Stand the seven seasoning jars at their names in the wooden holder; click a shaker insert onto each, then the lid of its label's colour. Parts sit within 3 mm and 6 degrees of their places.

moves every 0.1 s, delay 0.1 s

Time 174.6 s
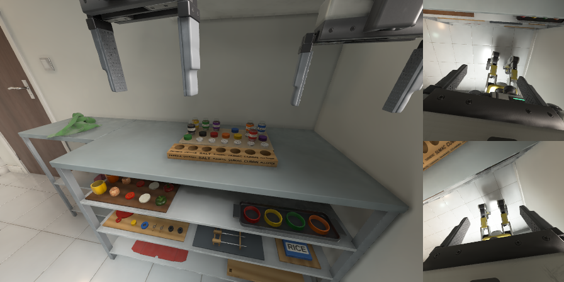C526 R550513305500600500594500466110e579474241 L481507302500600500594500467110e417480281 E520526

hold
R500498500 L500498500
R500492500e500492500 L500492500e500492500
R500485500e500484500 L500485500e500484500
R500478500e500479500 L500478500e500479500
R500474500e499479501 L500474500e502478500
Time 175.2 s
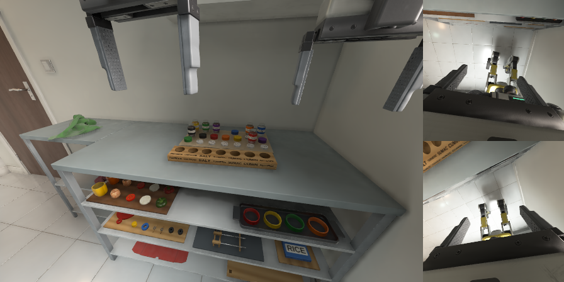C526 R550513305500600500594500466110e579475241 L481507302500600500594500466110e417481281 E520526

R500475500e499479501 L500475500e501478500
R500478500e499479500 L500478500e501479500
R500480500e500479500 L500480500e500479500
R500480500e500479500 L500481500e499479500
R500480500e501479500 L500480500e499479500
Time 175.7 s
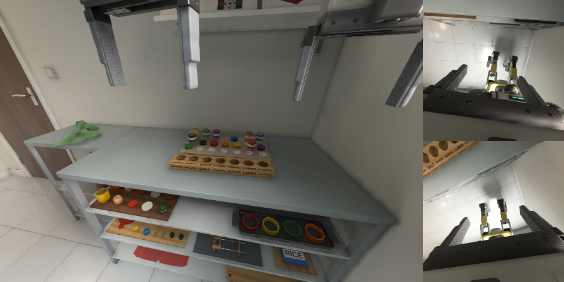C526 R550511305500600500594500466110e578475241 L481505302500600500594500466110e418480281 E520526

R500480500e500479500 L500479500e500479500
R500480500e500479500 L500479500e500479500
R500482500e501479500 L500482500e499480500
R500487500e502481499 L500487500e497482501
R500494500
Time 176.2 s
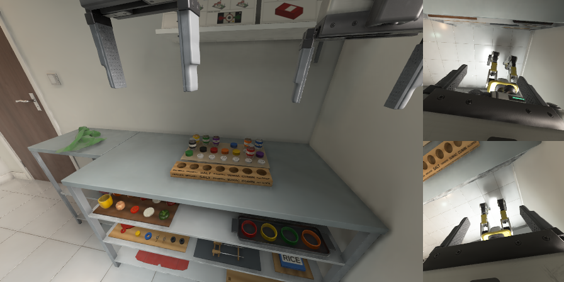C526 R550512305500600500594500466110e579475241 L481506302500600500594500466110e418480281 E520526

hold
hold
hold
hold
hold
B501500505
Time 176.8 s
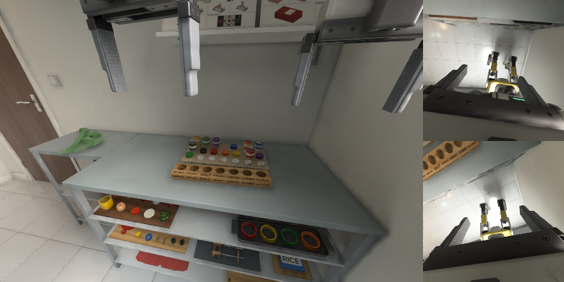C526 R550513305500600500594500466110e579474241 L481507302500600500594500466110e417480281 E520526

B504500513
B508500522
B511500531
B513501539
R499500501 L499500500 B515501547
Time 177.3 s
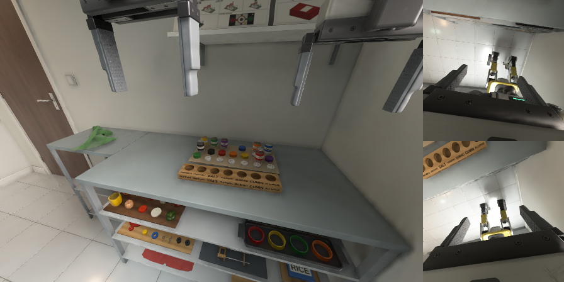C526 R550513305500600500594500466110e579474239 L481507302500600500594500466110e418480282 E520526

B518501555
L499500500 B520501562
B522501568
R499500500 B523501572
B525502576
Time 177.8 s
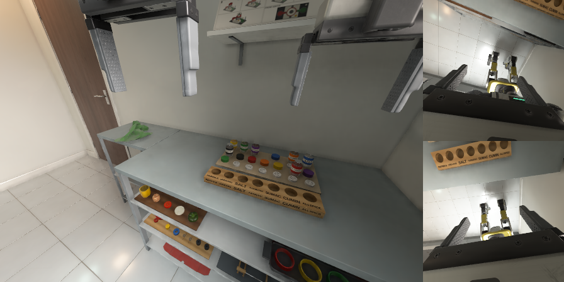C526 R549513305500600500594500466110e579474238 L480507302500600500594500466110e418480282 E520526

B526502579
B527502582
B527502583
B527502582
B526502581
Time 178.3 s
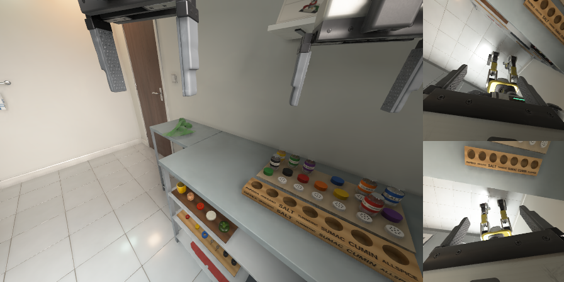C526 R549513305500600500594500466110e579474238 L480507302500600500594500466110e418480282 E520526

B526502579
B525502576
B523502572
B521502567
B520501561
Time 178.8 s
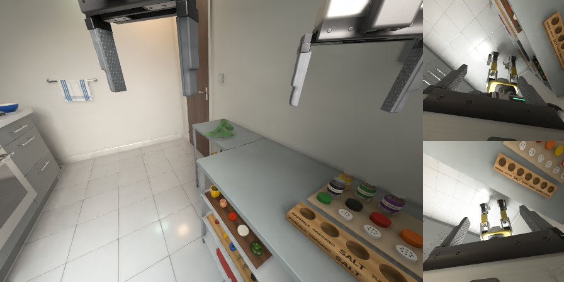C526 R549513305500600500594500466110e579474238 L480507302500600500594500467110e418480282 E520526

B518500554
R501500500 B515500547
B512501539
B510501530
L500500500 B507500521
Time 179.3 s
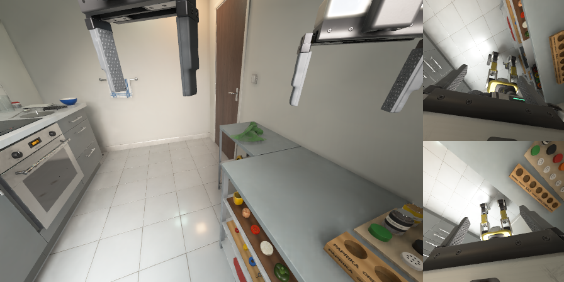C526 R549513305500600500594500466110e579474240 L480507302500600500594500466110e417480282 E520526

R501500499 B504500512
L502500499
hold
R501500500 L500500500
R501500500
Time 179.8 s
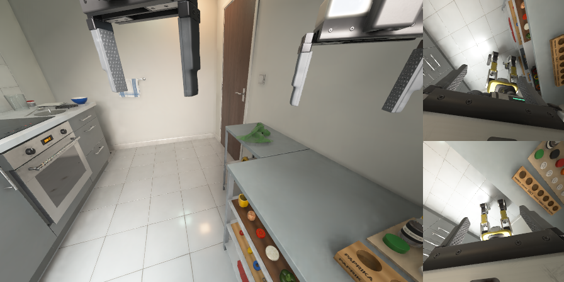C526 R550513305500600500594500466110e579474241 L481507302500600500594500466110e417480281 E520526

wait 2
E495501
E477504
E446509
E412515
E383520
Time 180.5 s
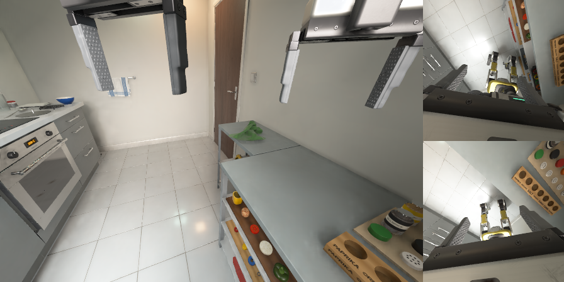C527 R543513309500600500597500474110e578474248 L475507300500600500597500474110e413479274 E515527

E364523
E358524
E366523
E387520
E419514
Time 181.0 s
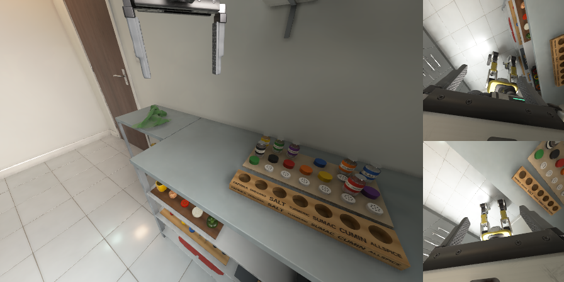C533 R483510317500600500591500541110e548471292 L435504267500600500591500541110e404477208 E476534

hold
hold
hold
hold
hold
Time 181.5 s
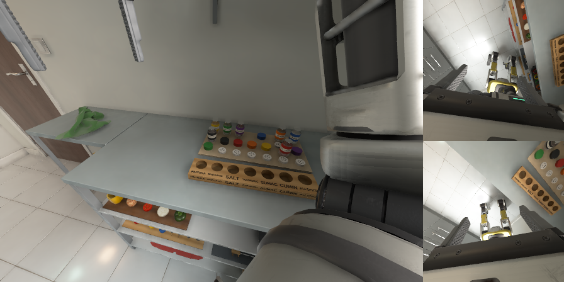C536 R459509309500600500576500565110e529470303 L427503248500600500576500565110e413476182 E460537

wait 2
R504507508500501500500e505505509
R508514518500502500460e510510519
R514523529500503500460
R517529536500504500460
R519532539500505500482
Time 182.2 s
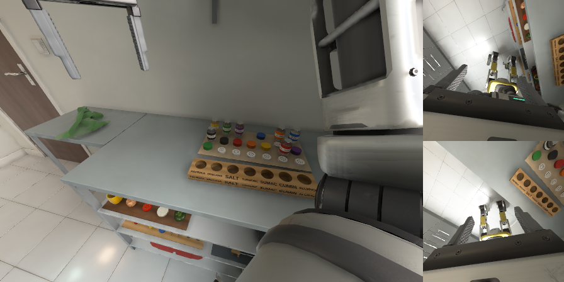C536 R462515316500600500578500563074e532473309 L427503248500600500576500565110e413476182 E460537

R519532540500505500500e518521526
R519533540500505500500e517521525
R519533540500505500500e516523524
R519532540500505500500e515525522
R519533540500504500500e514525519
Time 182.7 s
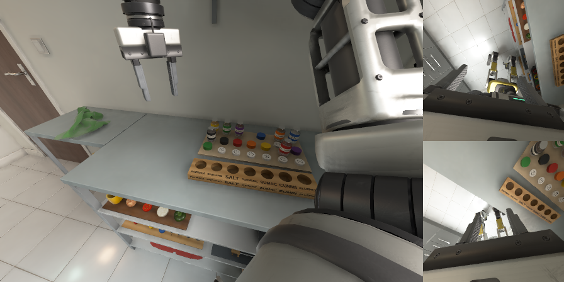C536 R472532337500600500583500555056e542484322 L427503248500600500576500565110e413476182 E460537

R519533540500504500500e513527519
R519532539500505500500e512526517
R519532540501505500500e510526515
R519533540501505500500e508526514
R519533539500505500500
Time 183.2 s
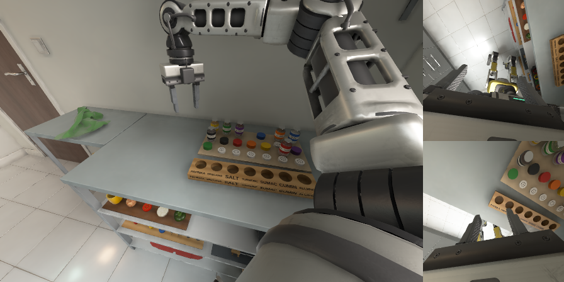C536 R482550359500600500588500548056e549498332 L427503248500600500576500565110e413476182 E460537

R519533539500505500500
R519533539501505500500e501525510
R518533539501505500500
R519534539500504500500
R518533539500504500500
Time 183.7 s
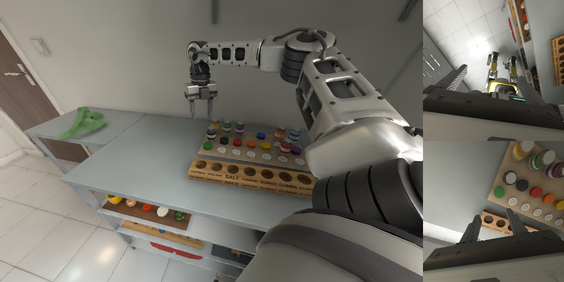C536 R492568380500600500592500540056e550511337 L427503248500600500576500565110e413476182 E460537

R516531535501504500500
R513526529501504500500
R508517519
R503509509
R501503503
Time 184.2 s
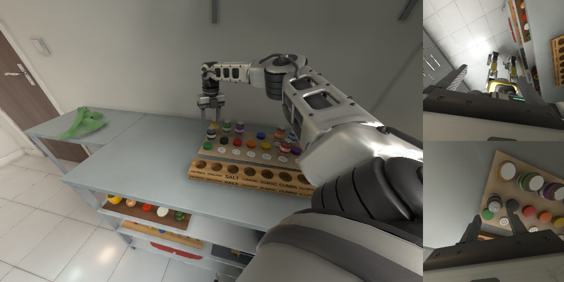C536 R500582397500600499594500533056e544521340 L427503248500600500576500565110e413476182 E460537

hold
R500500500
hold
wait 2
R500510500
R501520501500501499500
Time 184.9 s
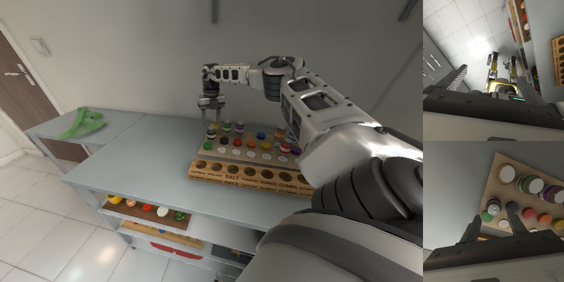C536 R500584398500600500594500534056e543522340 L427503248500600500576500565110e413476182 E460537

R501527501
R500526501
R500521500
R500513500
R499506500
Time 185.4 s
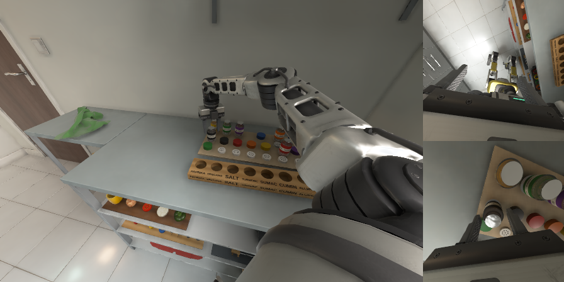C536 R500596398501600500595499533056e542527341 L427503248500600500576500565110e413476182 E460537

hold
hold
R500499500500500500482
hold
hold
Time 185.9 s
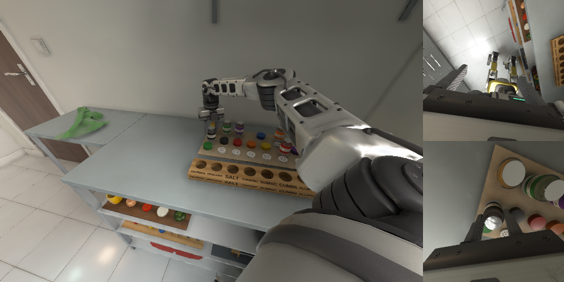C536 R500597398501600500594499533043e542528341 L427503248500600500576500565110e413476182 E460537

hold
R500500500500500500492
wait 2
R501490499
R503480497
R512474490500501501500
R523475482
R533480475500502500500
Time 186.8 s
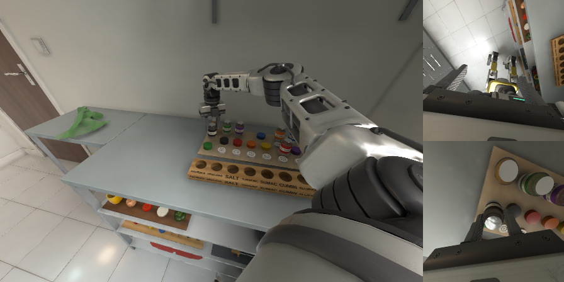C536 R502590396500600500595500532043e547524341 L427503248500600500576500565110e413476182 E460537

R538486470
R540491468499503500500
R540494467499503500500
R541496467499503500500
R541497467
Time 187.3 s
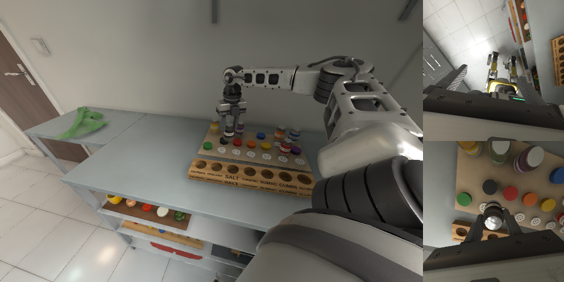C536 R522583381500600501596500528043e576522333 L427503248500600500576500565110e413476182 E460537

R542499467499502499500
R542500467499503499500
R541501467
R541501468500502500500
R542502468499503500500
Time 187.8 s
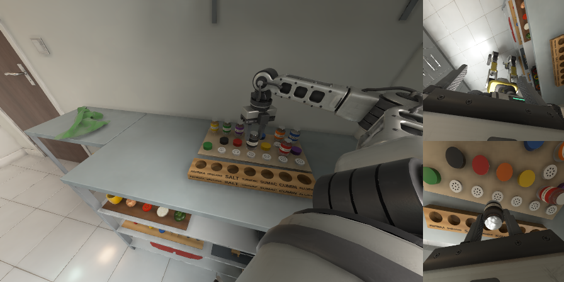C536 R544582363500600500597500524043e598536316 L427503248500600500576500565110e413476182 E460537

R542503467499503500500
R542504467499502499500e521519455
R542504467499502499500e521505451
R542505468499503499500e519495449
R541505468e516488447
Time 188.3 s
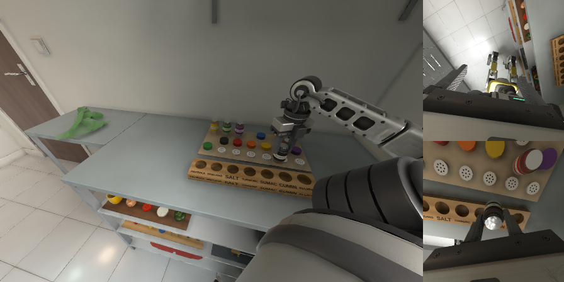C536 R566584346500600500598500520043e611548292 L427503248500600500576500565110e413476182 E460537

R537506471500502500500e511484450
R530506476500502500500e507481458
R519504485e504482473
R509503493e501489489
R503501498e500496497
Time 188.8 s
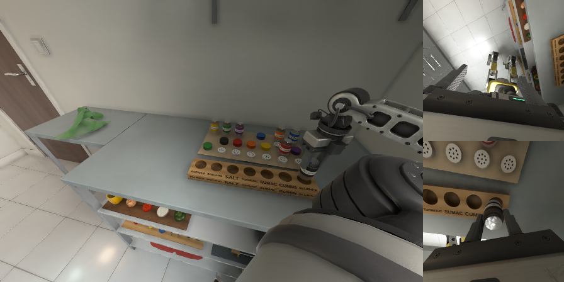C536 R583587333500600500599500516043e617540269 L427503248500600500576500565110e413476182 E460537

Re500497500
hold
hold
hold
hold
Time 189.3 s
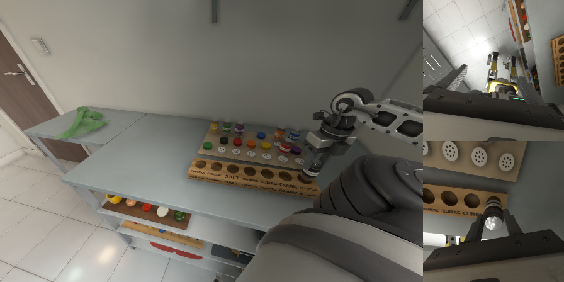C536 R584587332500600500599500516043e617538268 L427503248500600500576500565110e413476182 E460537

R501508502
R502515503
R502517502
R500515500
R500513500e500504499
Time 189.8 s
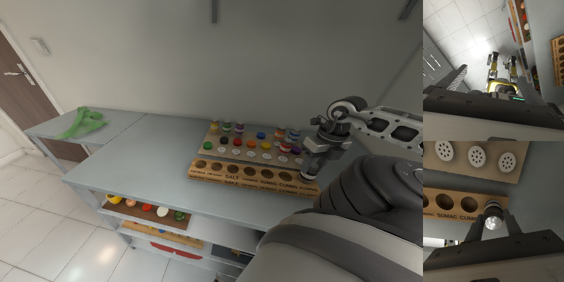C536 R585593333500600500599500516043e617538268 L427503248500600500576500565110e413476182 E460537

R500511500e500505499
R500506500
hold
hold
R500501500500501500510
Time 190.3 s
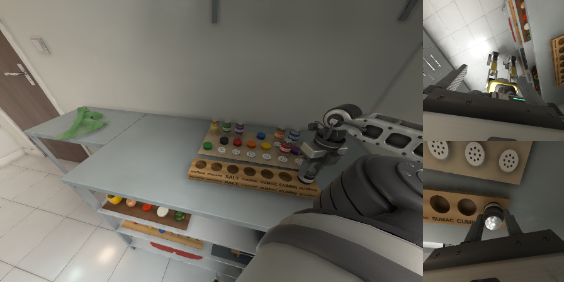C536 R585597333500600500599500516043e617540268 L427503248500600500576500565110e413476182 E460537

hold
R500500500500500500500
hold
R500495500
R500486500
R500476503
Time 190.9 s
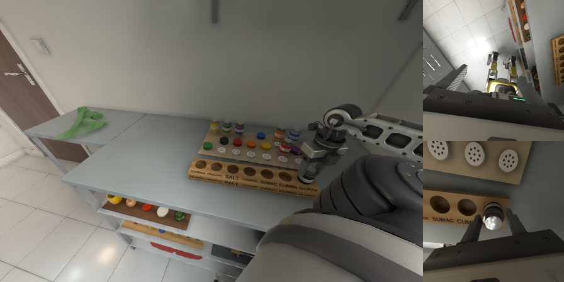C536 R585597333500600500599500516053e617539268 L427503248500600500576500565110e413476182 E460537

R500469509500502500500e500497510
R500469522500504500503e499498523
R501476536500507500500e497498535
R501484546500509500500
R502491550501509500500
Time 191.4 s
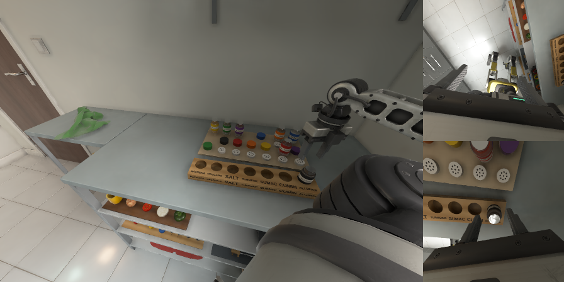C536 R585583342500600500599500510056e616538278 L427503248500600500576500565110e413476182 E460537

R502496551501510500500
R502499552501510500500
R502502552501510499500
R502504552501510499500
R502505551501509499500
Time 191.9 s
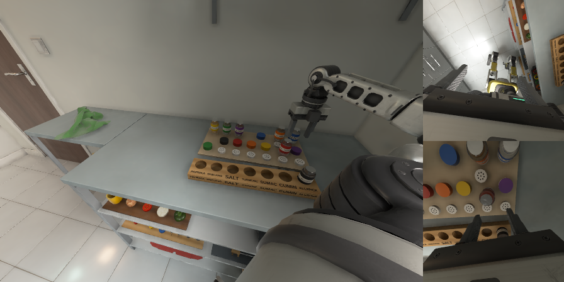C536 R586580369500600500600500492056e609535301 L427503248500600500576500565110e413476182 E460537

R502507551501509499500
R502508548501509499500
R502509542501508499500
R503508530501506499500
R502506517
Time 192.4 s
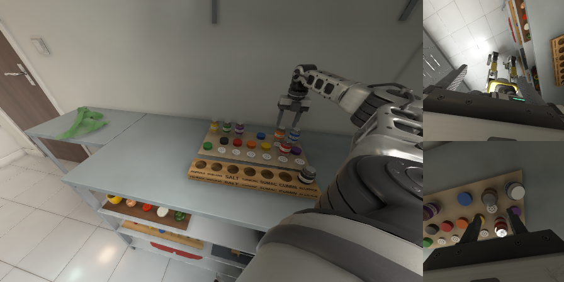C536 R586584395500600500597500476056e592534323 L427503248500600500576500565110e413476182 E460537

R502504507501501499500
hold
hold
hold
hold
hold
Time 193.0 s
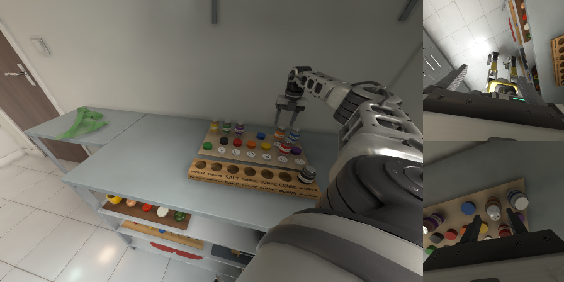C536 R586586399501600501596499473056e587534326 L427503248500600500576500565110e413476182 E460537

R501508501
R501517502
R501523501
R500523500
R500518500
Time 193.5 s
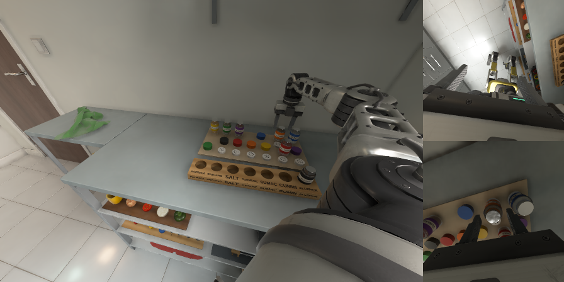C536 R587593400501600501596499473056e587535327 L427503248500600500576500565110e413476182 E460537

R500511501
R500505500
hold
hold
R500500500500500500482
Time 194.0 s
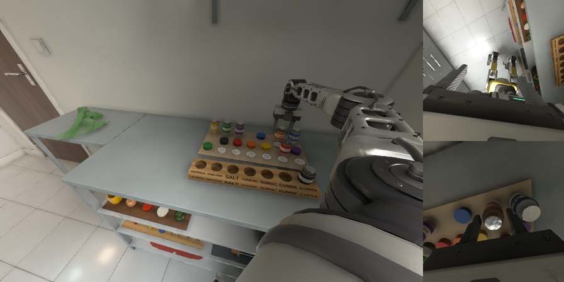C536 R587597400501600501596500473056e587537327 L427503248500600500576500565110e413476182 E460537

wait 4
R500500500500500500492
hold
hold
R500490500
R497481498
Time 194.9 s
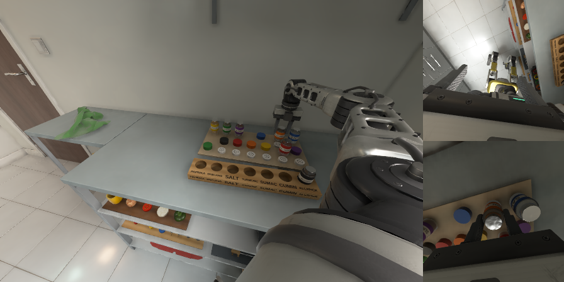C536 R587597399501600501596499473043e587537327 L427503248500600500576500565110e413476182 E460537

R485478491501503501500
R472480483501506501500
R464484475500509500500
R460488469499510500500
R462492462499511500500
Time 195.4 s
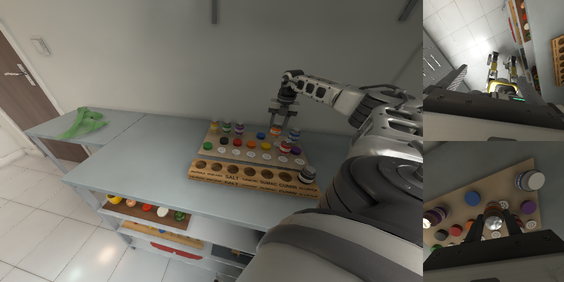C536 R574587391501600502593500464043e593534321 L427503248500600500576500565110e413476182 E460537

R467495457499512501500
R474497452499513501500e519501478
R481499449499514501500e520503475 Le501502501
R491500447499514500500e522502470
R500501446499513500500e523500465
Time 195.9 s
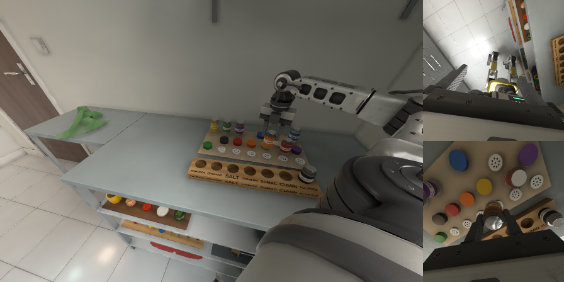C536 R560584367501600502582500443043e603533310 L427503248500600500576500565110e413476182 E460537

R508503446499512500500e523501459
R514504448499511501500e521501454
R517505454499510501500e518501454
R517505462499508500500e512503457
R512504476499505500500e508502471
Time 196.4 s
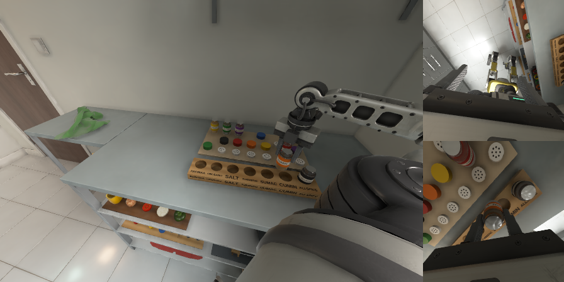C536 R566587340501600502569500428043e614534288 L427503248500600500576500565110e413476182 E460537

R507503489
R503502496500501500500
hold
hold
hold
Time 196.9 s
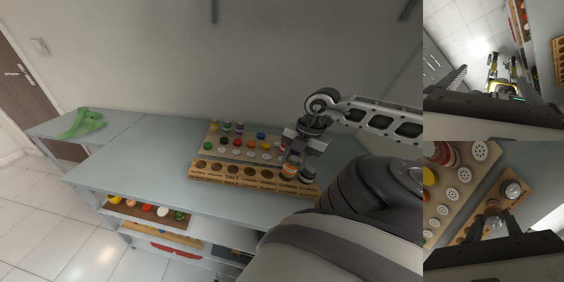C536 R569588335501600501566500425043e616535280 L427503248500600500576500565110e413476182 E460537

hold
R499507501
R498514501
R499517500
R500515500
R500513500
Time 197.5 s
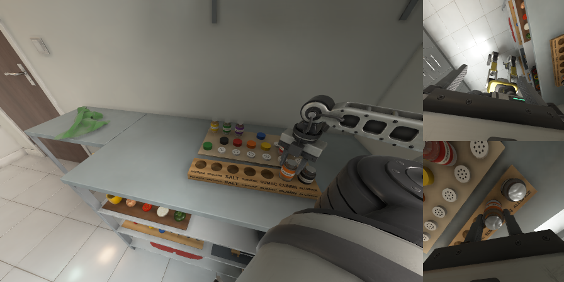C536 R569594336501600501567500425043e616535281 L427503248500600500576500565110e413476182 E460537

R500511499
R500506500
R500502500
R500500500
hold
R500500500500500500510
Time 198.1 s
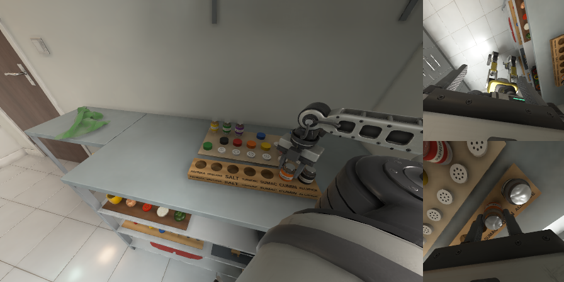C536 R569598336501600501567500425043e616534281 L427503248500600500576500565110e413476182 E460537

hold
hold
hold
R500498500
R500490500e500503499
R500481500e500503499
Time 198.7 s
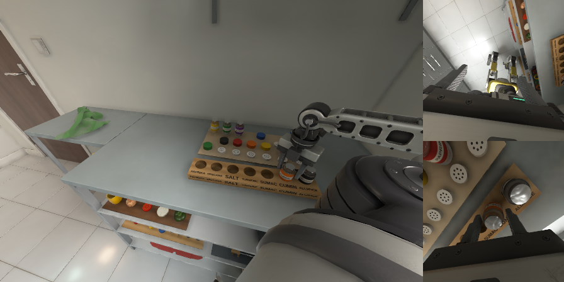C536 R569597336501600501567500425053e616534281 L427503248500600500576500565110e413476182 E460537

R499476503e499503503
R496476508500500500503
R490482522
R485490537
R481495546499501500500
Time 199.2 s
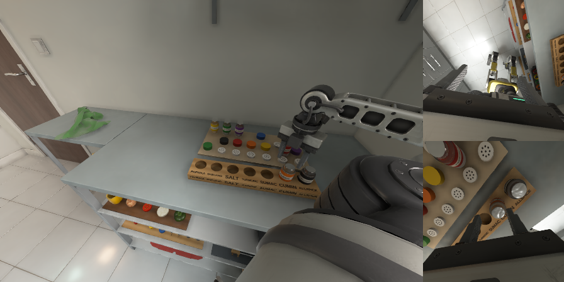C536 R567587340501600502566500425056e614535286 L427504248500600500576500565110e413476182 E460537

R480497549
R479497550
R479498551501501500500
R479499551
R480499551501501499500
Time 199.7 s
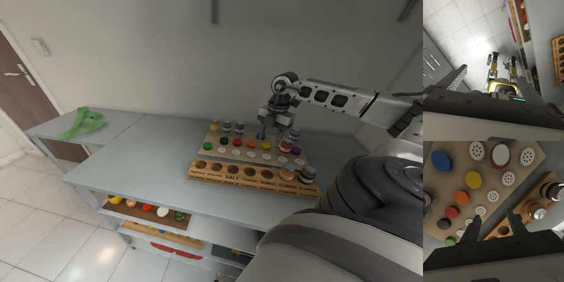C536 R556584366501600500565500424056e602534311 L427504248500600500576500565110e413476182 E460537

R480500551
R479500552501501500500
R479500552e454498533 Le501500500
R480501550e448496530
R483501546
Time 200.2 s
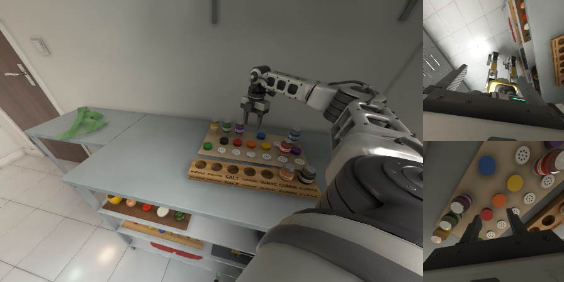C536 R544584393501600500564499423056e580534331 L427503248500600500576500565110e413476182 E460537

R485503539501501499500
R490503526
R496503514
R501502506
R501501502501500500500
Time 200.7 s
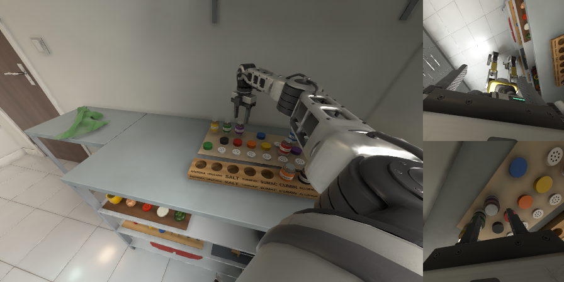C536 R537585410501600500563499423056e556533340 L427503248500600500576500565110e414476182 E460537

hold
hold
hold
hold
R501508502
R501517502
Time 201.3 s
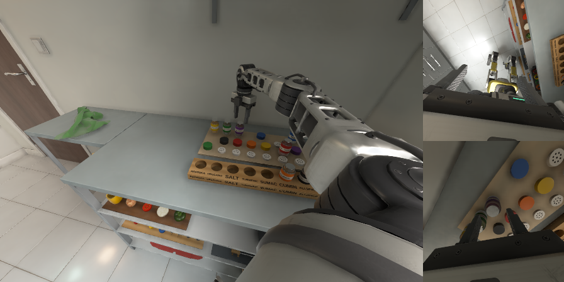C536 R537585410501600501563500423056e556533340 L427503248500600500576500565110e413476182 E460537

R501523501
R500524501
R500518500
R500511500
hold
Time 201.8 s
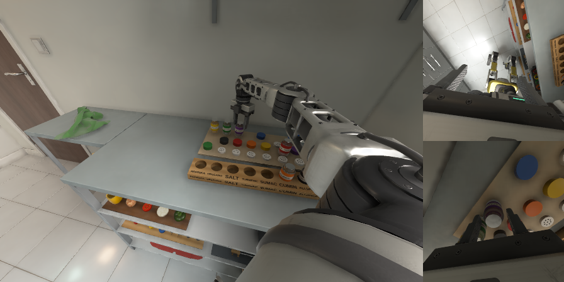C536 R537596411502600501563499423056e554538340 L427503248500600500576500565110e413476182 E460537

R500501500
hold
R500500500500500500482
hold
hold
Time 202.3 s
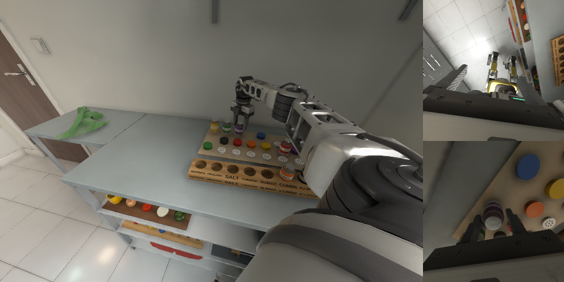C536 R538597411501600501563500423043e554538340 L427503248500600500576500565110e413476182 E460537

hold
hold
R500500500500500500492
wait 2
R501492497
R503484492500500500504
R507482481
R511484470
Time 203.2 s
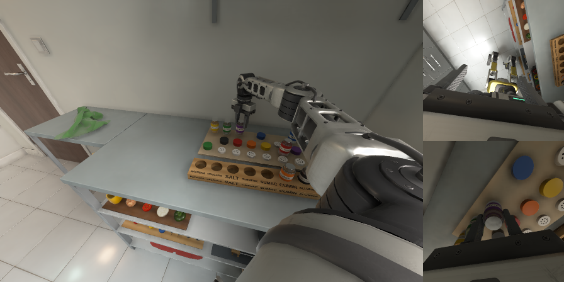C536 R539593408502600501563500423043e558537340 L427503248500600500576500565110e413476182 E460537

R513486461
R514488455
R514492452
R513494451
R512496450
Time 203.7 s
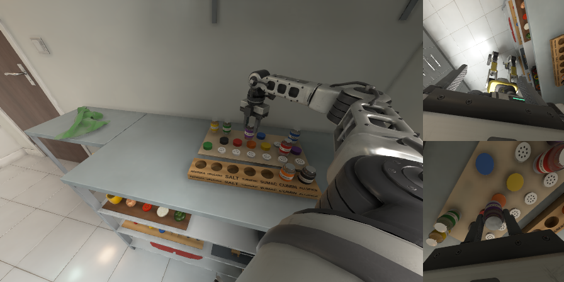C536 R546587386502600502563500423043e585535328 L427503248500600500576500565110e413476182 E460537

R510497450
R509498450
R508499449
R508500449
R506501449e522500467
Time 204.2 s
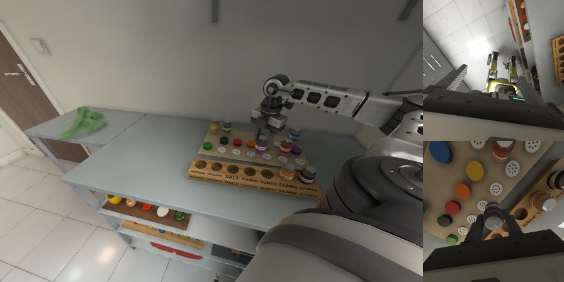C536 R551586359502600502563500423043e602533312 L427503248500600500576500565110e413476182 E460537

R504502453e517501471
R503504460e514501474
R502504472e509500481
R501504485
R500502495
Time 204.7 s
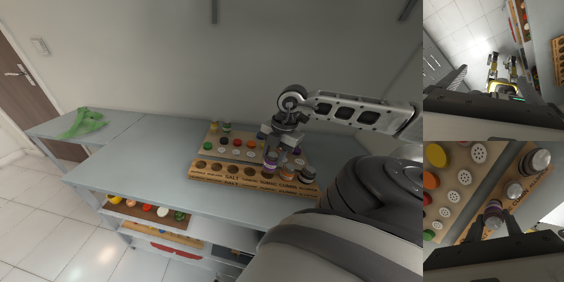C536 R553588339502600501563500423043e611534297 L427503248500600500576500565110e413476182 E460537

hold
hold
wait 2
R500507500
R500514501
R500517501
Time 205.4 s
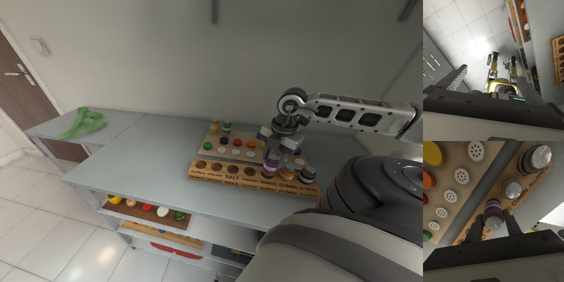C536 R553590339502600501563500423043e611533296 L427503248500600500576500565110e413476182 E460537

R500515501
R500513500
R500511500
R500506500
hold
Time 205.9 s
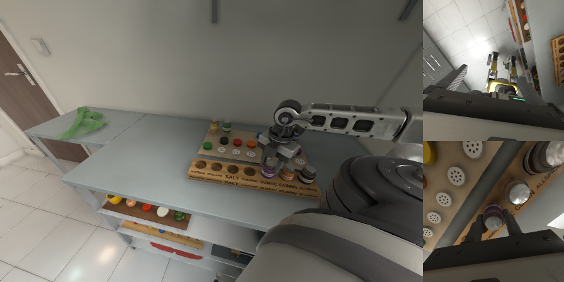C536 R553598339501600501563500423043e611533297 L427503248500600500576500565110e413476182 E460537

hold
R500501500500500500510
hold
hold
hold
R500494500
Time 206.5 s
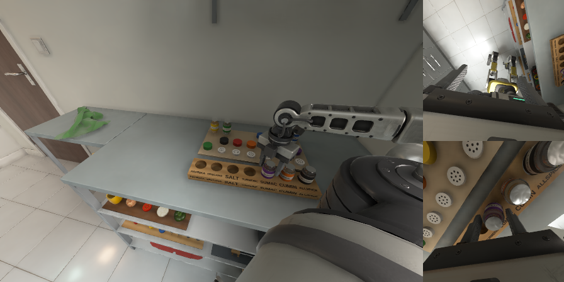C536 R553598339501600501563500423053e611533297 L427503248500600500576500565110e413476182 E460537

R500485500
R499477501
R498474503500499500500
R493479513501496499503
R484487527502493498500
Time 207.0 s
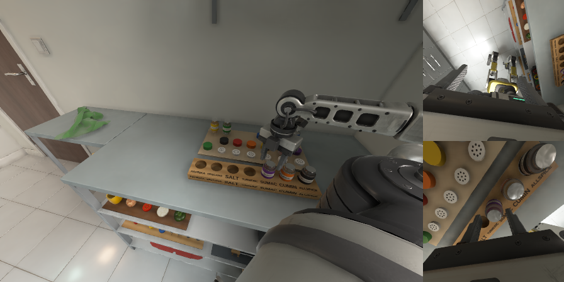C536 R553589340501600501564500423053e611533297 L427503248500600500576500565110e413476182 E460537

R476493539502491497500
R473496544503489497500
R472497547504488497500
R472497547504488497500
R472498547504488497500
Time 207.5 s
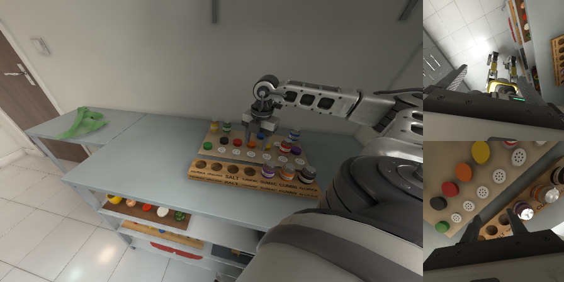C536 R541585359505600506576500435056e598534316 L427503248500600500576500565110e413476182 E460537

R472498547504488498500e464499530 Le500500499
R472498548504488498500
R472498549505488498500
R472500548505488498500
R472500548505488498500
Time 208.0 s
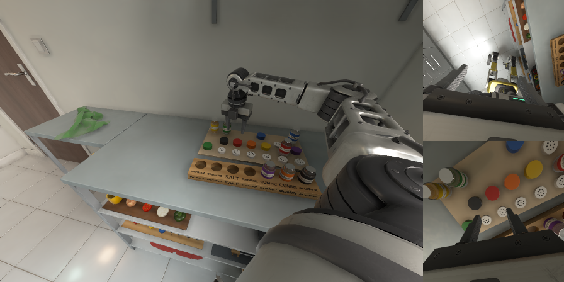C536 R525584384508599514588500453056e578534333 L427503248500600500576500565110e413476182 E460537

R472500548506488498500
R472500549506488499500
R473501547505488499500
R476502542505489499500
R482502531504492499500
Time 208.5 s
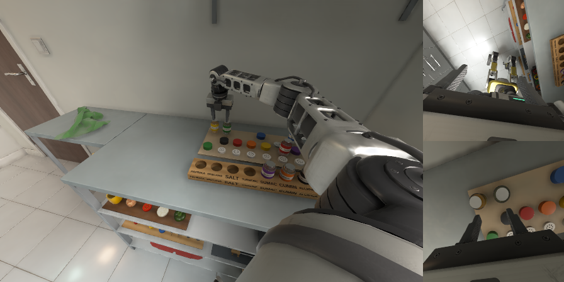C536 R510584409506597523597500474056e552534341 L427503248500600500576500565110e413476182 E460537

R491502518503496500500
R497501509502498500500
hold
hold
hold
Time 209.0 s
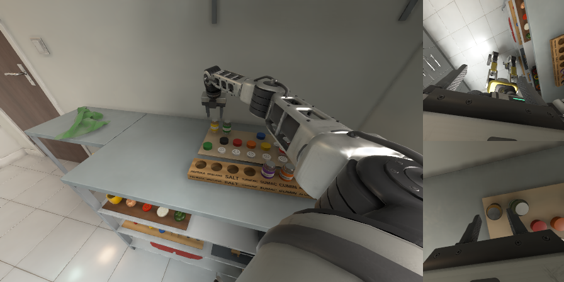C536 R505585418505596527598500482056e538534341 L427503248500600500576500565110e413476182 E460537

hold
hold
R501509501
R501517501
R500523500
R500523500
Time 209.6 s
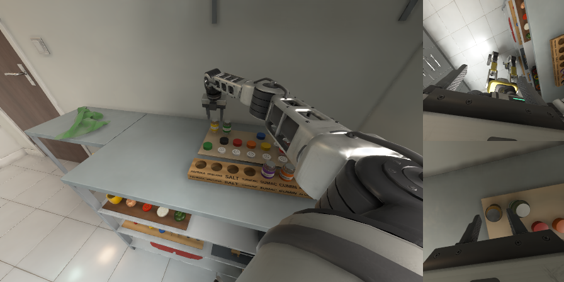C536 R505589419505596527598500482056e538536341 L427503248500600500576500565110e413476182 E460537

R500518500
R500511500
hold
R500501500
R500500500500500500482
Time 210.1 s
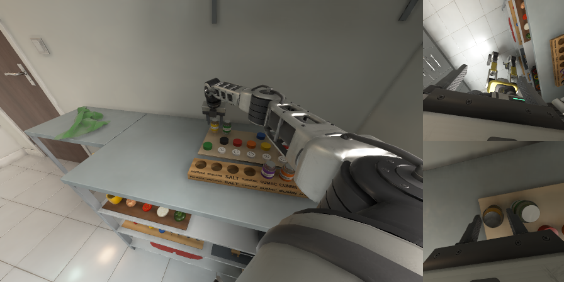C536 R505596419505596527598500482056e538540341 L427503248500600500576500565110e413476182 E460537

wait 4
R500500500500500500492
hold
hold
R500490500
R501479499500501500500
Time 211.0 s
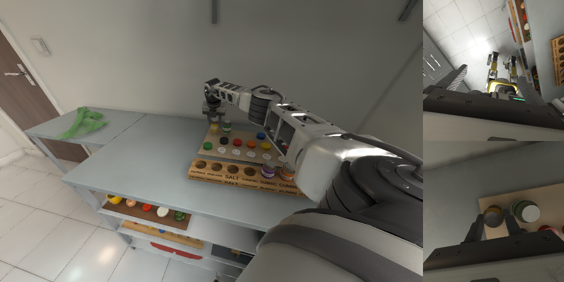C536 R505596419505596527598500482043e538540341 L427503248500600500576500565110e413476182 E460537

R502470492500502500500
R504468482500504500500
R509474470500508500500
R512483460500510500500
R515490452500512500500
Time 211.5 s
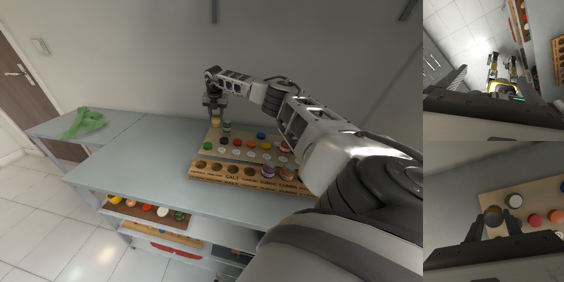C536 R507583411507596527597500475043e549534341 L427503248500600500576500565110e413476182 E460537

R517494449499513500500
R518498448499513500500
R518500448499513500500
R520502448499514500500
R521504449499514500500
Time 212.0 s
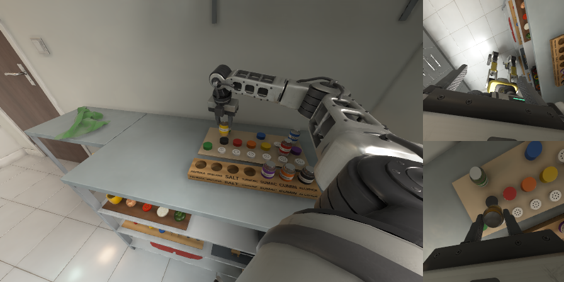C536 R516580385513596525589500454043e571534335 L427503248500600500576500565110e413476182 E460537

R522506450499513500500
R523506450499513500500
R524507450499514500500
R524508451499513500500
R523509456499512500500
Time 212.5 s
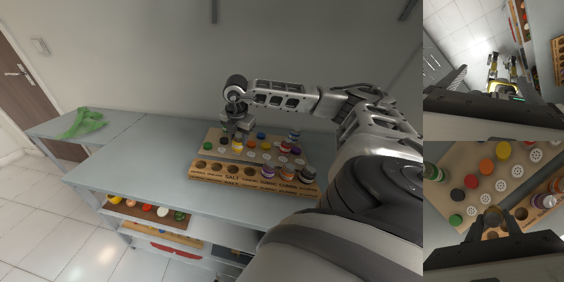C536 R528583358518596521575501434043e587534326 L427503248500600500576500565110e413476182 E460537

R521510462499511500500
R515508474499508500500
R507506487
R502503496
hold
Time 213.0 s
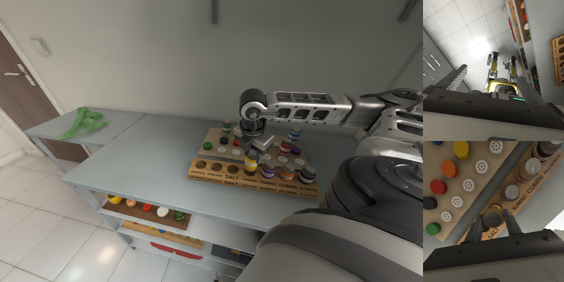C536 R537587342521596517564500423043e596534318 L427503248500600500576500565110e413476182 E460537

hold
hold
hold
R500507500
R500514500
R500517500
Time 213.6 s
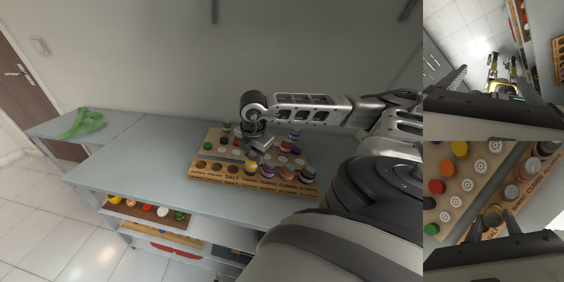C536 R538589342521596517564500423043e597534318 L427503248500600500576500565110e413476182 E460537

R500516501
R500514500
R500511500
hold
R500501500
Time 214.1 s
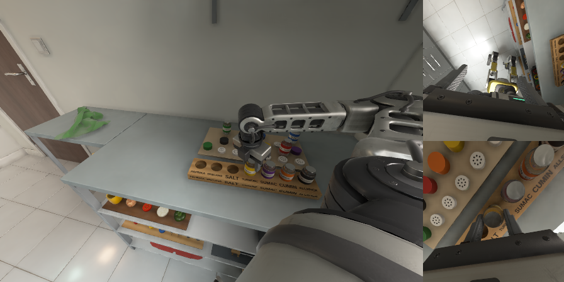C536 R538597342521596517564500423043e596535318 L427503248500600500576500565110e413476182 E460537

hold
hold
R500500500500500500510
hold
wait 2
R500494500
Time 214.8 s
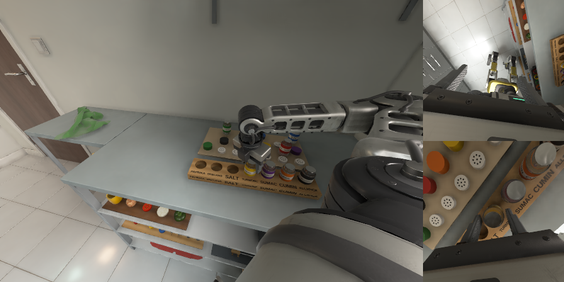C536 R538597342521596517564500423053e596535318 L427503248500600500576500565110e413476182 E460537

R500484500
R504474503500500500503
R511469509499501501500
R521471518498501502500
R532478526498500503500e517501479 Le500500500
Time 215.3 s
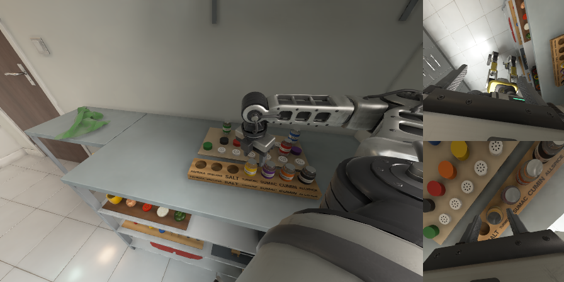C536 R540587344520596517563500423056e598534316 L427503248500600500576500565110e413476182 E460537

R539486532497500503500
R542492534497500504500
R542496534497500504500
R542499534497500504500
R542500535497500503500
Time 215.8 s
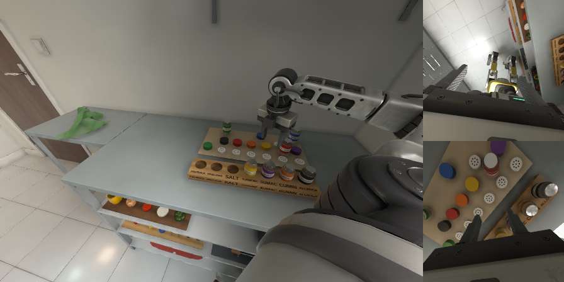C536 R560580360514598511563500422056e606534306 L427503248500600500576500565110e413476182 E460537

R542502535498499503500
R542503535498499503500e496502508
R542504535497500504500e493502513
R541505534497500504500e488501518
R539506534498500503500
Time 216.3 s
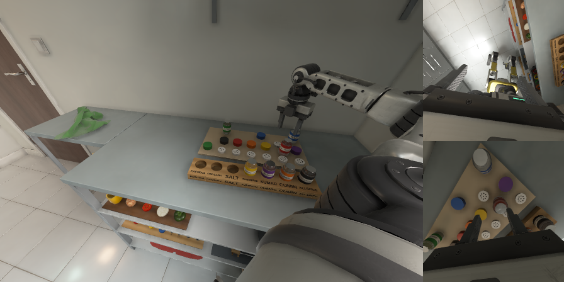C536 R582581379506600505563500422056e604534309 L427503248500600500576500565110e413476182 E460537

R536507532498500502500
R531508528498500502500
R526508523
R517506515499499500500
R508504508500499500500
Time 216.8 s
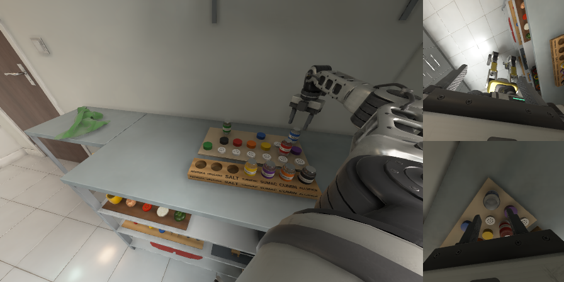C536 R601584394500600500563500422056e593534322 L427503248500600500576500565110e413476182 E460537

R502502503500500500500
hold
hold
hold
hold
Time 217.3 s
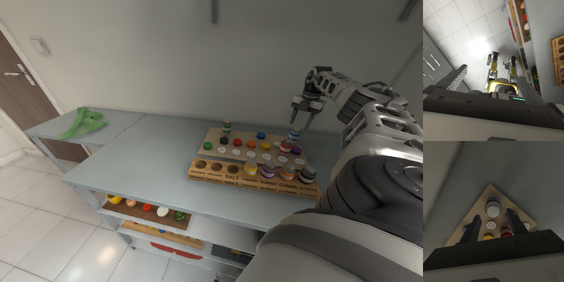C536 R603585396500600500563500423056e589534325 L427503248500600500576500565110e413476182 E460537

hold
R500509501
R500518501
R500523500
R500523500
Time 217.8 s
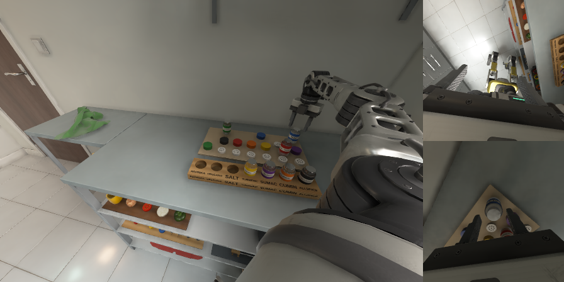C536 R603590396500600500563500423056e589535325 L427503248500600500576500565110e413476182 E460537

R500517500
R499510500
R500505500
hold
R500500500
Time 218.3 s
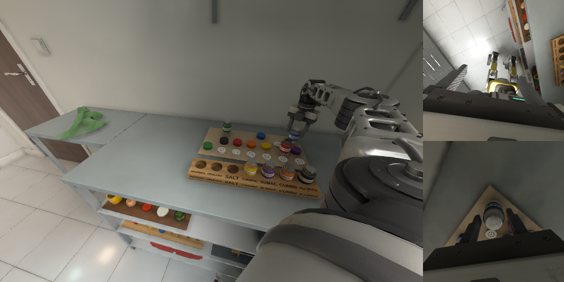C536 R603597396500600500563500423056e588537326 L427503248500600500576500565110e413476182 E460537

R500499500500500500482
hold
R500500500
hold
hold
R500500500500500500492
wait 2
R496492499500500500504
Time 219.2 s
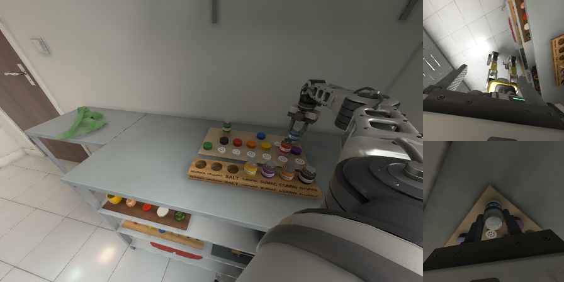C536 R603597396500600500563500423043e588537326 L427503248500600500576500565110e413476182 E460537

R489485498
R474481496
R460482493
R452485490
R451489487
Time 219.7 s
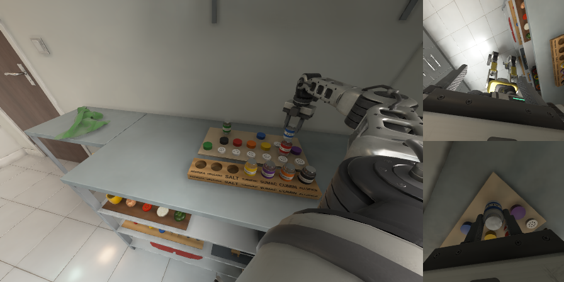C536 R592590394500600500563500423043e593535322 L427503248500600500576500565110e413476182 E460537

R451491485
R451493482
R452494479
R454495477
R455496475
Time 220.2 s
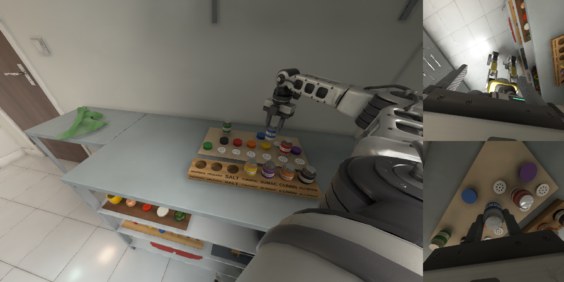C536 R566585385500600500563500423043e596534319 L427503248500600500576500565110e413476182 E460537

R456497472
R457498470
R459498468
R461499465
R463501463
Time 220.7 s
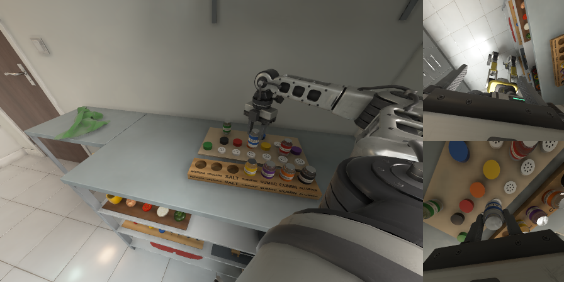C536 R543584370500600501563500423043e595534320 L427503248500600500576500565110e413476182 E460537

R465502462
R467503462
R472506465e493499507
R478508470e493498506 Le499499499
R487507481
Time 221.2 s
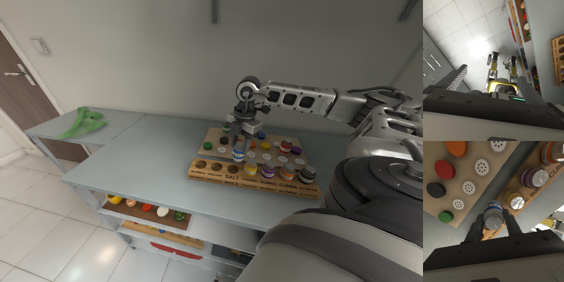C536 R525586350500600501563500423043e592535322 L427504248500600500576500565110e413476182 E460537

R494504492
R499503498
hold
hold
R500499500
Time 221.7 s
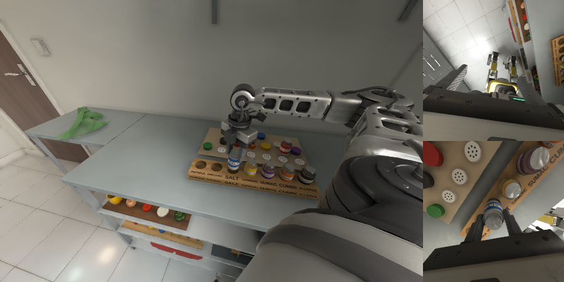C536 R522589345500600500563500423043e591535323 L427504248500600500576500565110e413476182 E460537

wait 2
R500507501
R500514501
R500517500
R500515500
R500513500
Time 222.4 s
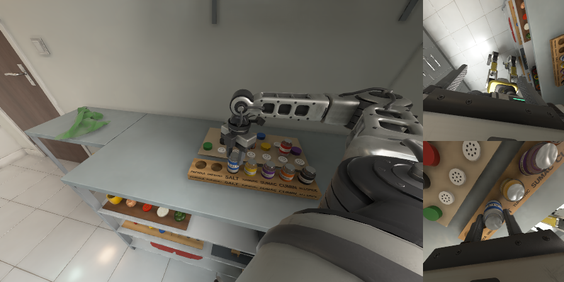C536 R522593345500600500563500423043e591535323 L427504248500600500576500565110e413476182 E460537

R500511500
R500506500
hold
hold
R500501500500500500510
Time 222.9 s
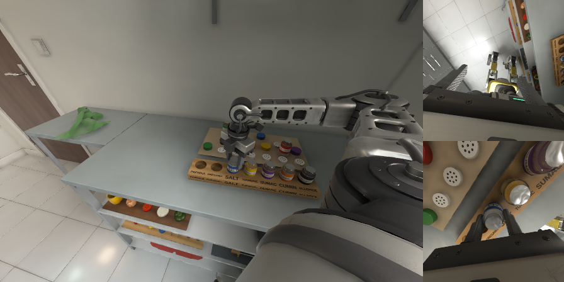C536 R522598345500600500563500423043e591536324 L427504248500600500576500565110e413476182 E460537

hold
hold
hold
R500495500
R500485500
R500475504500499500500
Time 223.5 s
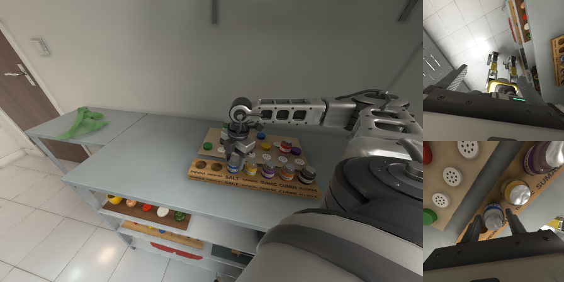C536 R522597345500600500563500423053e591536324 L427504248500600500576500565110e413476182 E460537

R500468511500498499500
R499469524501497498503
R499476539502495498500
R500485548502493498500e482495514 Le500501500
R501491552502492498500
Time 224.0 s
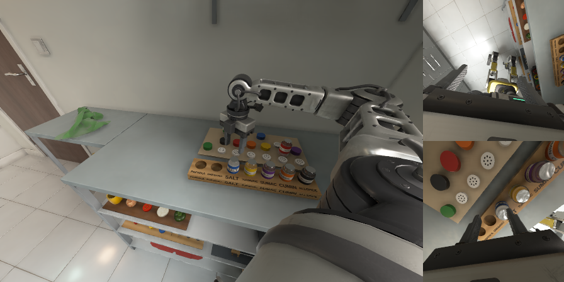C536 R522583355502600502567500426056e587535327 L427504248500600500576500565110e413476182 E460537

R500495553503492497500
R500499554503492497500
R500502554503492498500
R501503554504493498500
R500505554504493497500
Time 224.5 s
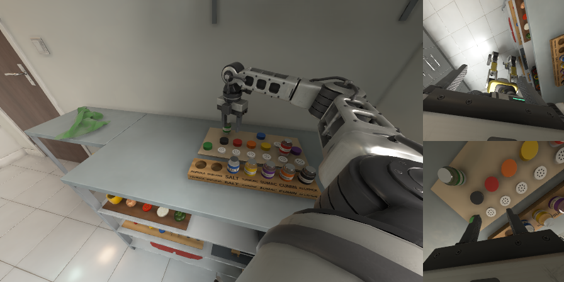C536 R521580383505600505577499436056e574533334 L427503248500600500576500565110e413476182 E460537

R500507555504492498500
R500508551504492498500
R501509545504493498500
R500509533503495498500
R500507519
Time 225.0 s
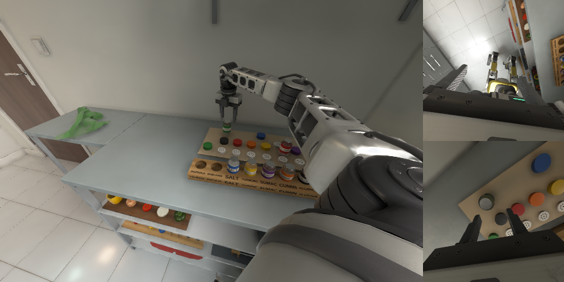C536 R521583410507599511585500447056e553533341 L427504248500600500576500565110e413476182 E460537

R501504508
R501502503
hold
hold
hold
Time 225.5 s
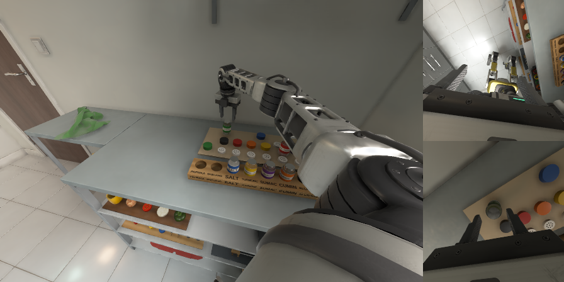C536 R521585415508599513586500449056e545534341 L427503248500600500576500565110e413476182 E460537

hold
R500508500
R499517500
R499523500
R499523500
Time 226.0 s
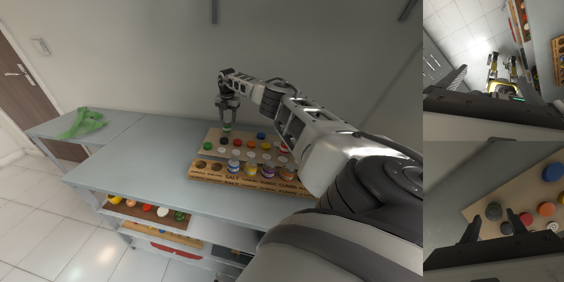C536 R521590415508599513586500449056e545535341 L427504248500600500576500565110e413476182 E460537

R500517500
R500511500
R500505500
hold
hold
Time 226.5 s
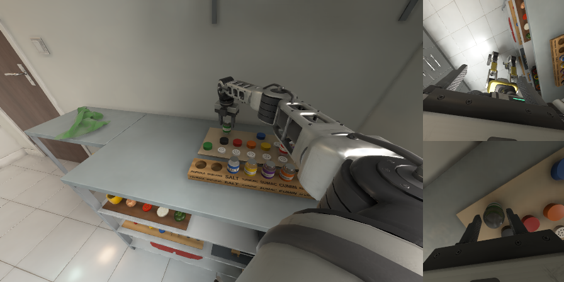C536 R521597415508599513586500449056e545539341 L427504248500600500576500565110e413476182 E460537

R500500500500500500482
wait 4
R500500500500500500492
hold
hold
R499490495
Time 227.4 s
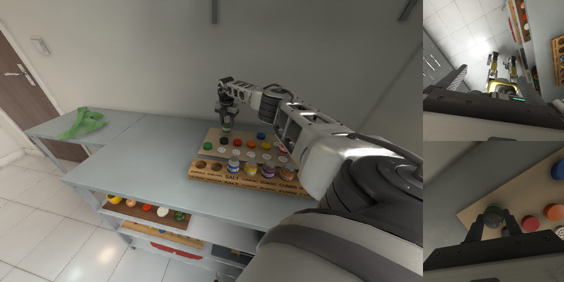C536 R521597415508599513586500449043e545539341 L427504248500600500576500565110e413476182 E460537

R498481489500501500500
R495478477500503500500
R492481465500506500500
R490484455500507500500
R488487450500507501500
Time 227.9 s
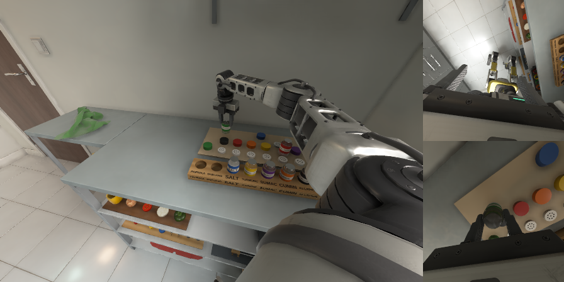C536 R519588403509599514583500444043e557536340 L427504248500600500576500565110e413476182 E460537

R487490448499508501500
R488493447499508500500
R488495446499508500500e515496495
R487497446499508500500
R487499446499509500500
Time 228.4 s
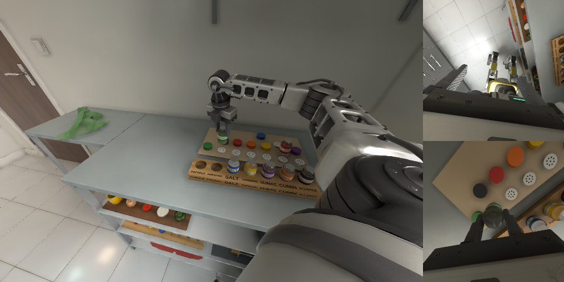C536 R512584375511599513574501433043e570535336 L427504248500600500576500565110e413476182 E460537

R487501446499508500500
R489504451499507500500
R490508457499507500500
R492509470499505500500
R496508485
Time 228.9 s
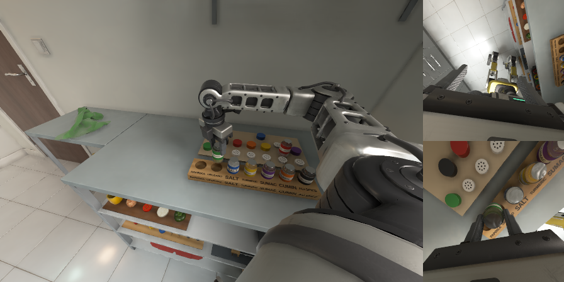C536 R507587350512599511564500423043e572536335 L427504248500600500576500565110e413476182 E460537

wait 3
R500500500
hold
hold
R499507500
R499514500
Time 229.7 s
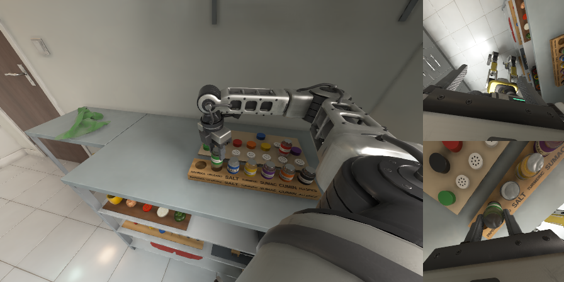C536 R506588348512599510564500423043e571536336 L427504248500600500576500565110e413476182 E460537

R499517500
R500516500
R500513500
R500511500
R500506500
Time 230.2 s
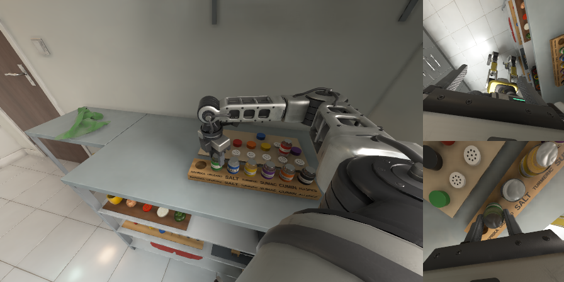C536 R506596348512599510564500423043e571539336 L427504248500600500576500565110e413476182 E460537

hold
hold
R500500500500501500510
hold
R500500500500500500500
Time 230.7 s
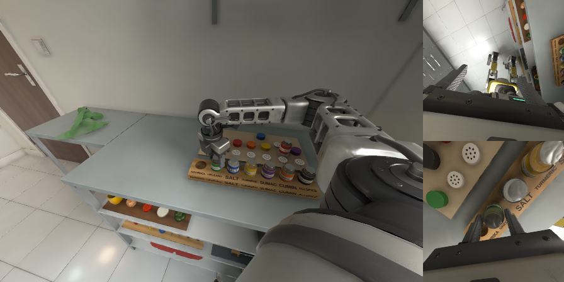C536 R506598348512599510563500423053e571539336 L427504248500600500576500565110e413476182 E460537

hold
R500495500
R500485500
R504475501
R511469504
R523470507499500501503
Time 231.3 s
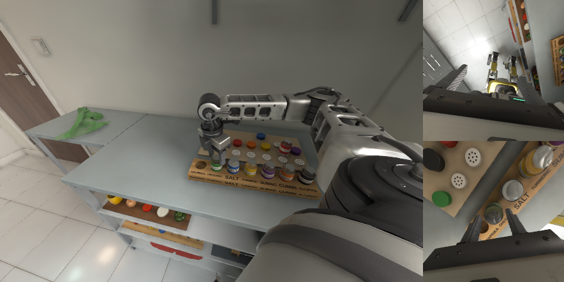C536 R507592348512599510563500423053e572538335 L427504248500600500576500565110e413476182 E460537

R537477511498500502500
R546485515498500502500
R549491516498500502500
R550495516498500502500
R550498516498500502500
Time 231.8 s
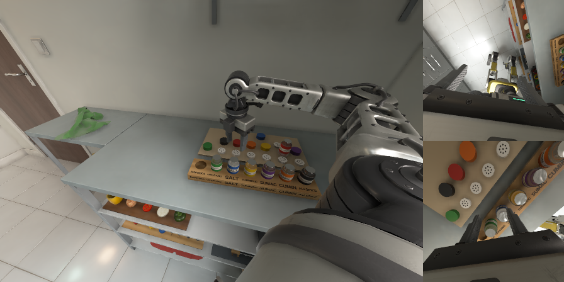C536 R526581354509599507564500423056e588534325 L427504248500600500576500565110e413476182 E460537

R550500516498500502500e526501473
R550502516498500502500e523502474
R550503516499500502500e519502477
R550503516499500502500e515501480
R550505515498500502500e512501484
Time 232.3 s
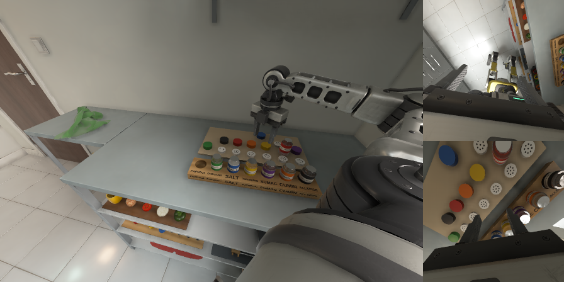C536 R553580363504600504563500423056e602533311 L427503248500600500576500565110e413476182 E460537

R549506516498500502500e509500487
R546507515499500502500e506499492
R541508513499500501500e504500495
R531508509e502501497
R517506505500500500500
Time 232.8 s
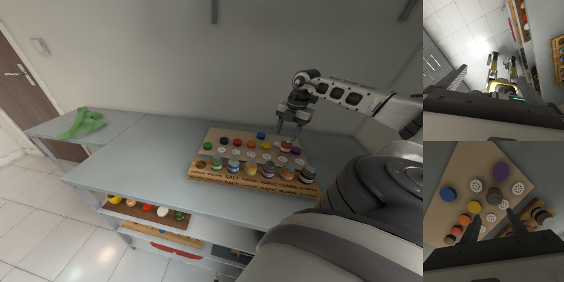C536 R578584371500600500563500423056e607534305 L427503248500600500576500565110e413476182 E460537

R506503502
R501501501500500500500
hold
hold
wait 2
R500508501
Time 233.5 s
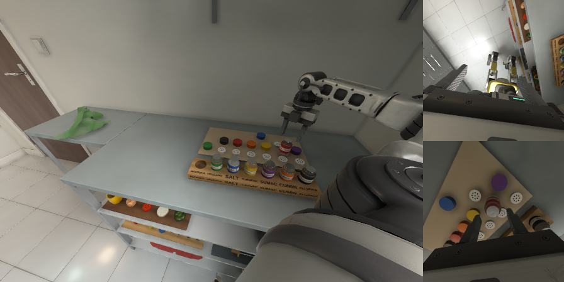C536 R583586373500600500563500423056e607534305 L427503248500600500576500565110e413476182 E460537

R501516502
R501522501
R501523500
R501518500
R500511500
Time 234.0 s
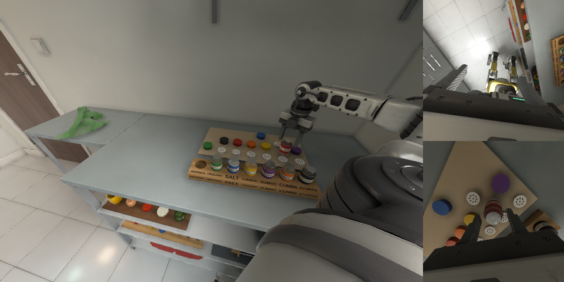C536 R583594373500600500564500423056e606534305 L427503248500600500576500565110e413476182 E460537

R500505500
hold
hold
R500500500500500500482
hold
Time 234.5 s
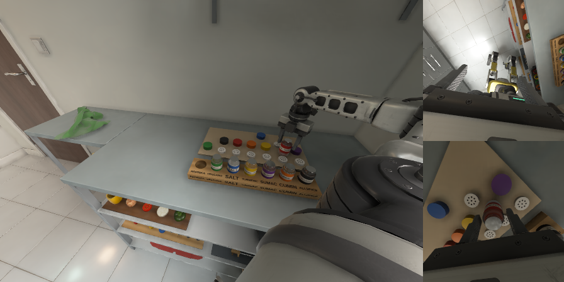C536 R583597373500600500564500423056e606534305 L427503248500600500576500565110e413476182 E460537

hold
hold
R500500500500500500493
hold
R500500500500500500504
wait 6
R499491500
R497482499
R484478496
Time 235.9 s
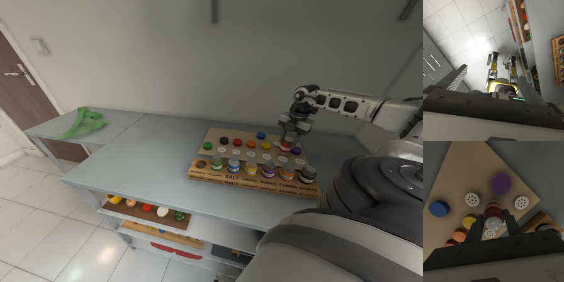C536 R583595373500600500564500423042e606534305 L427503248500600500576500565110e413476182 E460537

R470478493
R458480491
R452482489
R449484488
R448485488
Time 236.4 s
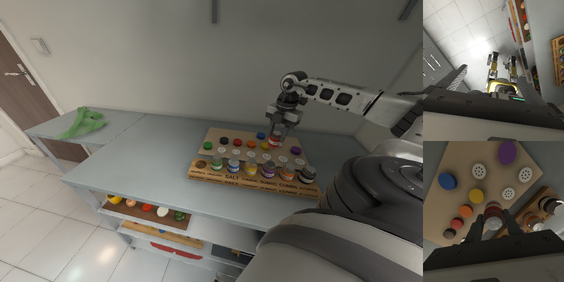C536 R564584368501600500563500423042e605533308 L427503248500600500576500565110e413476182 E460537

R448487488
R448488488
R448489487
R448489487
R447490488e471496526 Le499500500
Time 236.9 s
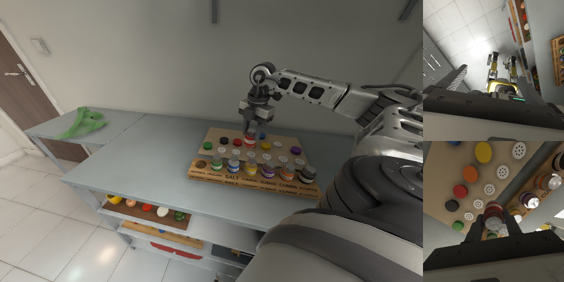C536 R536577361500600500563500423042e595533319 L427503248500600500576500565110e413476182 E460537

R447492488
R447493488
R447496487
R447498488
R449501488
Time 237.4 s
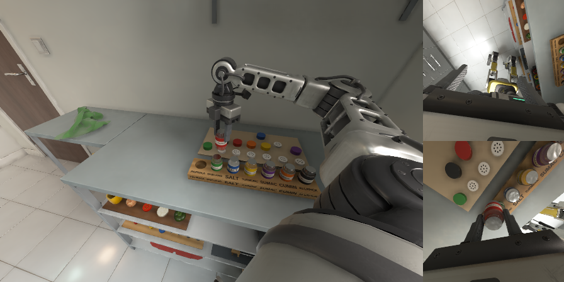C536 R507574355501600500563500423042e577532333 L427504248500600500576500565110e413476182 E460537

R458509490
R469517492e474501508
R484527496
R495531499
R500525500
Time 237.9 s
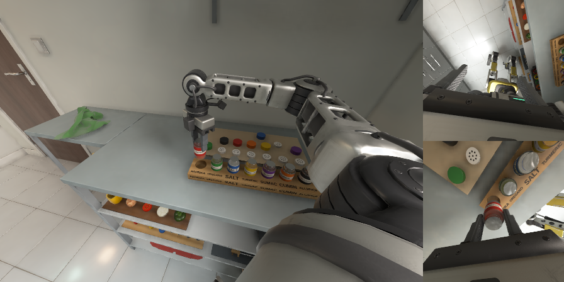C536 R490583350500600500563500423042e561533339 L427503248500600500576500565110e413476182 E460537

R501512500
R500504500
hold
hold
hold
hold
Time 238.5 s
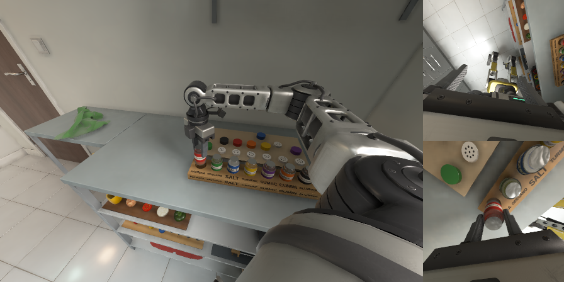C536 R490588350500600500563500423042e561535339 L427503248500600500576500565110e413476182 E460537

R500507501
R500514501
R500517501
R500515500
R500513500
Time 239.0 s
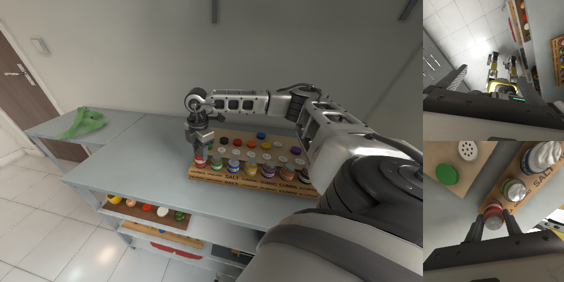C536 R490594351500600500564500423042e561537339 L427503248500600500576500565110e413476182 E460537

R500511500
hold
R500502500
hold
hold
R500501500500500500510
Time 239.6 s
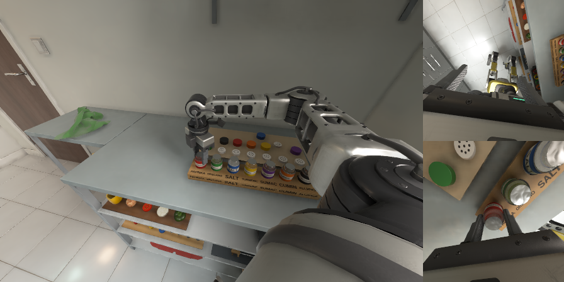C536 R490598351500600500564500423042e561539339 L427503248500600500576500565110e413476182 E460537

hold
hold
hold
R500494500
R500484500
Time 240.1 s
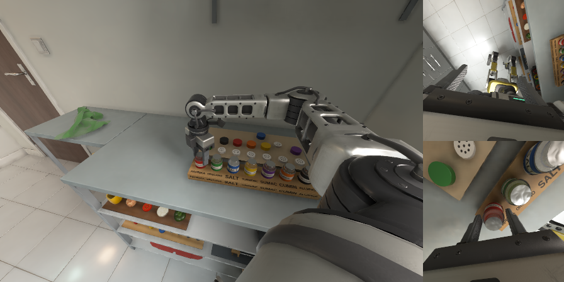C536 R490598351500600500564500423052e561539339 L427503248500600500576500565110e413476182 E460537

R502475504
R505473511
R512481523500500500497
R521494535
R529507541
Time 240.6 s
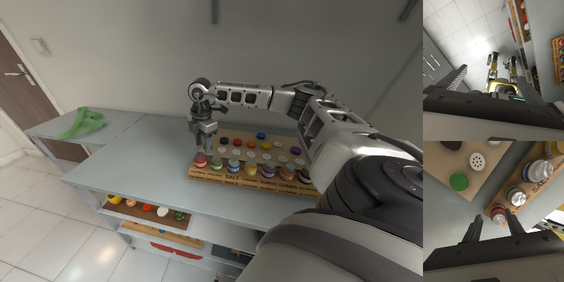C536 R494587358500600500564500423049e563536339 L427503248500600500576500565110e413476182 E460537

R535517539
R535523533
R532526524e513504495
R523523515e508502497
R512514507
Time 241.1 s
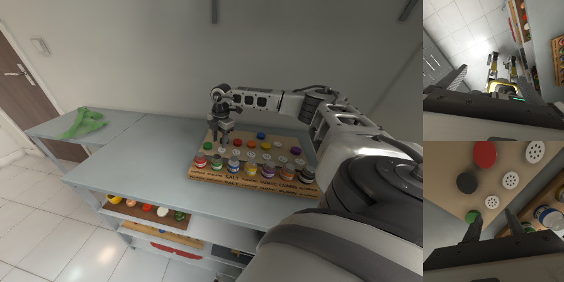C536 R511597375500600500564500423049e570538336 L427503248500600500576500565110e413476182 E460537

R503507502
hold
hold
hold
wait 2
R500506501
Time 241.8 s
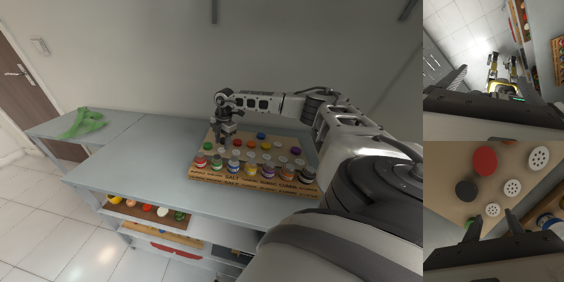C536 R512600376500600500564500423049e572538335 L427504248500600500576500565110e413476182 E460537

R501513502
R501518501
R500517500
R500512500
R500507500
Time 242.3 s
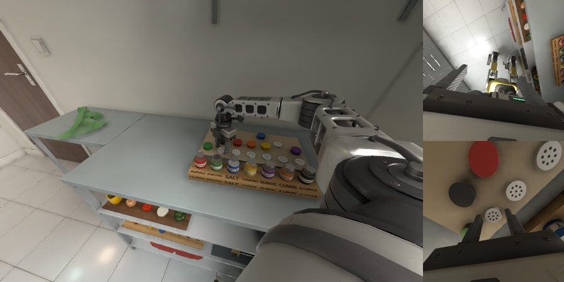C536 R513607377500600500564500423049e571540336 L427504248500600500576500565110e413476182 E460537

hold
R500501500
R500500500500500500484
hold
hold
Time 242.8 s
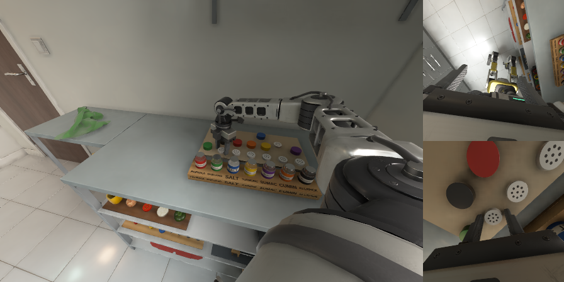C536 R513609377500600500564500423037e571541336 L427504248500600500576500565110e413476182 E460537

hold
hold
R500500501500500500495
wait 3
R499490499
R497479497
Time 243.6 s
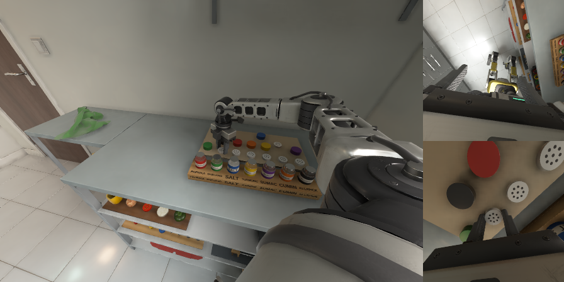C536 R513609377500600500564500423036e570541336 L427504248500600500576500565110e413476182 E460537

R492469490
R485464482
R478465475
R473470470
R471477466
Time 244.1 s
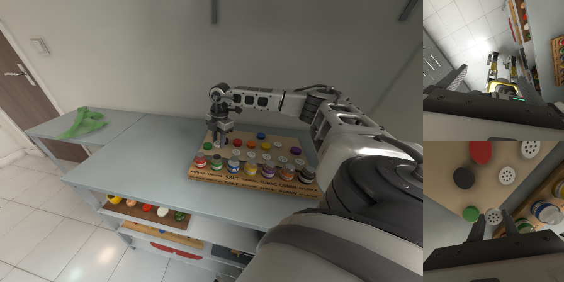C536 R507593370500600500564500423036e570537336 L427504248500600500576500565110e413476182 E460537

R470482465
R472489468e483494506
R476494473
R485499483
R493503492
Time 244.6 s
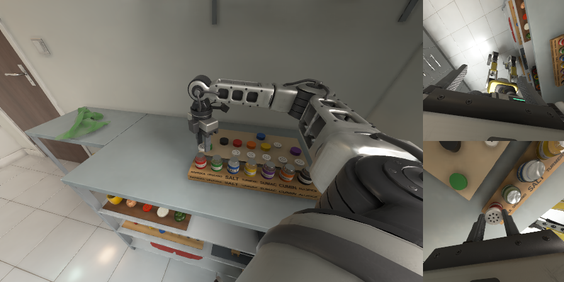C536 R492585353500600501564500423036e563535339 L427504248500600500576500565110e413476182 E460537

hold
hold
R500500500
hold
hold
R500506501
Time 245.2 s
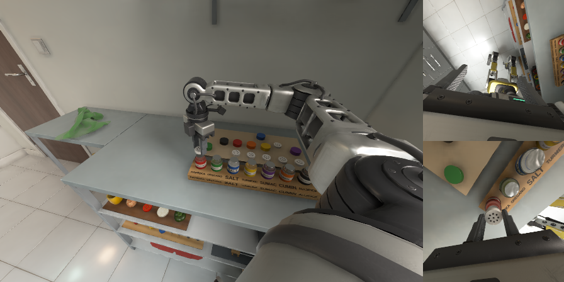C536 R490586351500600500564500423036e561535339 L427504248500600500576500565110e413476182 E460537

R500512501
R500514501
R500512501
R500509500
R500506500
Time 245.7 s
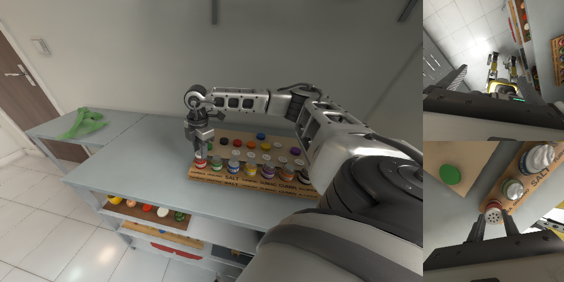C536 R490591351500600500564500423036e561537339 L427504248500600500576500565110e413476182 E460537

R500503500
hold
hold
R500500500500500500511
hold
hold
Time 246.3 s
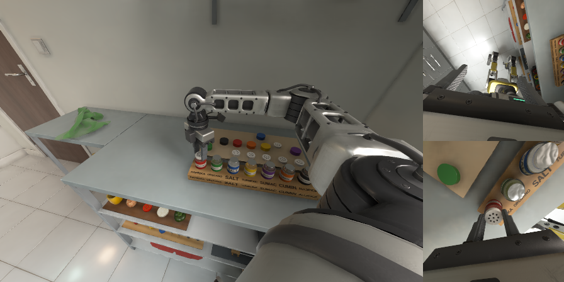C536 R490593351500600500564500423045e561538339 L427504248500600500576500565110e413476182 E460537

hold
R500499500
R500495500
R500490500
R500492499
R500496499
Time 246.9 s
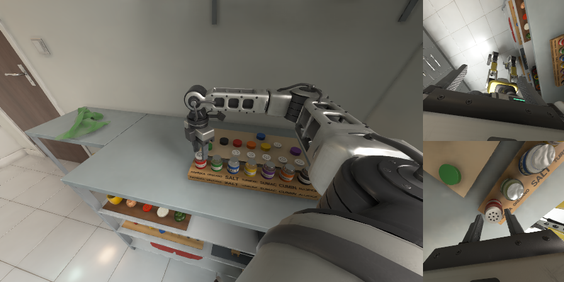C536 R490591351500600500564500423047e561537339 L427504248500600500576500565110e413476182 E460537

hold
hold
R500500500500500500467
hold
hold
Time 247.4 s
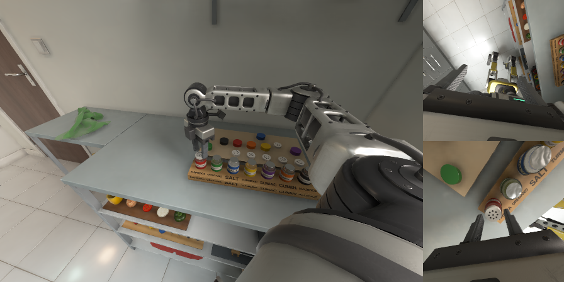C536 R490590351500600500564500423029e561537339 L427504248500600500576500565110e413476182 E460537

hold
hold
R500503500
R500505500
R500504500
hold
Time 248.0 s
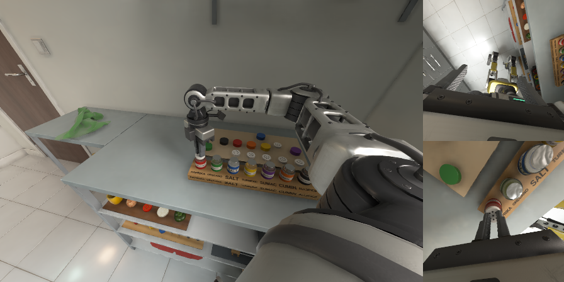C536 R490590351500600500564500423014e561537339 L427504248500600500576500565110e413476182 E460537

hold
R500507500
R500512500
R501517500
R501521500
R501521500
hold
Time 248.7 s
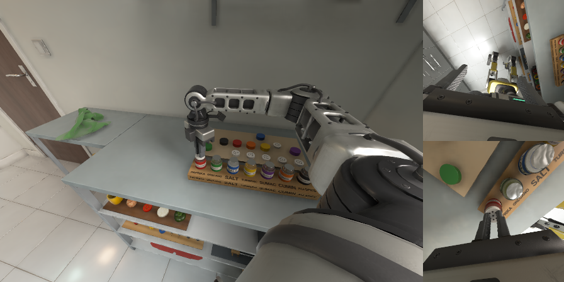C536 R490591351499600501564501423014e561538340 L427504248500600501576500565110e413476183 E460537

hold
R500511501
R501500501
R507490504
R515482509500500500536
R528486516
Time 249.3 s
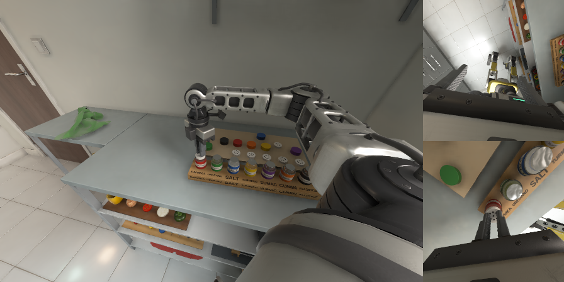C536 R492589351500600500564500423014e562537338 L427504248500600500576500565110e413476182 E460537

R540497522
R545507525
R545513525
R545518525
R543521524
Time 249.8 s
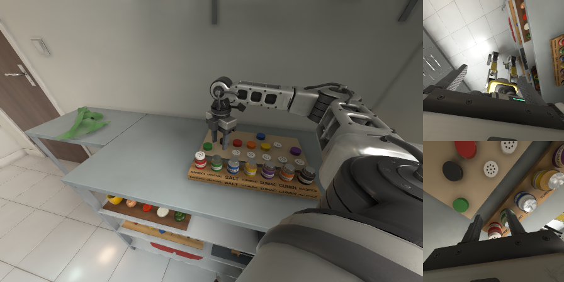C536 R511589363500600500564500423050e577536333 L427504248500600500576500565110e413476182 E460537

R537523520
R529524516
R517518509
R507510504
hold
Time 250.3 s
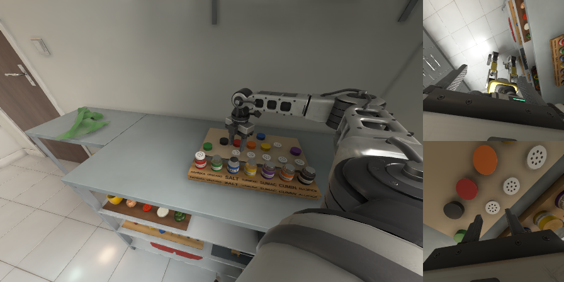C536 R528600372500600500564500423050e585538328 L427504248500600500576500565110e413476182 E460537

hold
hold
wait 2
R500507501
R500514502
R501518501
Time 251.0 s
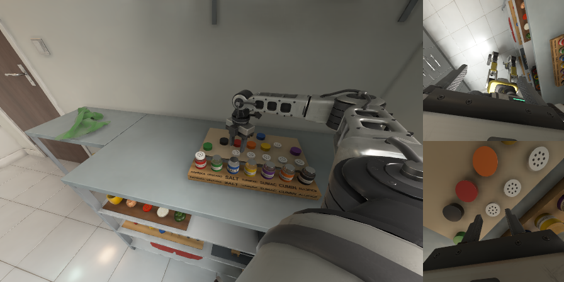C536 R529602373500600500564500423050e585538328 L427504248500600500576500565110e413476182 E460537

R501517500
R500512500
R499507500
hold
R500501500
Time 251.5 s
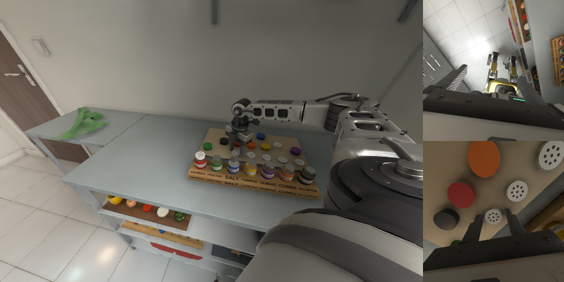C536 R529609373500600500564500423050e584540329 L427504248500600500576500565110e413476182 E460537

R500500500500501500483
hold
hold
hold
R500500500500499500495
hold
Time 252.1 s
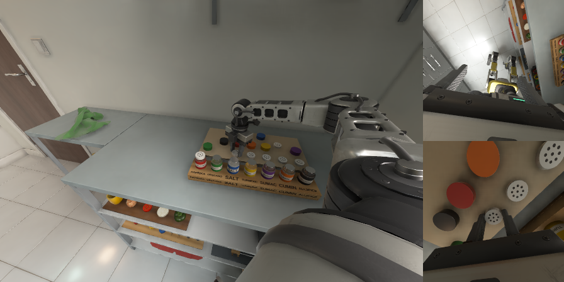C536 R529609373500600500563500422037e584540329 L427504248500600500576500565110e413476182 E460537

hold
R500491499
R498480497
R491469491
R485464484
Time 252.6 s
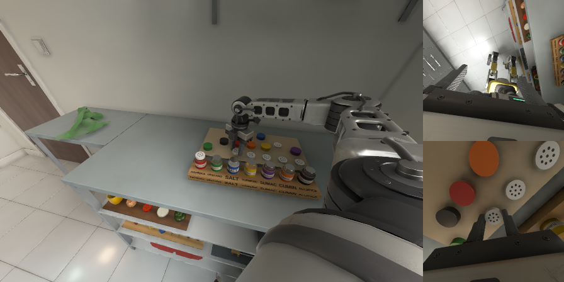C536 R528605372500600500564500423036e584539328 L427504248500600500576500565110e413476182 E460537

R478465476
R474470471
R470477467e490493507 Le500501500
R468482466
R471488469
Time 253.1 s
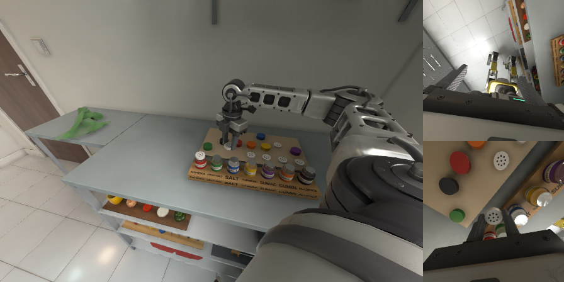C536 R517588359500600500564500423036e582536330 L427504248500600500576500565110e413476182 E460537

R476495473
R485499483
R493502492
hold
R499501500
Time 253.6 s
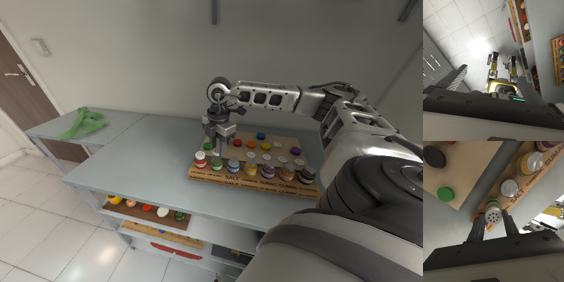C536 R506585348500600500564500423036e577535333 L427504248500600500576500565110e413476182 E460537

hold
hold
hold
R500506500
R500513500
R500514500
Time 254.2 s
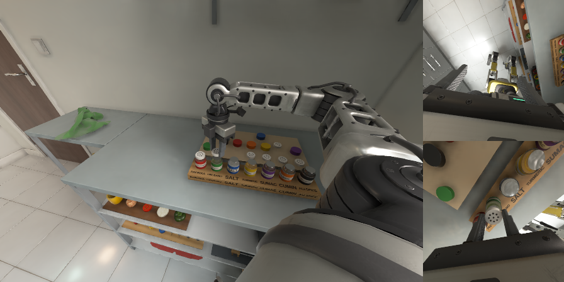C536 R506586348500600500564500423036e576535333 L427504248500600500576500565110e413476182 E460537

R500512500
R500509500
R500507500
hold
hold
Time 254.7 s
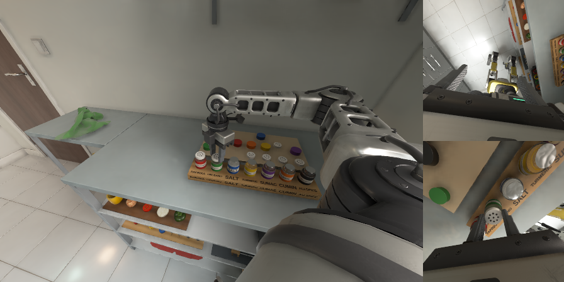C536 R506592348500600500564500423036e576537333 L427504248500600500576500565110e413476182 E460537

R500501500500500500510
hold
hold
hold
R500499500
R500494500
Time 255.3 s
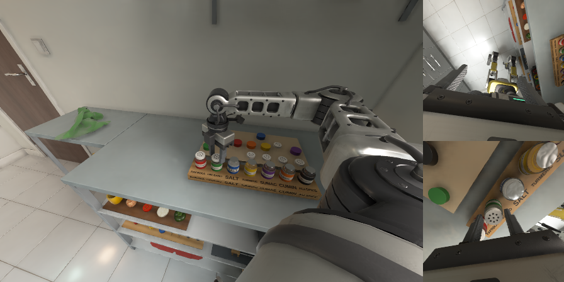C536 R506593348500600500564500423046e576537333 L427504248500600500576500565110e413476182 E460537

R500490500
R500492500
R500496500
hold
hold
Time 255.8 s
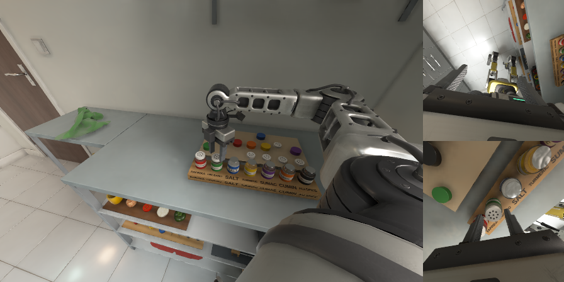C536 R506589348500600500564500423046e576536333 L427504248500600500576500565110e413476182 E460537

R500500500500500500467
hold
hold
hold
R500501500
R500503500
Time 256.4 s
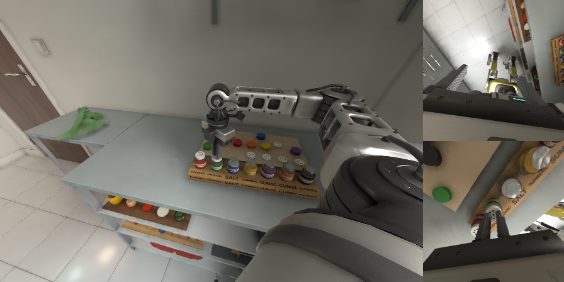C536 R506589348500600500564500423013e576536333 L427504248500600500576500565110e413476182 E460537

R500506500
R500509500
R500511500
R500516500
R501519500
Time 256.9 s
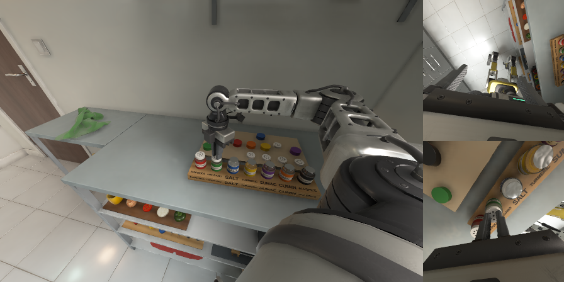C536 R506591348500600501564501423013e576537334 L427504248500600500576500565110e413476183 E460537

R500519500
hold
hold
R500509500
R501499501
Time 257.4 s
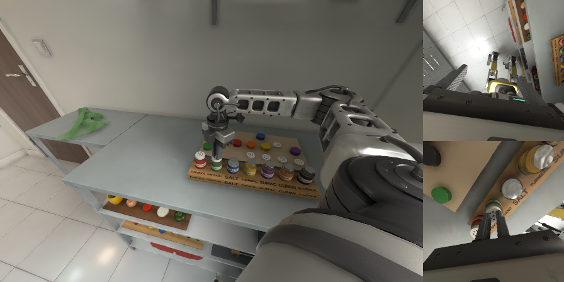C536 R506591348500600501564501423013e576537334 L427504248500600501576500565110e413476183 E460537

R508489504
R517481509500501501537
R530487516
R540498523500500500500
R545508526
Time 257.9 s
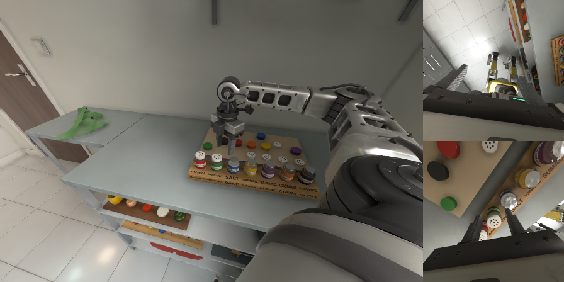C536 R515586353500600500563500422050e582535330 L427504248500600500576500565110e413476182 E460537

R546513525
R545518524
R543521523
R537523520
R529523516
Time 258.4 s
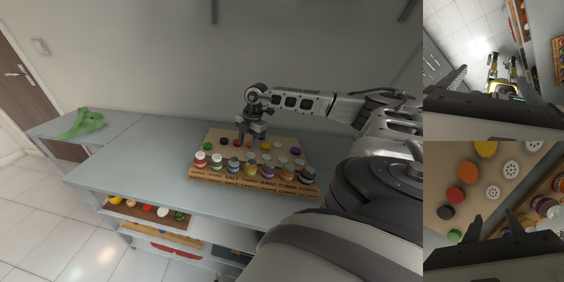C536 R539594366500600500563500423050e594535321 L427504248500600500576500565110e413476182 E460537

R517518509
R507510504
hold
R500501500
hold
hold
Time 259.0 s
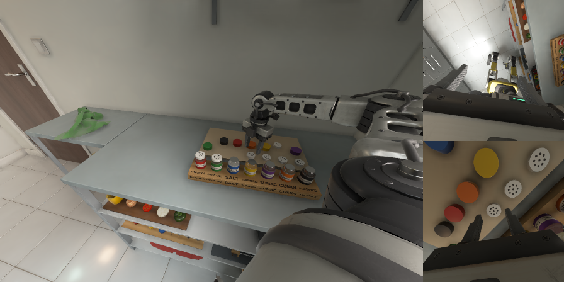C536 R545601370500600500563500423050e596535319 L427504248500600500576500565110e413476182 E460537

hold
R500507499
R500514499
R500517499
R500516500
R500512500
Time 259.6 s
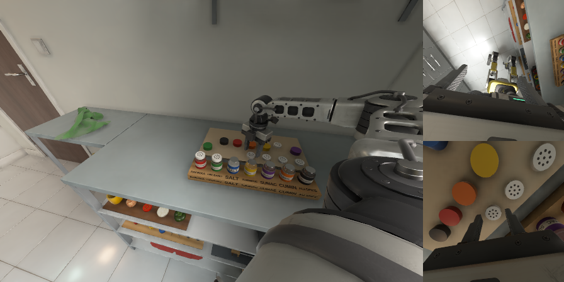C536 R545605369500600500563500423050e595536319 L427504248500600500576500565110e413476182 E460537

R500507500
R500503500
hold
hold
R500500500500500500483
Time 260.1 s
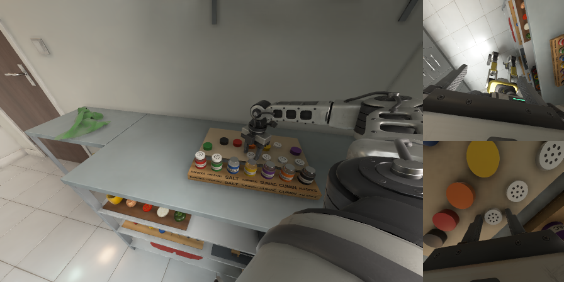C536 R545609369500600500563500423050e595536320 L427504248500600500576500565110e413476182 E460537

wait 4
R500500500500500500495
hold
hold
R499490499
R496480498
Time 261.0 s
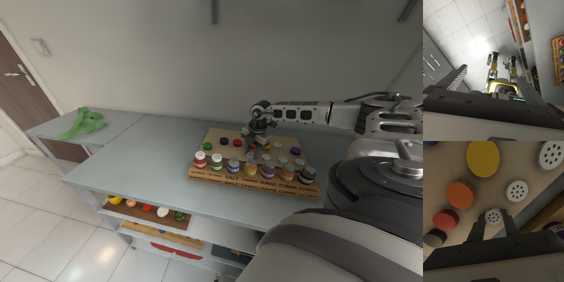C536 R545609369500600500563500423036e595536320 L427504248500600500576500565110e413476182 E460537

R488469494
R480464488
R472465481
R468471475
R468477470
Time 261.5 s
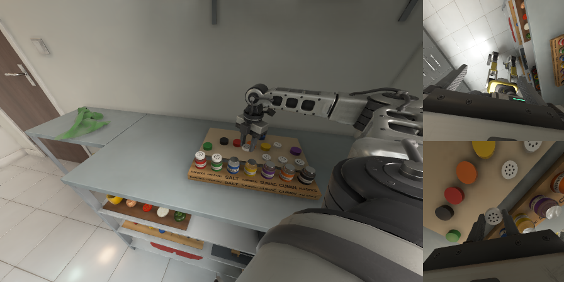C536 R535592363500600500563500423036e595535320 L427504248500600500576500565110e413476182 E460537

R469482466
R474489466
R480495469
R489499480
R495502491
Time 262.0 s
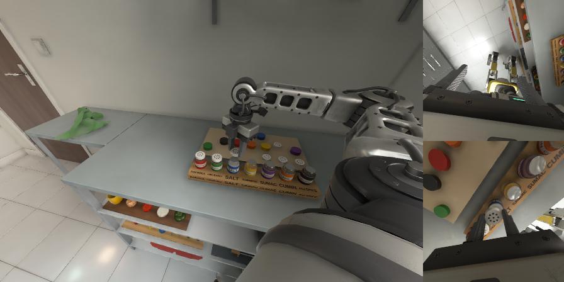C536 R522585346500600500563500423036e591535324 L427504248500600500576500565110e413476182 E460537

hold
R500501499
hold
hold
hold
R501506501
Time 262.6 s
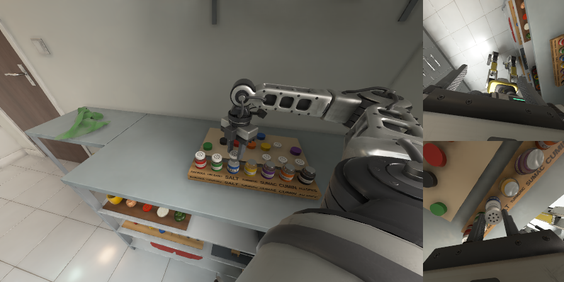C536 R522586344500600500563500423036e591535324 L427504248500600500576500565110e413476182 E460537

R501512501
R501514500
R501512500
R500509500
R500506500
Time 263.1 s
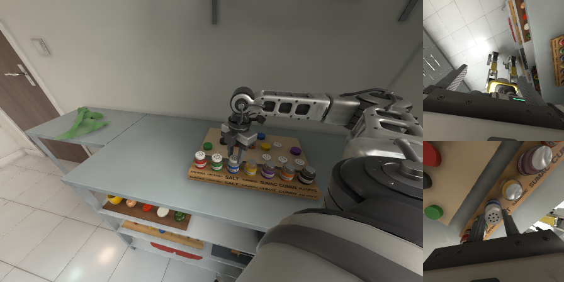C536 R522591345500600500563500423036e591536323 L427504248500600500576500565110e413476182 E460537

R500504500
hold
hold
R500501500500500500511
hold
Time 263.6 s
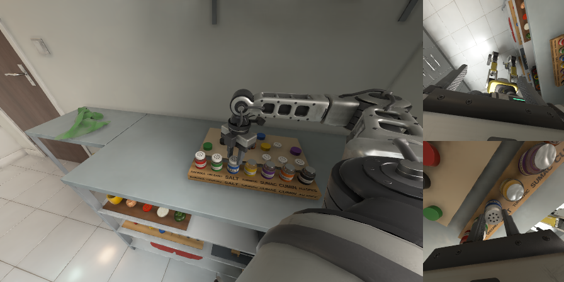C536 R522592345500600500563500423038e591536323 L427504248500600500576500565110e413476182 E460537

hold
hold
R500496500
R500491500
R500490499
hold
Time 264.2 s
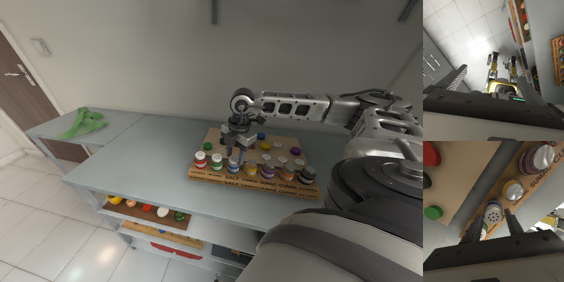C536 R522591345500600500563500423047e591536323 L427504248500600500576500565110e413476182 E460537

R500498500
hold
R500500501500500500467
hold
R500500500
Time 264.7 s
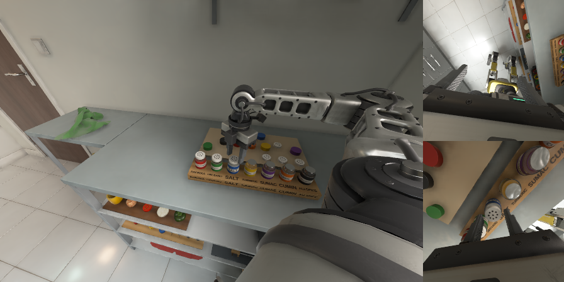C536 R522589345500600500563500423029e591536323 L427504248500600500576500565110e413476182 E460537

hold
R500501500
R500504500
R500508500
R500510500
R500513500
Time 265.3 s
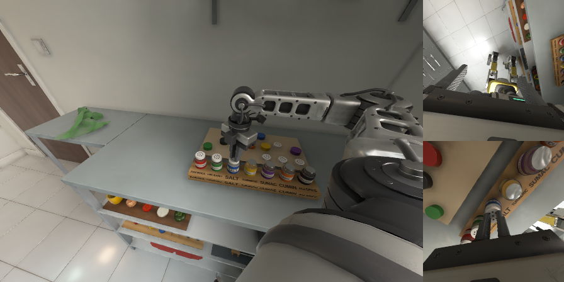C536 R522590345500600500563500423014e591536323 L427504248500600500576500565110e413476182 E460537

R500516500
R500518500
hold
hold
R501508500
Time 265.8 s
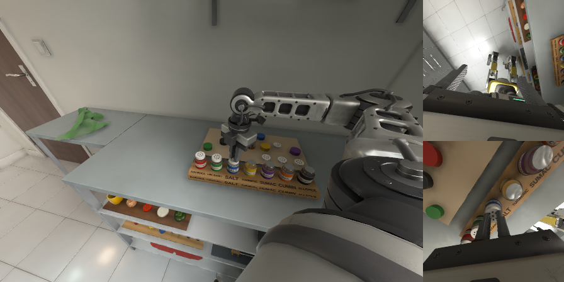C536 R522591346500600501563501423014e591536324 L427504248500600501576500565110e413476183 E460537

R502498500
R508489504
R517482508500500500536
R530487515
R540498521
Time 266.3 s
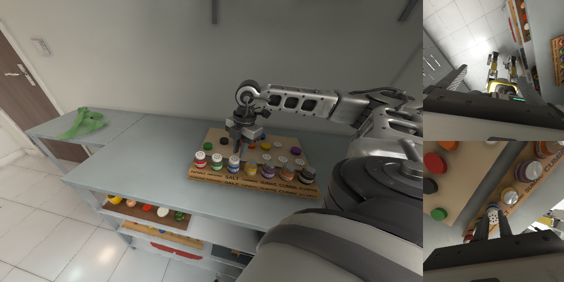C536 R527586347500600500563500423036e593535322 L427504248500600500576500565110e413476182 E460537

R546508524
R546514523
R545518523e514498483
R543521522e511501487
R536523519
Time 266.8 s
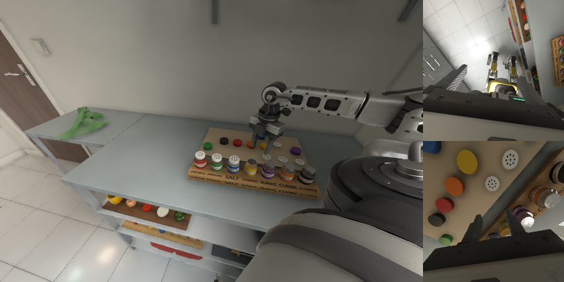C536 R551592360500600499563500423050e603531311 L427504248500600500576500565110e413476182 E460537

R528523515
R517517508
R507509503
hold
R500501500
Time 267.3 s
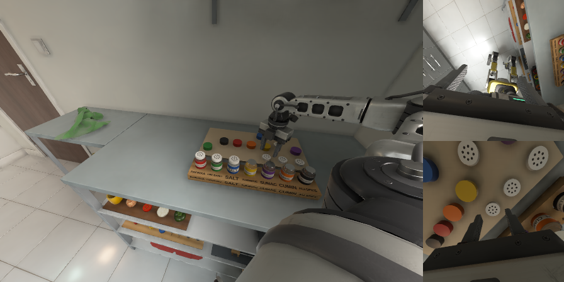C536 R561600365500600500563500423050e604532309 L427504248500600500576500565110e413476182 E460537

hold
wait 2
R500507501
R500514502
R501517501
R501516501
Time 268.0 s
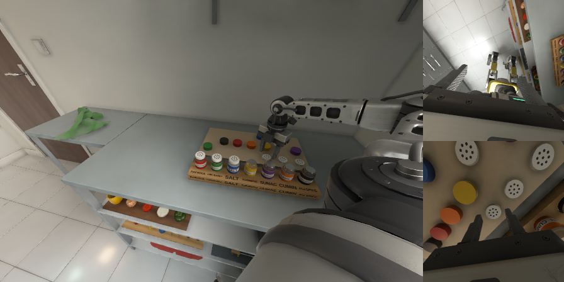C536 R561604366500600500563500423050e604532309 L427504248500600500576500565110e413476182 E460537

R500513500
R499508500
hold
hold
R500500500500500500483
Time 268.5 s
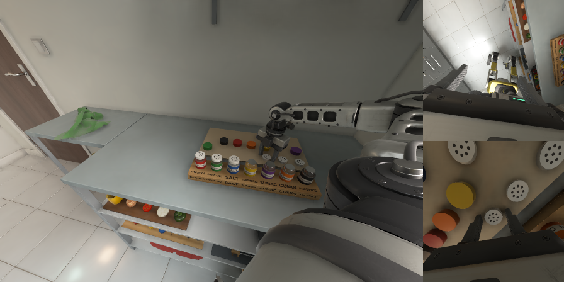C536 R561609366500600500563500423050e603532311 L427504248500600500576500565110e413476182 E460537

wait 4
R500500500500500500495
hold
hold
R499490500
R497480498
R489469493
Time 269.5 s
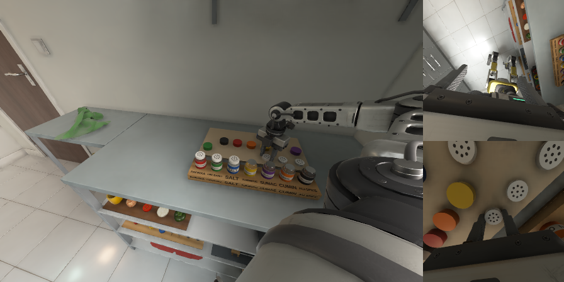C536 R561608366500600500563500423036e603532310 L427504248500600500576500565110e413476182 E460537

R480464488
R472465482
R468471476
R467477470
R469482467
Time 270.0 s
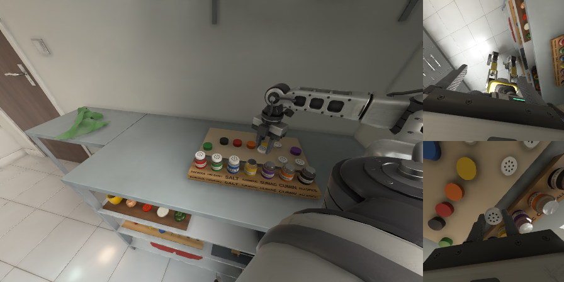C536 R550591358500600500563500423036e603532310 L427504248500600500576500565110e413476182 E460537

R474489467
R480495470
R488499480
R495501491
R498502497
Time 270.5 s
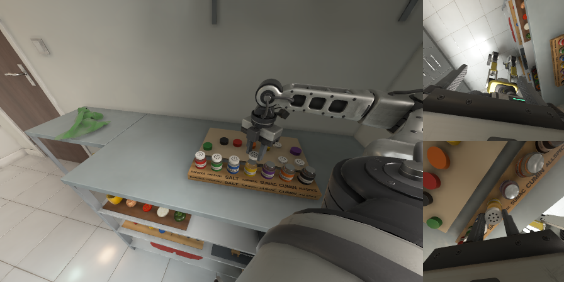C536 R538585342501600500563500423036e603532311 L427504248500600500576500565110e413476182 E460537

hold
hold
hold
hold
R500506501
R499512501
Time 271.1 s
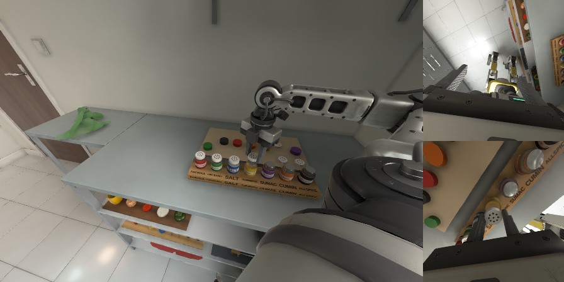C536 R537586341500600500563500423036e603532311 L427504248500600500576500565110e413476182 E460537

R499514500
R499512499
R500509500
R500506500
hold
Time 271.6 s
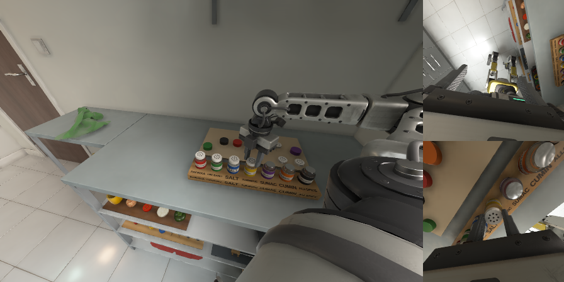C536 R537592342500600500563500423036e602532311 L427504248500600500576500565110e413476182 E460537

R500501500
hold
hold
R500501500500500500511
hold
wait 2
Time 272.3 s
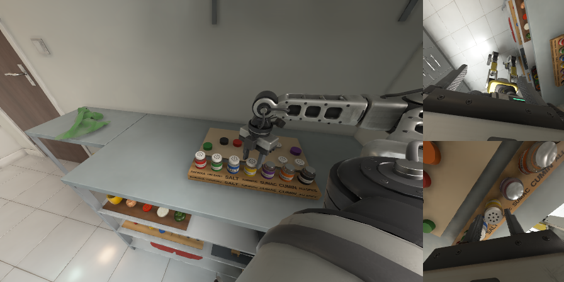C536 R537593342500600500563500423047e602532311 L427504248500600500576500565110e413476182 E460537

R500497500
R500491500
R500490500
R500494500
R500498500
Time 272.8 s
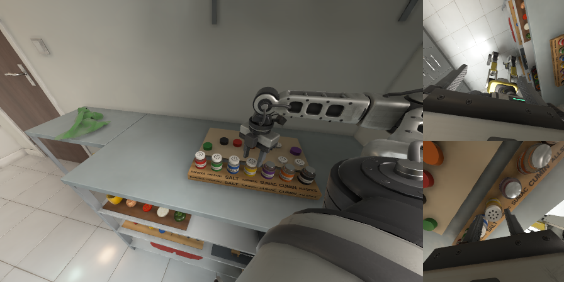C536 R537590341500600500563500423047e602532311 L427504248500600500576500565110e413476182 E460537

hold
R501500500500500500467
hold
R500500500
hold
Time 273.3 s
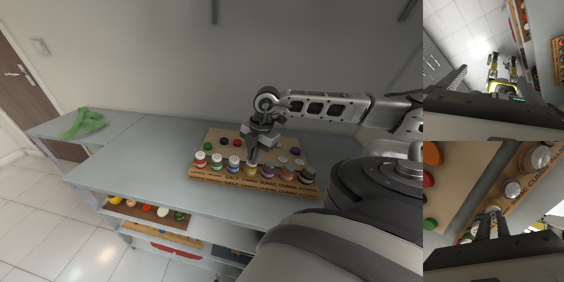C536 R537589341500600500563500423014e602531311 L427504248500600500576500565110e413476182 E460537

hold
R500503500
R500506500
R500509500
R500511500
R500514500
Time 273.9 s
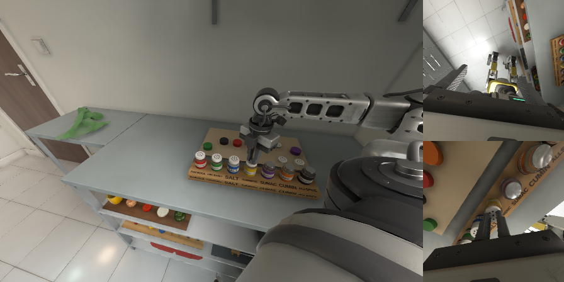C536 R537590342500600500563500423014e602532311 L427504248500600500576500565110e413476182 E460537

R500518500
hold
R501517500
hold
hold
R500508500
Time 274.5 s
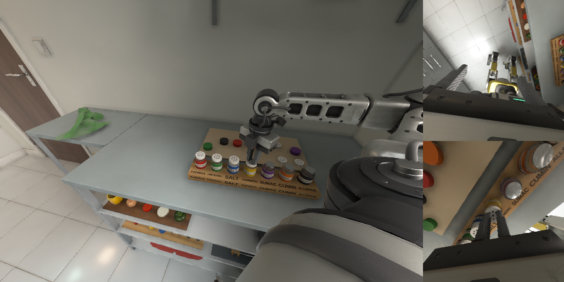C536 R537591342500600501563501423014e603531312 L427504248500600501576499565110e413476183 E460537

R501499501e502504500
R505491505
R512484512500500500536
R522488522
R530496531
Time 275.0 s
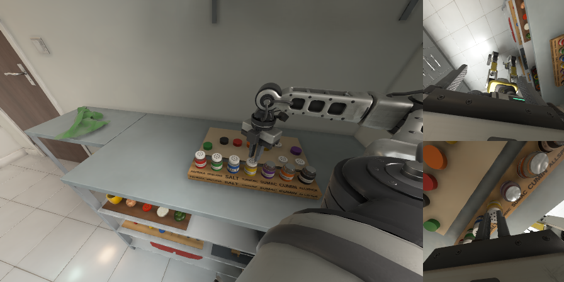C536 R540587344500600500563500423017e603532310 L427503248500600500576500565110e413476182 E460537

R534503535
R535507536
R535510535
R534511535501500500500
R534513535
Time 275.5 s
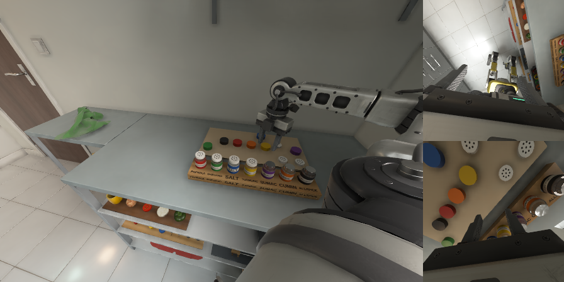C536 R557588362500600499563499423050e604531308 L427504248500600500576500565110e413476182 E460537

R534514535
R533515535
R532516534
R529516529
R523514524
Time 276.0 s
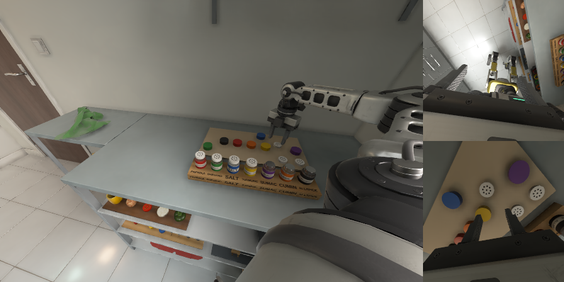C536 R575596381500600499563500423050e600533314 L427504248500600500576500565110e413476182 E460537

R513510515
R506506507
hold
hold
hold
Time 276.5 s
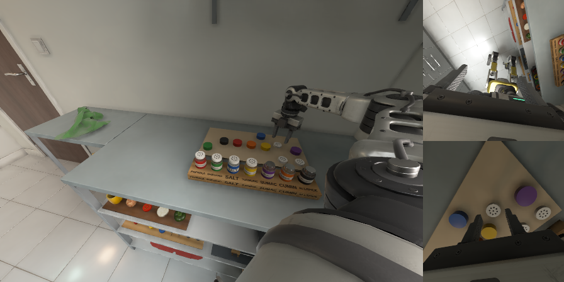C536 R582600388500600500563500423050e597535318 L427504248500600500576500565110e413476182 E460537

hold
hold
R499507500
R499514500
R500518500
R500517500
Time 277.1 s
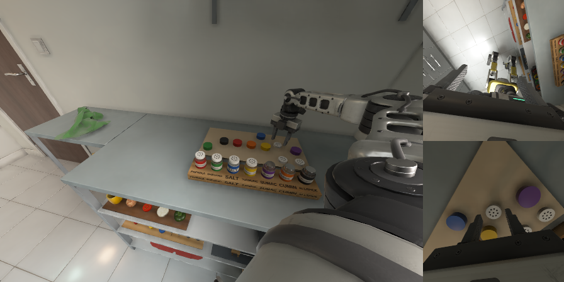C536 R582604388500600500563500423050e596535318 L427504248500600500576500565110e413476182 E460537

R500512500
R500507500
hold
R499501500
R499500500500500500483
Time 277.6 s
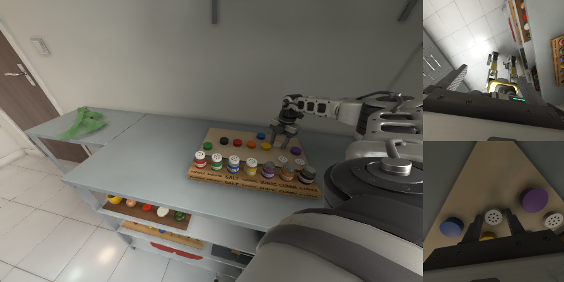C536 R582609388500600500563500423050e595536319 L427504248500600500576500565110e413476182 E460537

hold
hold
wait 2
R501500500500500500495
hold
hold
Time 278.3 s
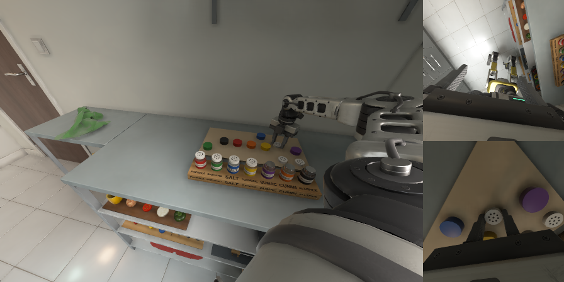C536 R582609388500600500563500423037e595536319 L427504248500600500576500565110e413476182 E460537

hold
R498490496
R494479491
R487472479
R480472467
R476474459
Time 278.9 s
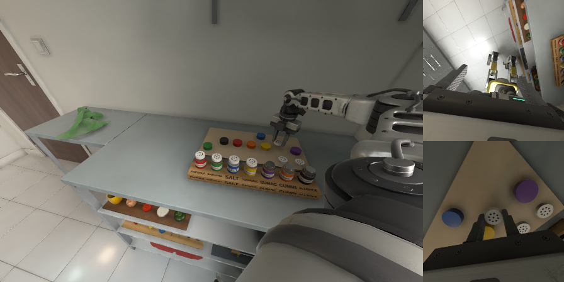C536 R579601383500600500563500423037e599533315 L427504248500600500576500565110e413476182 E460537

R474477456
R473481454
R472483454e512494478
R472485453
R472487454
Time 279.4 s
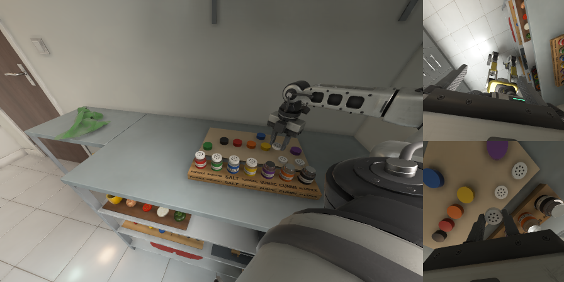C536 R566590360501600501563500423037e608527302 L427504248500600500576500565110e413476182 E460537

R474490457
R477494462
R485498475
R492501488
R497501496
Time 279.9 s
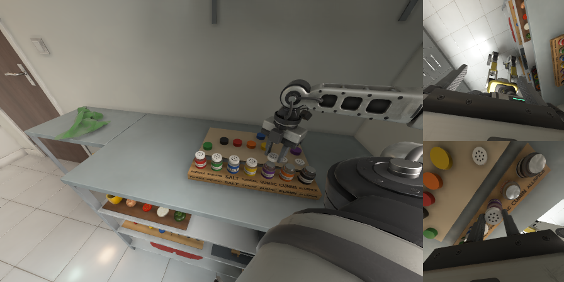C536 R554585340501600501563500423037e611525296 L427504248500600500576500565110e413476182 E460537

hold
hold
hold
hold
R500507500
R500513500
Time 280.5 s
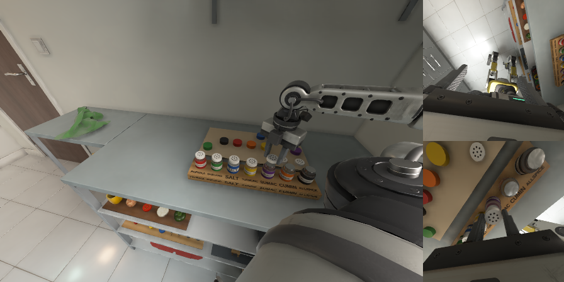C536 R553585339500600500563500423037e611525296 L427504248500600500576500565110e413476182 E460537

R500514500
R500511501
R500509500
R500507500
hold
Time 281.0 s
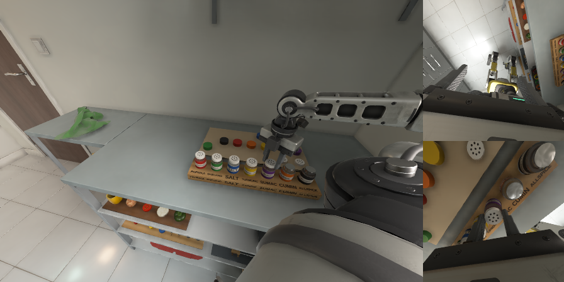C536 R553591339500600500563500423037e610525296 L427504248500600500576500565110e413476182 E460537

hold
hold
R500500500500500500510
hold
hold
hold
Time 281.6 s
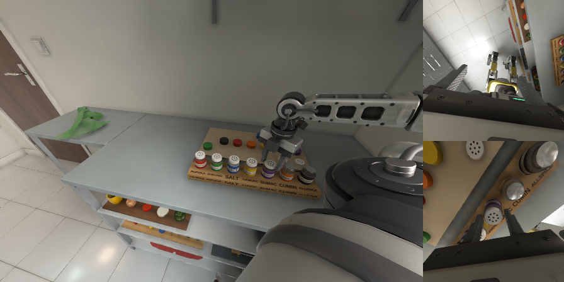C536 R553592339500600500563500423047e610524297 L427504248500600500576500565110e413476182 E460537

R500497500e500503500
R500492500e501505499
R500491500e501501498
R500495500e501501499
R501498500e500502500
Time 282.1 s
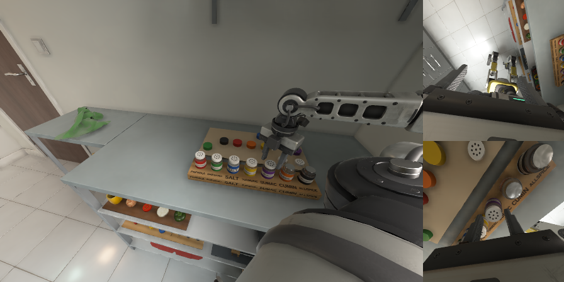C536 R553589339500600500563500423047e610525296 L427504248500600500576500565110e413476182 E460537

Re500500500
hold
hold
R500500500500500500467
hold
hold
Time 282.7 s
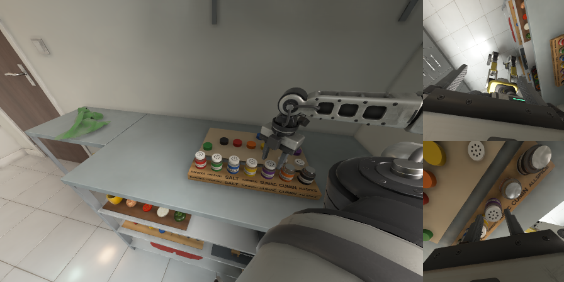C536 R553589339500600500563500423041e611526296 L427504248500600500576500565110e413476182 E460537

hold
R500502500
R500504500
R500507500
R500509500
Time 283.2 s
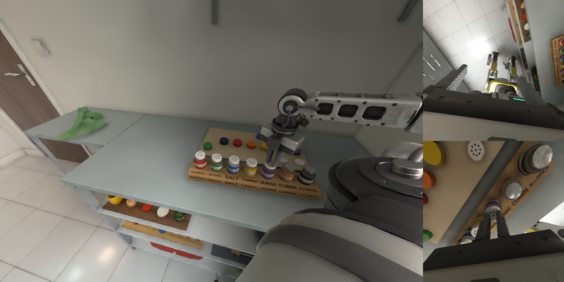C536 R553590339500600500563500423014e611526296 L427504248500600500576500565110e413476182 E460537

R500512500
R500516499
R500517499
hold
hold
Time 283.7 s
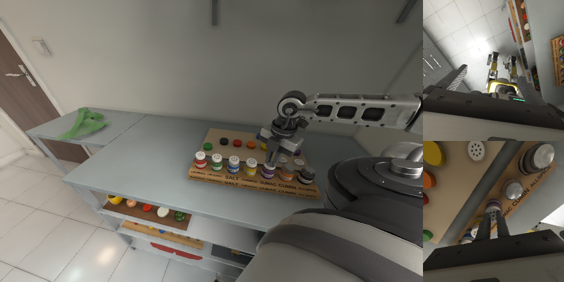C536 R553591340500600502563501423014e611526297 L427504248500600501576499565110e413476183 E460537

R500507499
R501496501498500500536
R505487508
R511482518
R521492529
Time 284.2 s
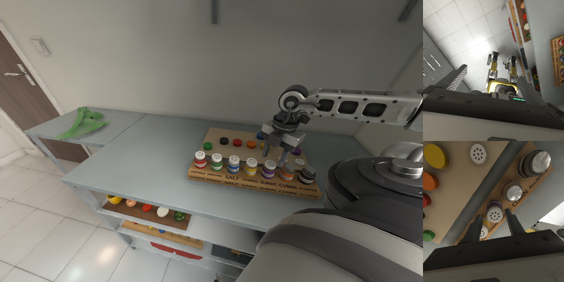C536 R555587341500600500563500423050e610526296 L427504248500600500576500565110e413476182 E460537

R530506537
R536517536
R537522531e499502503
R535527523e499504503
R529527517
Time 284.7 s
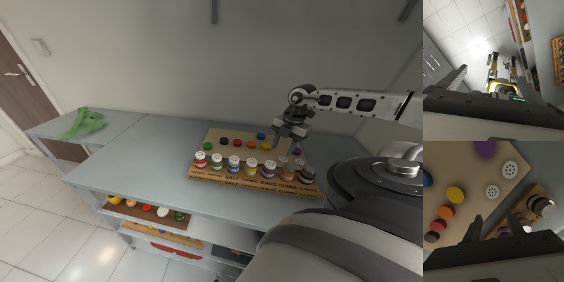C536 R571593358500600499563499423050e609526298 L427504248500600500576500565110e413476182 E460537

R517520510
R507511504
hold
R500501499
hold
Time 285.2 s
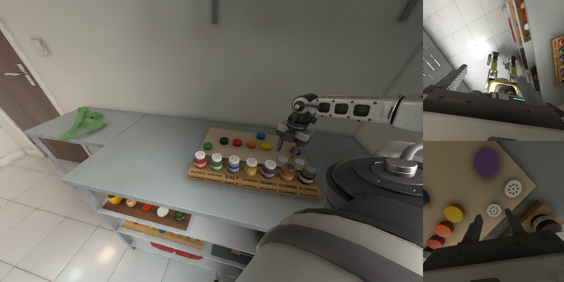C536 R578600362500600499563500423050e609527300 L427504248500600500576500565110e413476182 E460537

hold
hold
R500507500
R500514499
R500517499
R500516500
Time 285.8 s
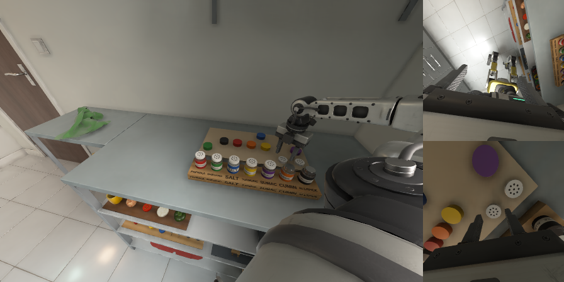C536 R578603362500600499563499423050e609527300 L427504248500600500576500565110e413476182 E460537

R500512500
R500507500
R500503500
hold
hold
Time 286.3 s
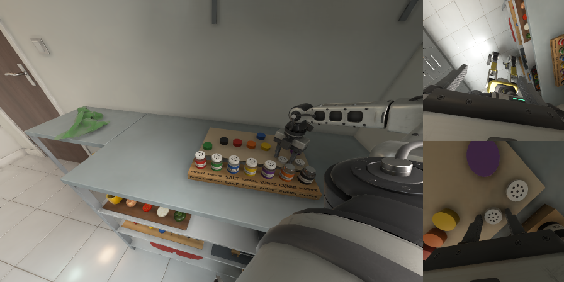C536 R578609362500600500563500423050e608527302 L427504248500600500576500565110e413476182 E460537

R500500500500500500484
hold
hold
R500500500500500500495
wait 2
R500492500
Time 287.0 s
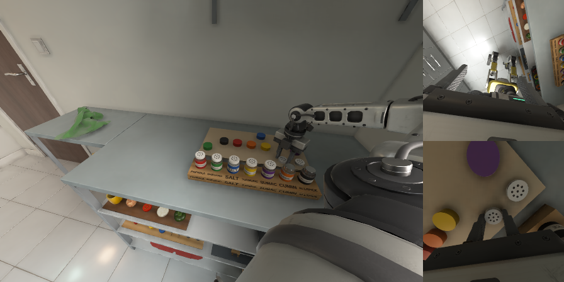C536 R578609362500600500563500423036e608527302 L427504248500600500576500565110e413476182 E460537

R500482499
R498470494
R495463488e507496484
R492463478e509496478
R490468470
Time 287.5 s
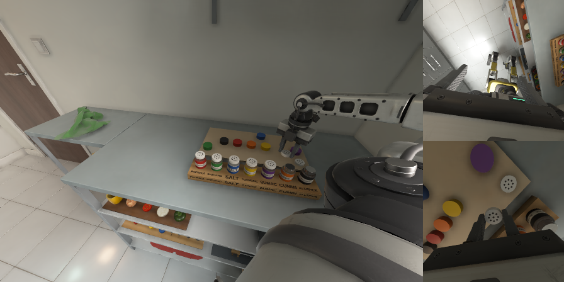C536 R576595358500600500563500423036e610525297 L427504248500600500576500565110e413476182 E460537

R488475463
R486482461
R487489464
R489496470
R493501482
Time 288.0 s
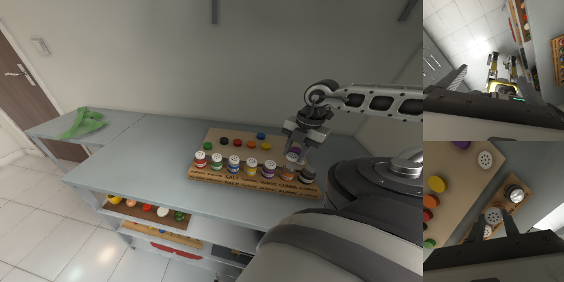C536 R570585339501600500563500423036e614521284 L427504248500600500576500565110e413476182 E460537

R497503492
hold
hold
hold
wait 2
R500506500
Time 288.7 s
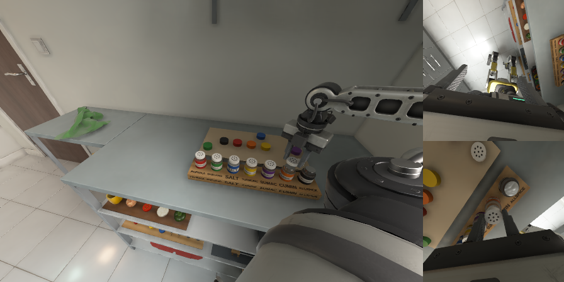C536 R569585336500600500563500423036e614521281 L427504248500600500576500565110e413476182 E460537

R500512500
R500514500e500505503
R500512500
R500509501
R500506500
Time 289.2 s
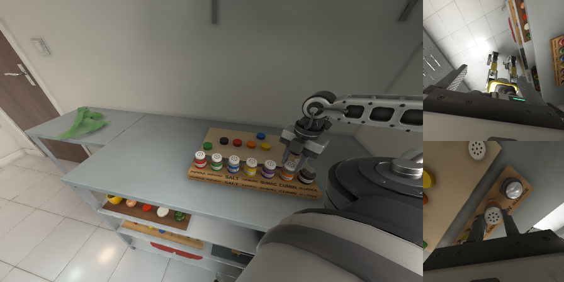C536 R569591336500600500563500423036e614522282 L427504248500600500576500565110e413476182 E460537

R500503500
hold
hold
R500501500500500500510
hold
hold
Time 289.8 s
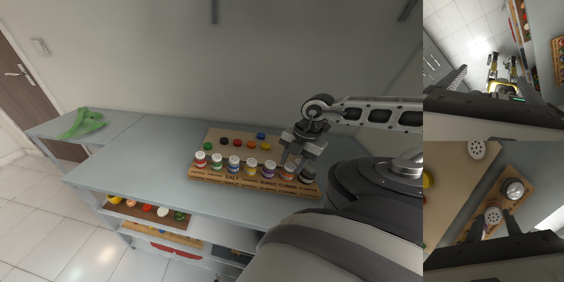C536 R569592336500600500563500423046e614522282 L427504248500600500576500565110e413476182 E460537

hold
R500497500
R500491500
R500490500
R501494500
hold
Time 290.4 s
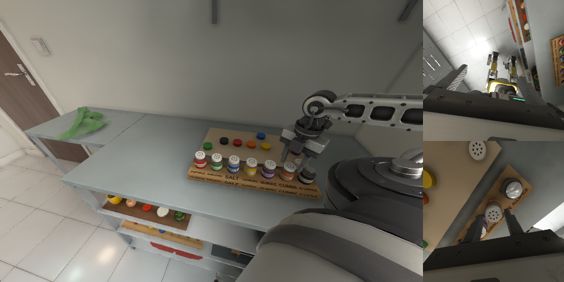C536 R569590336500600500563500423046e614522282 L427504248500600500576500565110e413476182 E460537

hold
R500500500500500500467
hold
hold
hold
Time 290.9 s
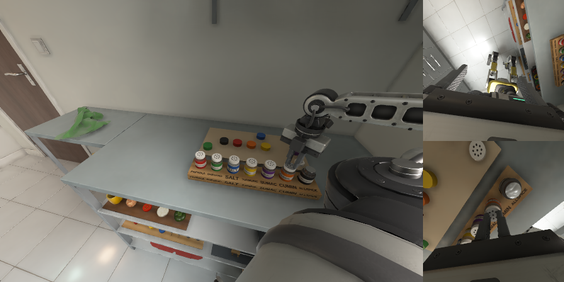C536 R569589336500600500563500423013e614522281 L427504248500600500576500565110e413476182 E460537

hold
R500503500
R500506500
R500508500
R500510500
R500514500
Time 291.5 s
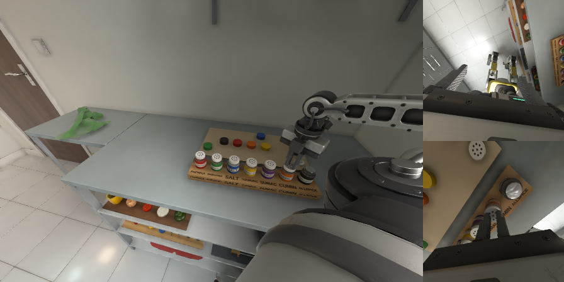C536 R569590336500600500563500423013e615522282 L427504248500600500576500565110e413476183 E460537

R500517500
R500517500
hold
hold
R500507500
R501496501499500500537
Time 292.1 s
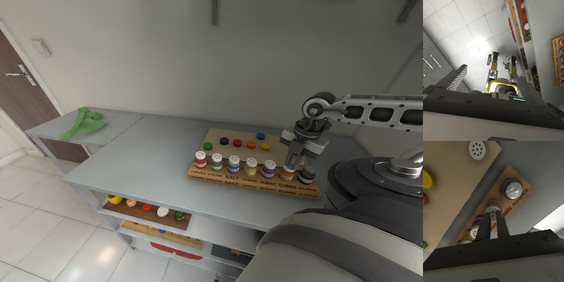C536 R569591336500600501563500423013e615521283 L427504248500600501576499565110e413476183 E460537

R505487509
R512482518
R521492528e499505510
R531506536e498507514
R537517535e497506515
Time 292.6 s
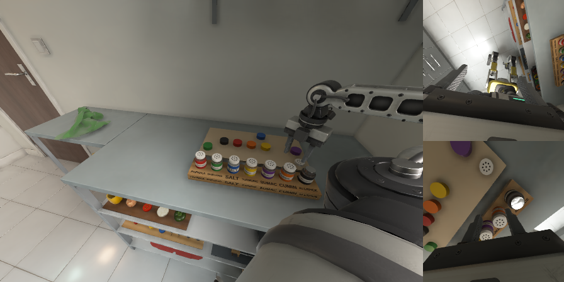C536 R576586345500600500563500423050e614522284 L427504248500600500576500565110e413476182 E460537

R538523529
R535527522
R529527516
R518520509
R507511503
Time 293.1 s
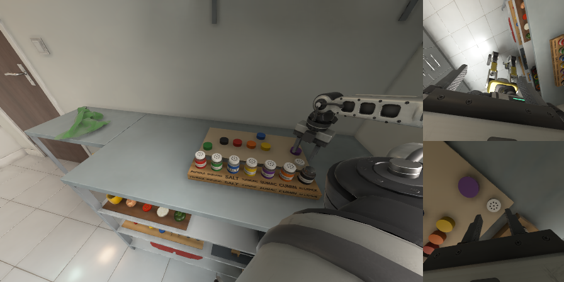C536 R593599358500600499563499423050e612524291 L427504248500600500576500565110e413476182 E460537

R502504500
hold
hold
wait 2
R500507500
R500514499
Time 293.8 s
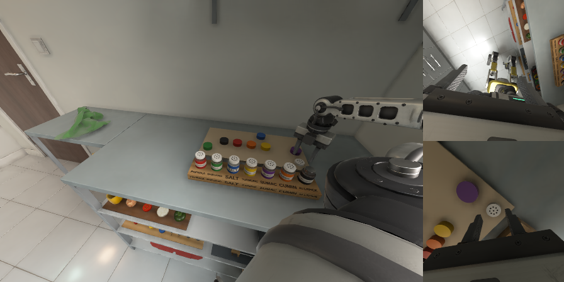C536 R594600358500600500563500423050e612525292 L427504248500600500576500565110e413476182 E460537

R500517499
R500517500
R500512500
R500507500
hold
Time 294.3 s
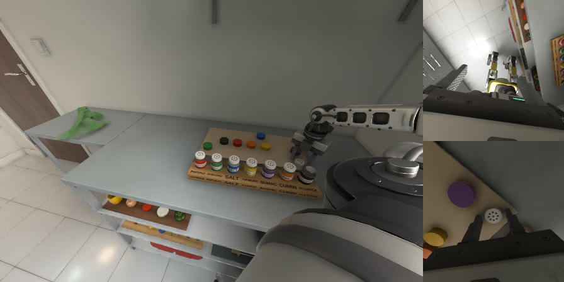C536 R594608358500600500563500423050e611525294 L427504248500600500576500565110e413476182 E460537

R500501500
R500500500500500500483
hold
hold
hold
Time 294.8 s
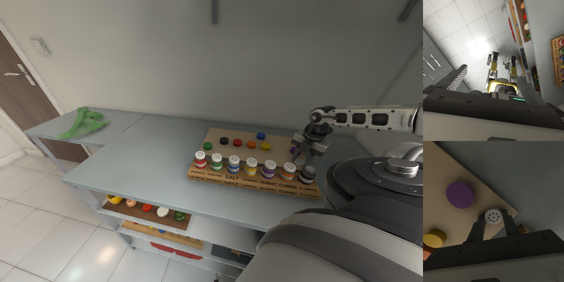C536 R594609358500600500563500423036e611526294 L427504248500600500576500565110e413476182 E460537

R500500500500500500495
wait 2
R500492500
R500482499e503500492
R498471495e505498485
R495463489
R492463480
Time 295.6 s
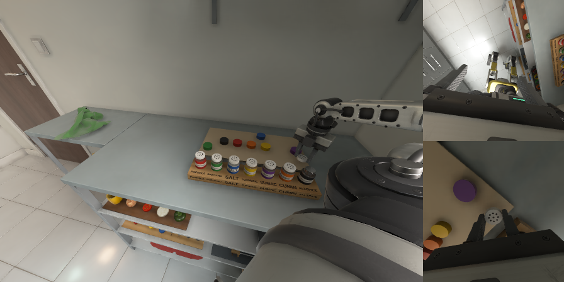C536 R593600356500600500563500423036e612525291 L427504248500600500576500565110e413476182 E460537

R489468471
R486475464
R485481462e504494467
R486489465
R489496472
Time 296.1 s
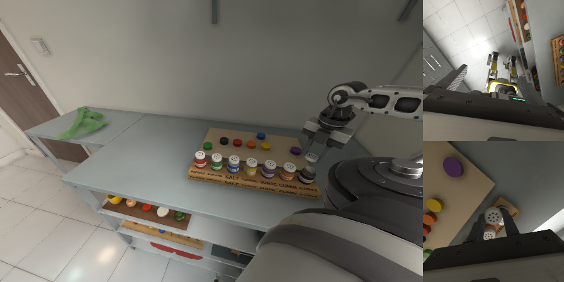C536 R587585339501600500563500423036e615520275 L427504248500600500576500565110e413476182 E460537

R493501483
R497503492
R499502498500500501500
hold
hold
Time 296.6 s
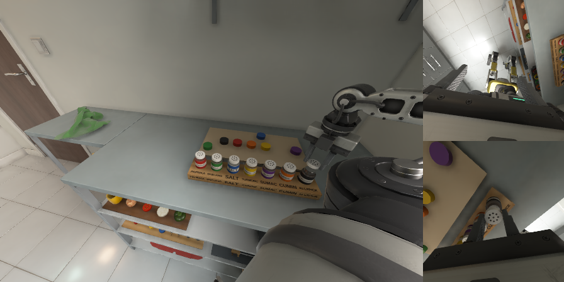C536 R584585333500600500563500423036e615519269 L427503248500600500576500565110e413476182 E460537

hold
hold
R500507500
R500513500
R500514500
R500511500
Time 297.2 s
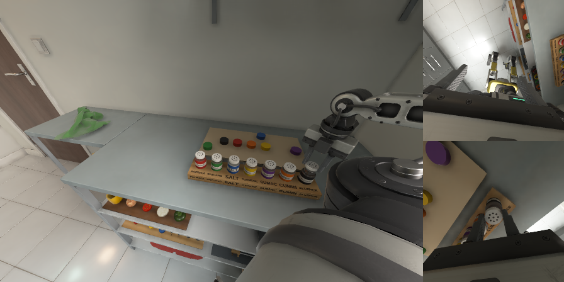C536 R585589333500600500563500423036e615519269 L427503248500600500576500565110e413476182 E460537

R500508500
R500507500
R500504500
hold
hold
R500501500500500500510
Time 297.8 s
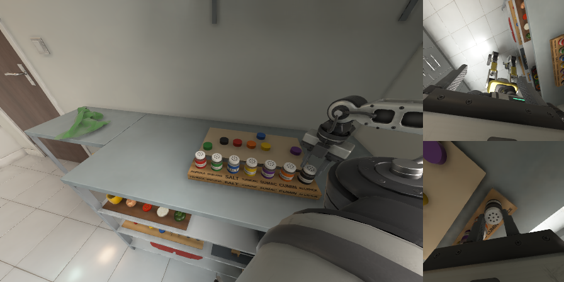C536 R585592333500600500563500423036e615519270 L427504248500600500576500565110e413476182 E460537

hold
hold
hold
R500497500
R500491500
R501490500
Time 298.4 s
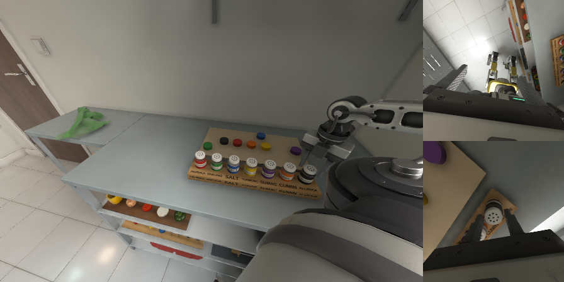C536 R585592333500600500563500423046e615519270 L427503248500600500576500565110e413476182 E460537

R501494500
hold
hold
R500500500500500500467
hold
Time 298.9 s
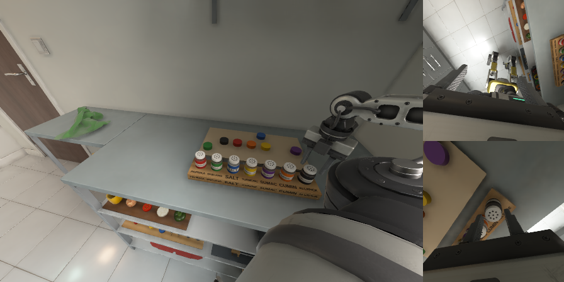C536 R585589333500600500563500423046e615519269 L427503248500600500576500565110e413476182 E460537

hold
hold
hold
R500503500
R500506500
R500508500
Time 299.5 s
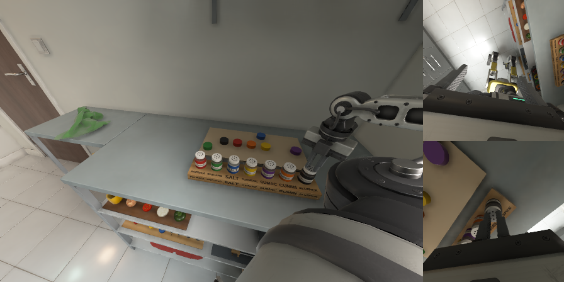C536 R585590333500600500563500423013e615519269 L427503248500600500576500565110e413476182 E460537

R500511500e501504502
R500515500e501505503
R500518500e501505504
R500518500
hold
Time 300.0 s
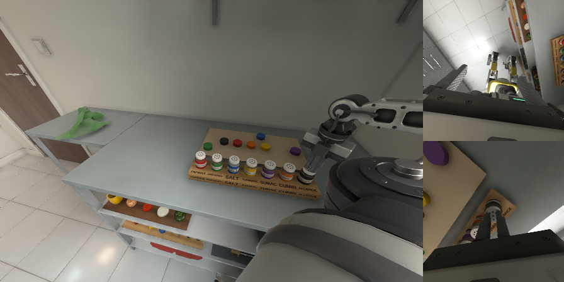C536 R585591334500600501563501423013e616520270 L427504248500600501576499565110e413476183 E460537

hold
hold
R500509500
R499499501
R493491506
R485485513500500500540
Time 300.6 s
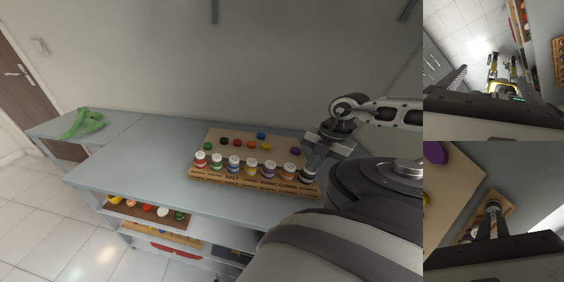C536 R584590333500600500563500423013e615520269 L427504248500600500576500565110e413476182 E460537

R474488523500500500540
R466495531500500500538
R462501535e491513551
R461503536
R461505536
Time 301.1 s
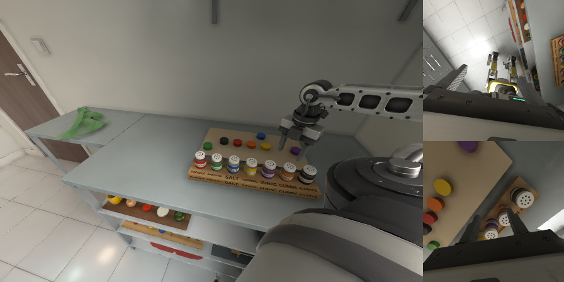C536 R568586348500600500563500423057e613522288 L427504248500600500576500565110e413476182 E460537

R462507535
R462508535
R461509535
R461510534
R462510534
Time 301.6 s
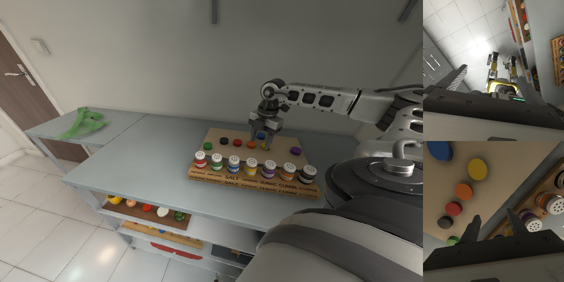C536 R547590366500600500563500423057e600532314 L427504248500600500576500565110e413476182 E460537

R462510535
R462511535
R462512535
R463512534e454510525
R467512530
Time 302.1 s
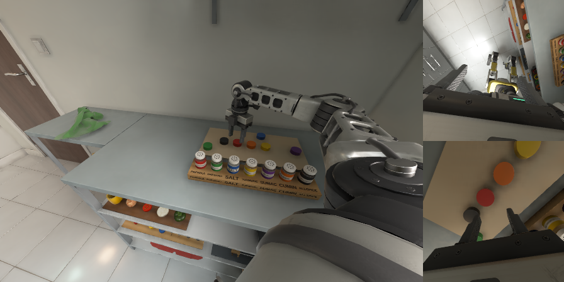C536 R527596385500600499563500423057e579542331 L427504248500600500576500565110e413476182 E460537

R473511526
R483509516
R492505508
R498502503
hold
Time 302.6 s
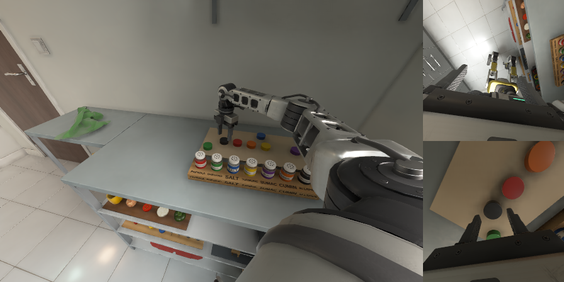C536 R516601394500600500563500423057e562545338 L427504248500600500576500565110e413476182 E460537

hold
R501500500
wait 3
R501510500
R502518501
R501518501
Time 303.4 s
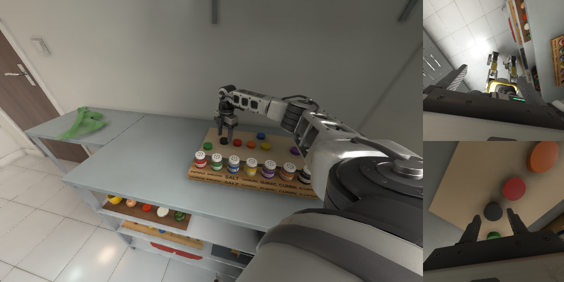C536 R517603394500600500563500423057e562545338 L427504248500600500576500565110e413476182 E460537

R500512500
R500506500
R500502500
hold
R500500500500500500483
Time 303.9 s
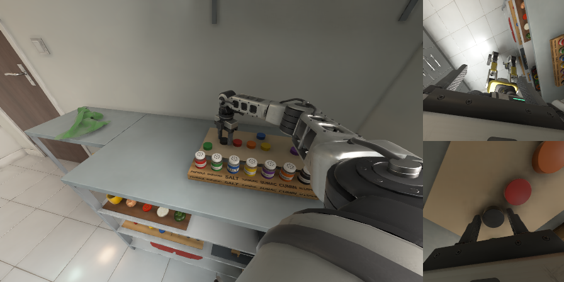C536 R517608394500600500563500423057e561547338 L427504248500600500576500565110e413476182 E460537

hold
R500500500
hold
R500500500500500500495
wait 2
R501490499
R503480497
R513474488
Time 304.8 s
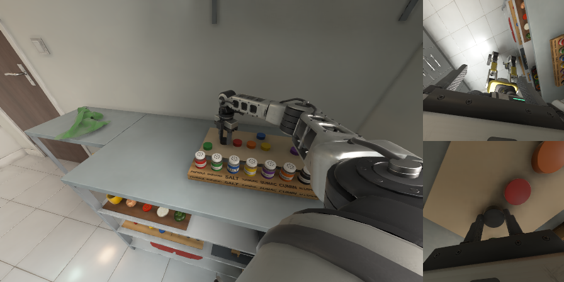C536 R517606394500600500563500423044e562547338 L427504248500600500576500565110e413476182 E460537

R525474477
R534478469
R538482464
R540485463
R540487463
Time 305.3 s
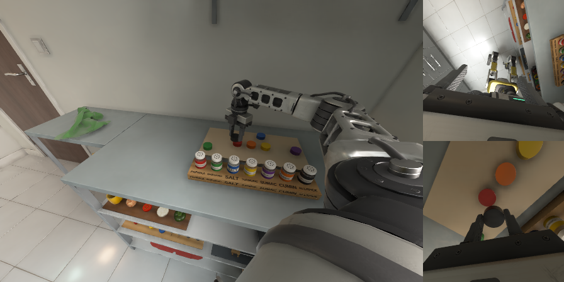C536 R530594382500600501563501423044e581540330 L427504248500600500576500565110e413476182 E460537

R541488462
R541489462
R541490462
R541491462e530480454
R541492462e526482451
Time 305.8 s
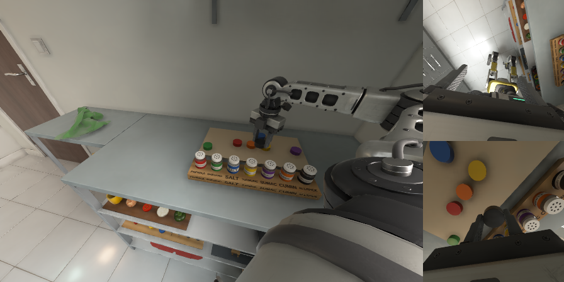C536 R552587362500600501563501423044e603529310 L427504248500600500576500565110e413476182 E460537

R541493463e522485449
R541494463
R540494463
R537496465
R532498470e504495457
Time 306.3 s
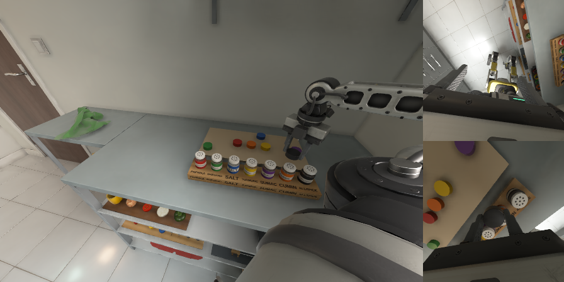C536 R574584342500600501563501423044e614521282 L427504248500600500576500565110e413476182 E460537

R521500481
R510501491
R503501497
hold
hold
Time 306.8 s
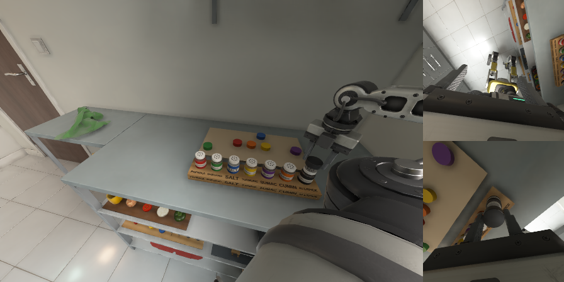C536 R584584333500600500563500423044e615519268 L427504248500600500576500565110e413476182 E460537

hold
hold
R501508501
R502515500
R502515500
R501512500
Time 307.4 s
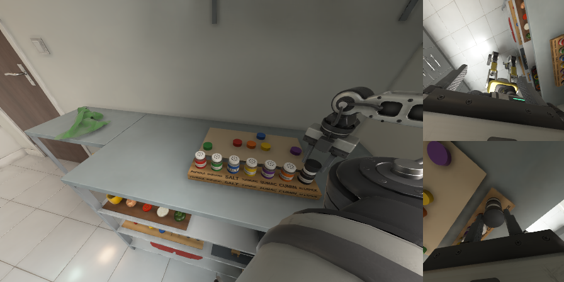C536 R585588333500600500563500423044e615519269 L427504248500600500576500565110e413476182 E460537

R500511500
R500509500
R500505500
R500502500
hold
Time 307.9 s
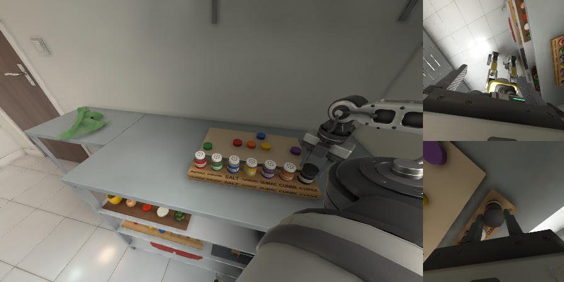C536 R585592333500600500563500423044e615520270 L427504248500600500576500565110e413476182 E460537

hold
R500500500500500500510
hold
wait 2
R500499500
R500493500
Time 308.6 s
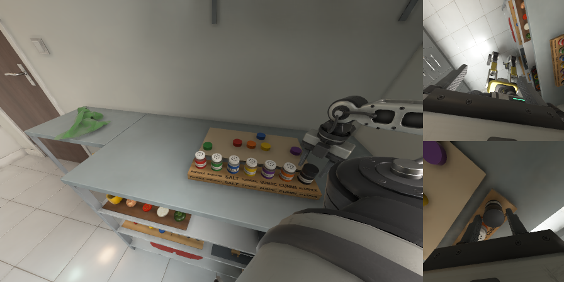C536 R585592333500600500563500423054e615520270 L427504248500600500576500565110e413476182 E460537

R500488499
R500490499
hold
R500499500
R500500500500500500467
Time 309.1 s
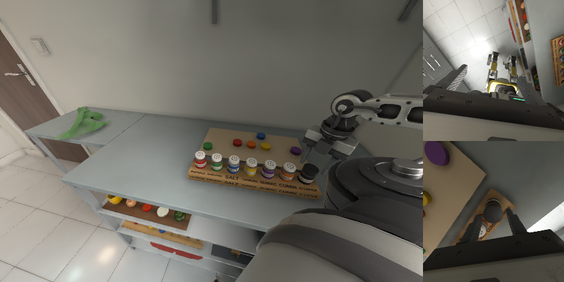C536 R585588333500600500563500423054e615519269 L427504248500600500576500565110e413476182 E460537

hold
hold
hold
hold
R500503500
R500506500e500504503
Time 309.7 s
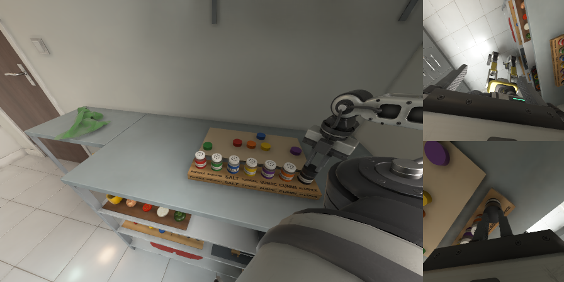C536 R585589333500600500563500423021e615519269 L427504248500600500576500565110e413476182 E460537

R500508500e500505504
R500511500
R500515500
R500518500
R500518500
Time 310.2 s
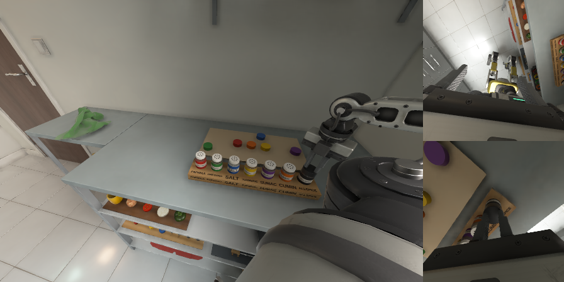C536 R585590333500600501563501423021e616520270 L427504248500600501576499565110e413476183 E460537

hold
hold
R500509500
R499500501
R496492506
R491485514500500500536
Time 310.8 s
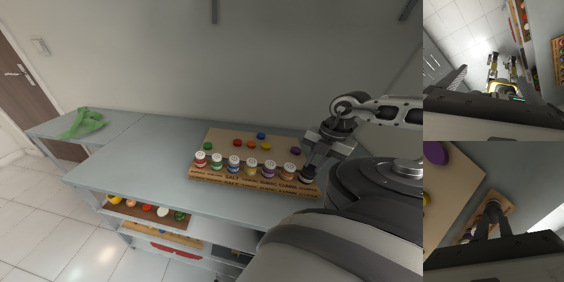C536 R585589333500600500563500423021e615519269 L427504248500600500576500565110e413476182 E460537

R483488526e498506532
R476496537
R473504542
R472508542
R472510541
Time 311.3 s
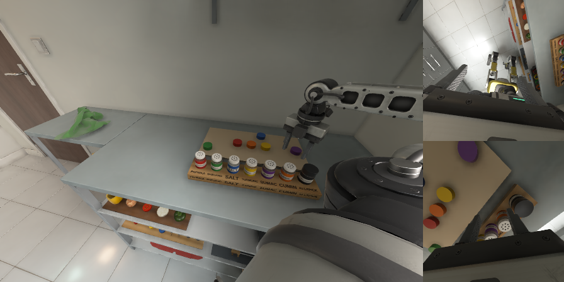C536 R574586350500600499563500423057e613522287 L427503248500600500576500565110e413476182 E460537

R473512541
R473513541
R473515541
R474516540
R475516539
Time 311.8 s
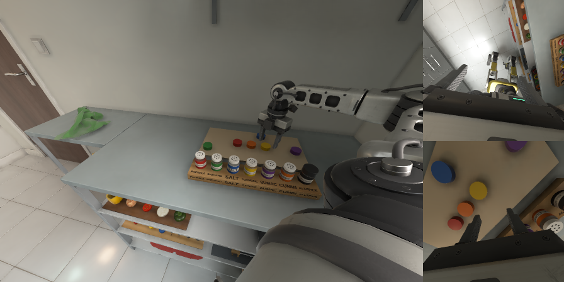C536 R559593372500600499563499423057e602531312 L427504248500600500576500565110e413476182 E460537

R478515535
R482514529
R489511518
R495506508
hold
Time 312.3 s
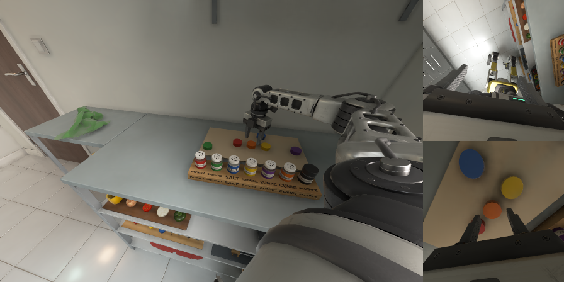C536 R549600386500600499563500423057e588539326 L427504248500600500576500565110e413476182 E460537

hold
hold
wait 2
R501510501
R501518501
R501518501
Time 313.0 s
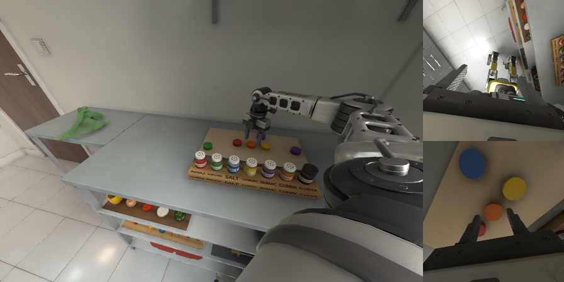C536 R549603387500600500563500423057e588540326 L427504248500600500576500565110e413476182 E460537

R501512501
R500506500
hold
hold
R500499500500499500484
hold
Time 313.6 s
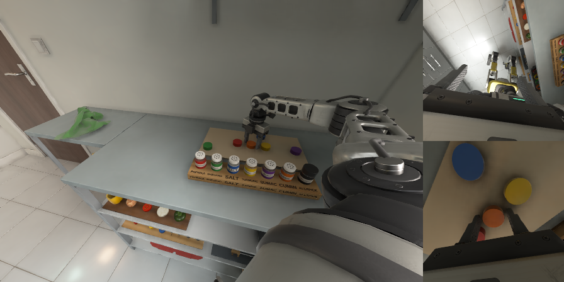C536 R549608387500600500563500423057e587541326 L427504248500600500576500565110e413476182 E460537

R500500500500500500500
R500500500500501500495
hold
R500500500500500500495
hold
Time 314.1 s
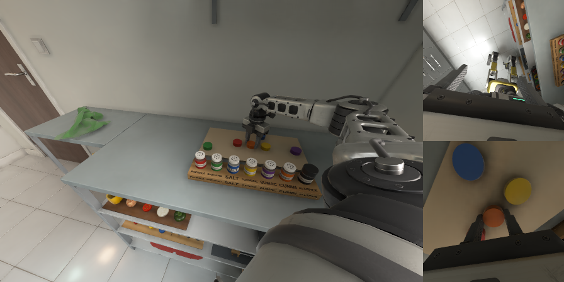C536 R549607387500600500564500423044e587541326 L427504248500600500576500565110e413476182 E460537

hold
R502490496
R504480491
R508472479
R512471465
R516473457
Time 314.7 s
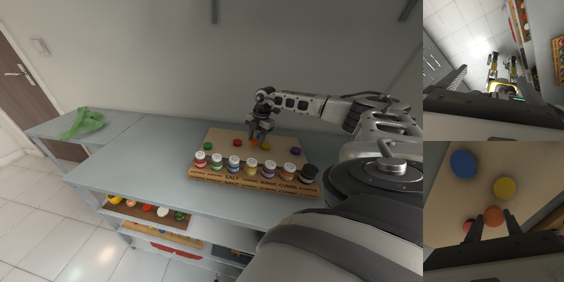C536 R552599380500600500564500423044e592538323 L427504248500600500576500565110e413476182 E460537

R517477454e530480465
R518480452e527483462
R518483451e525484458
R518485450e522486456
R518486451
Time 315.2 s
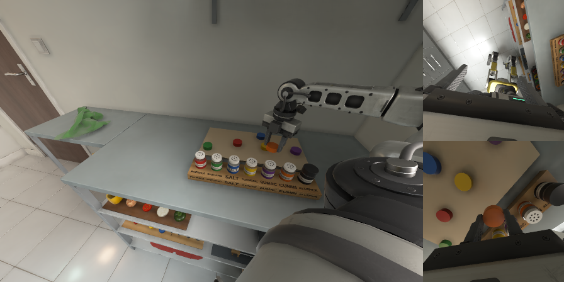C536 R561587355500600501564500423044e607527303 L427504248500600500576500565110e413476182 E460537

R517489454
R514493460
R509498474
R505501488
hold
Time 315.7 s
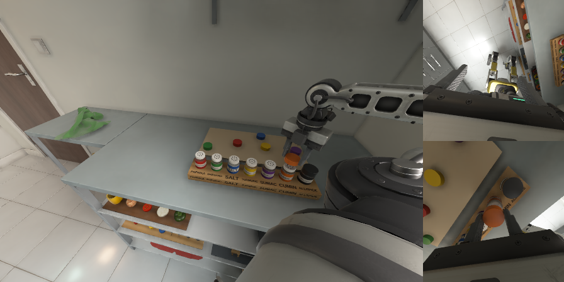C536 R568583336500600500564500423044e614521281 L427504248500600500576500565110e413476182 E460537

hold
R500500500
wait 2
R500508501
R500515501
R500516501
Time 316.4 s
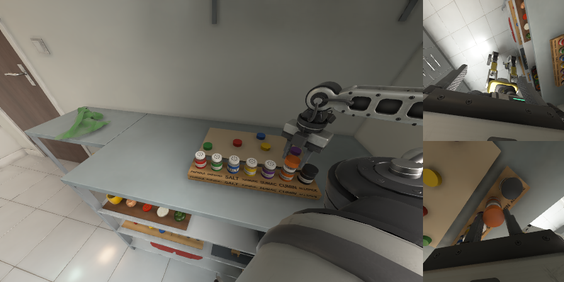C536 R569586336500600500564500423044e614521281 L427504248500600500576500565110e413476182 E460537

R500513500
R500510500
R500509500
R500506500
hold
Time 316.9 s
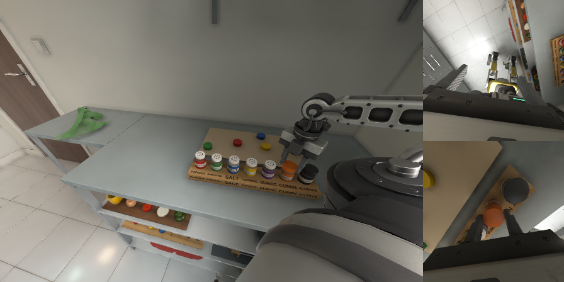C536 R569592336500600500564500423044e614521282 L427504248500600500576500565110e413476182 E460537

hold
R500500500500500500510
hold
hold
hold
R500496500
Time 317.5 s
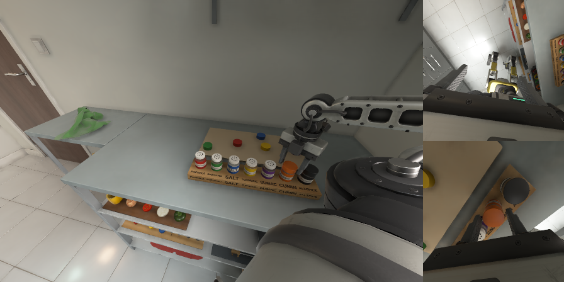C536 R569592336500600500564500423054e614521282 L427504248500600500576500565110e413476182 E460537

R500490500
R500489500e501503497
R500493500
hold
hold
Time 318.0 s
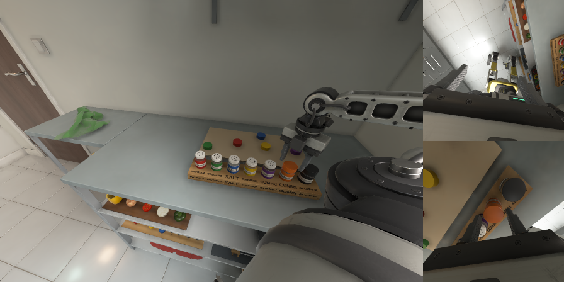C536 R569588336500600500564500423054e614521281 L427503248500600500576500565110e413476182 E460537

R500500500500500500467
hold
hold
hold
R500501500
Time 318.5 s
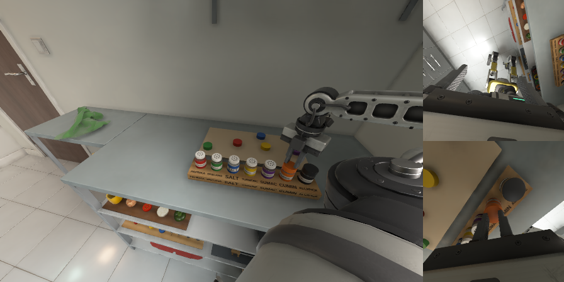C536 R569588336500600500564500423021e614521281 L427503248500600500576500565110e413476182 E460537

R500503500
R500506500
R500508500
R500511500
R500515500
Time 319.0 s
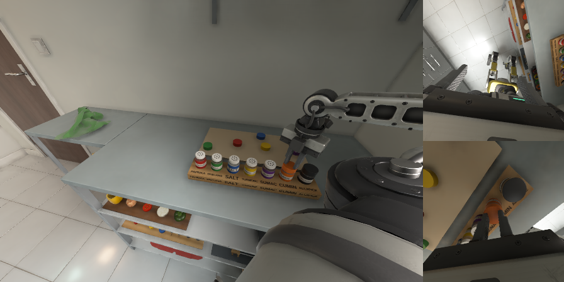C536 R569589336500600501564501423021e615521282 L427504248500600500576500565110e413476183 E460537

R500518500
hold
R500518500
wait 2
R500507500
R501497501499500500536
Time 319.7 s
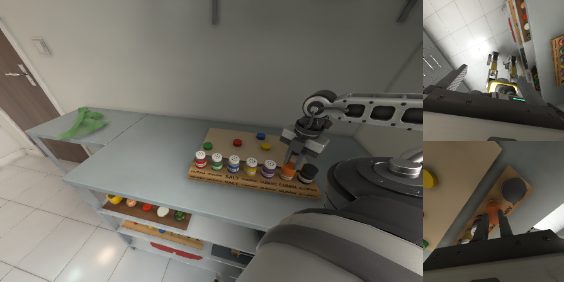C536 R569590337500600501563501423021e615521283 L427504248500600501576499565110e413476183 E460537

R507489509
R514485518
R522493530e499505511
R529504540e497508519
R532512543
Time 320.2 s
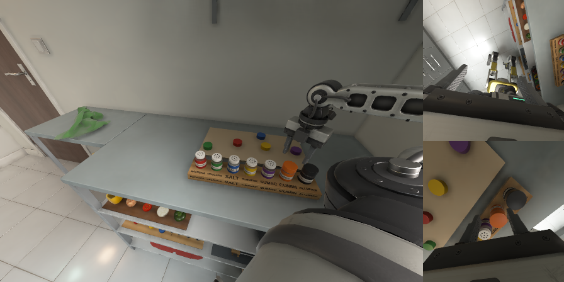C536 R574585344500600500563500423057e614522284 L427503248500600500576500565110e413476182 E460537

R532516542500500500500
R531518542
R531521542
R528522538
R523520532
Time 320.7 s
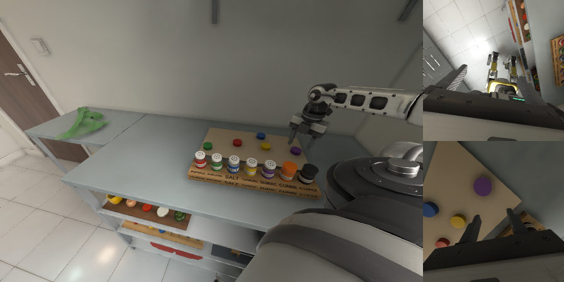C536 R591594366500600499563500423057e610526298 L427504248500600500576500565110e413476182 E460537

R515514520
R507509509
hold
R501501501
hold
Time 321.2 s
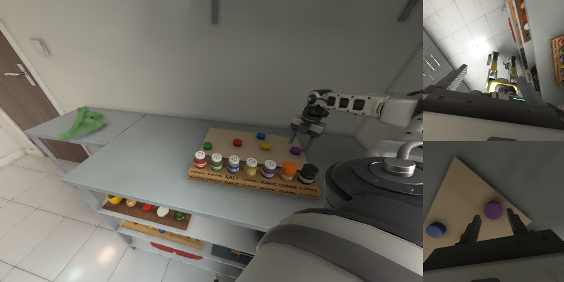C536 R598601376500600500563500423057e606529306 L427504248500600500576500565110e413476182 E460537

R500500500
hold
hold
hold
R500510500
R500518500
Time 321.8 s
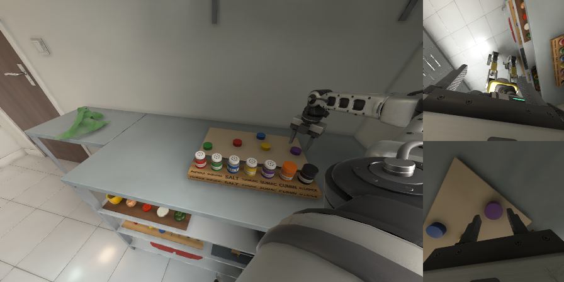C536 R598601376500600500563500423057e606529306 L427504248500600500576500565110e413476182 E460537

R500518499
R500512499
R500506500
hold
hold
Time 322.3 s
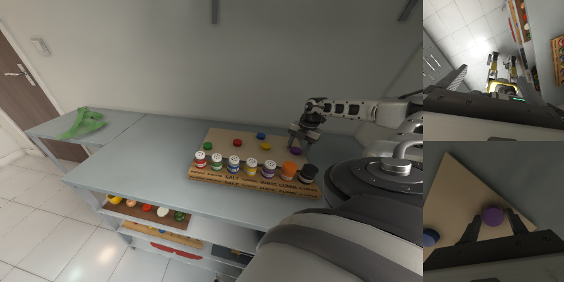C536 R598608376500600500563500423057e605530307 L427504248500600500576500565110e413476182 E460537

R500500500500500500484
hold
hold
R500500500500500500494
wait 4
R498491499
R493482496
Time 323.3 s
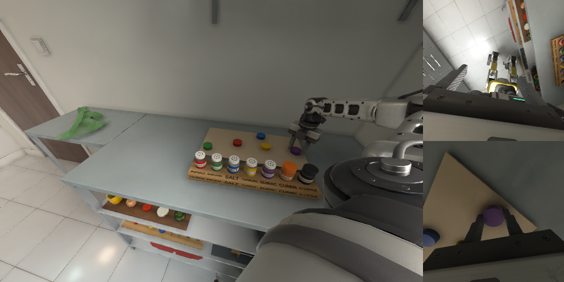C536 R598608376500600500563500423044e605530307 L427504248500600500576500565110e413476182 E460537

R482476490e507497488
R472474484e508497486
R465475479e507496487
R463479476
R462482474
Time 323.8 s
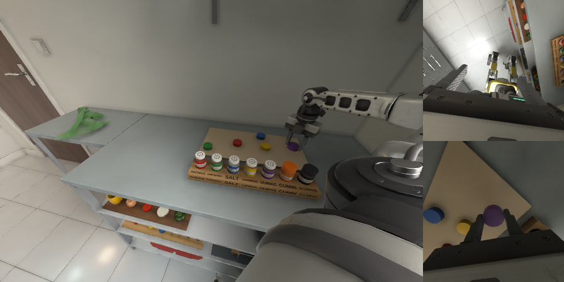C536 R587596369500600500563500423044e608528301 L427504248500600500576500565110e413476182 E460537

R462484472
R463485470
R464486469
R465488467e502501495
R466490466e502502496
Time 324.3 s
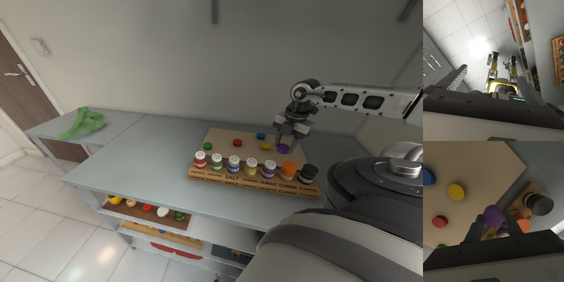C536 R567587354500600501563500423044e610525296 L427504248500600500576500565110e413476182 E460537

R471493470e501501498
R477496474e500500500
R485499484e500501501
R493501493
R498501498
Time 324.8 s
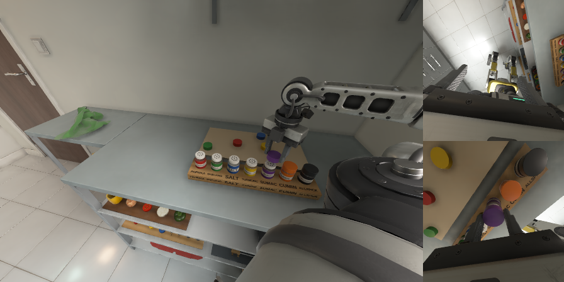C536 R554583339500600500563500423044e611526295 L427504248500600500576500565110e413476182 E460537

hold
R500500500
hold
hold
R500508500
R499515501
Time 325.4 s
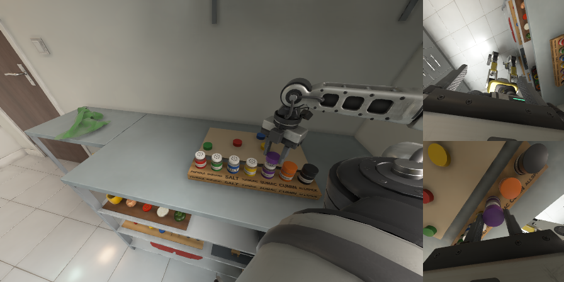C536 R553584339500600500563500423044e611526295 L427504248500600500576500565110e413476182 E460537

R499516501
R500513500
R500510500
R500509500
R500506500
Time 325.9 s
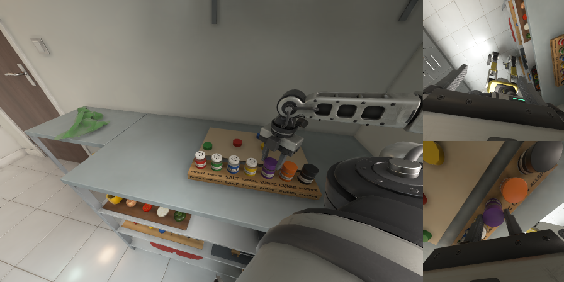C536 R553591339500600500563500423044e610525296 L427504248500600500576500565110e413476182 E460537

hold
hold
R500501500500500500510
hold
hold
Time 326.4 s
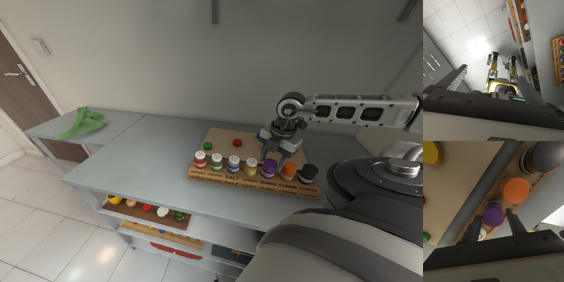C536 R553592339500600500563500423054e610525297 L427504248500600500576500565110e413476182 E460537

hold
R500498500
R500493500
R500488500
R501490500
hold
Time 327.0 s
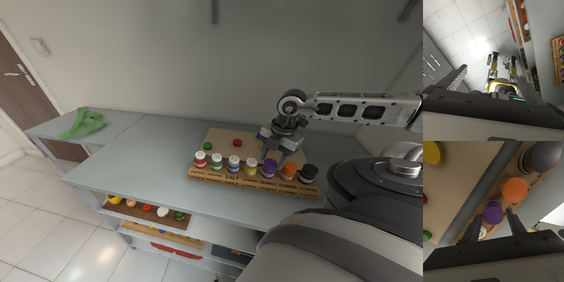C536 R553590339500600500563500423054e610525296 L427504248500600500576500565110e413476182 E460537

hold
R500500500500500500467
hold
hold
hold
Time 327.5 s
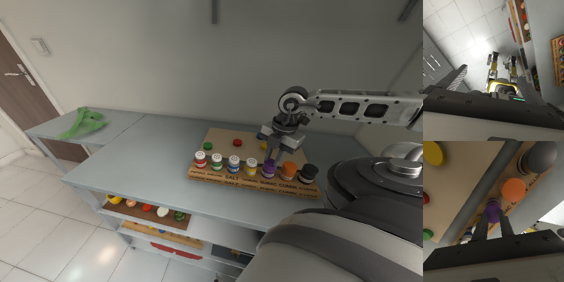C536 R553589339500600500563500423021e611525296 L427504248500600500576500565110e413476182 E460537

hold
R500503500
R500506500
R500508500
R500511500
R500515500
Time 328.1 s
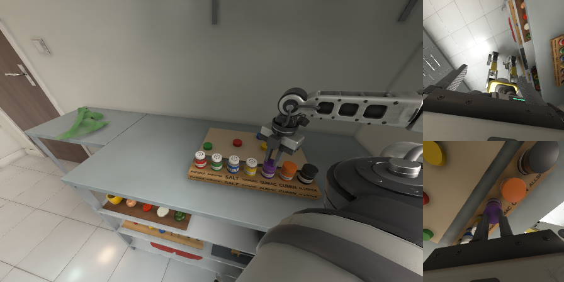C536 R553589339500600501563501423021e611525296 L427504248500600500576500565110e413476183 E460537

R500518500
R500518500
hold
hold
R500508500
R500498501
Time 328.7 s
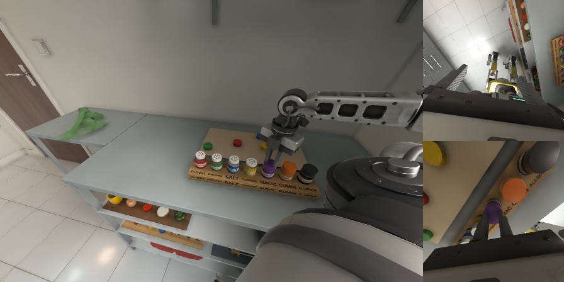C536 R553590340500600501563501423021e611525297 L427504248500600501576499565110e413476183 E460537

R502490509
R505485519500500500536e498506507
R509492533
R513503545
R515512549
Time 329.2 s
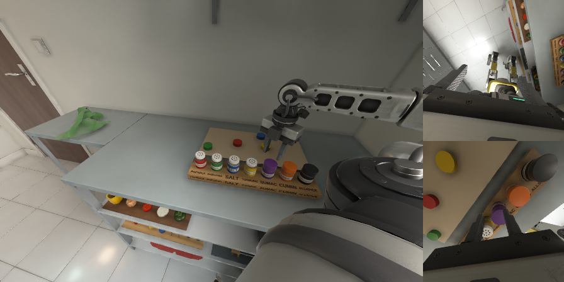C536 R555586347500600500563500423056e609527299 L427504248500600500576500565110e413476182 E460537

R514516549
R514520548
R514522547
R513522542
R510520535
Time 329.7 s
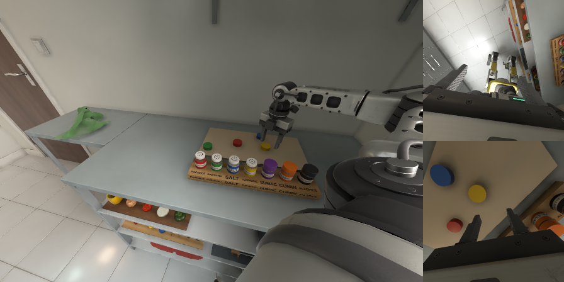C536 R563594373500600499563499423057e601532313 L427504248500600500576500565110e413476182 E460537

R506514522
R503508510
hold
R500501501
hold
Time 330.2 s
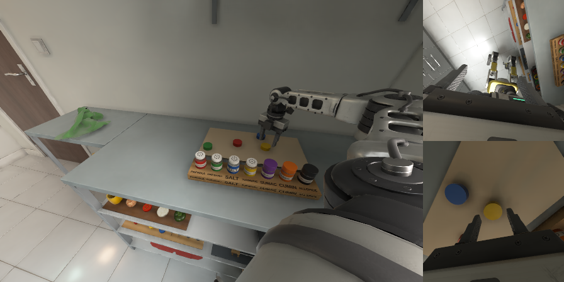C536 R566601383500600500563500423057e596535319 L427504248500600500576500565110e413476182 E460537

hold
hold
R500510500
R500519501
R500518501
R500511500
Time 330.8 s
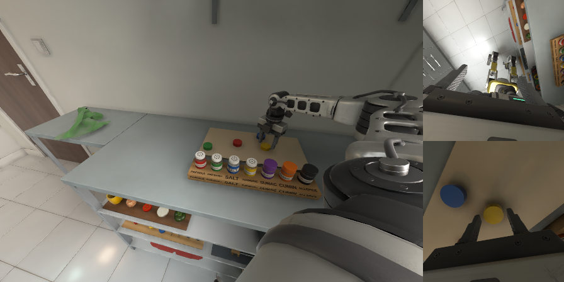C536 R565606383500600500563500423057e595536319 L427504248500600500576500565110e413476182 E460537

R500506500
hold
hold
R500499500500500500484
hold
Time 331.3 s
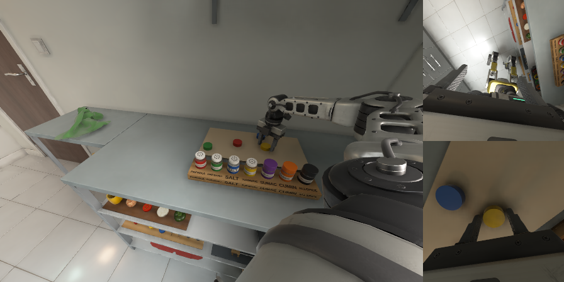C536 R565608383500600500563500423057e595536320 L427504248500600500576500565110e413476182 E460537

R500500500
R500500500500500500494
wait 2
R498491498
R496481493
R489473483
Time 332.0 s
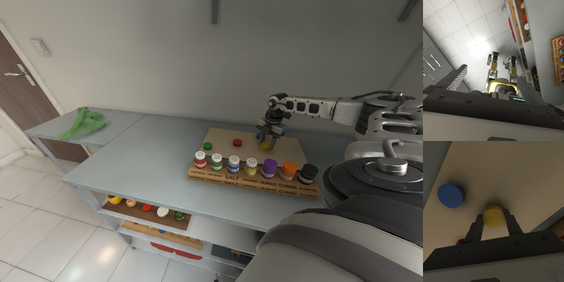C536 R565605383500600500564500423044e595536319 L427504248500600500576500565110e413476182 E460537

R481471473
R476473465
R474477462
R473480461
R472482460e507499492
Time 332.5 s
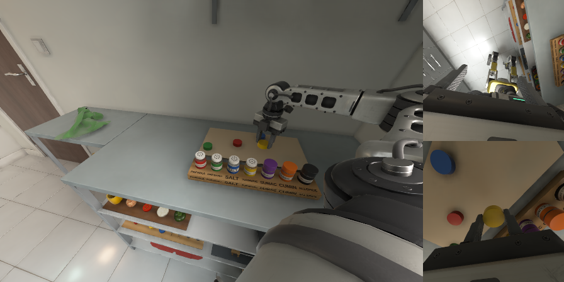C536 R554591366501600500563500423044e601531313 L427504248500600500576500565110e413476182 E460537

R471484459
R472486459
R475490462
R479494469
R485498480
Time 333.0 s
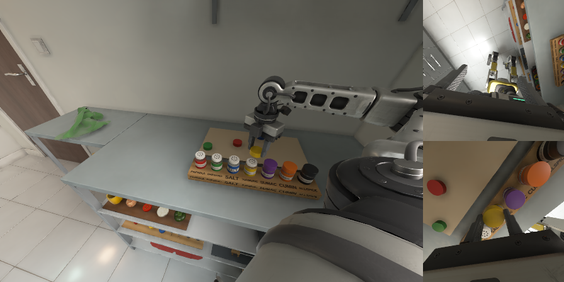C536 R540584345501600501563500423044e603530310 L427504248500600500576500565110e413476182 E460537

R493500490
R498501497
hold
hold
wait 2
R500508501
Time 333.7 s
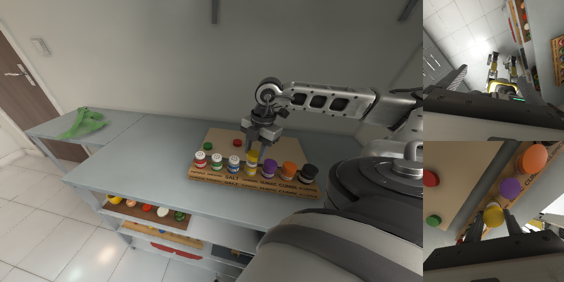C536 R537584341500600500563500423044e603531311 L427504248500600500576500565110e413476182 E460537

R499515501
R499516501
R500512500
R501510500
R500509500
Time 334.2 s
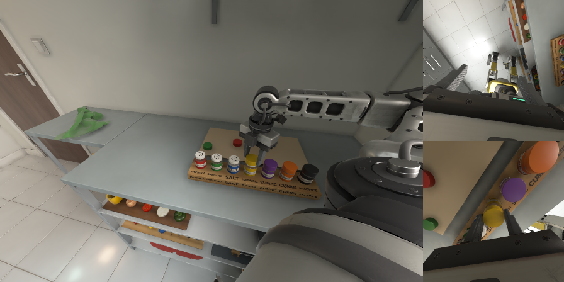C536 R537590342500600500563500423044e602531311 L427504248500600500576500565110e413476182 E460537

R500506500
hold
hold
R500500500500500500510
hold
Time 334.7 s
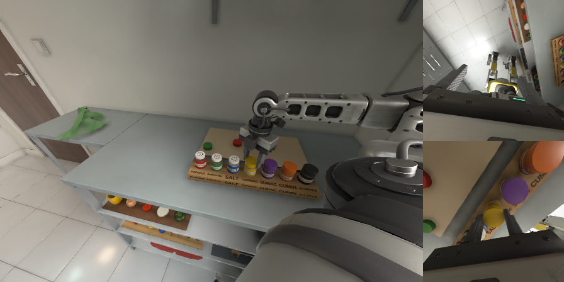C536 R537592342500600500563500423044e602531311 L427504248500600500576500565110e413476182 E460537

hold
hold
R500497500
R500490500
R500488500
hold
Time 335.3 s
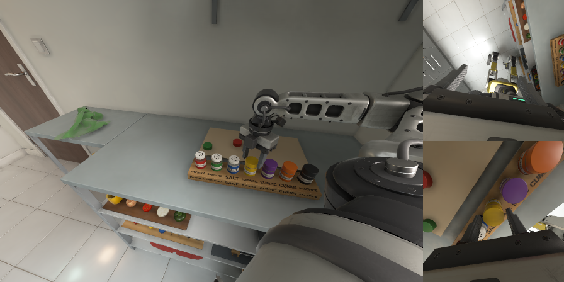C536 R537590342500600500563500423054e602531311 L427504248500600500576500565110e413476182 E460537

R500498500
hold
R500500500500500500467
hold
hold
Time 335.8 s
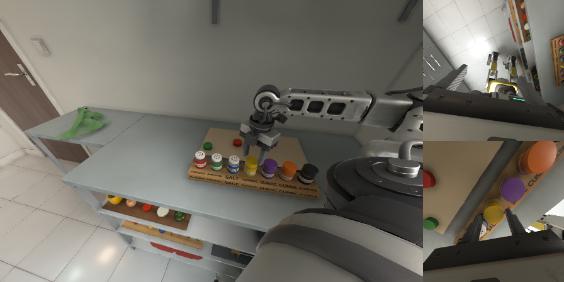C536 R537589342500600500563500423036e602531311 L427504248500600500576500565110e413476182 E460537

hold
R500501500
R500504500
R500507500
R500509500
R500513500
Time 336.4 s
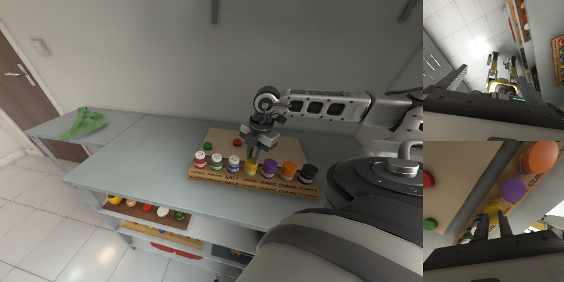C536 R537589342500600500563500423021e602531311 L427504248500600500576500565110e413476182 E460537

R500517500
R500518499
hold
hold
hold
R500509500
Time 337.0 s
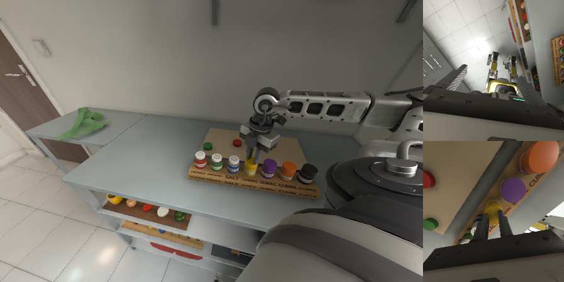C536 R537590342500600501563501423021e603531312 L427504248500600501576500565110e413476183 E460537

R501499501
R504491508
R508485518500500501536
R514489532
R519497543
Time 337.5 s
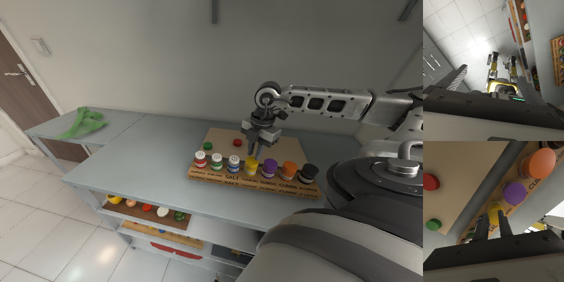C536 R539586345500600500563500423030e602530311 L427504248500600500576500565110e413476182 E460537

R522504547
R522508548
R522511548
R522512548
R521513548
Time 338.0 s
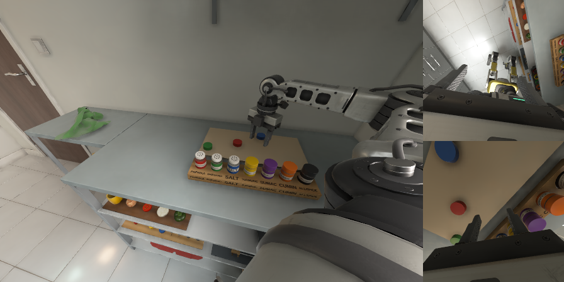C536 R550588370499600499563500423057e598533316 L427504248500600500576500565110e413476182 E460537

R521514547
R521516547
R521517546e470511524
R518516542e467507522
R515514536e465507520
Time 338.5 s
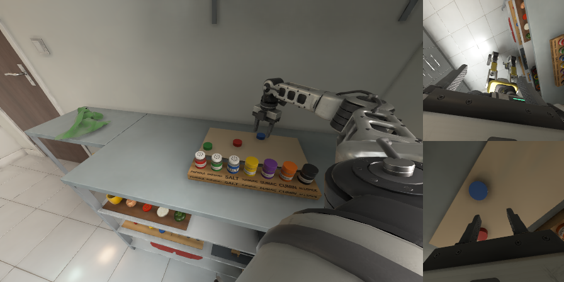C536 R561596395499600498563499423057e586539327 L427504248500600500576500565110e413476182 E460537

R510511522
R505507510501499499500
hold
hold
R500500501
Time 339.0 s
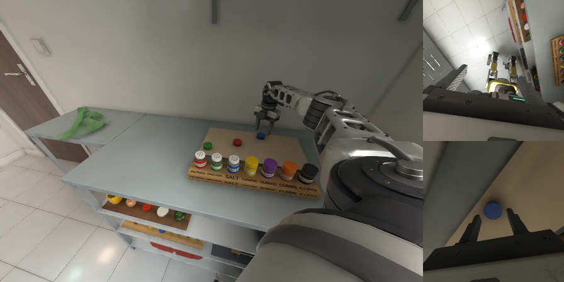C536 R566600405500600499564500423057e575541334 L427503248500600500576500565110e413476182 E460537

hold
hold
hold
R500510501
R501518501
R501518500
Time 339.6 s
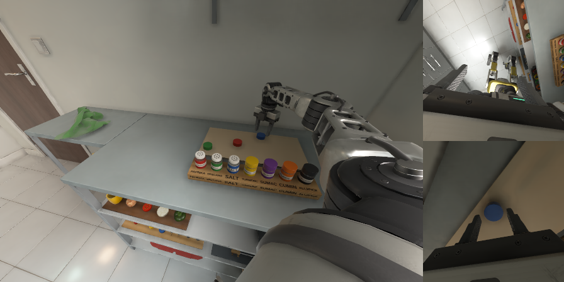C536 R566603406500600500564500423057e574542334 L427503248500600500576500565110e413476182 E460537

R500512500
R500506500
hold
hold
R500500500500501500484
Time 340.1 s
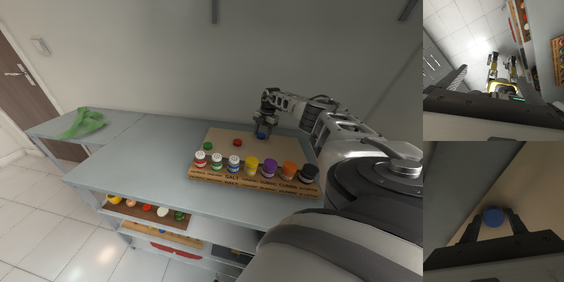C536 R566607406500600500564500423057e573544334 L427503248500600500576500565110e413476182 E460537

hold
hold
R500500500500500500495
R500500500500500500495
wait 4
R497493496
R493485491
R485480480
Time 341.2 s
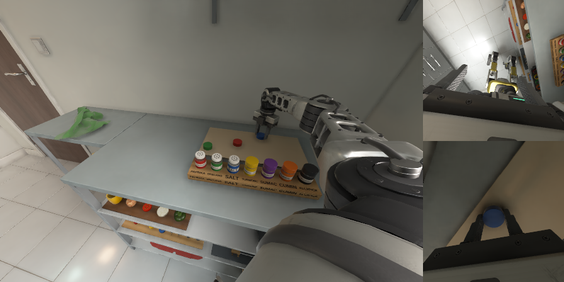C536 R566607405500600500563500423044e574543334 L427503248500600500576500565110e413476182 E460537

R477480469
R473481462
R471482460
R470484460
R470485460
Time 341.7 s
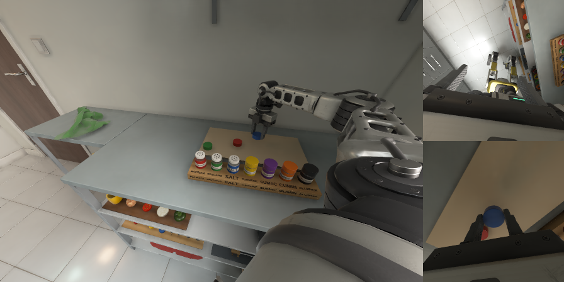C536 R554596389500600501563500423044e588538325 L427503248500600500576500565110e413476182 E460537

R470486459
R469486458
R469487459
R469487459
R469488459
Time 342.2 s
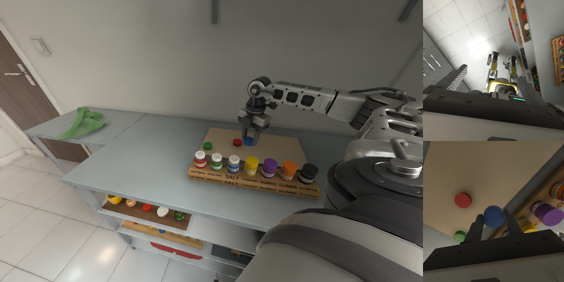C536 R538588367500600501563500423044e594535321 L427503248500600500576500565110e413476182 E460537

R469489460
R472492463
R477494469
R485498480
R493500491
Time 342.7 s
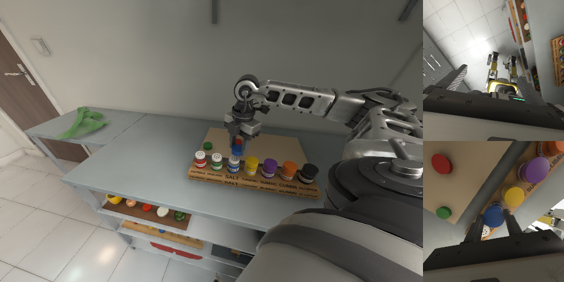C536 R524583347500600500563500423044e591536323 L427503248500600500576500565110e413476182 E460537

R497501497
hold
hold
hold
hold
R500508501
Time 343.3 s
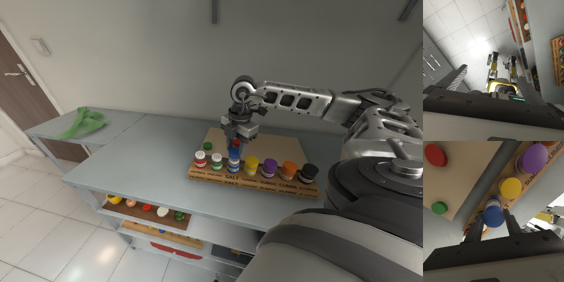C536 R522583344500600500563500423044e590536324 L427503248500600500576500565110e413476182 E460537

R500515502
R501516501
R501513500
R500510500
R500509500
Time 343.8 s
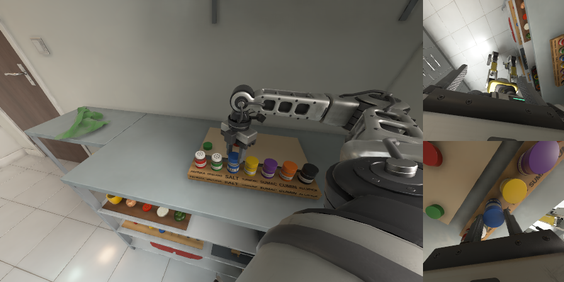C536 R522590345500600500563500423044e591537324 L427503248500600500576500565110e413476182 E460537

R500506500
hold
hold
R499500500500499500510
hold
R500500500500500500500
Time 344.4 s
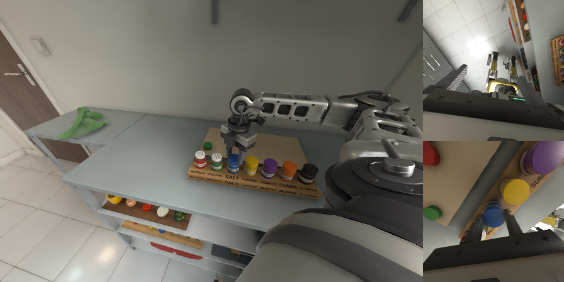C536 R522592345500600500564500423044e591537324 L427503248500600500576500565110e413476182 E460537

hold
R500497500
R500490500
R500488500
R500493499
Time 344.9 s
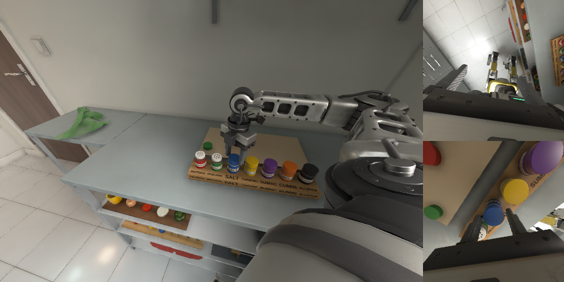C536 R522590345500600500564500423054e591537324 L427503248500600500576500565110e413476182 E460537

hold
R500500500
R500500500500500500467
hold
hold
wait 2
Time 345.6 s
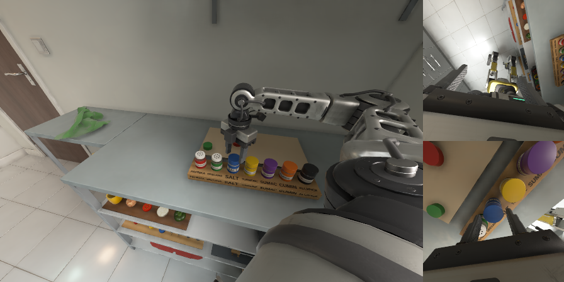C536 R522588345500600500564500423051e591537324 L427503248500600500576500565110e413476182 E460537

hold
hold
R500503500
R500506500
R500508500
R500512500
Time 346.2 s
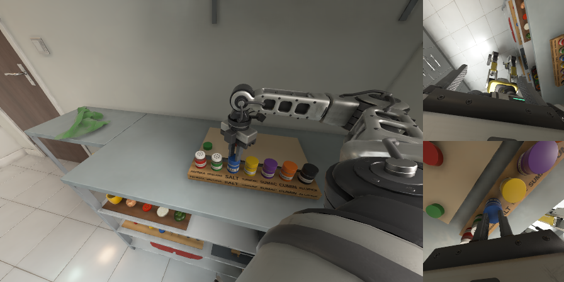C536 R522589345500600500564500423021e591537324 L427503248500600500576500565110e413476182 E460537

R501516500
R501519500
hold
hold
hold
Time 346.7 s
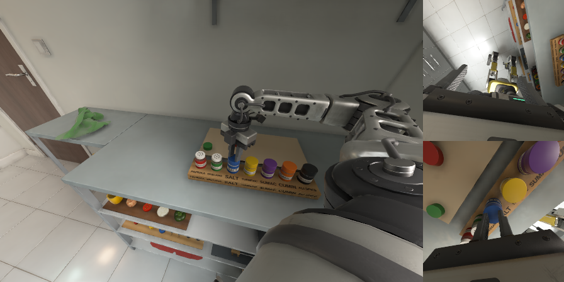C536 R522589345499600501564501423021e591537324 L427504248500600501576500565110e413476183 E460537

R501519500
R501518500
R501509500
R500499502499500499536
R495489509
R489483518500500500500e486499512
R480489530e476501518
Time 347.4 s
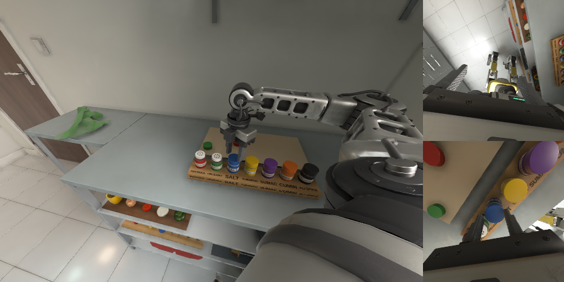C536 R521587346501600500564500423057e589537325 L427503248500600500576500565110e413476182 E460537

R474500540
R471510544
R471515544
R472519544
R473522542
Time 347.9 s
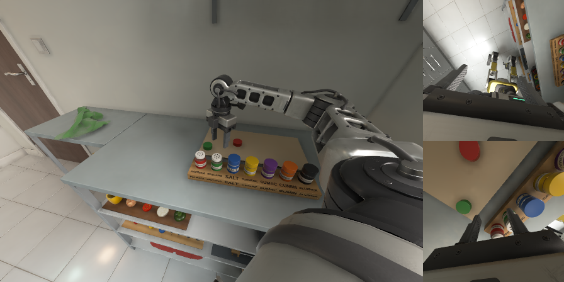C536 R507588366500600499564499423057e572541335 L427503248500600500576500565110e413476182 E460537

R477525537
R481525529
R489519518
R495511508
R499505502
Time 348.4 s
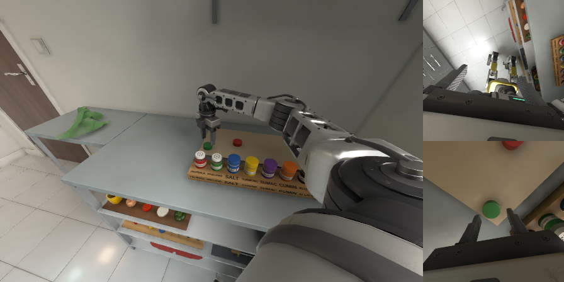C536 R496599383501600499564499423057e554546340 L427503248500600500576500565110e413476182 E460537

hold
hold
hold
hold
R500510500
R500518500
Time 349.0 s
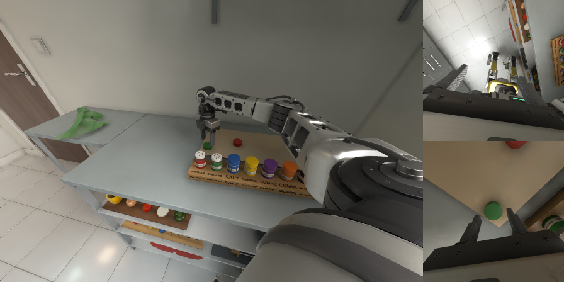C536 R496600384500600500564500423057e553546340 L427503248500600500576500565110e413476182 E460537

R500518500
R500512500
R500506500
hold
hold
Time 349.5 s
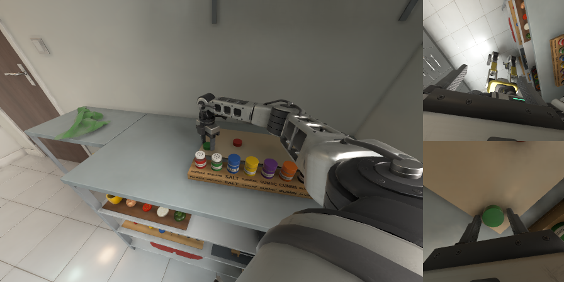C536 R496607384500600500564500423057e553549339 L427503248500600500576500565110e413476182 E460537

R500500500500500500484
hold
hold
R500500500500500500495
R500500500500500500494
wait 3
R501490499
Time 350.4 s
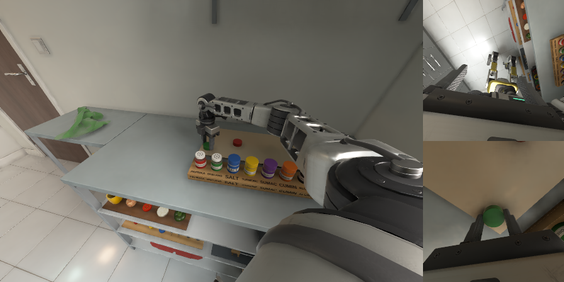C536 R496607384500600500564500423044e553549339 L427503248500600500576500565110e413476182 E460537

R502478496
R504468486
R506463474
R509465465
R511471458
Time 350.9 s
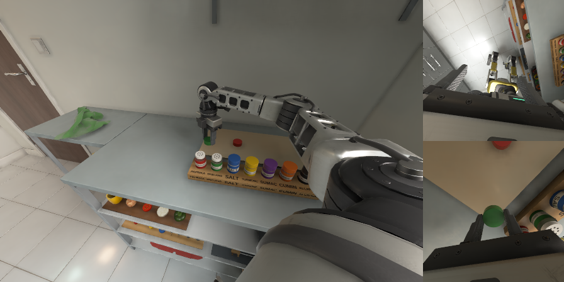C536 R498593376500600501564500423044e559544339 L427503248500600500576500565110e413476182 E460537

R512477454
R512482452
R511488455
R510494461
R506499474
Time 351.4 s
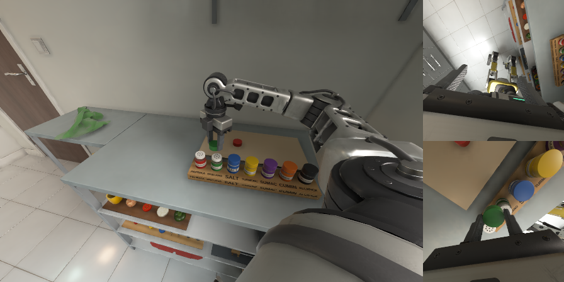C536 R505583352500600501564501423044e572540335 L427503248500600500576500565110e413476182 E460537

R503502488
R501502496
R500501499
hold
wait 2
R500508500
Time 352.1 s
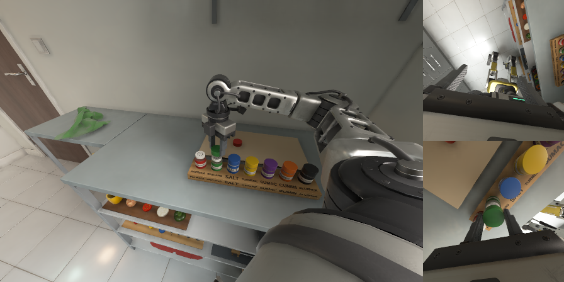C536 R506583347500600500564500423044e576540333 L427503248500600500576500565110e413476182 E460537

R500515500
R500516500
R500513500
R500511500
R500509500
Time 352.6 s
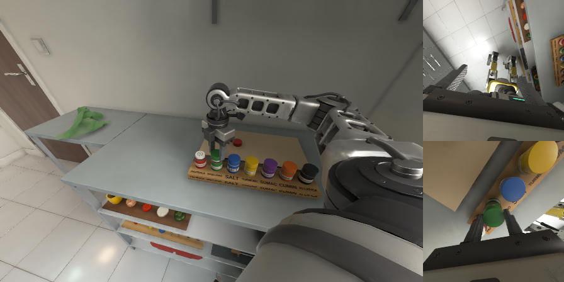C536 R506589347500600500564500423044e576542333 L427503248500600500576500565110e413476182 E460537

R500505500
hold
hold
R500500500500500500510
hold
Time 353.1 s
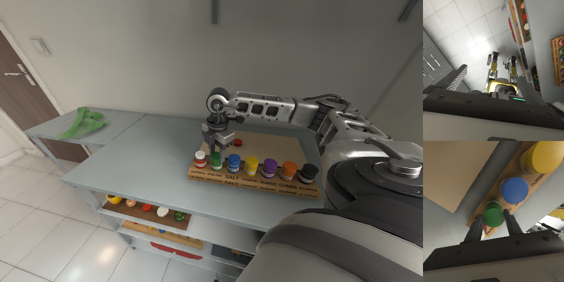C536 R506592347500600500564500423044e576542333 L427503248500600500576500565110e413476182 E460537

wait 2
R500499500
R500493500
R500488500
R500490500
R500496500
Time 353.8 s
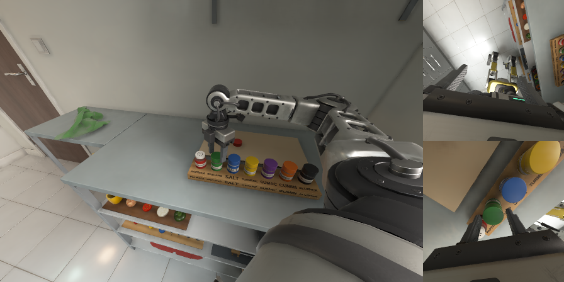C536 R506589347500600500564500423054e576542333 L427503248500600500576500565110e413476182 E460537

hold
R501500500500500500467
hold
R500500500
hold
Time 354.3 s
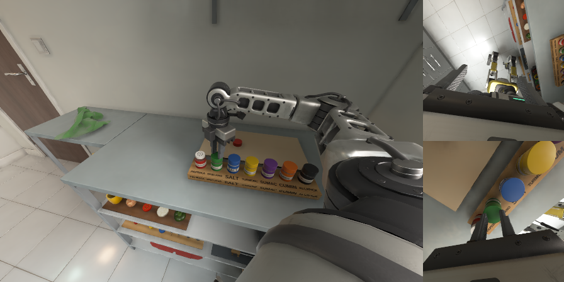C536 R506588347500600500564500423021e576541333 L427503248500600500576500565110e413476182 E460537

R500501500
R500503500
R500506500
R500509500
R500513500
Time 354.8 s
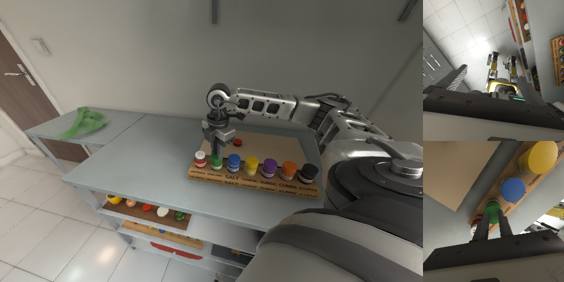C536 R506589348500600500564500423021e576542333 L427503248500600500576500565110e413476182 E460537

R500516500
R500520500
hold
hold
hold
hold
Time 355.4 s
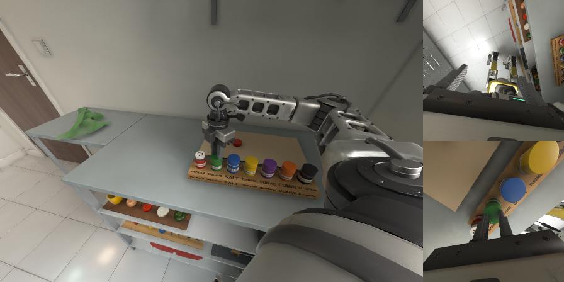C536 R506589348500600501564501423021e576542334 L427504248500600501576500565110e413476183 E460537

R500511500e500499500
R501502501e501496500
R503493505
R507485512500500500536
R515487524
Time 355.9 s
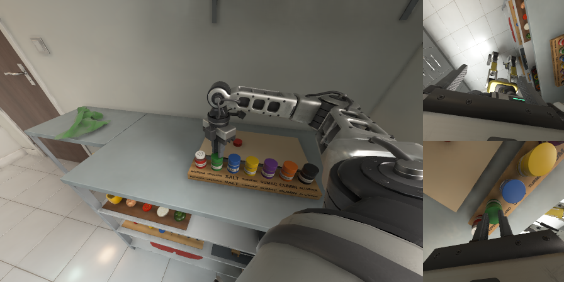C536 R507587349500600500564500423021e577541333 L427503248500600500576500565110e413476182 E460537

R522497534
R525506540
R526511541
R526514541
R525516540
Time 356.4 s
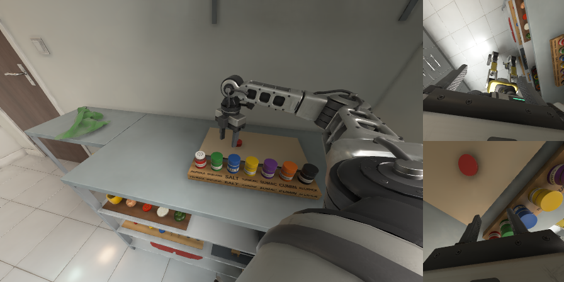C536 R519588368500600500564500423057e580540331 L427503248500600500576500565110e413476182 E460537

R525518539
R524520538
R521519534
R517517527
R510512516
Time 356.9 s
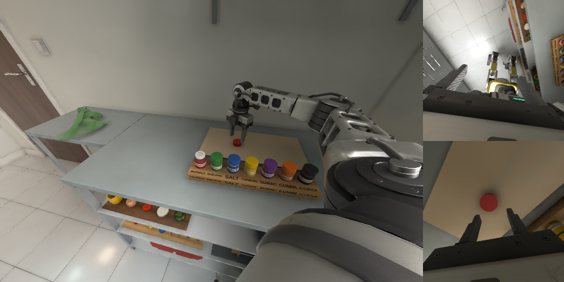C536 R531598388500600499564499423057e578542332 L427504248500600500576500565110e413476182 E460537

R504506507
R500502502
hold
hold
R500500500
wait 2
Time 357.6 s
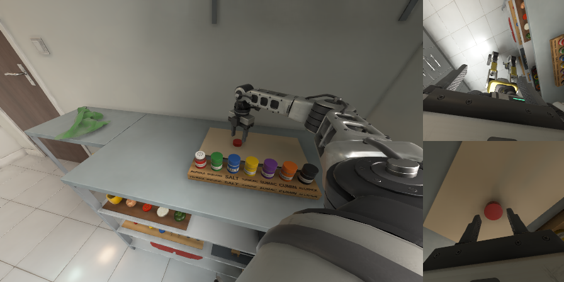C536 R533600391500600500564500423057e576543333 L427504248500600500576500565110e413476182 E460537

R500510500
R500518500
R500518500
R500512500
R500506500
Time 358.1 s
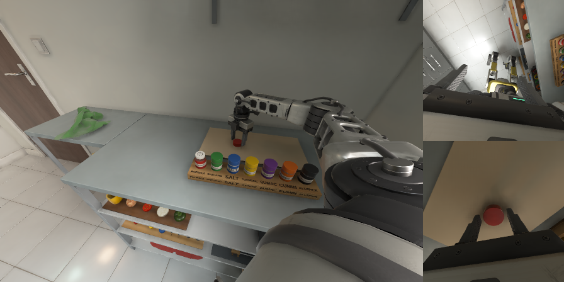C536 R533606391500600500564500423057e575545333 L427504248500600500576500565110e413476182 E460537

hold
hold
R500500500500500500484
hold
hold
R500500500500500500494
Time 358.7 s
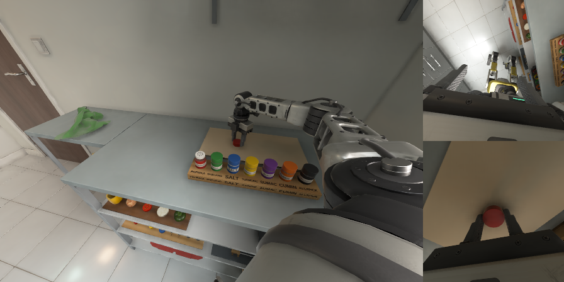C536 R533608391500600500564500423044e575545333 L427504248500600500576500565110e413476182 E460537

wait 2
R498491498
R494482494
R485475486
R476474478
R470476473
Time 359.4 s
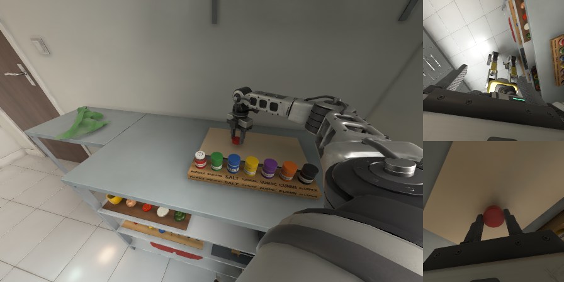C536 R530601388500600500564500423044e576543333 L427504248500600500576500565110e413476182 E460537

R468478470e496493503
R466481468
R465484468
R465486468
R465487468
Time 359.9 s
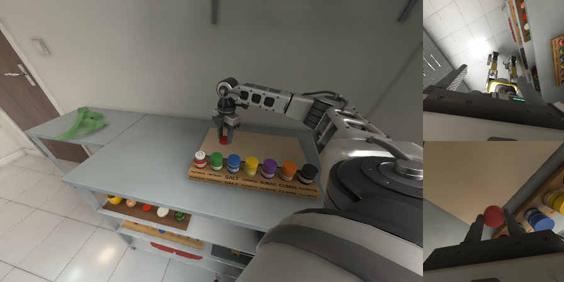C536 R513590372500600501564500423044e574541334 L427504248500600500576500565110e413476182 E460537

R465488467
R465489467
R469492471
R474495477
R484499485
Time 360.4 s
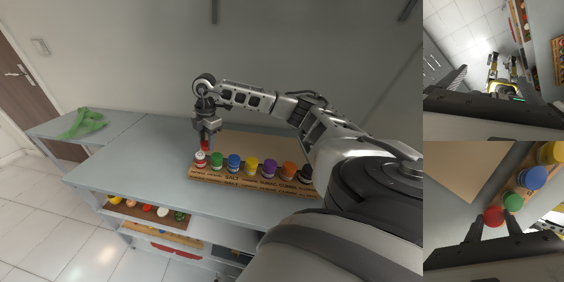C536 R495584355500600500564500423044e564542338 L427504248500600500576500565110e413476182 E460537

R492501493
hold
hold
hold
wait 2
R500508501
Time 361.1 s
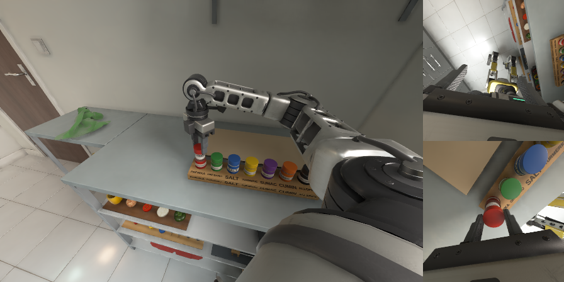C536 R490584350500600500564500423044e560543339 L427504248500600500576500565110e413476182 E460537

R500515502
R500516502
R500513501
R500511500
R500509500
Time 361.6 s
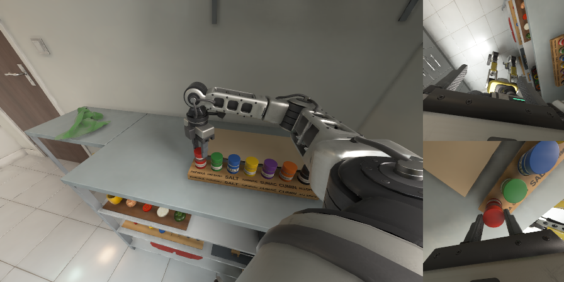C536 R490590351500600500564500423044e560545338 L427504248500600500576500565110e413476182 E460537

R500505500
R500502500
hold
hold
R500500500500500500510
hold
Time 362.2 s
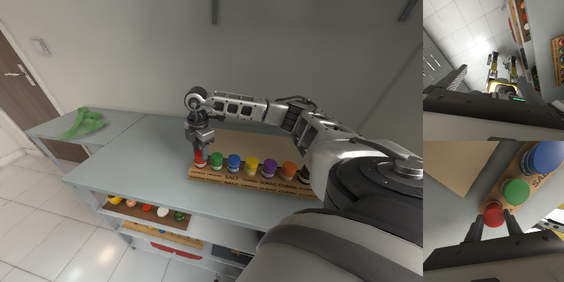C536 R490592351500600500564500423044e561545338 L427504248500600500576500565110e413476182 E460537

hold
hold
R500497500
R500490500
R500488500
R500493499
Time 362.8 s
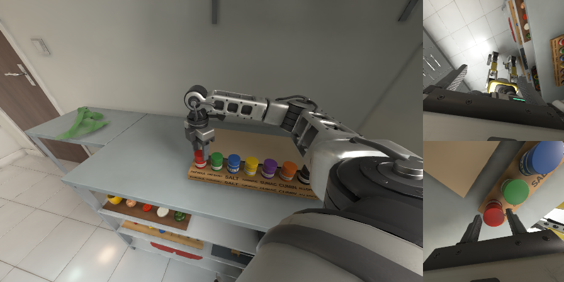C536 R490590351500600500564500423054e561545338 L427504248500600500576500565110e413476182 E460537

hold
hold
R500500501500500500467
hold
hold
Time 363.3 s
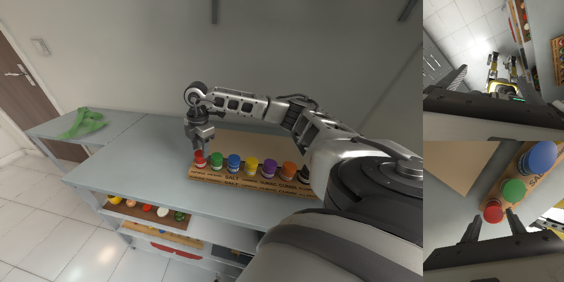C536 R490589351500600500564500423054e561544339 L427504248500600500576500565110e413476182 E460537

hold
hold
R500503500
R500506499
R500509499
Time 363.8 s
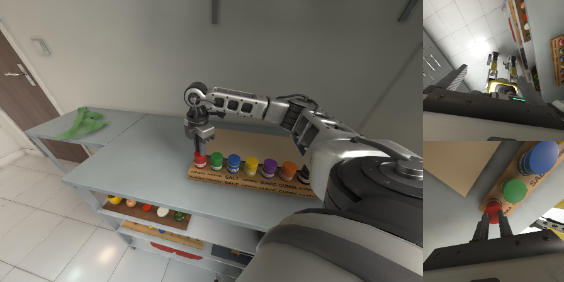C536 R490589351500600500564500423021e561544339 L427504248500600500576500565110e413476182 E460537

R500513500
R500518500
R500521500
R500522500
hold
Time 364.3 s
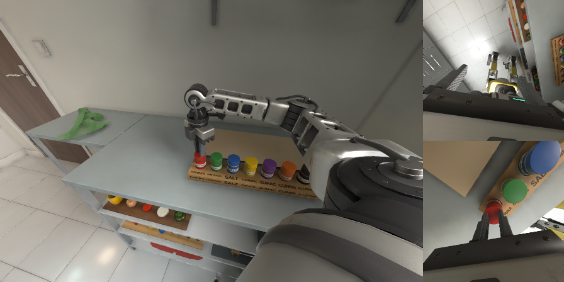C536 R490590352499600501564501423021e560545339 L427504248500600501576500565110e413476183 E460537

hold
R500513500
R500503499499500499540
R501486498499500500540e501491501
R502468497500500500540
R504454493500500501540
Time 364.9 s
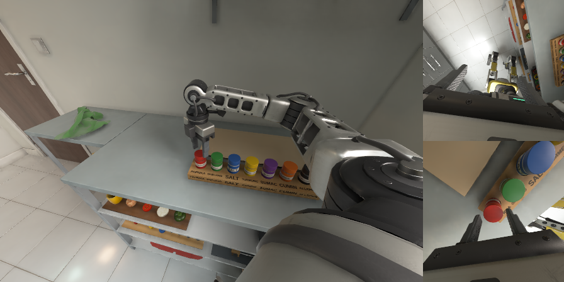C536 R491585350500600500564500423061e561543338 L427504248500600500576500565110e413476182 E460537

R507454487500500500540e502480501
R511460483500500500518e508478499
R513467480e510479497 Le499499499
R510477483e508483497
R507487488e505491498
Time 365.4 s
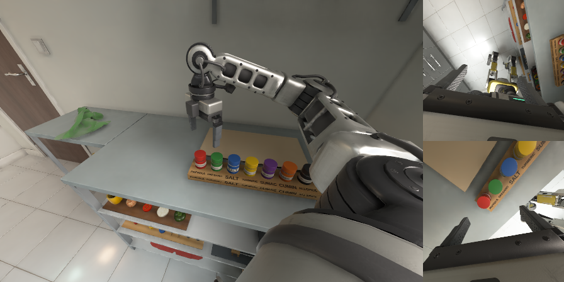C536 R495564343500600500564501423110e563533338 L427504248500600500576500565110e413476182 E460537

R504495494e502497499
R501499498e500499500
Re499499500
hold
hold
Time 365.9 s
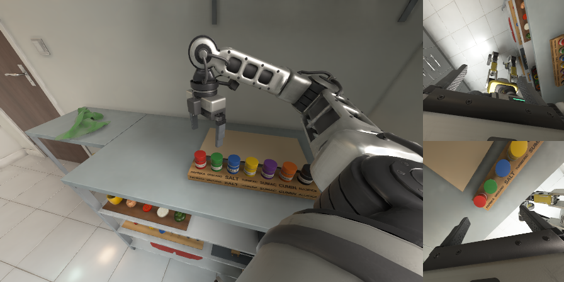C536 R497562340500600500564500423110e565530338 L427504248500600500576500565110e413476182 E460537

hold
hold
hold
hold
hold
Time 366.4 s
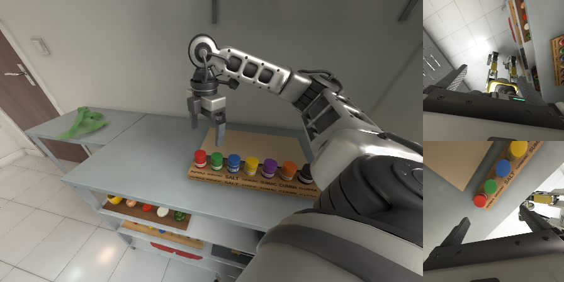C536 R497562340500600500564500423110e565530338 L427504248500600500576500565110e413476182 E460537

hold
hold
hold
hold
hold
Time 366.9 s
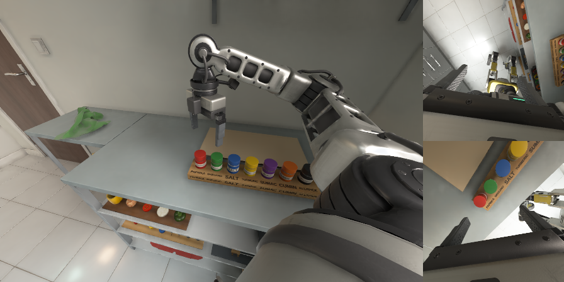C536 R497562340500600500564500423110e565530338 L427504248500600500576500565110e413476182 E460537

done
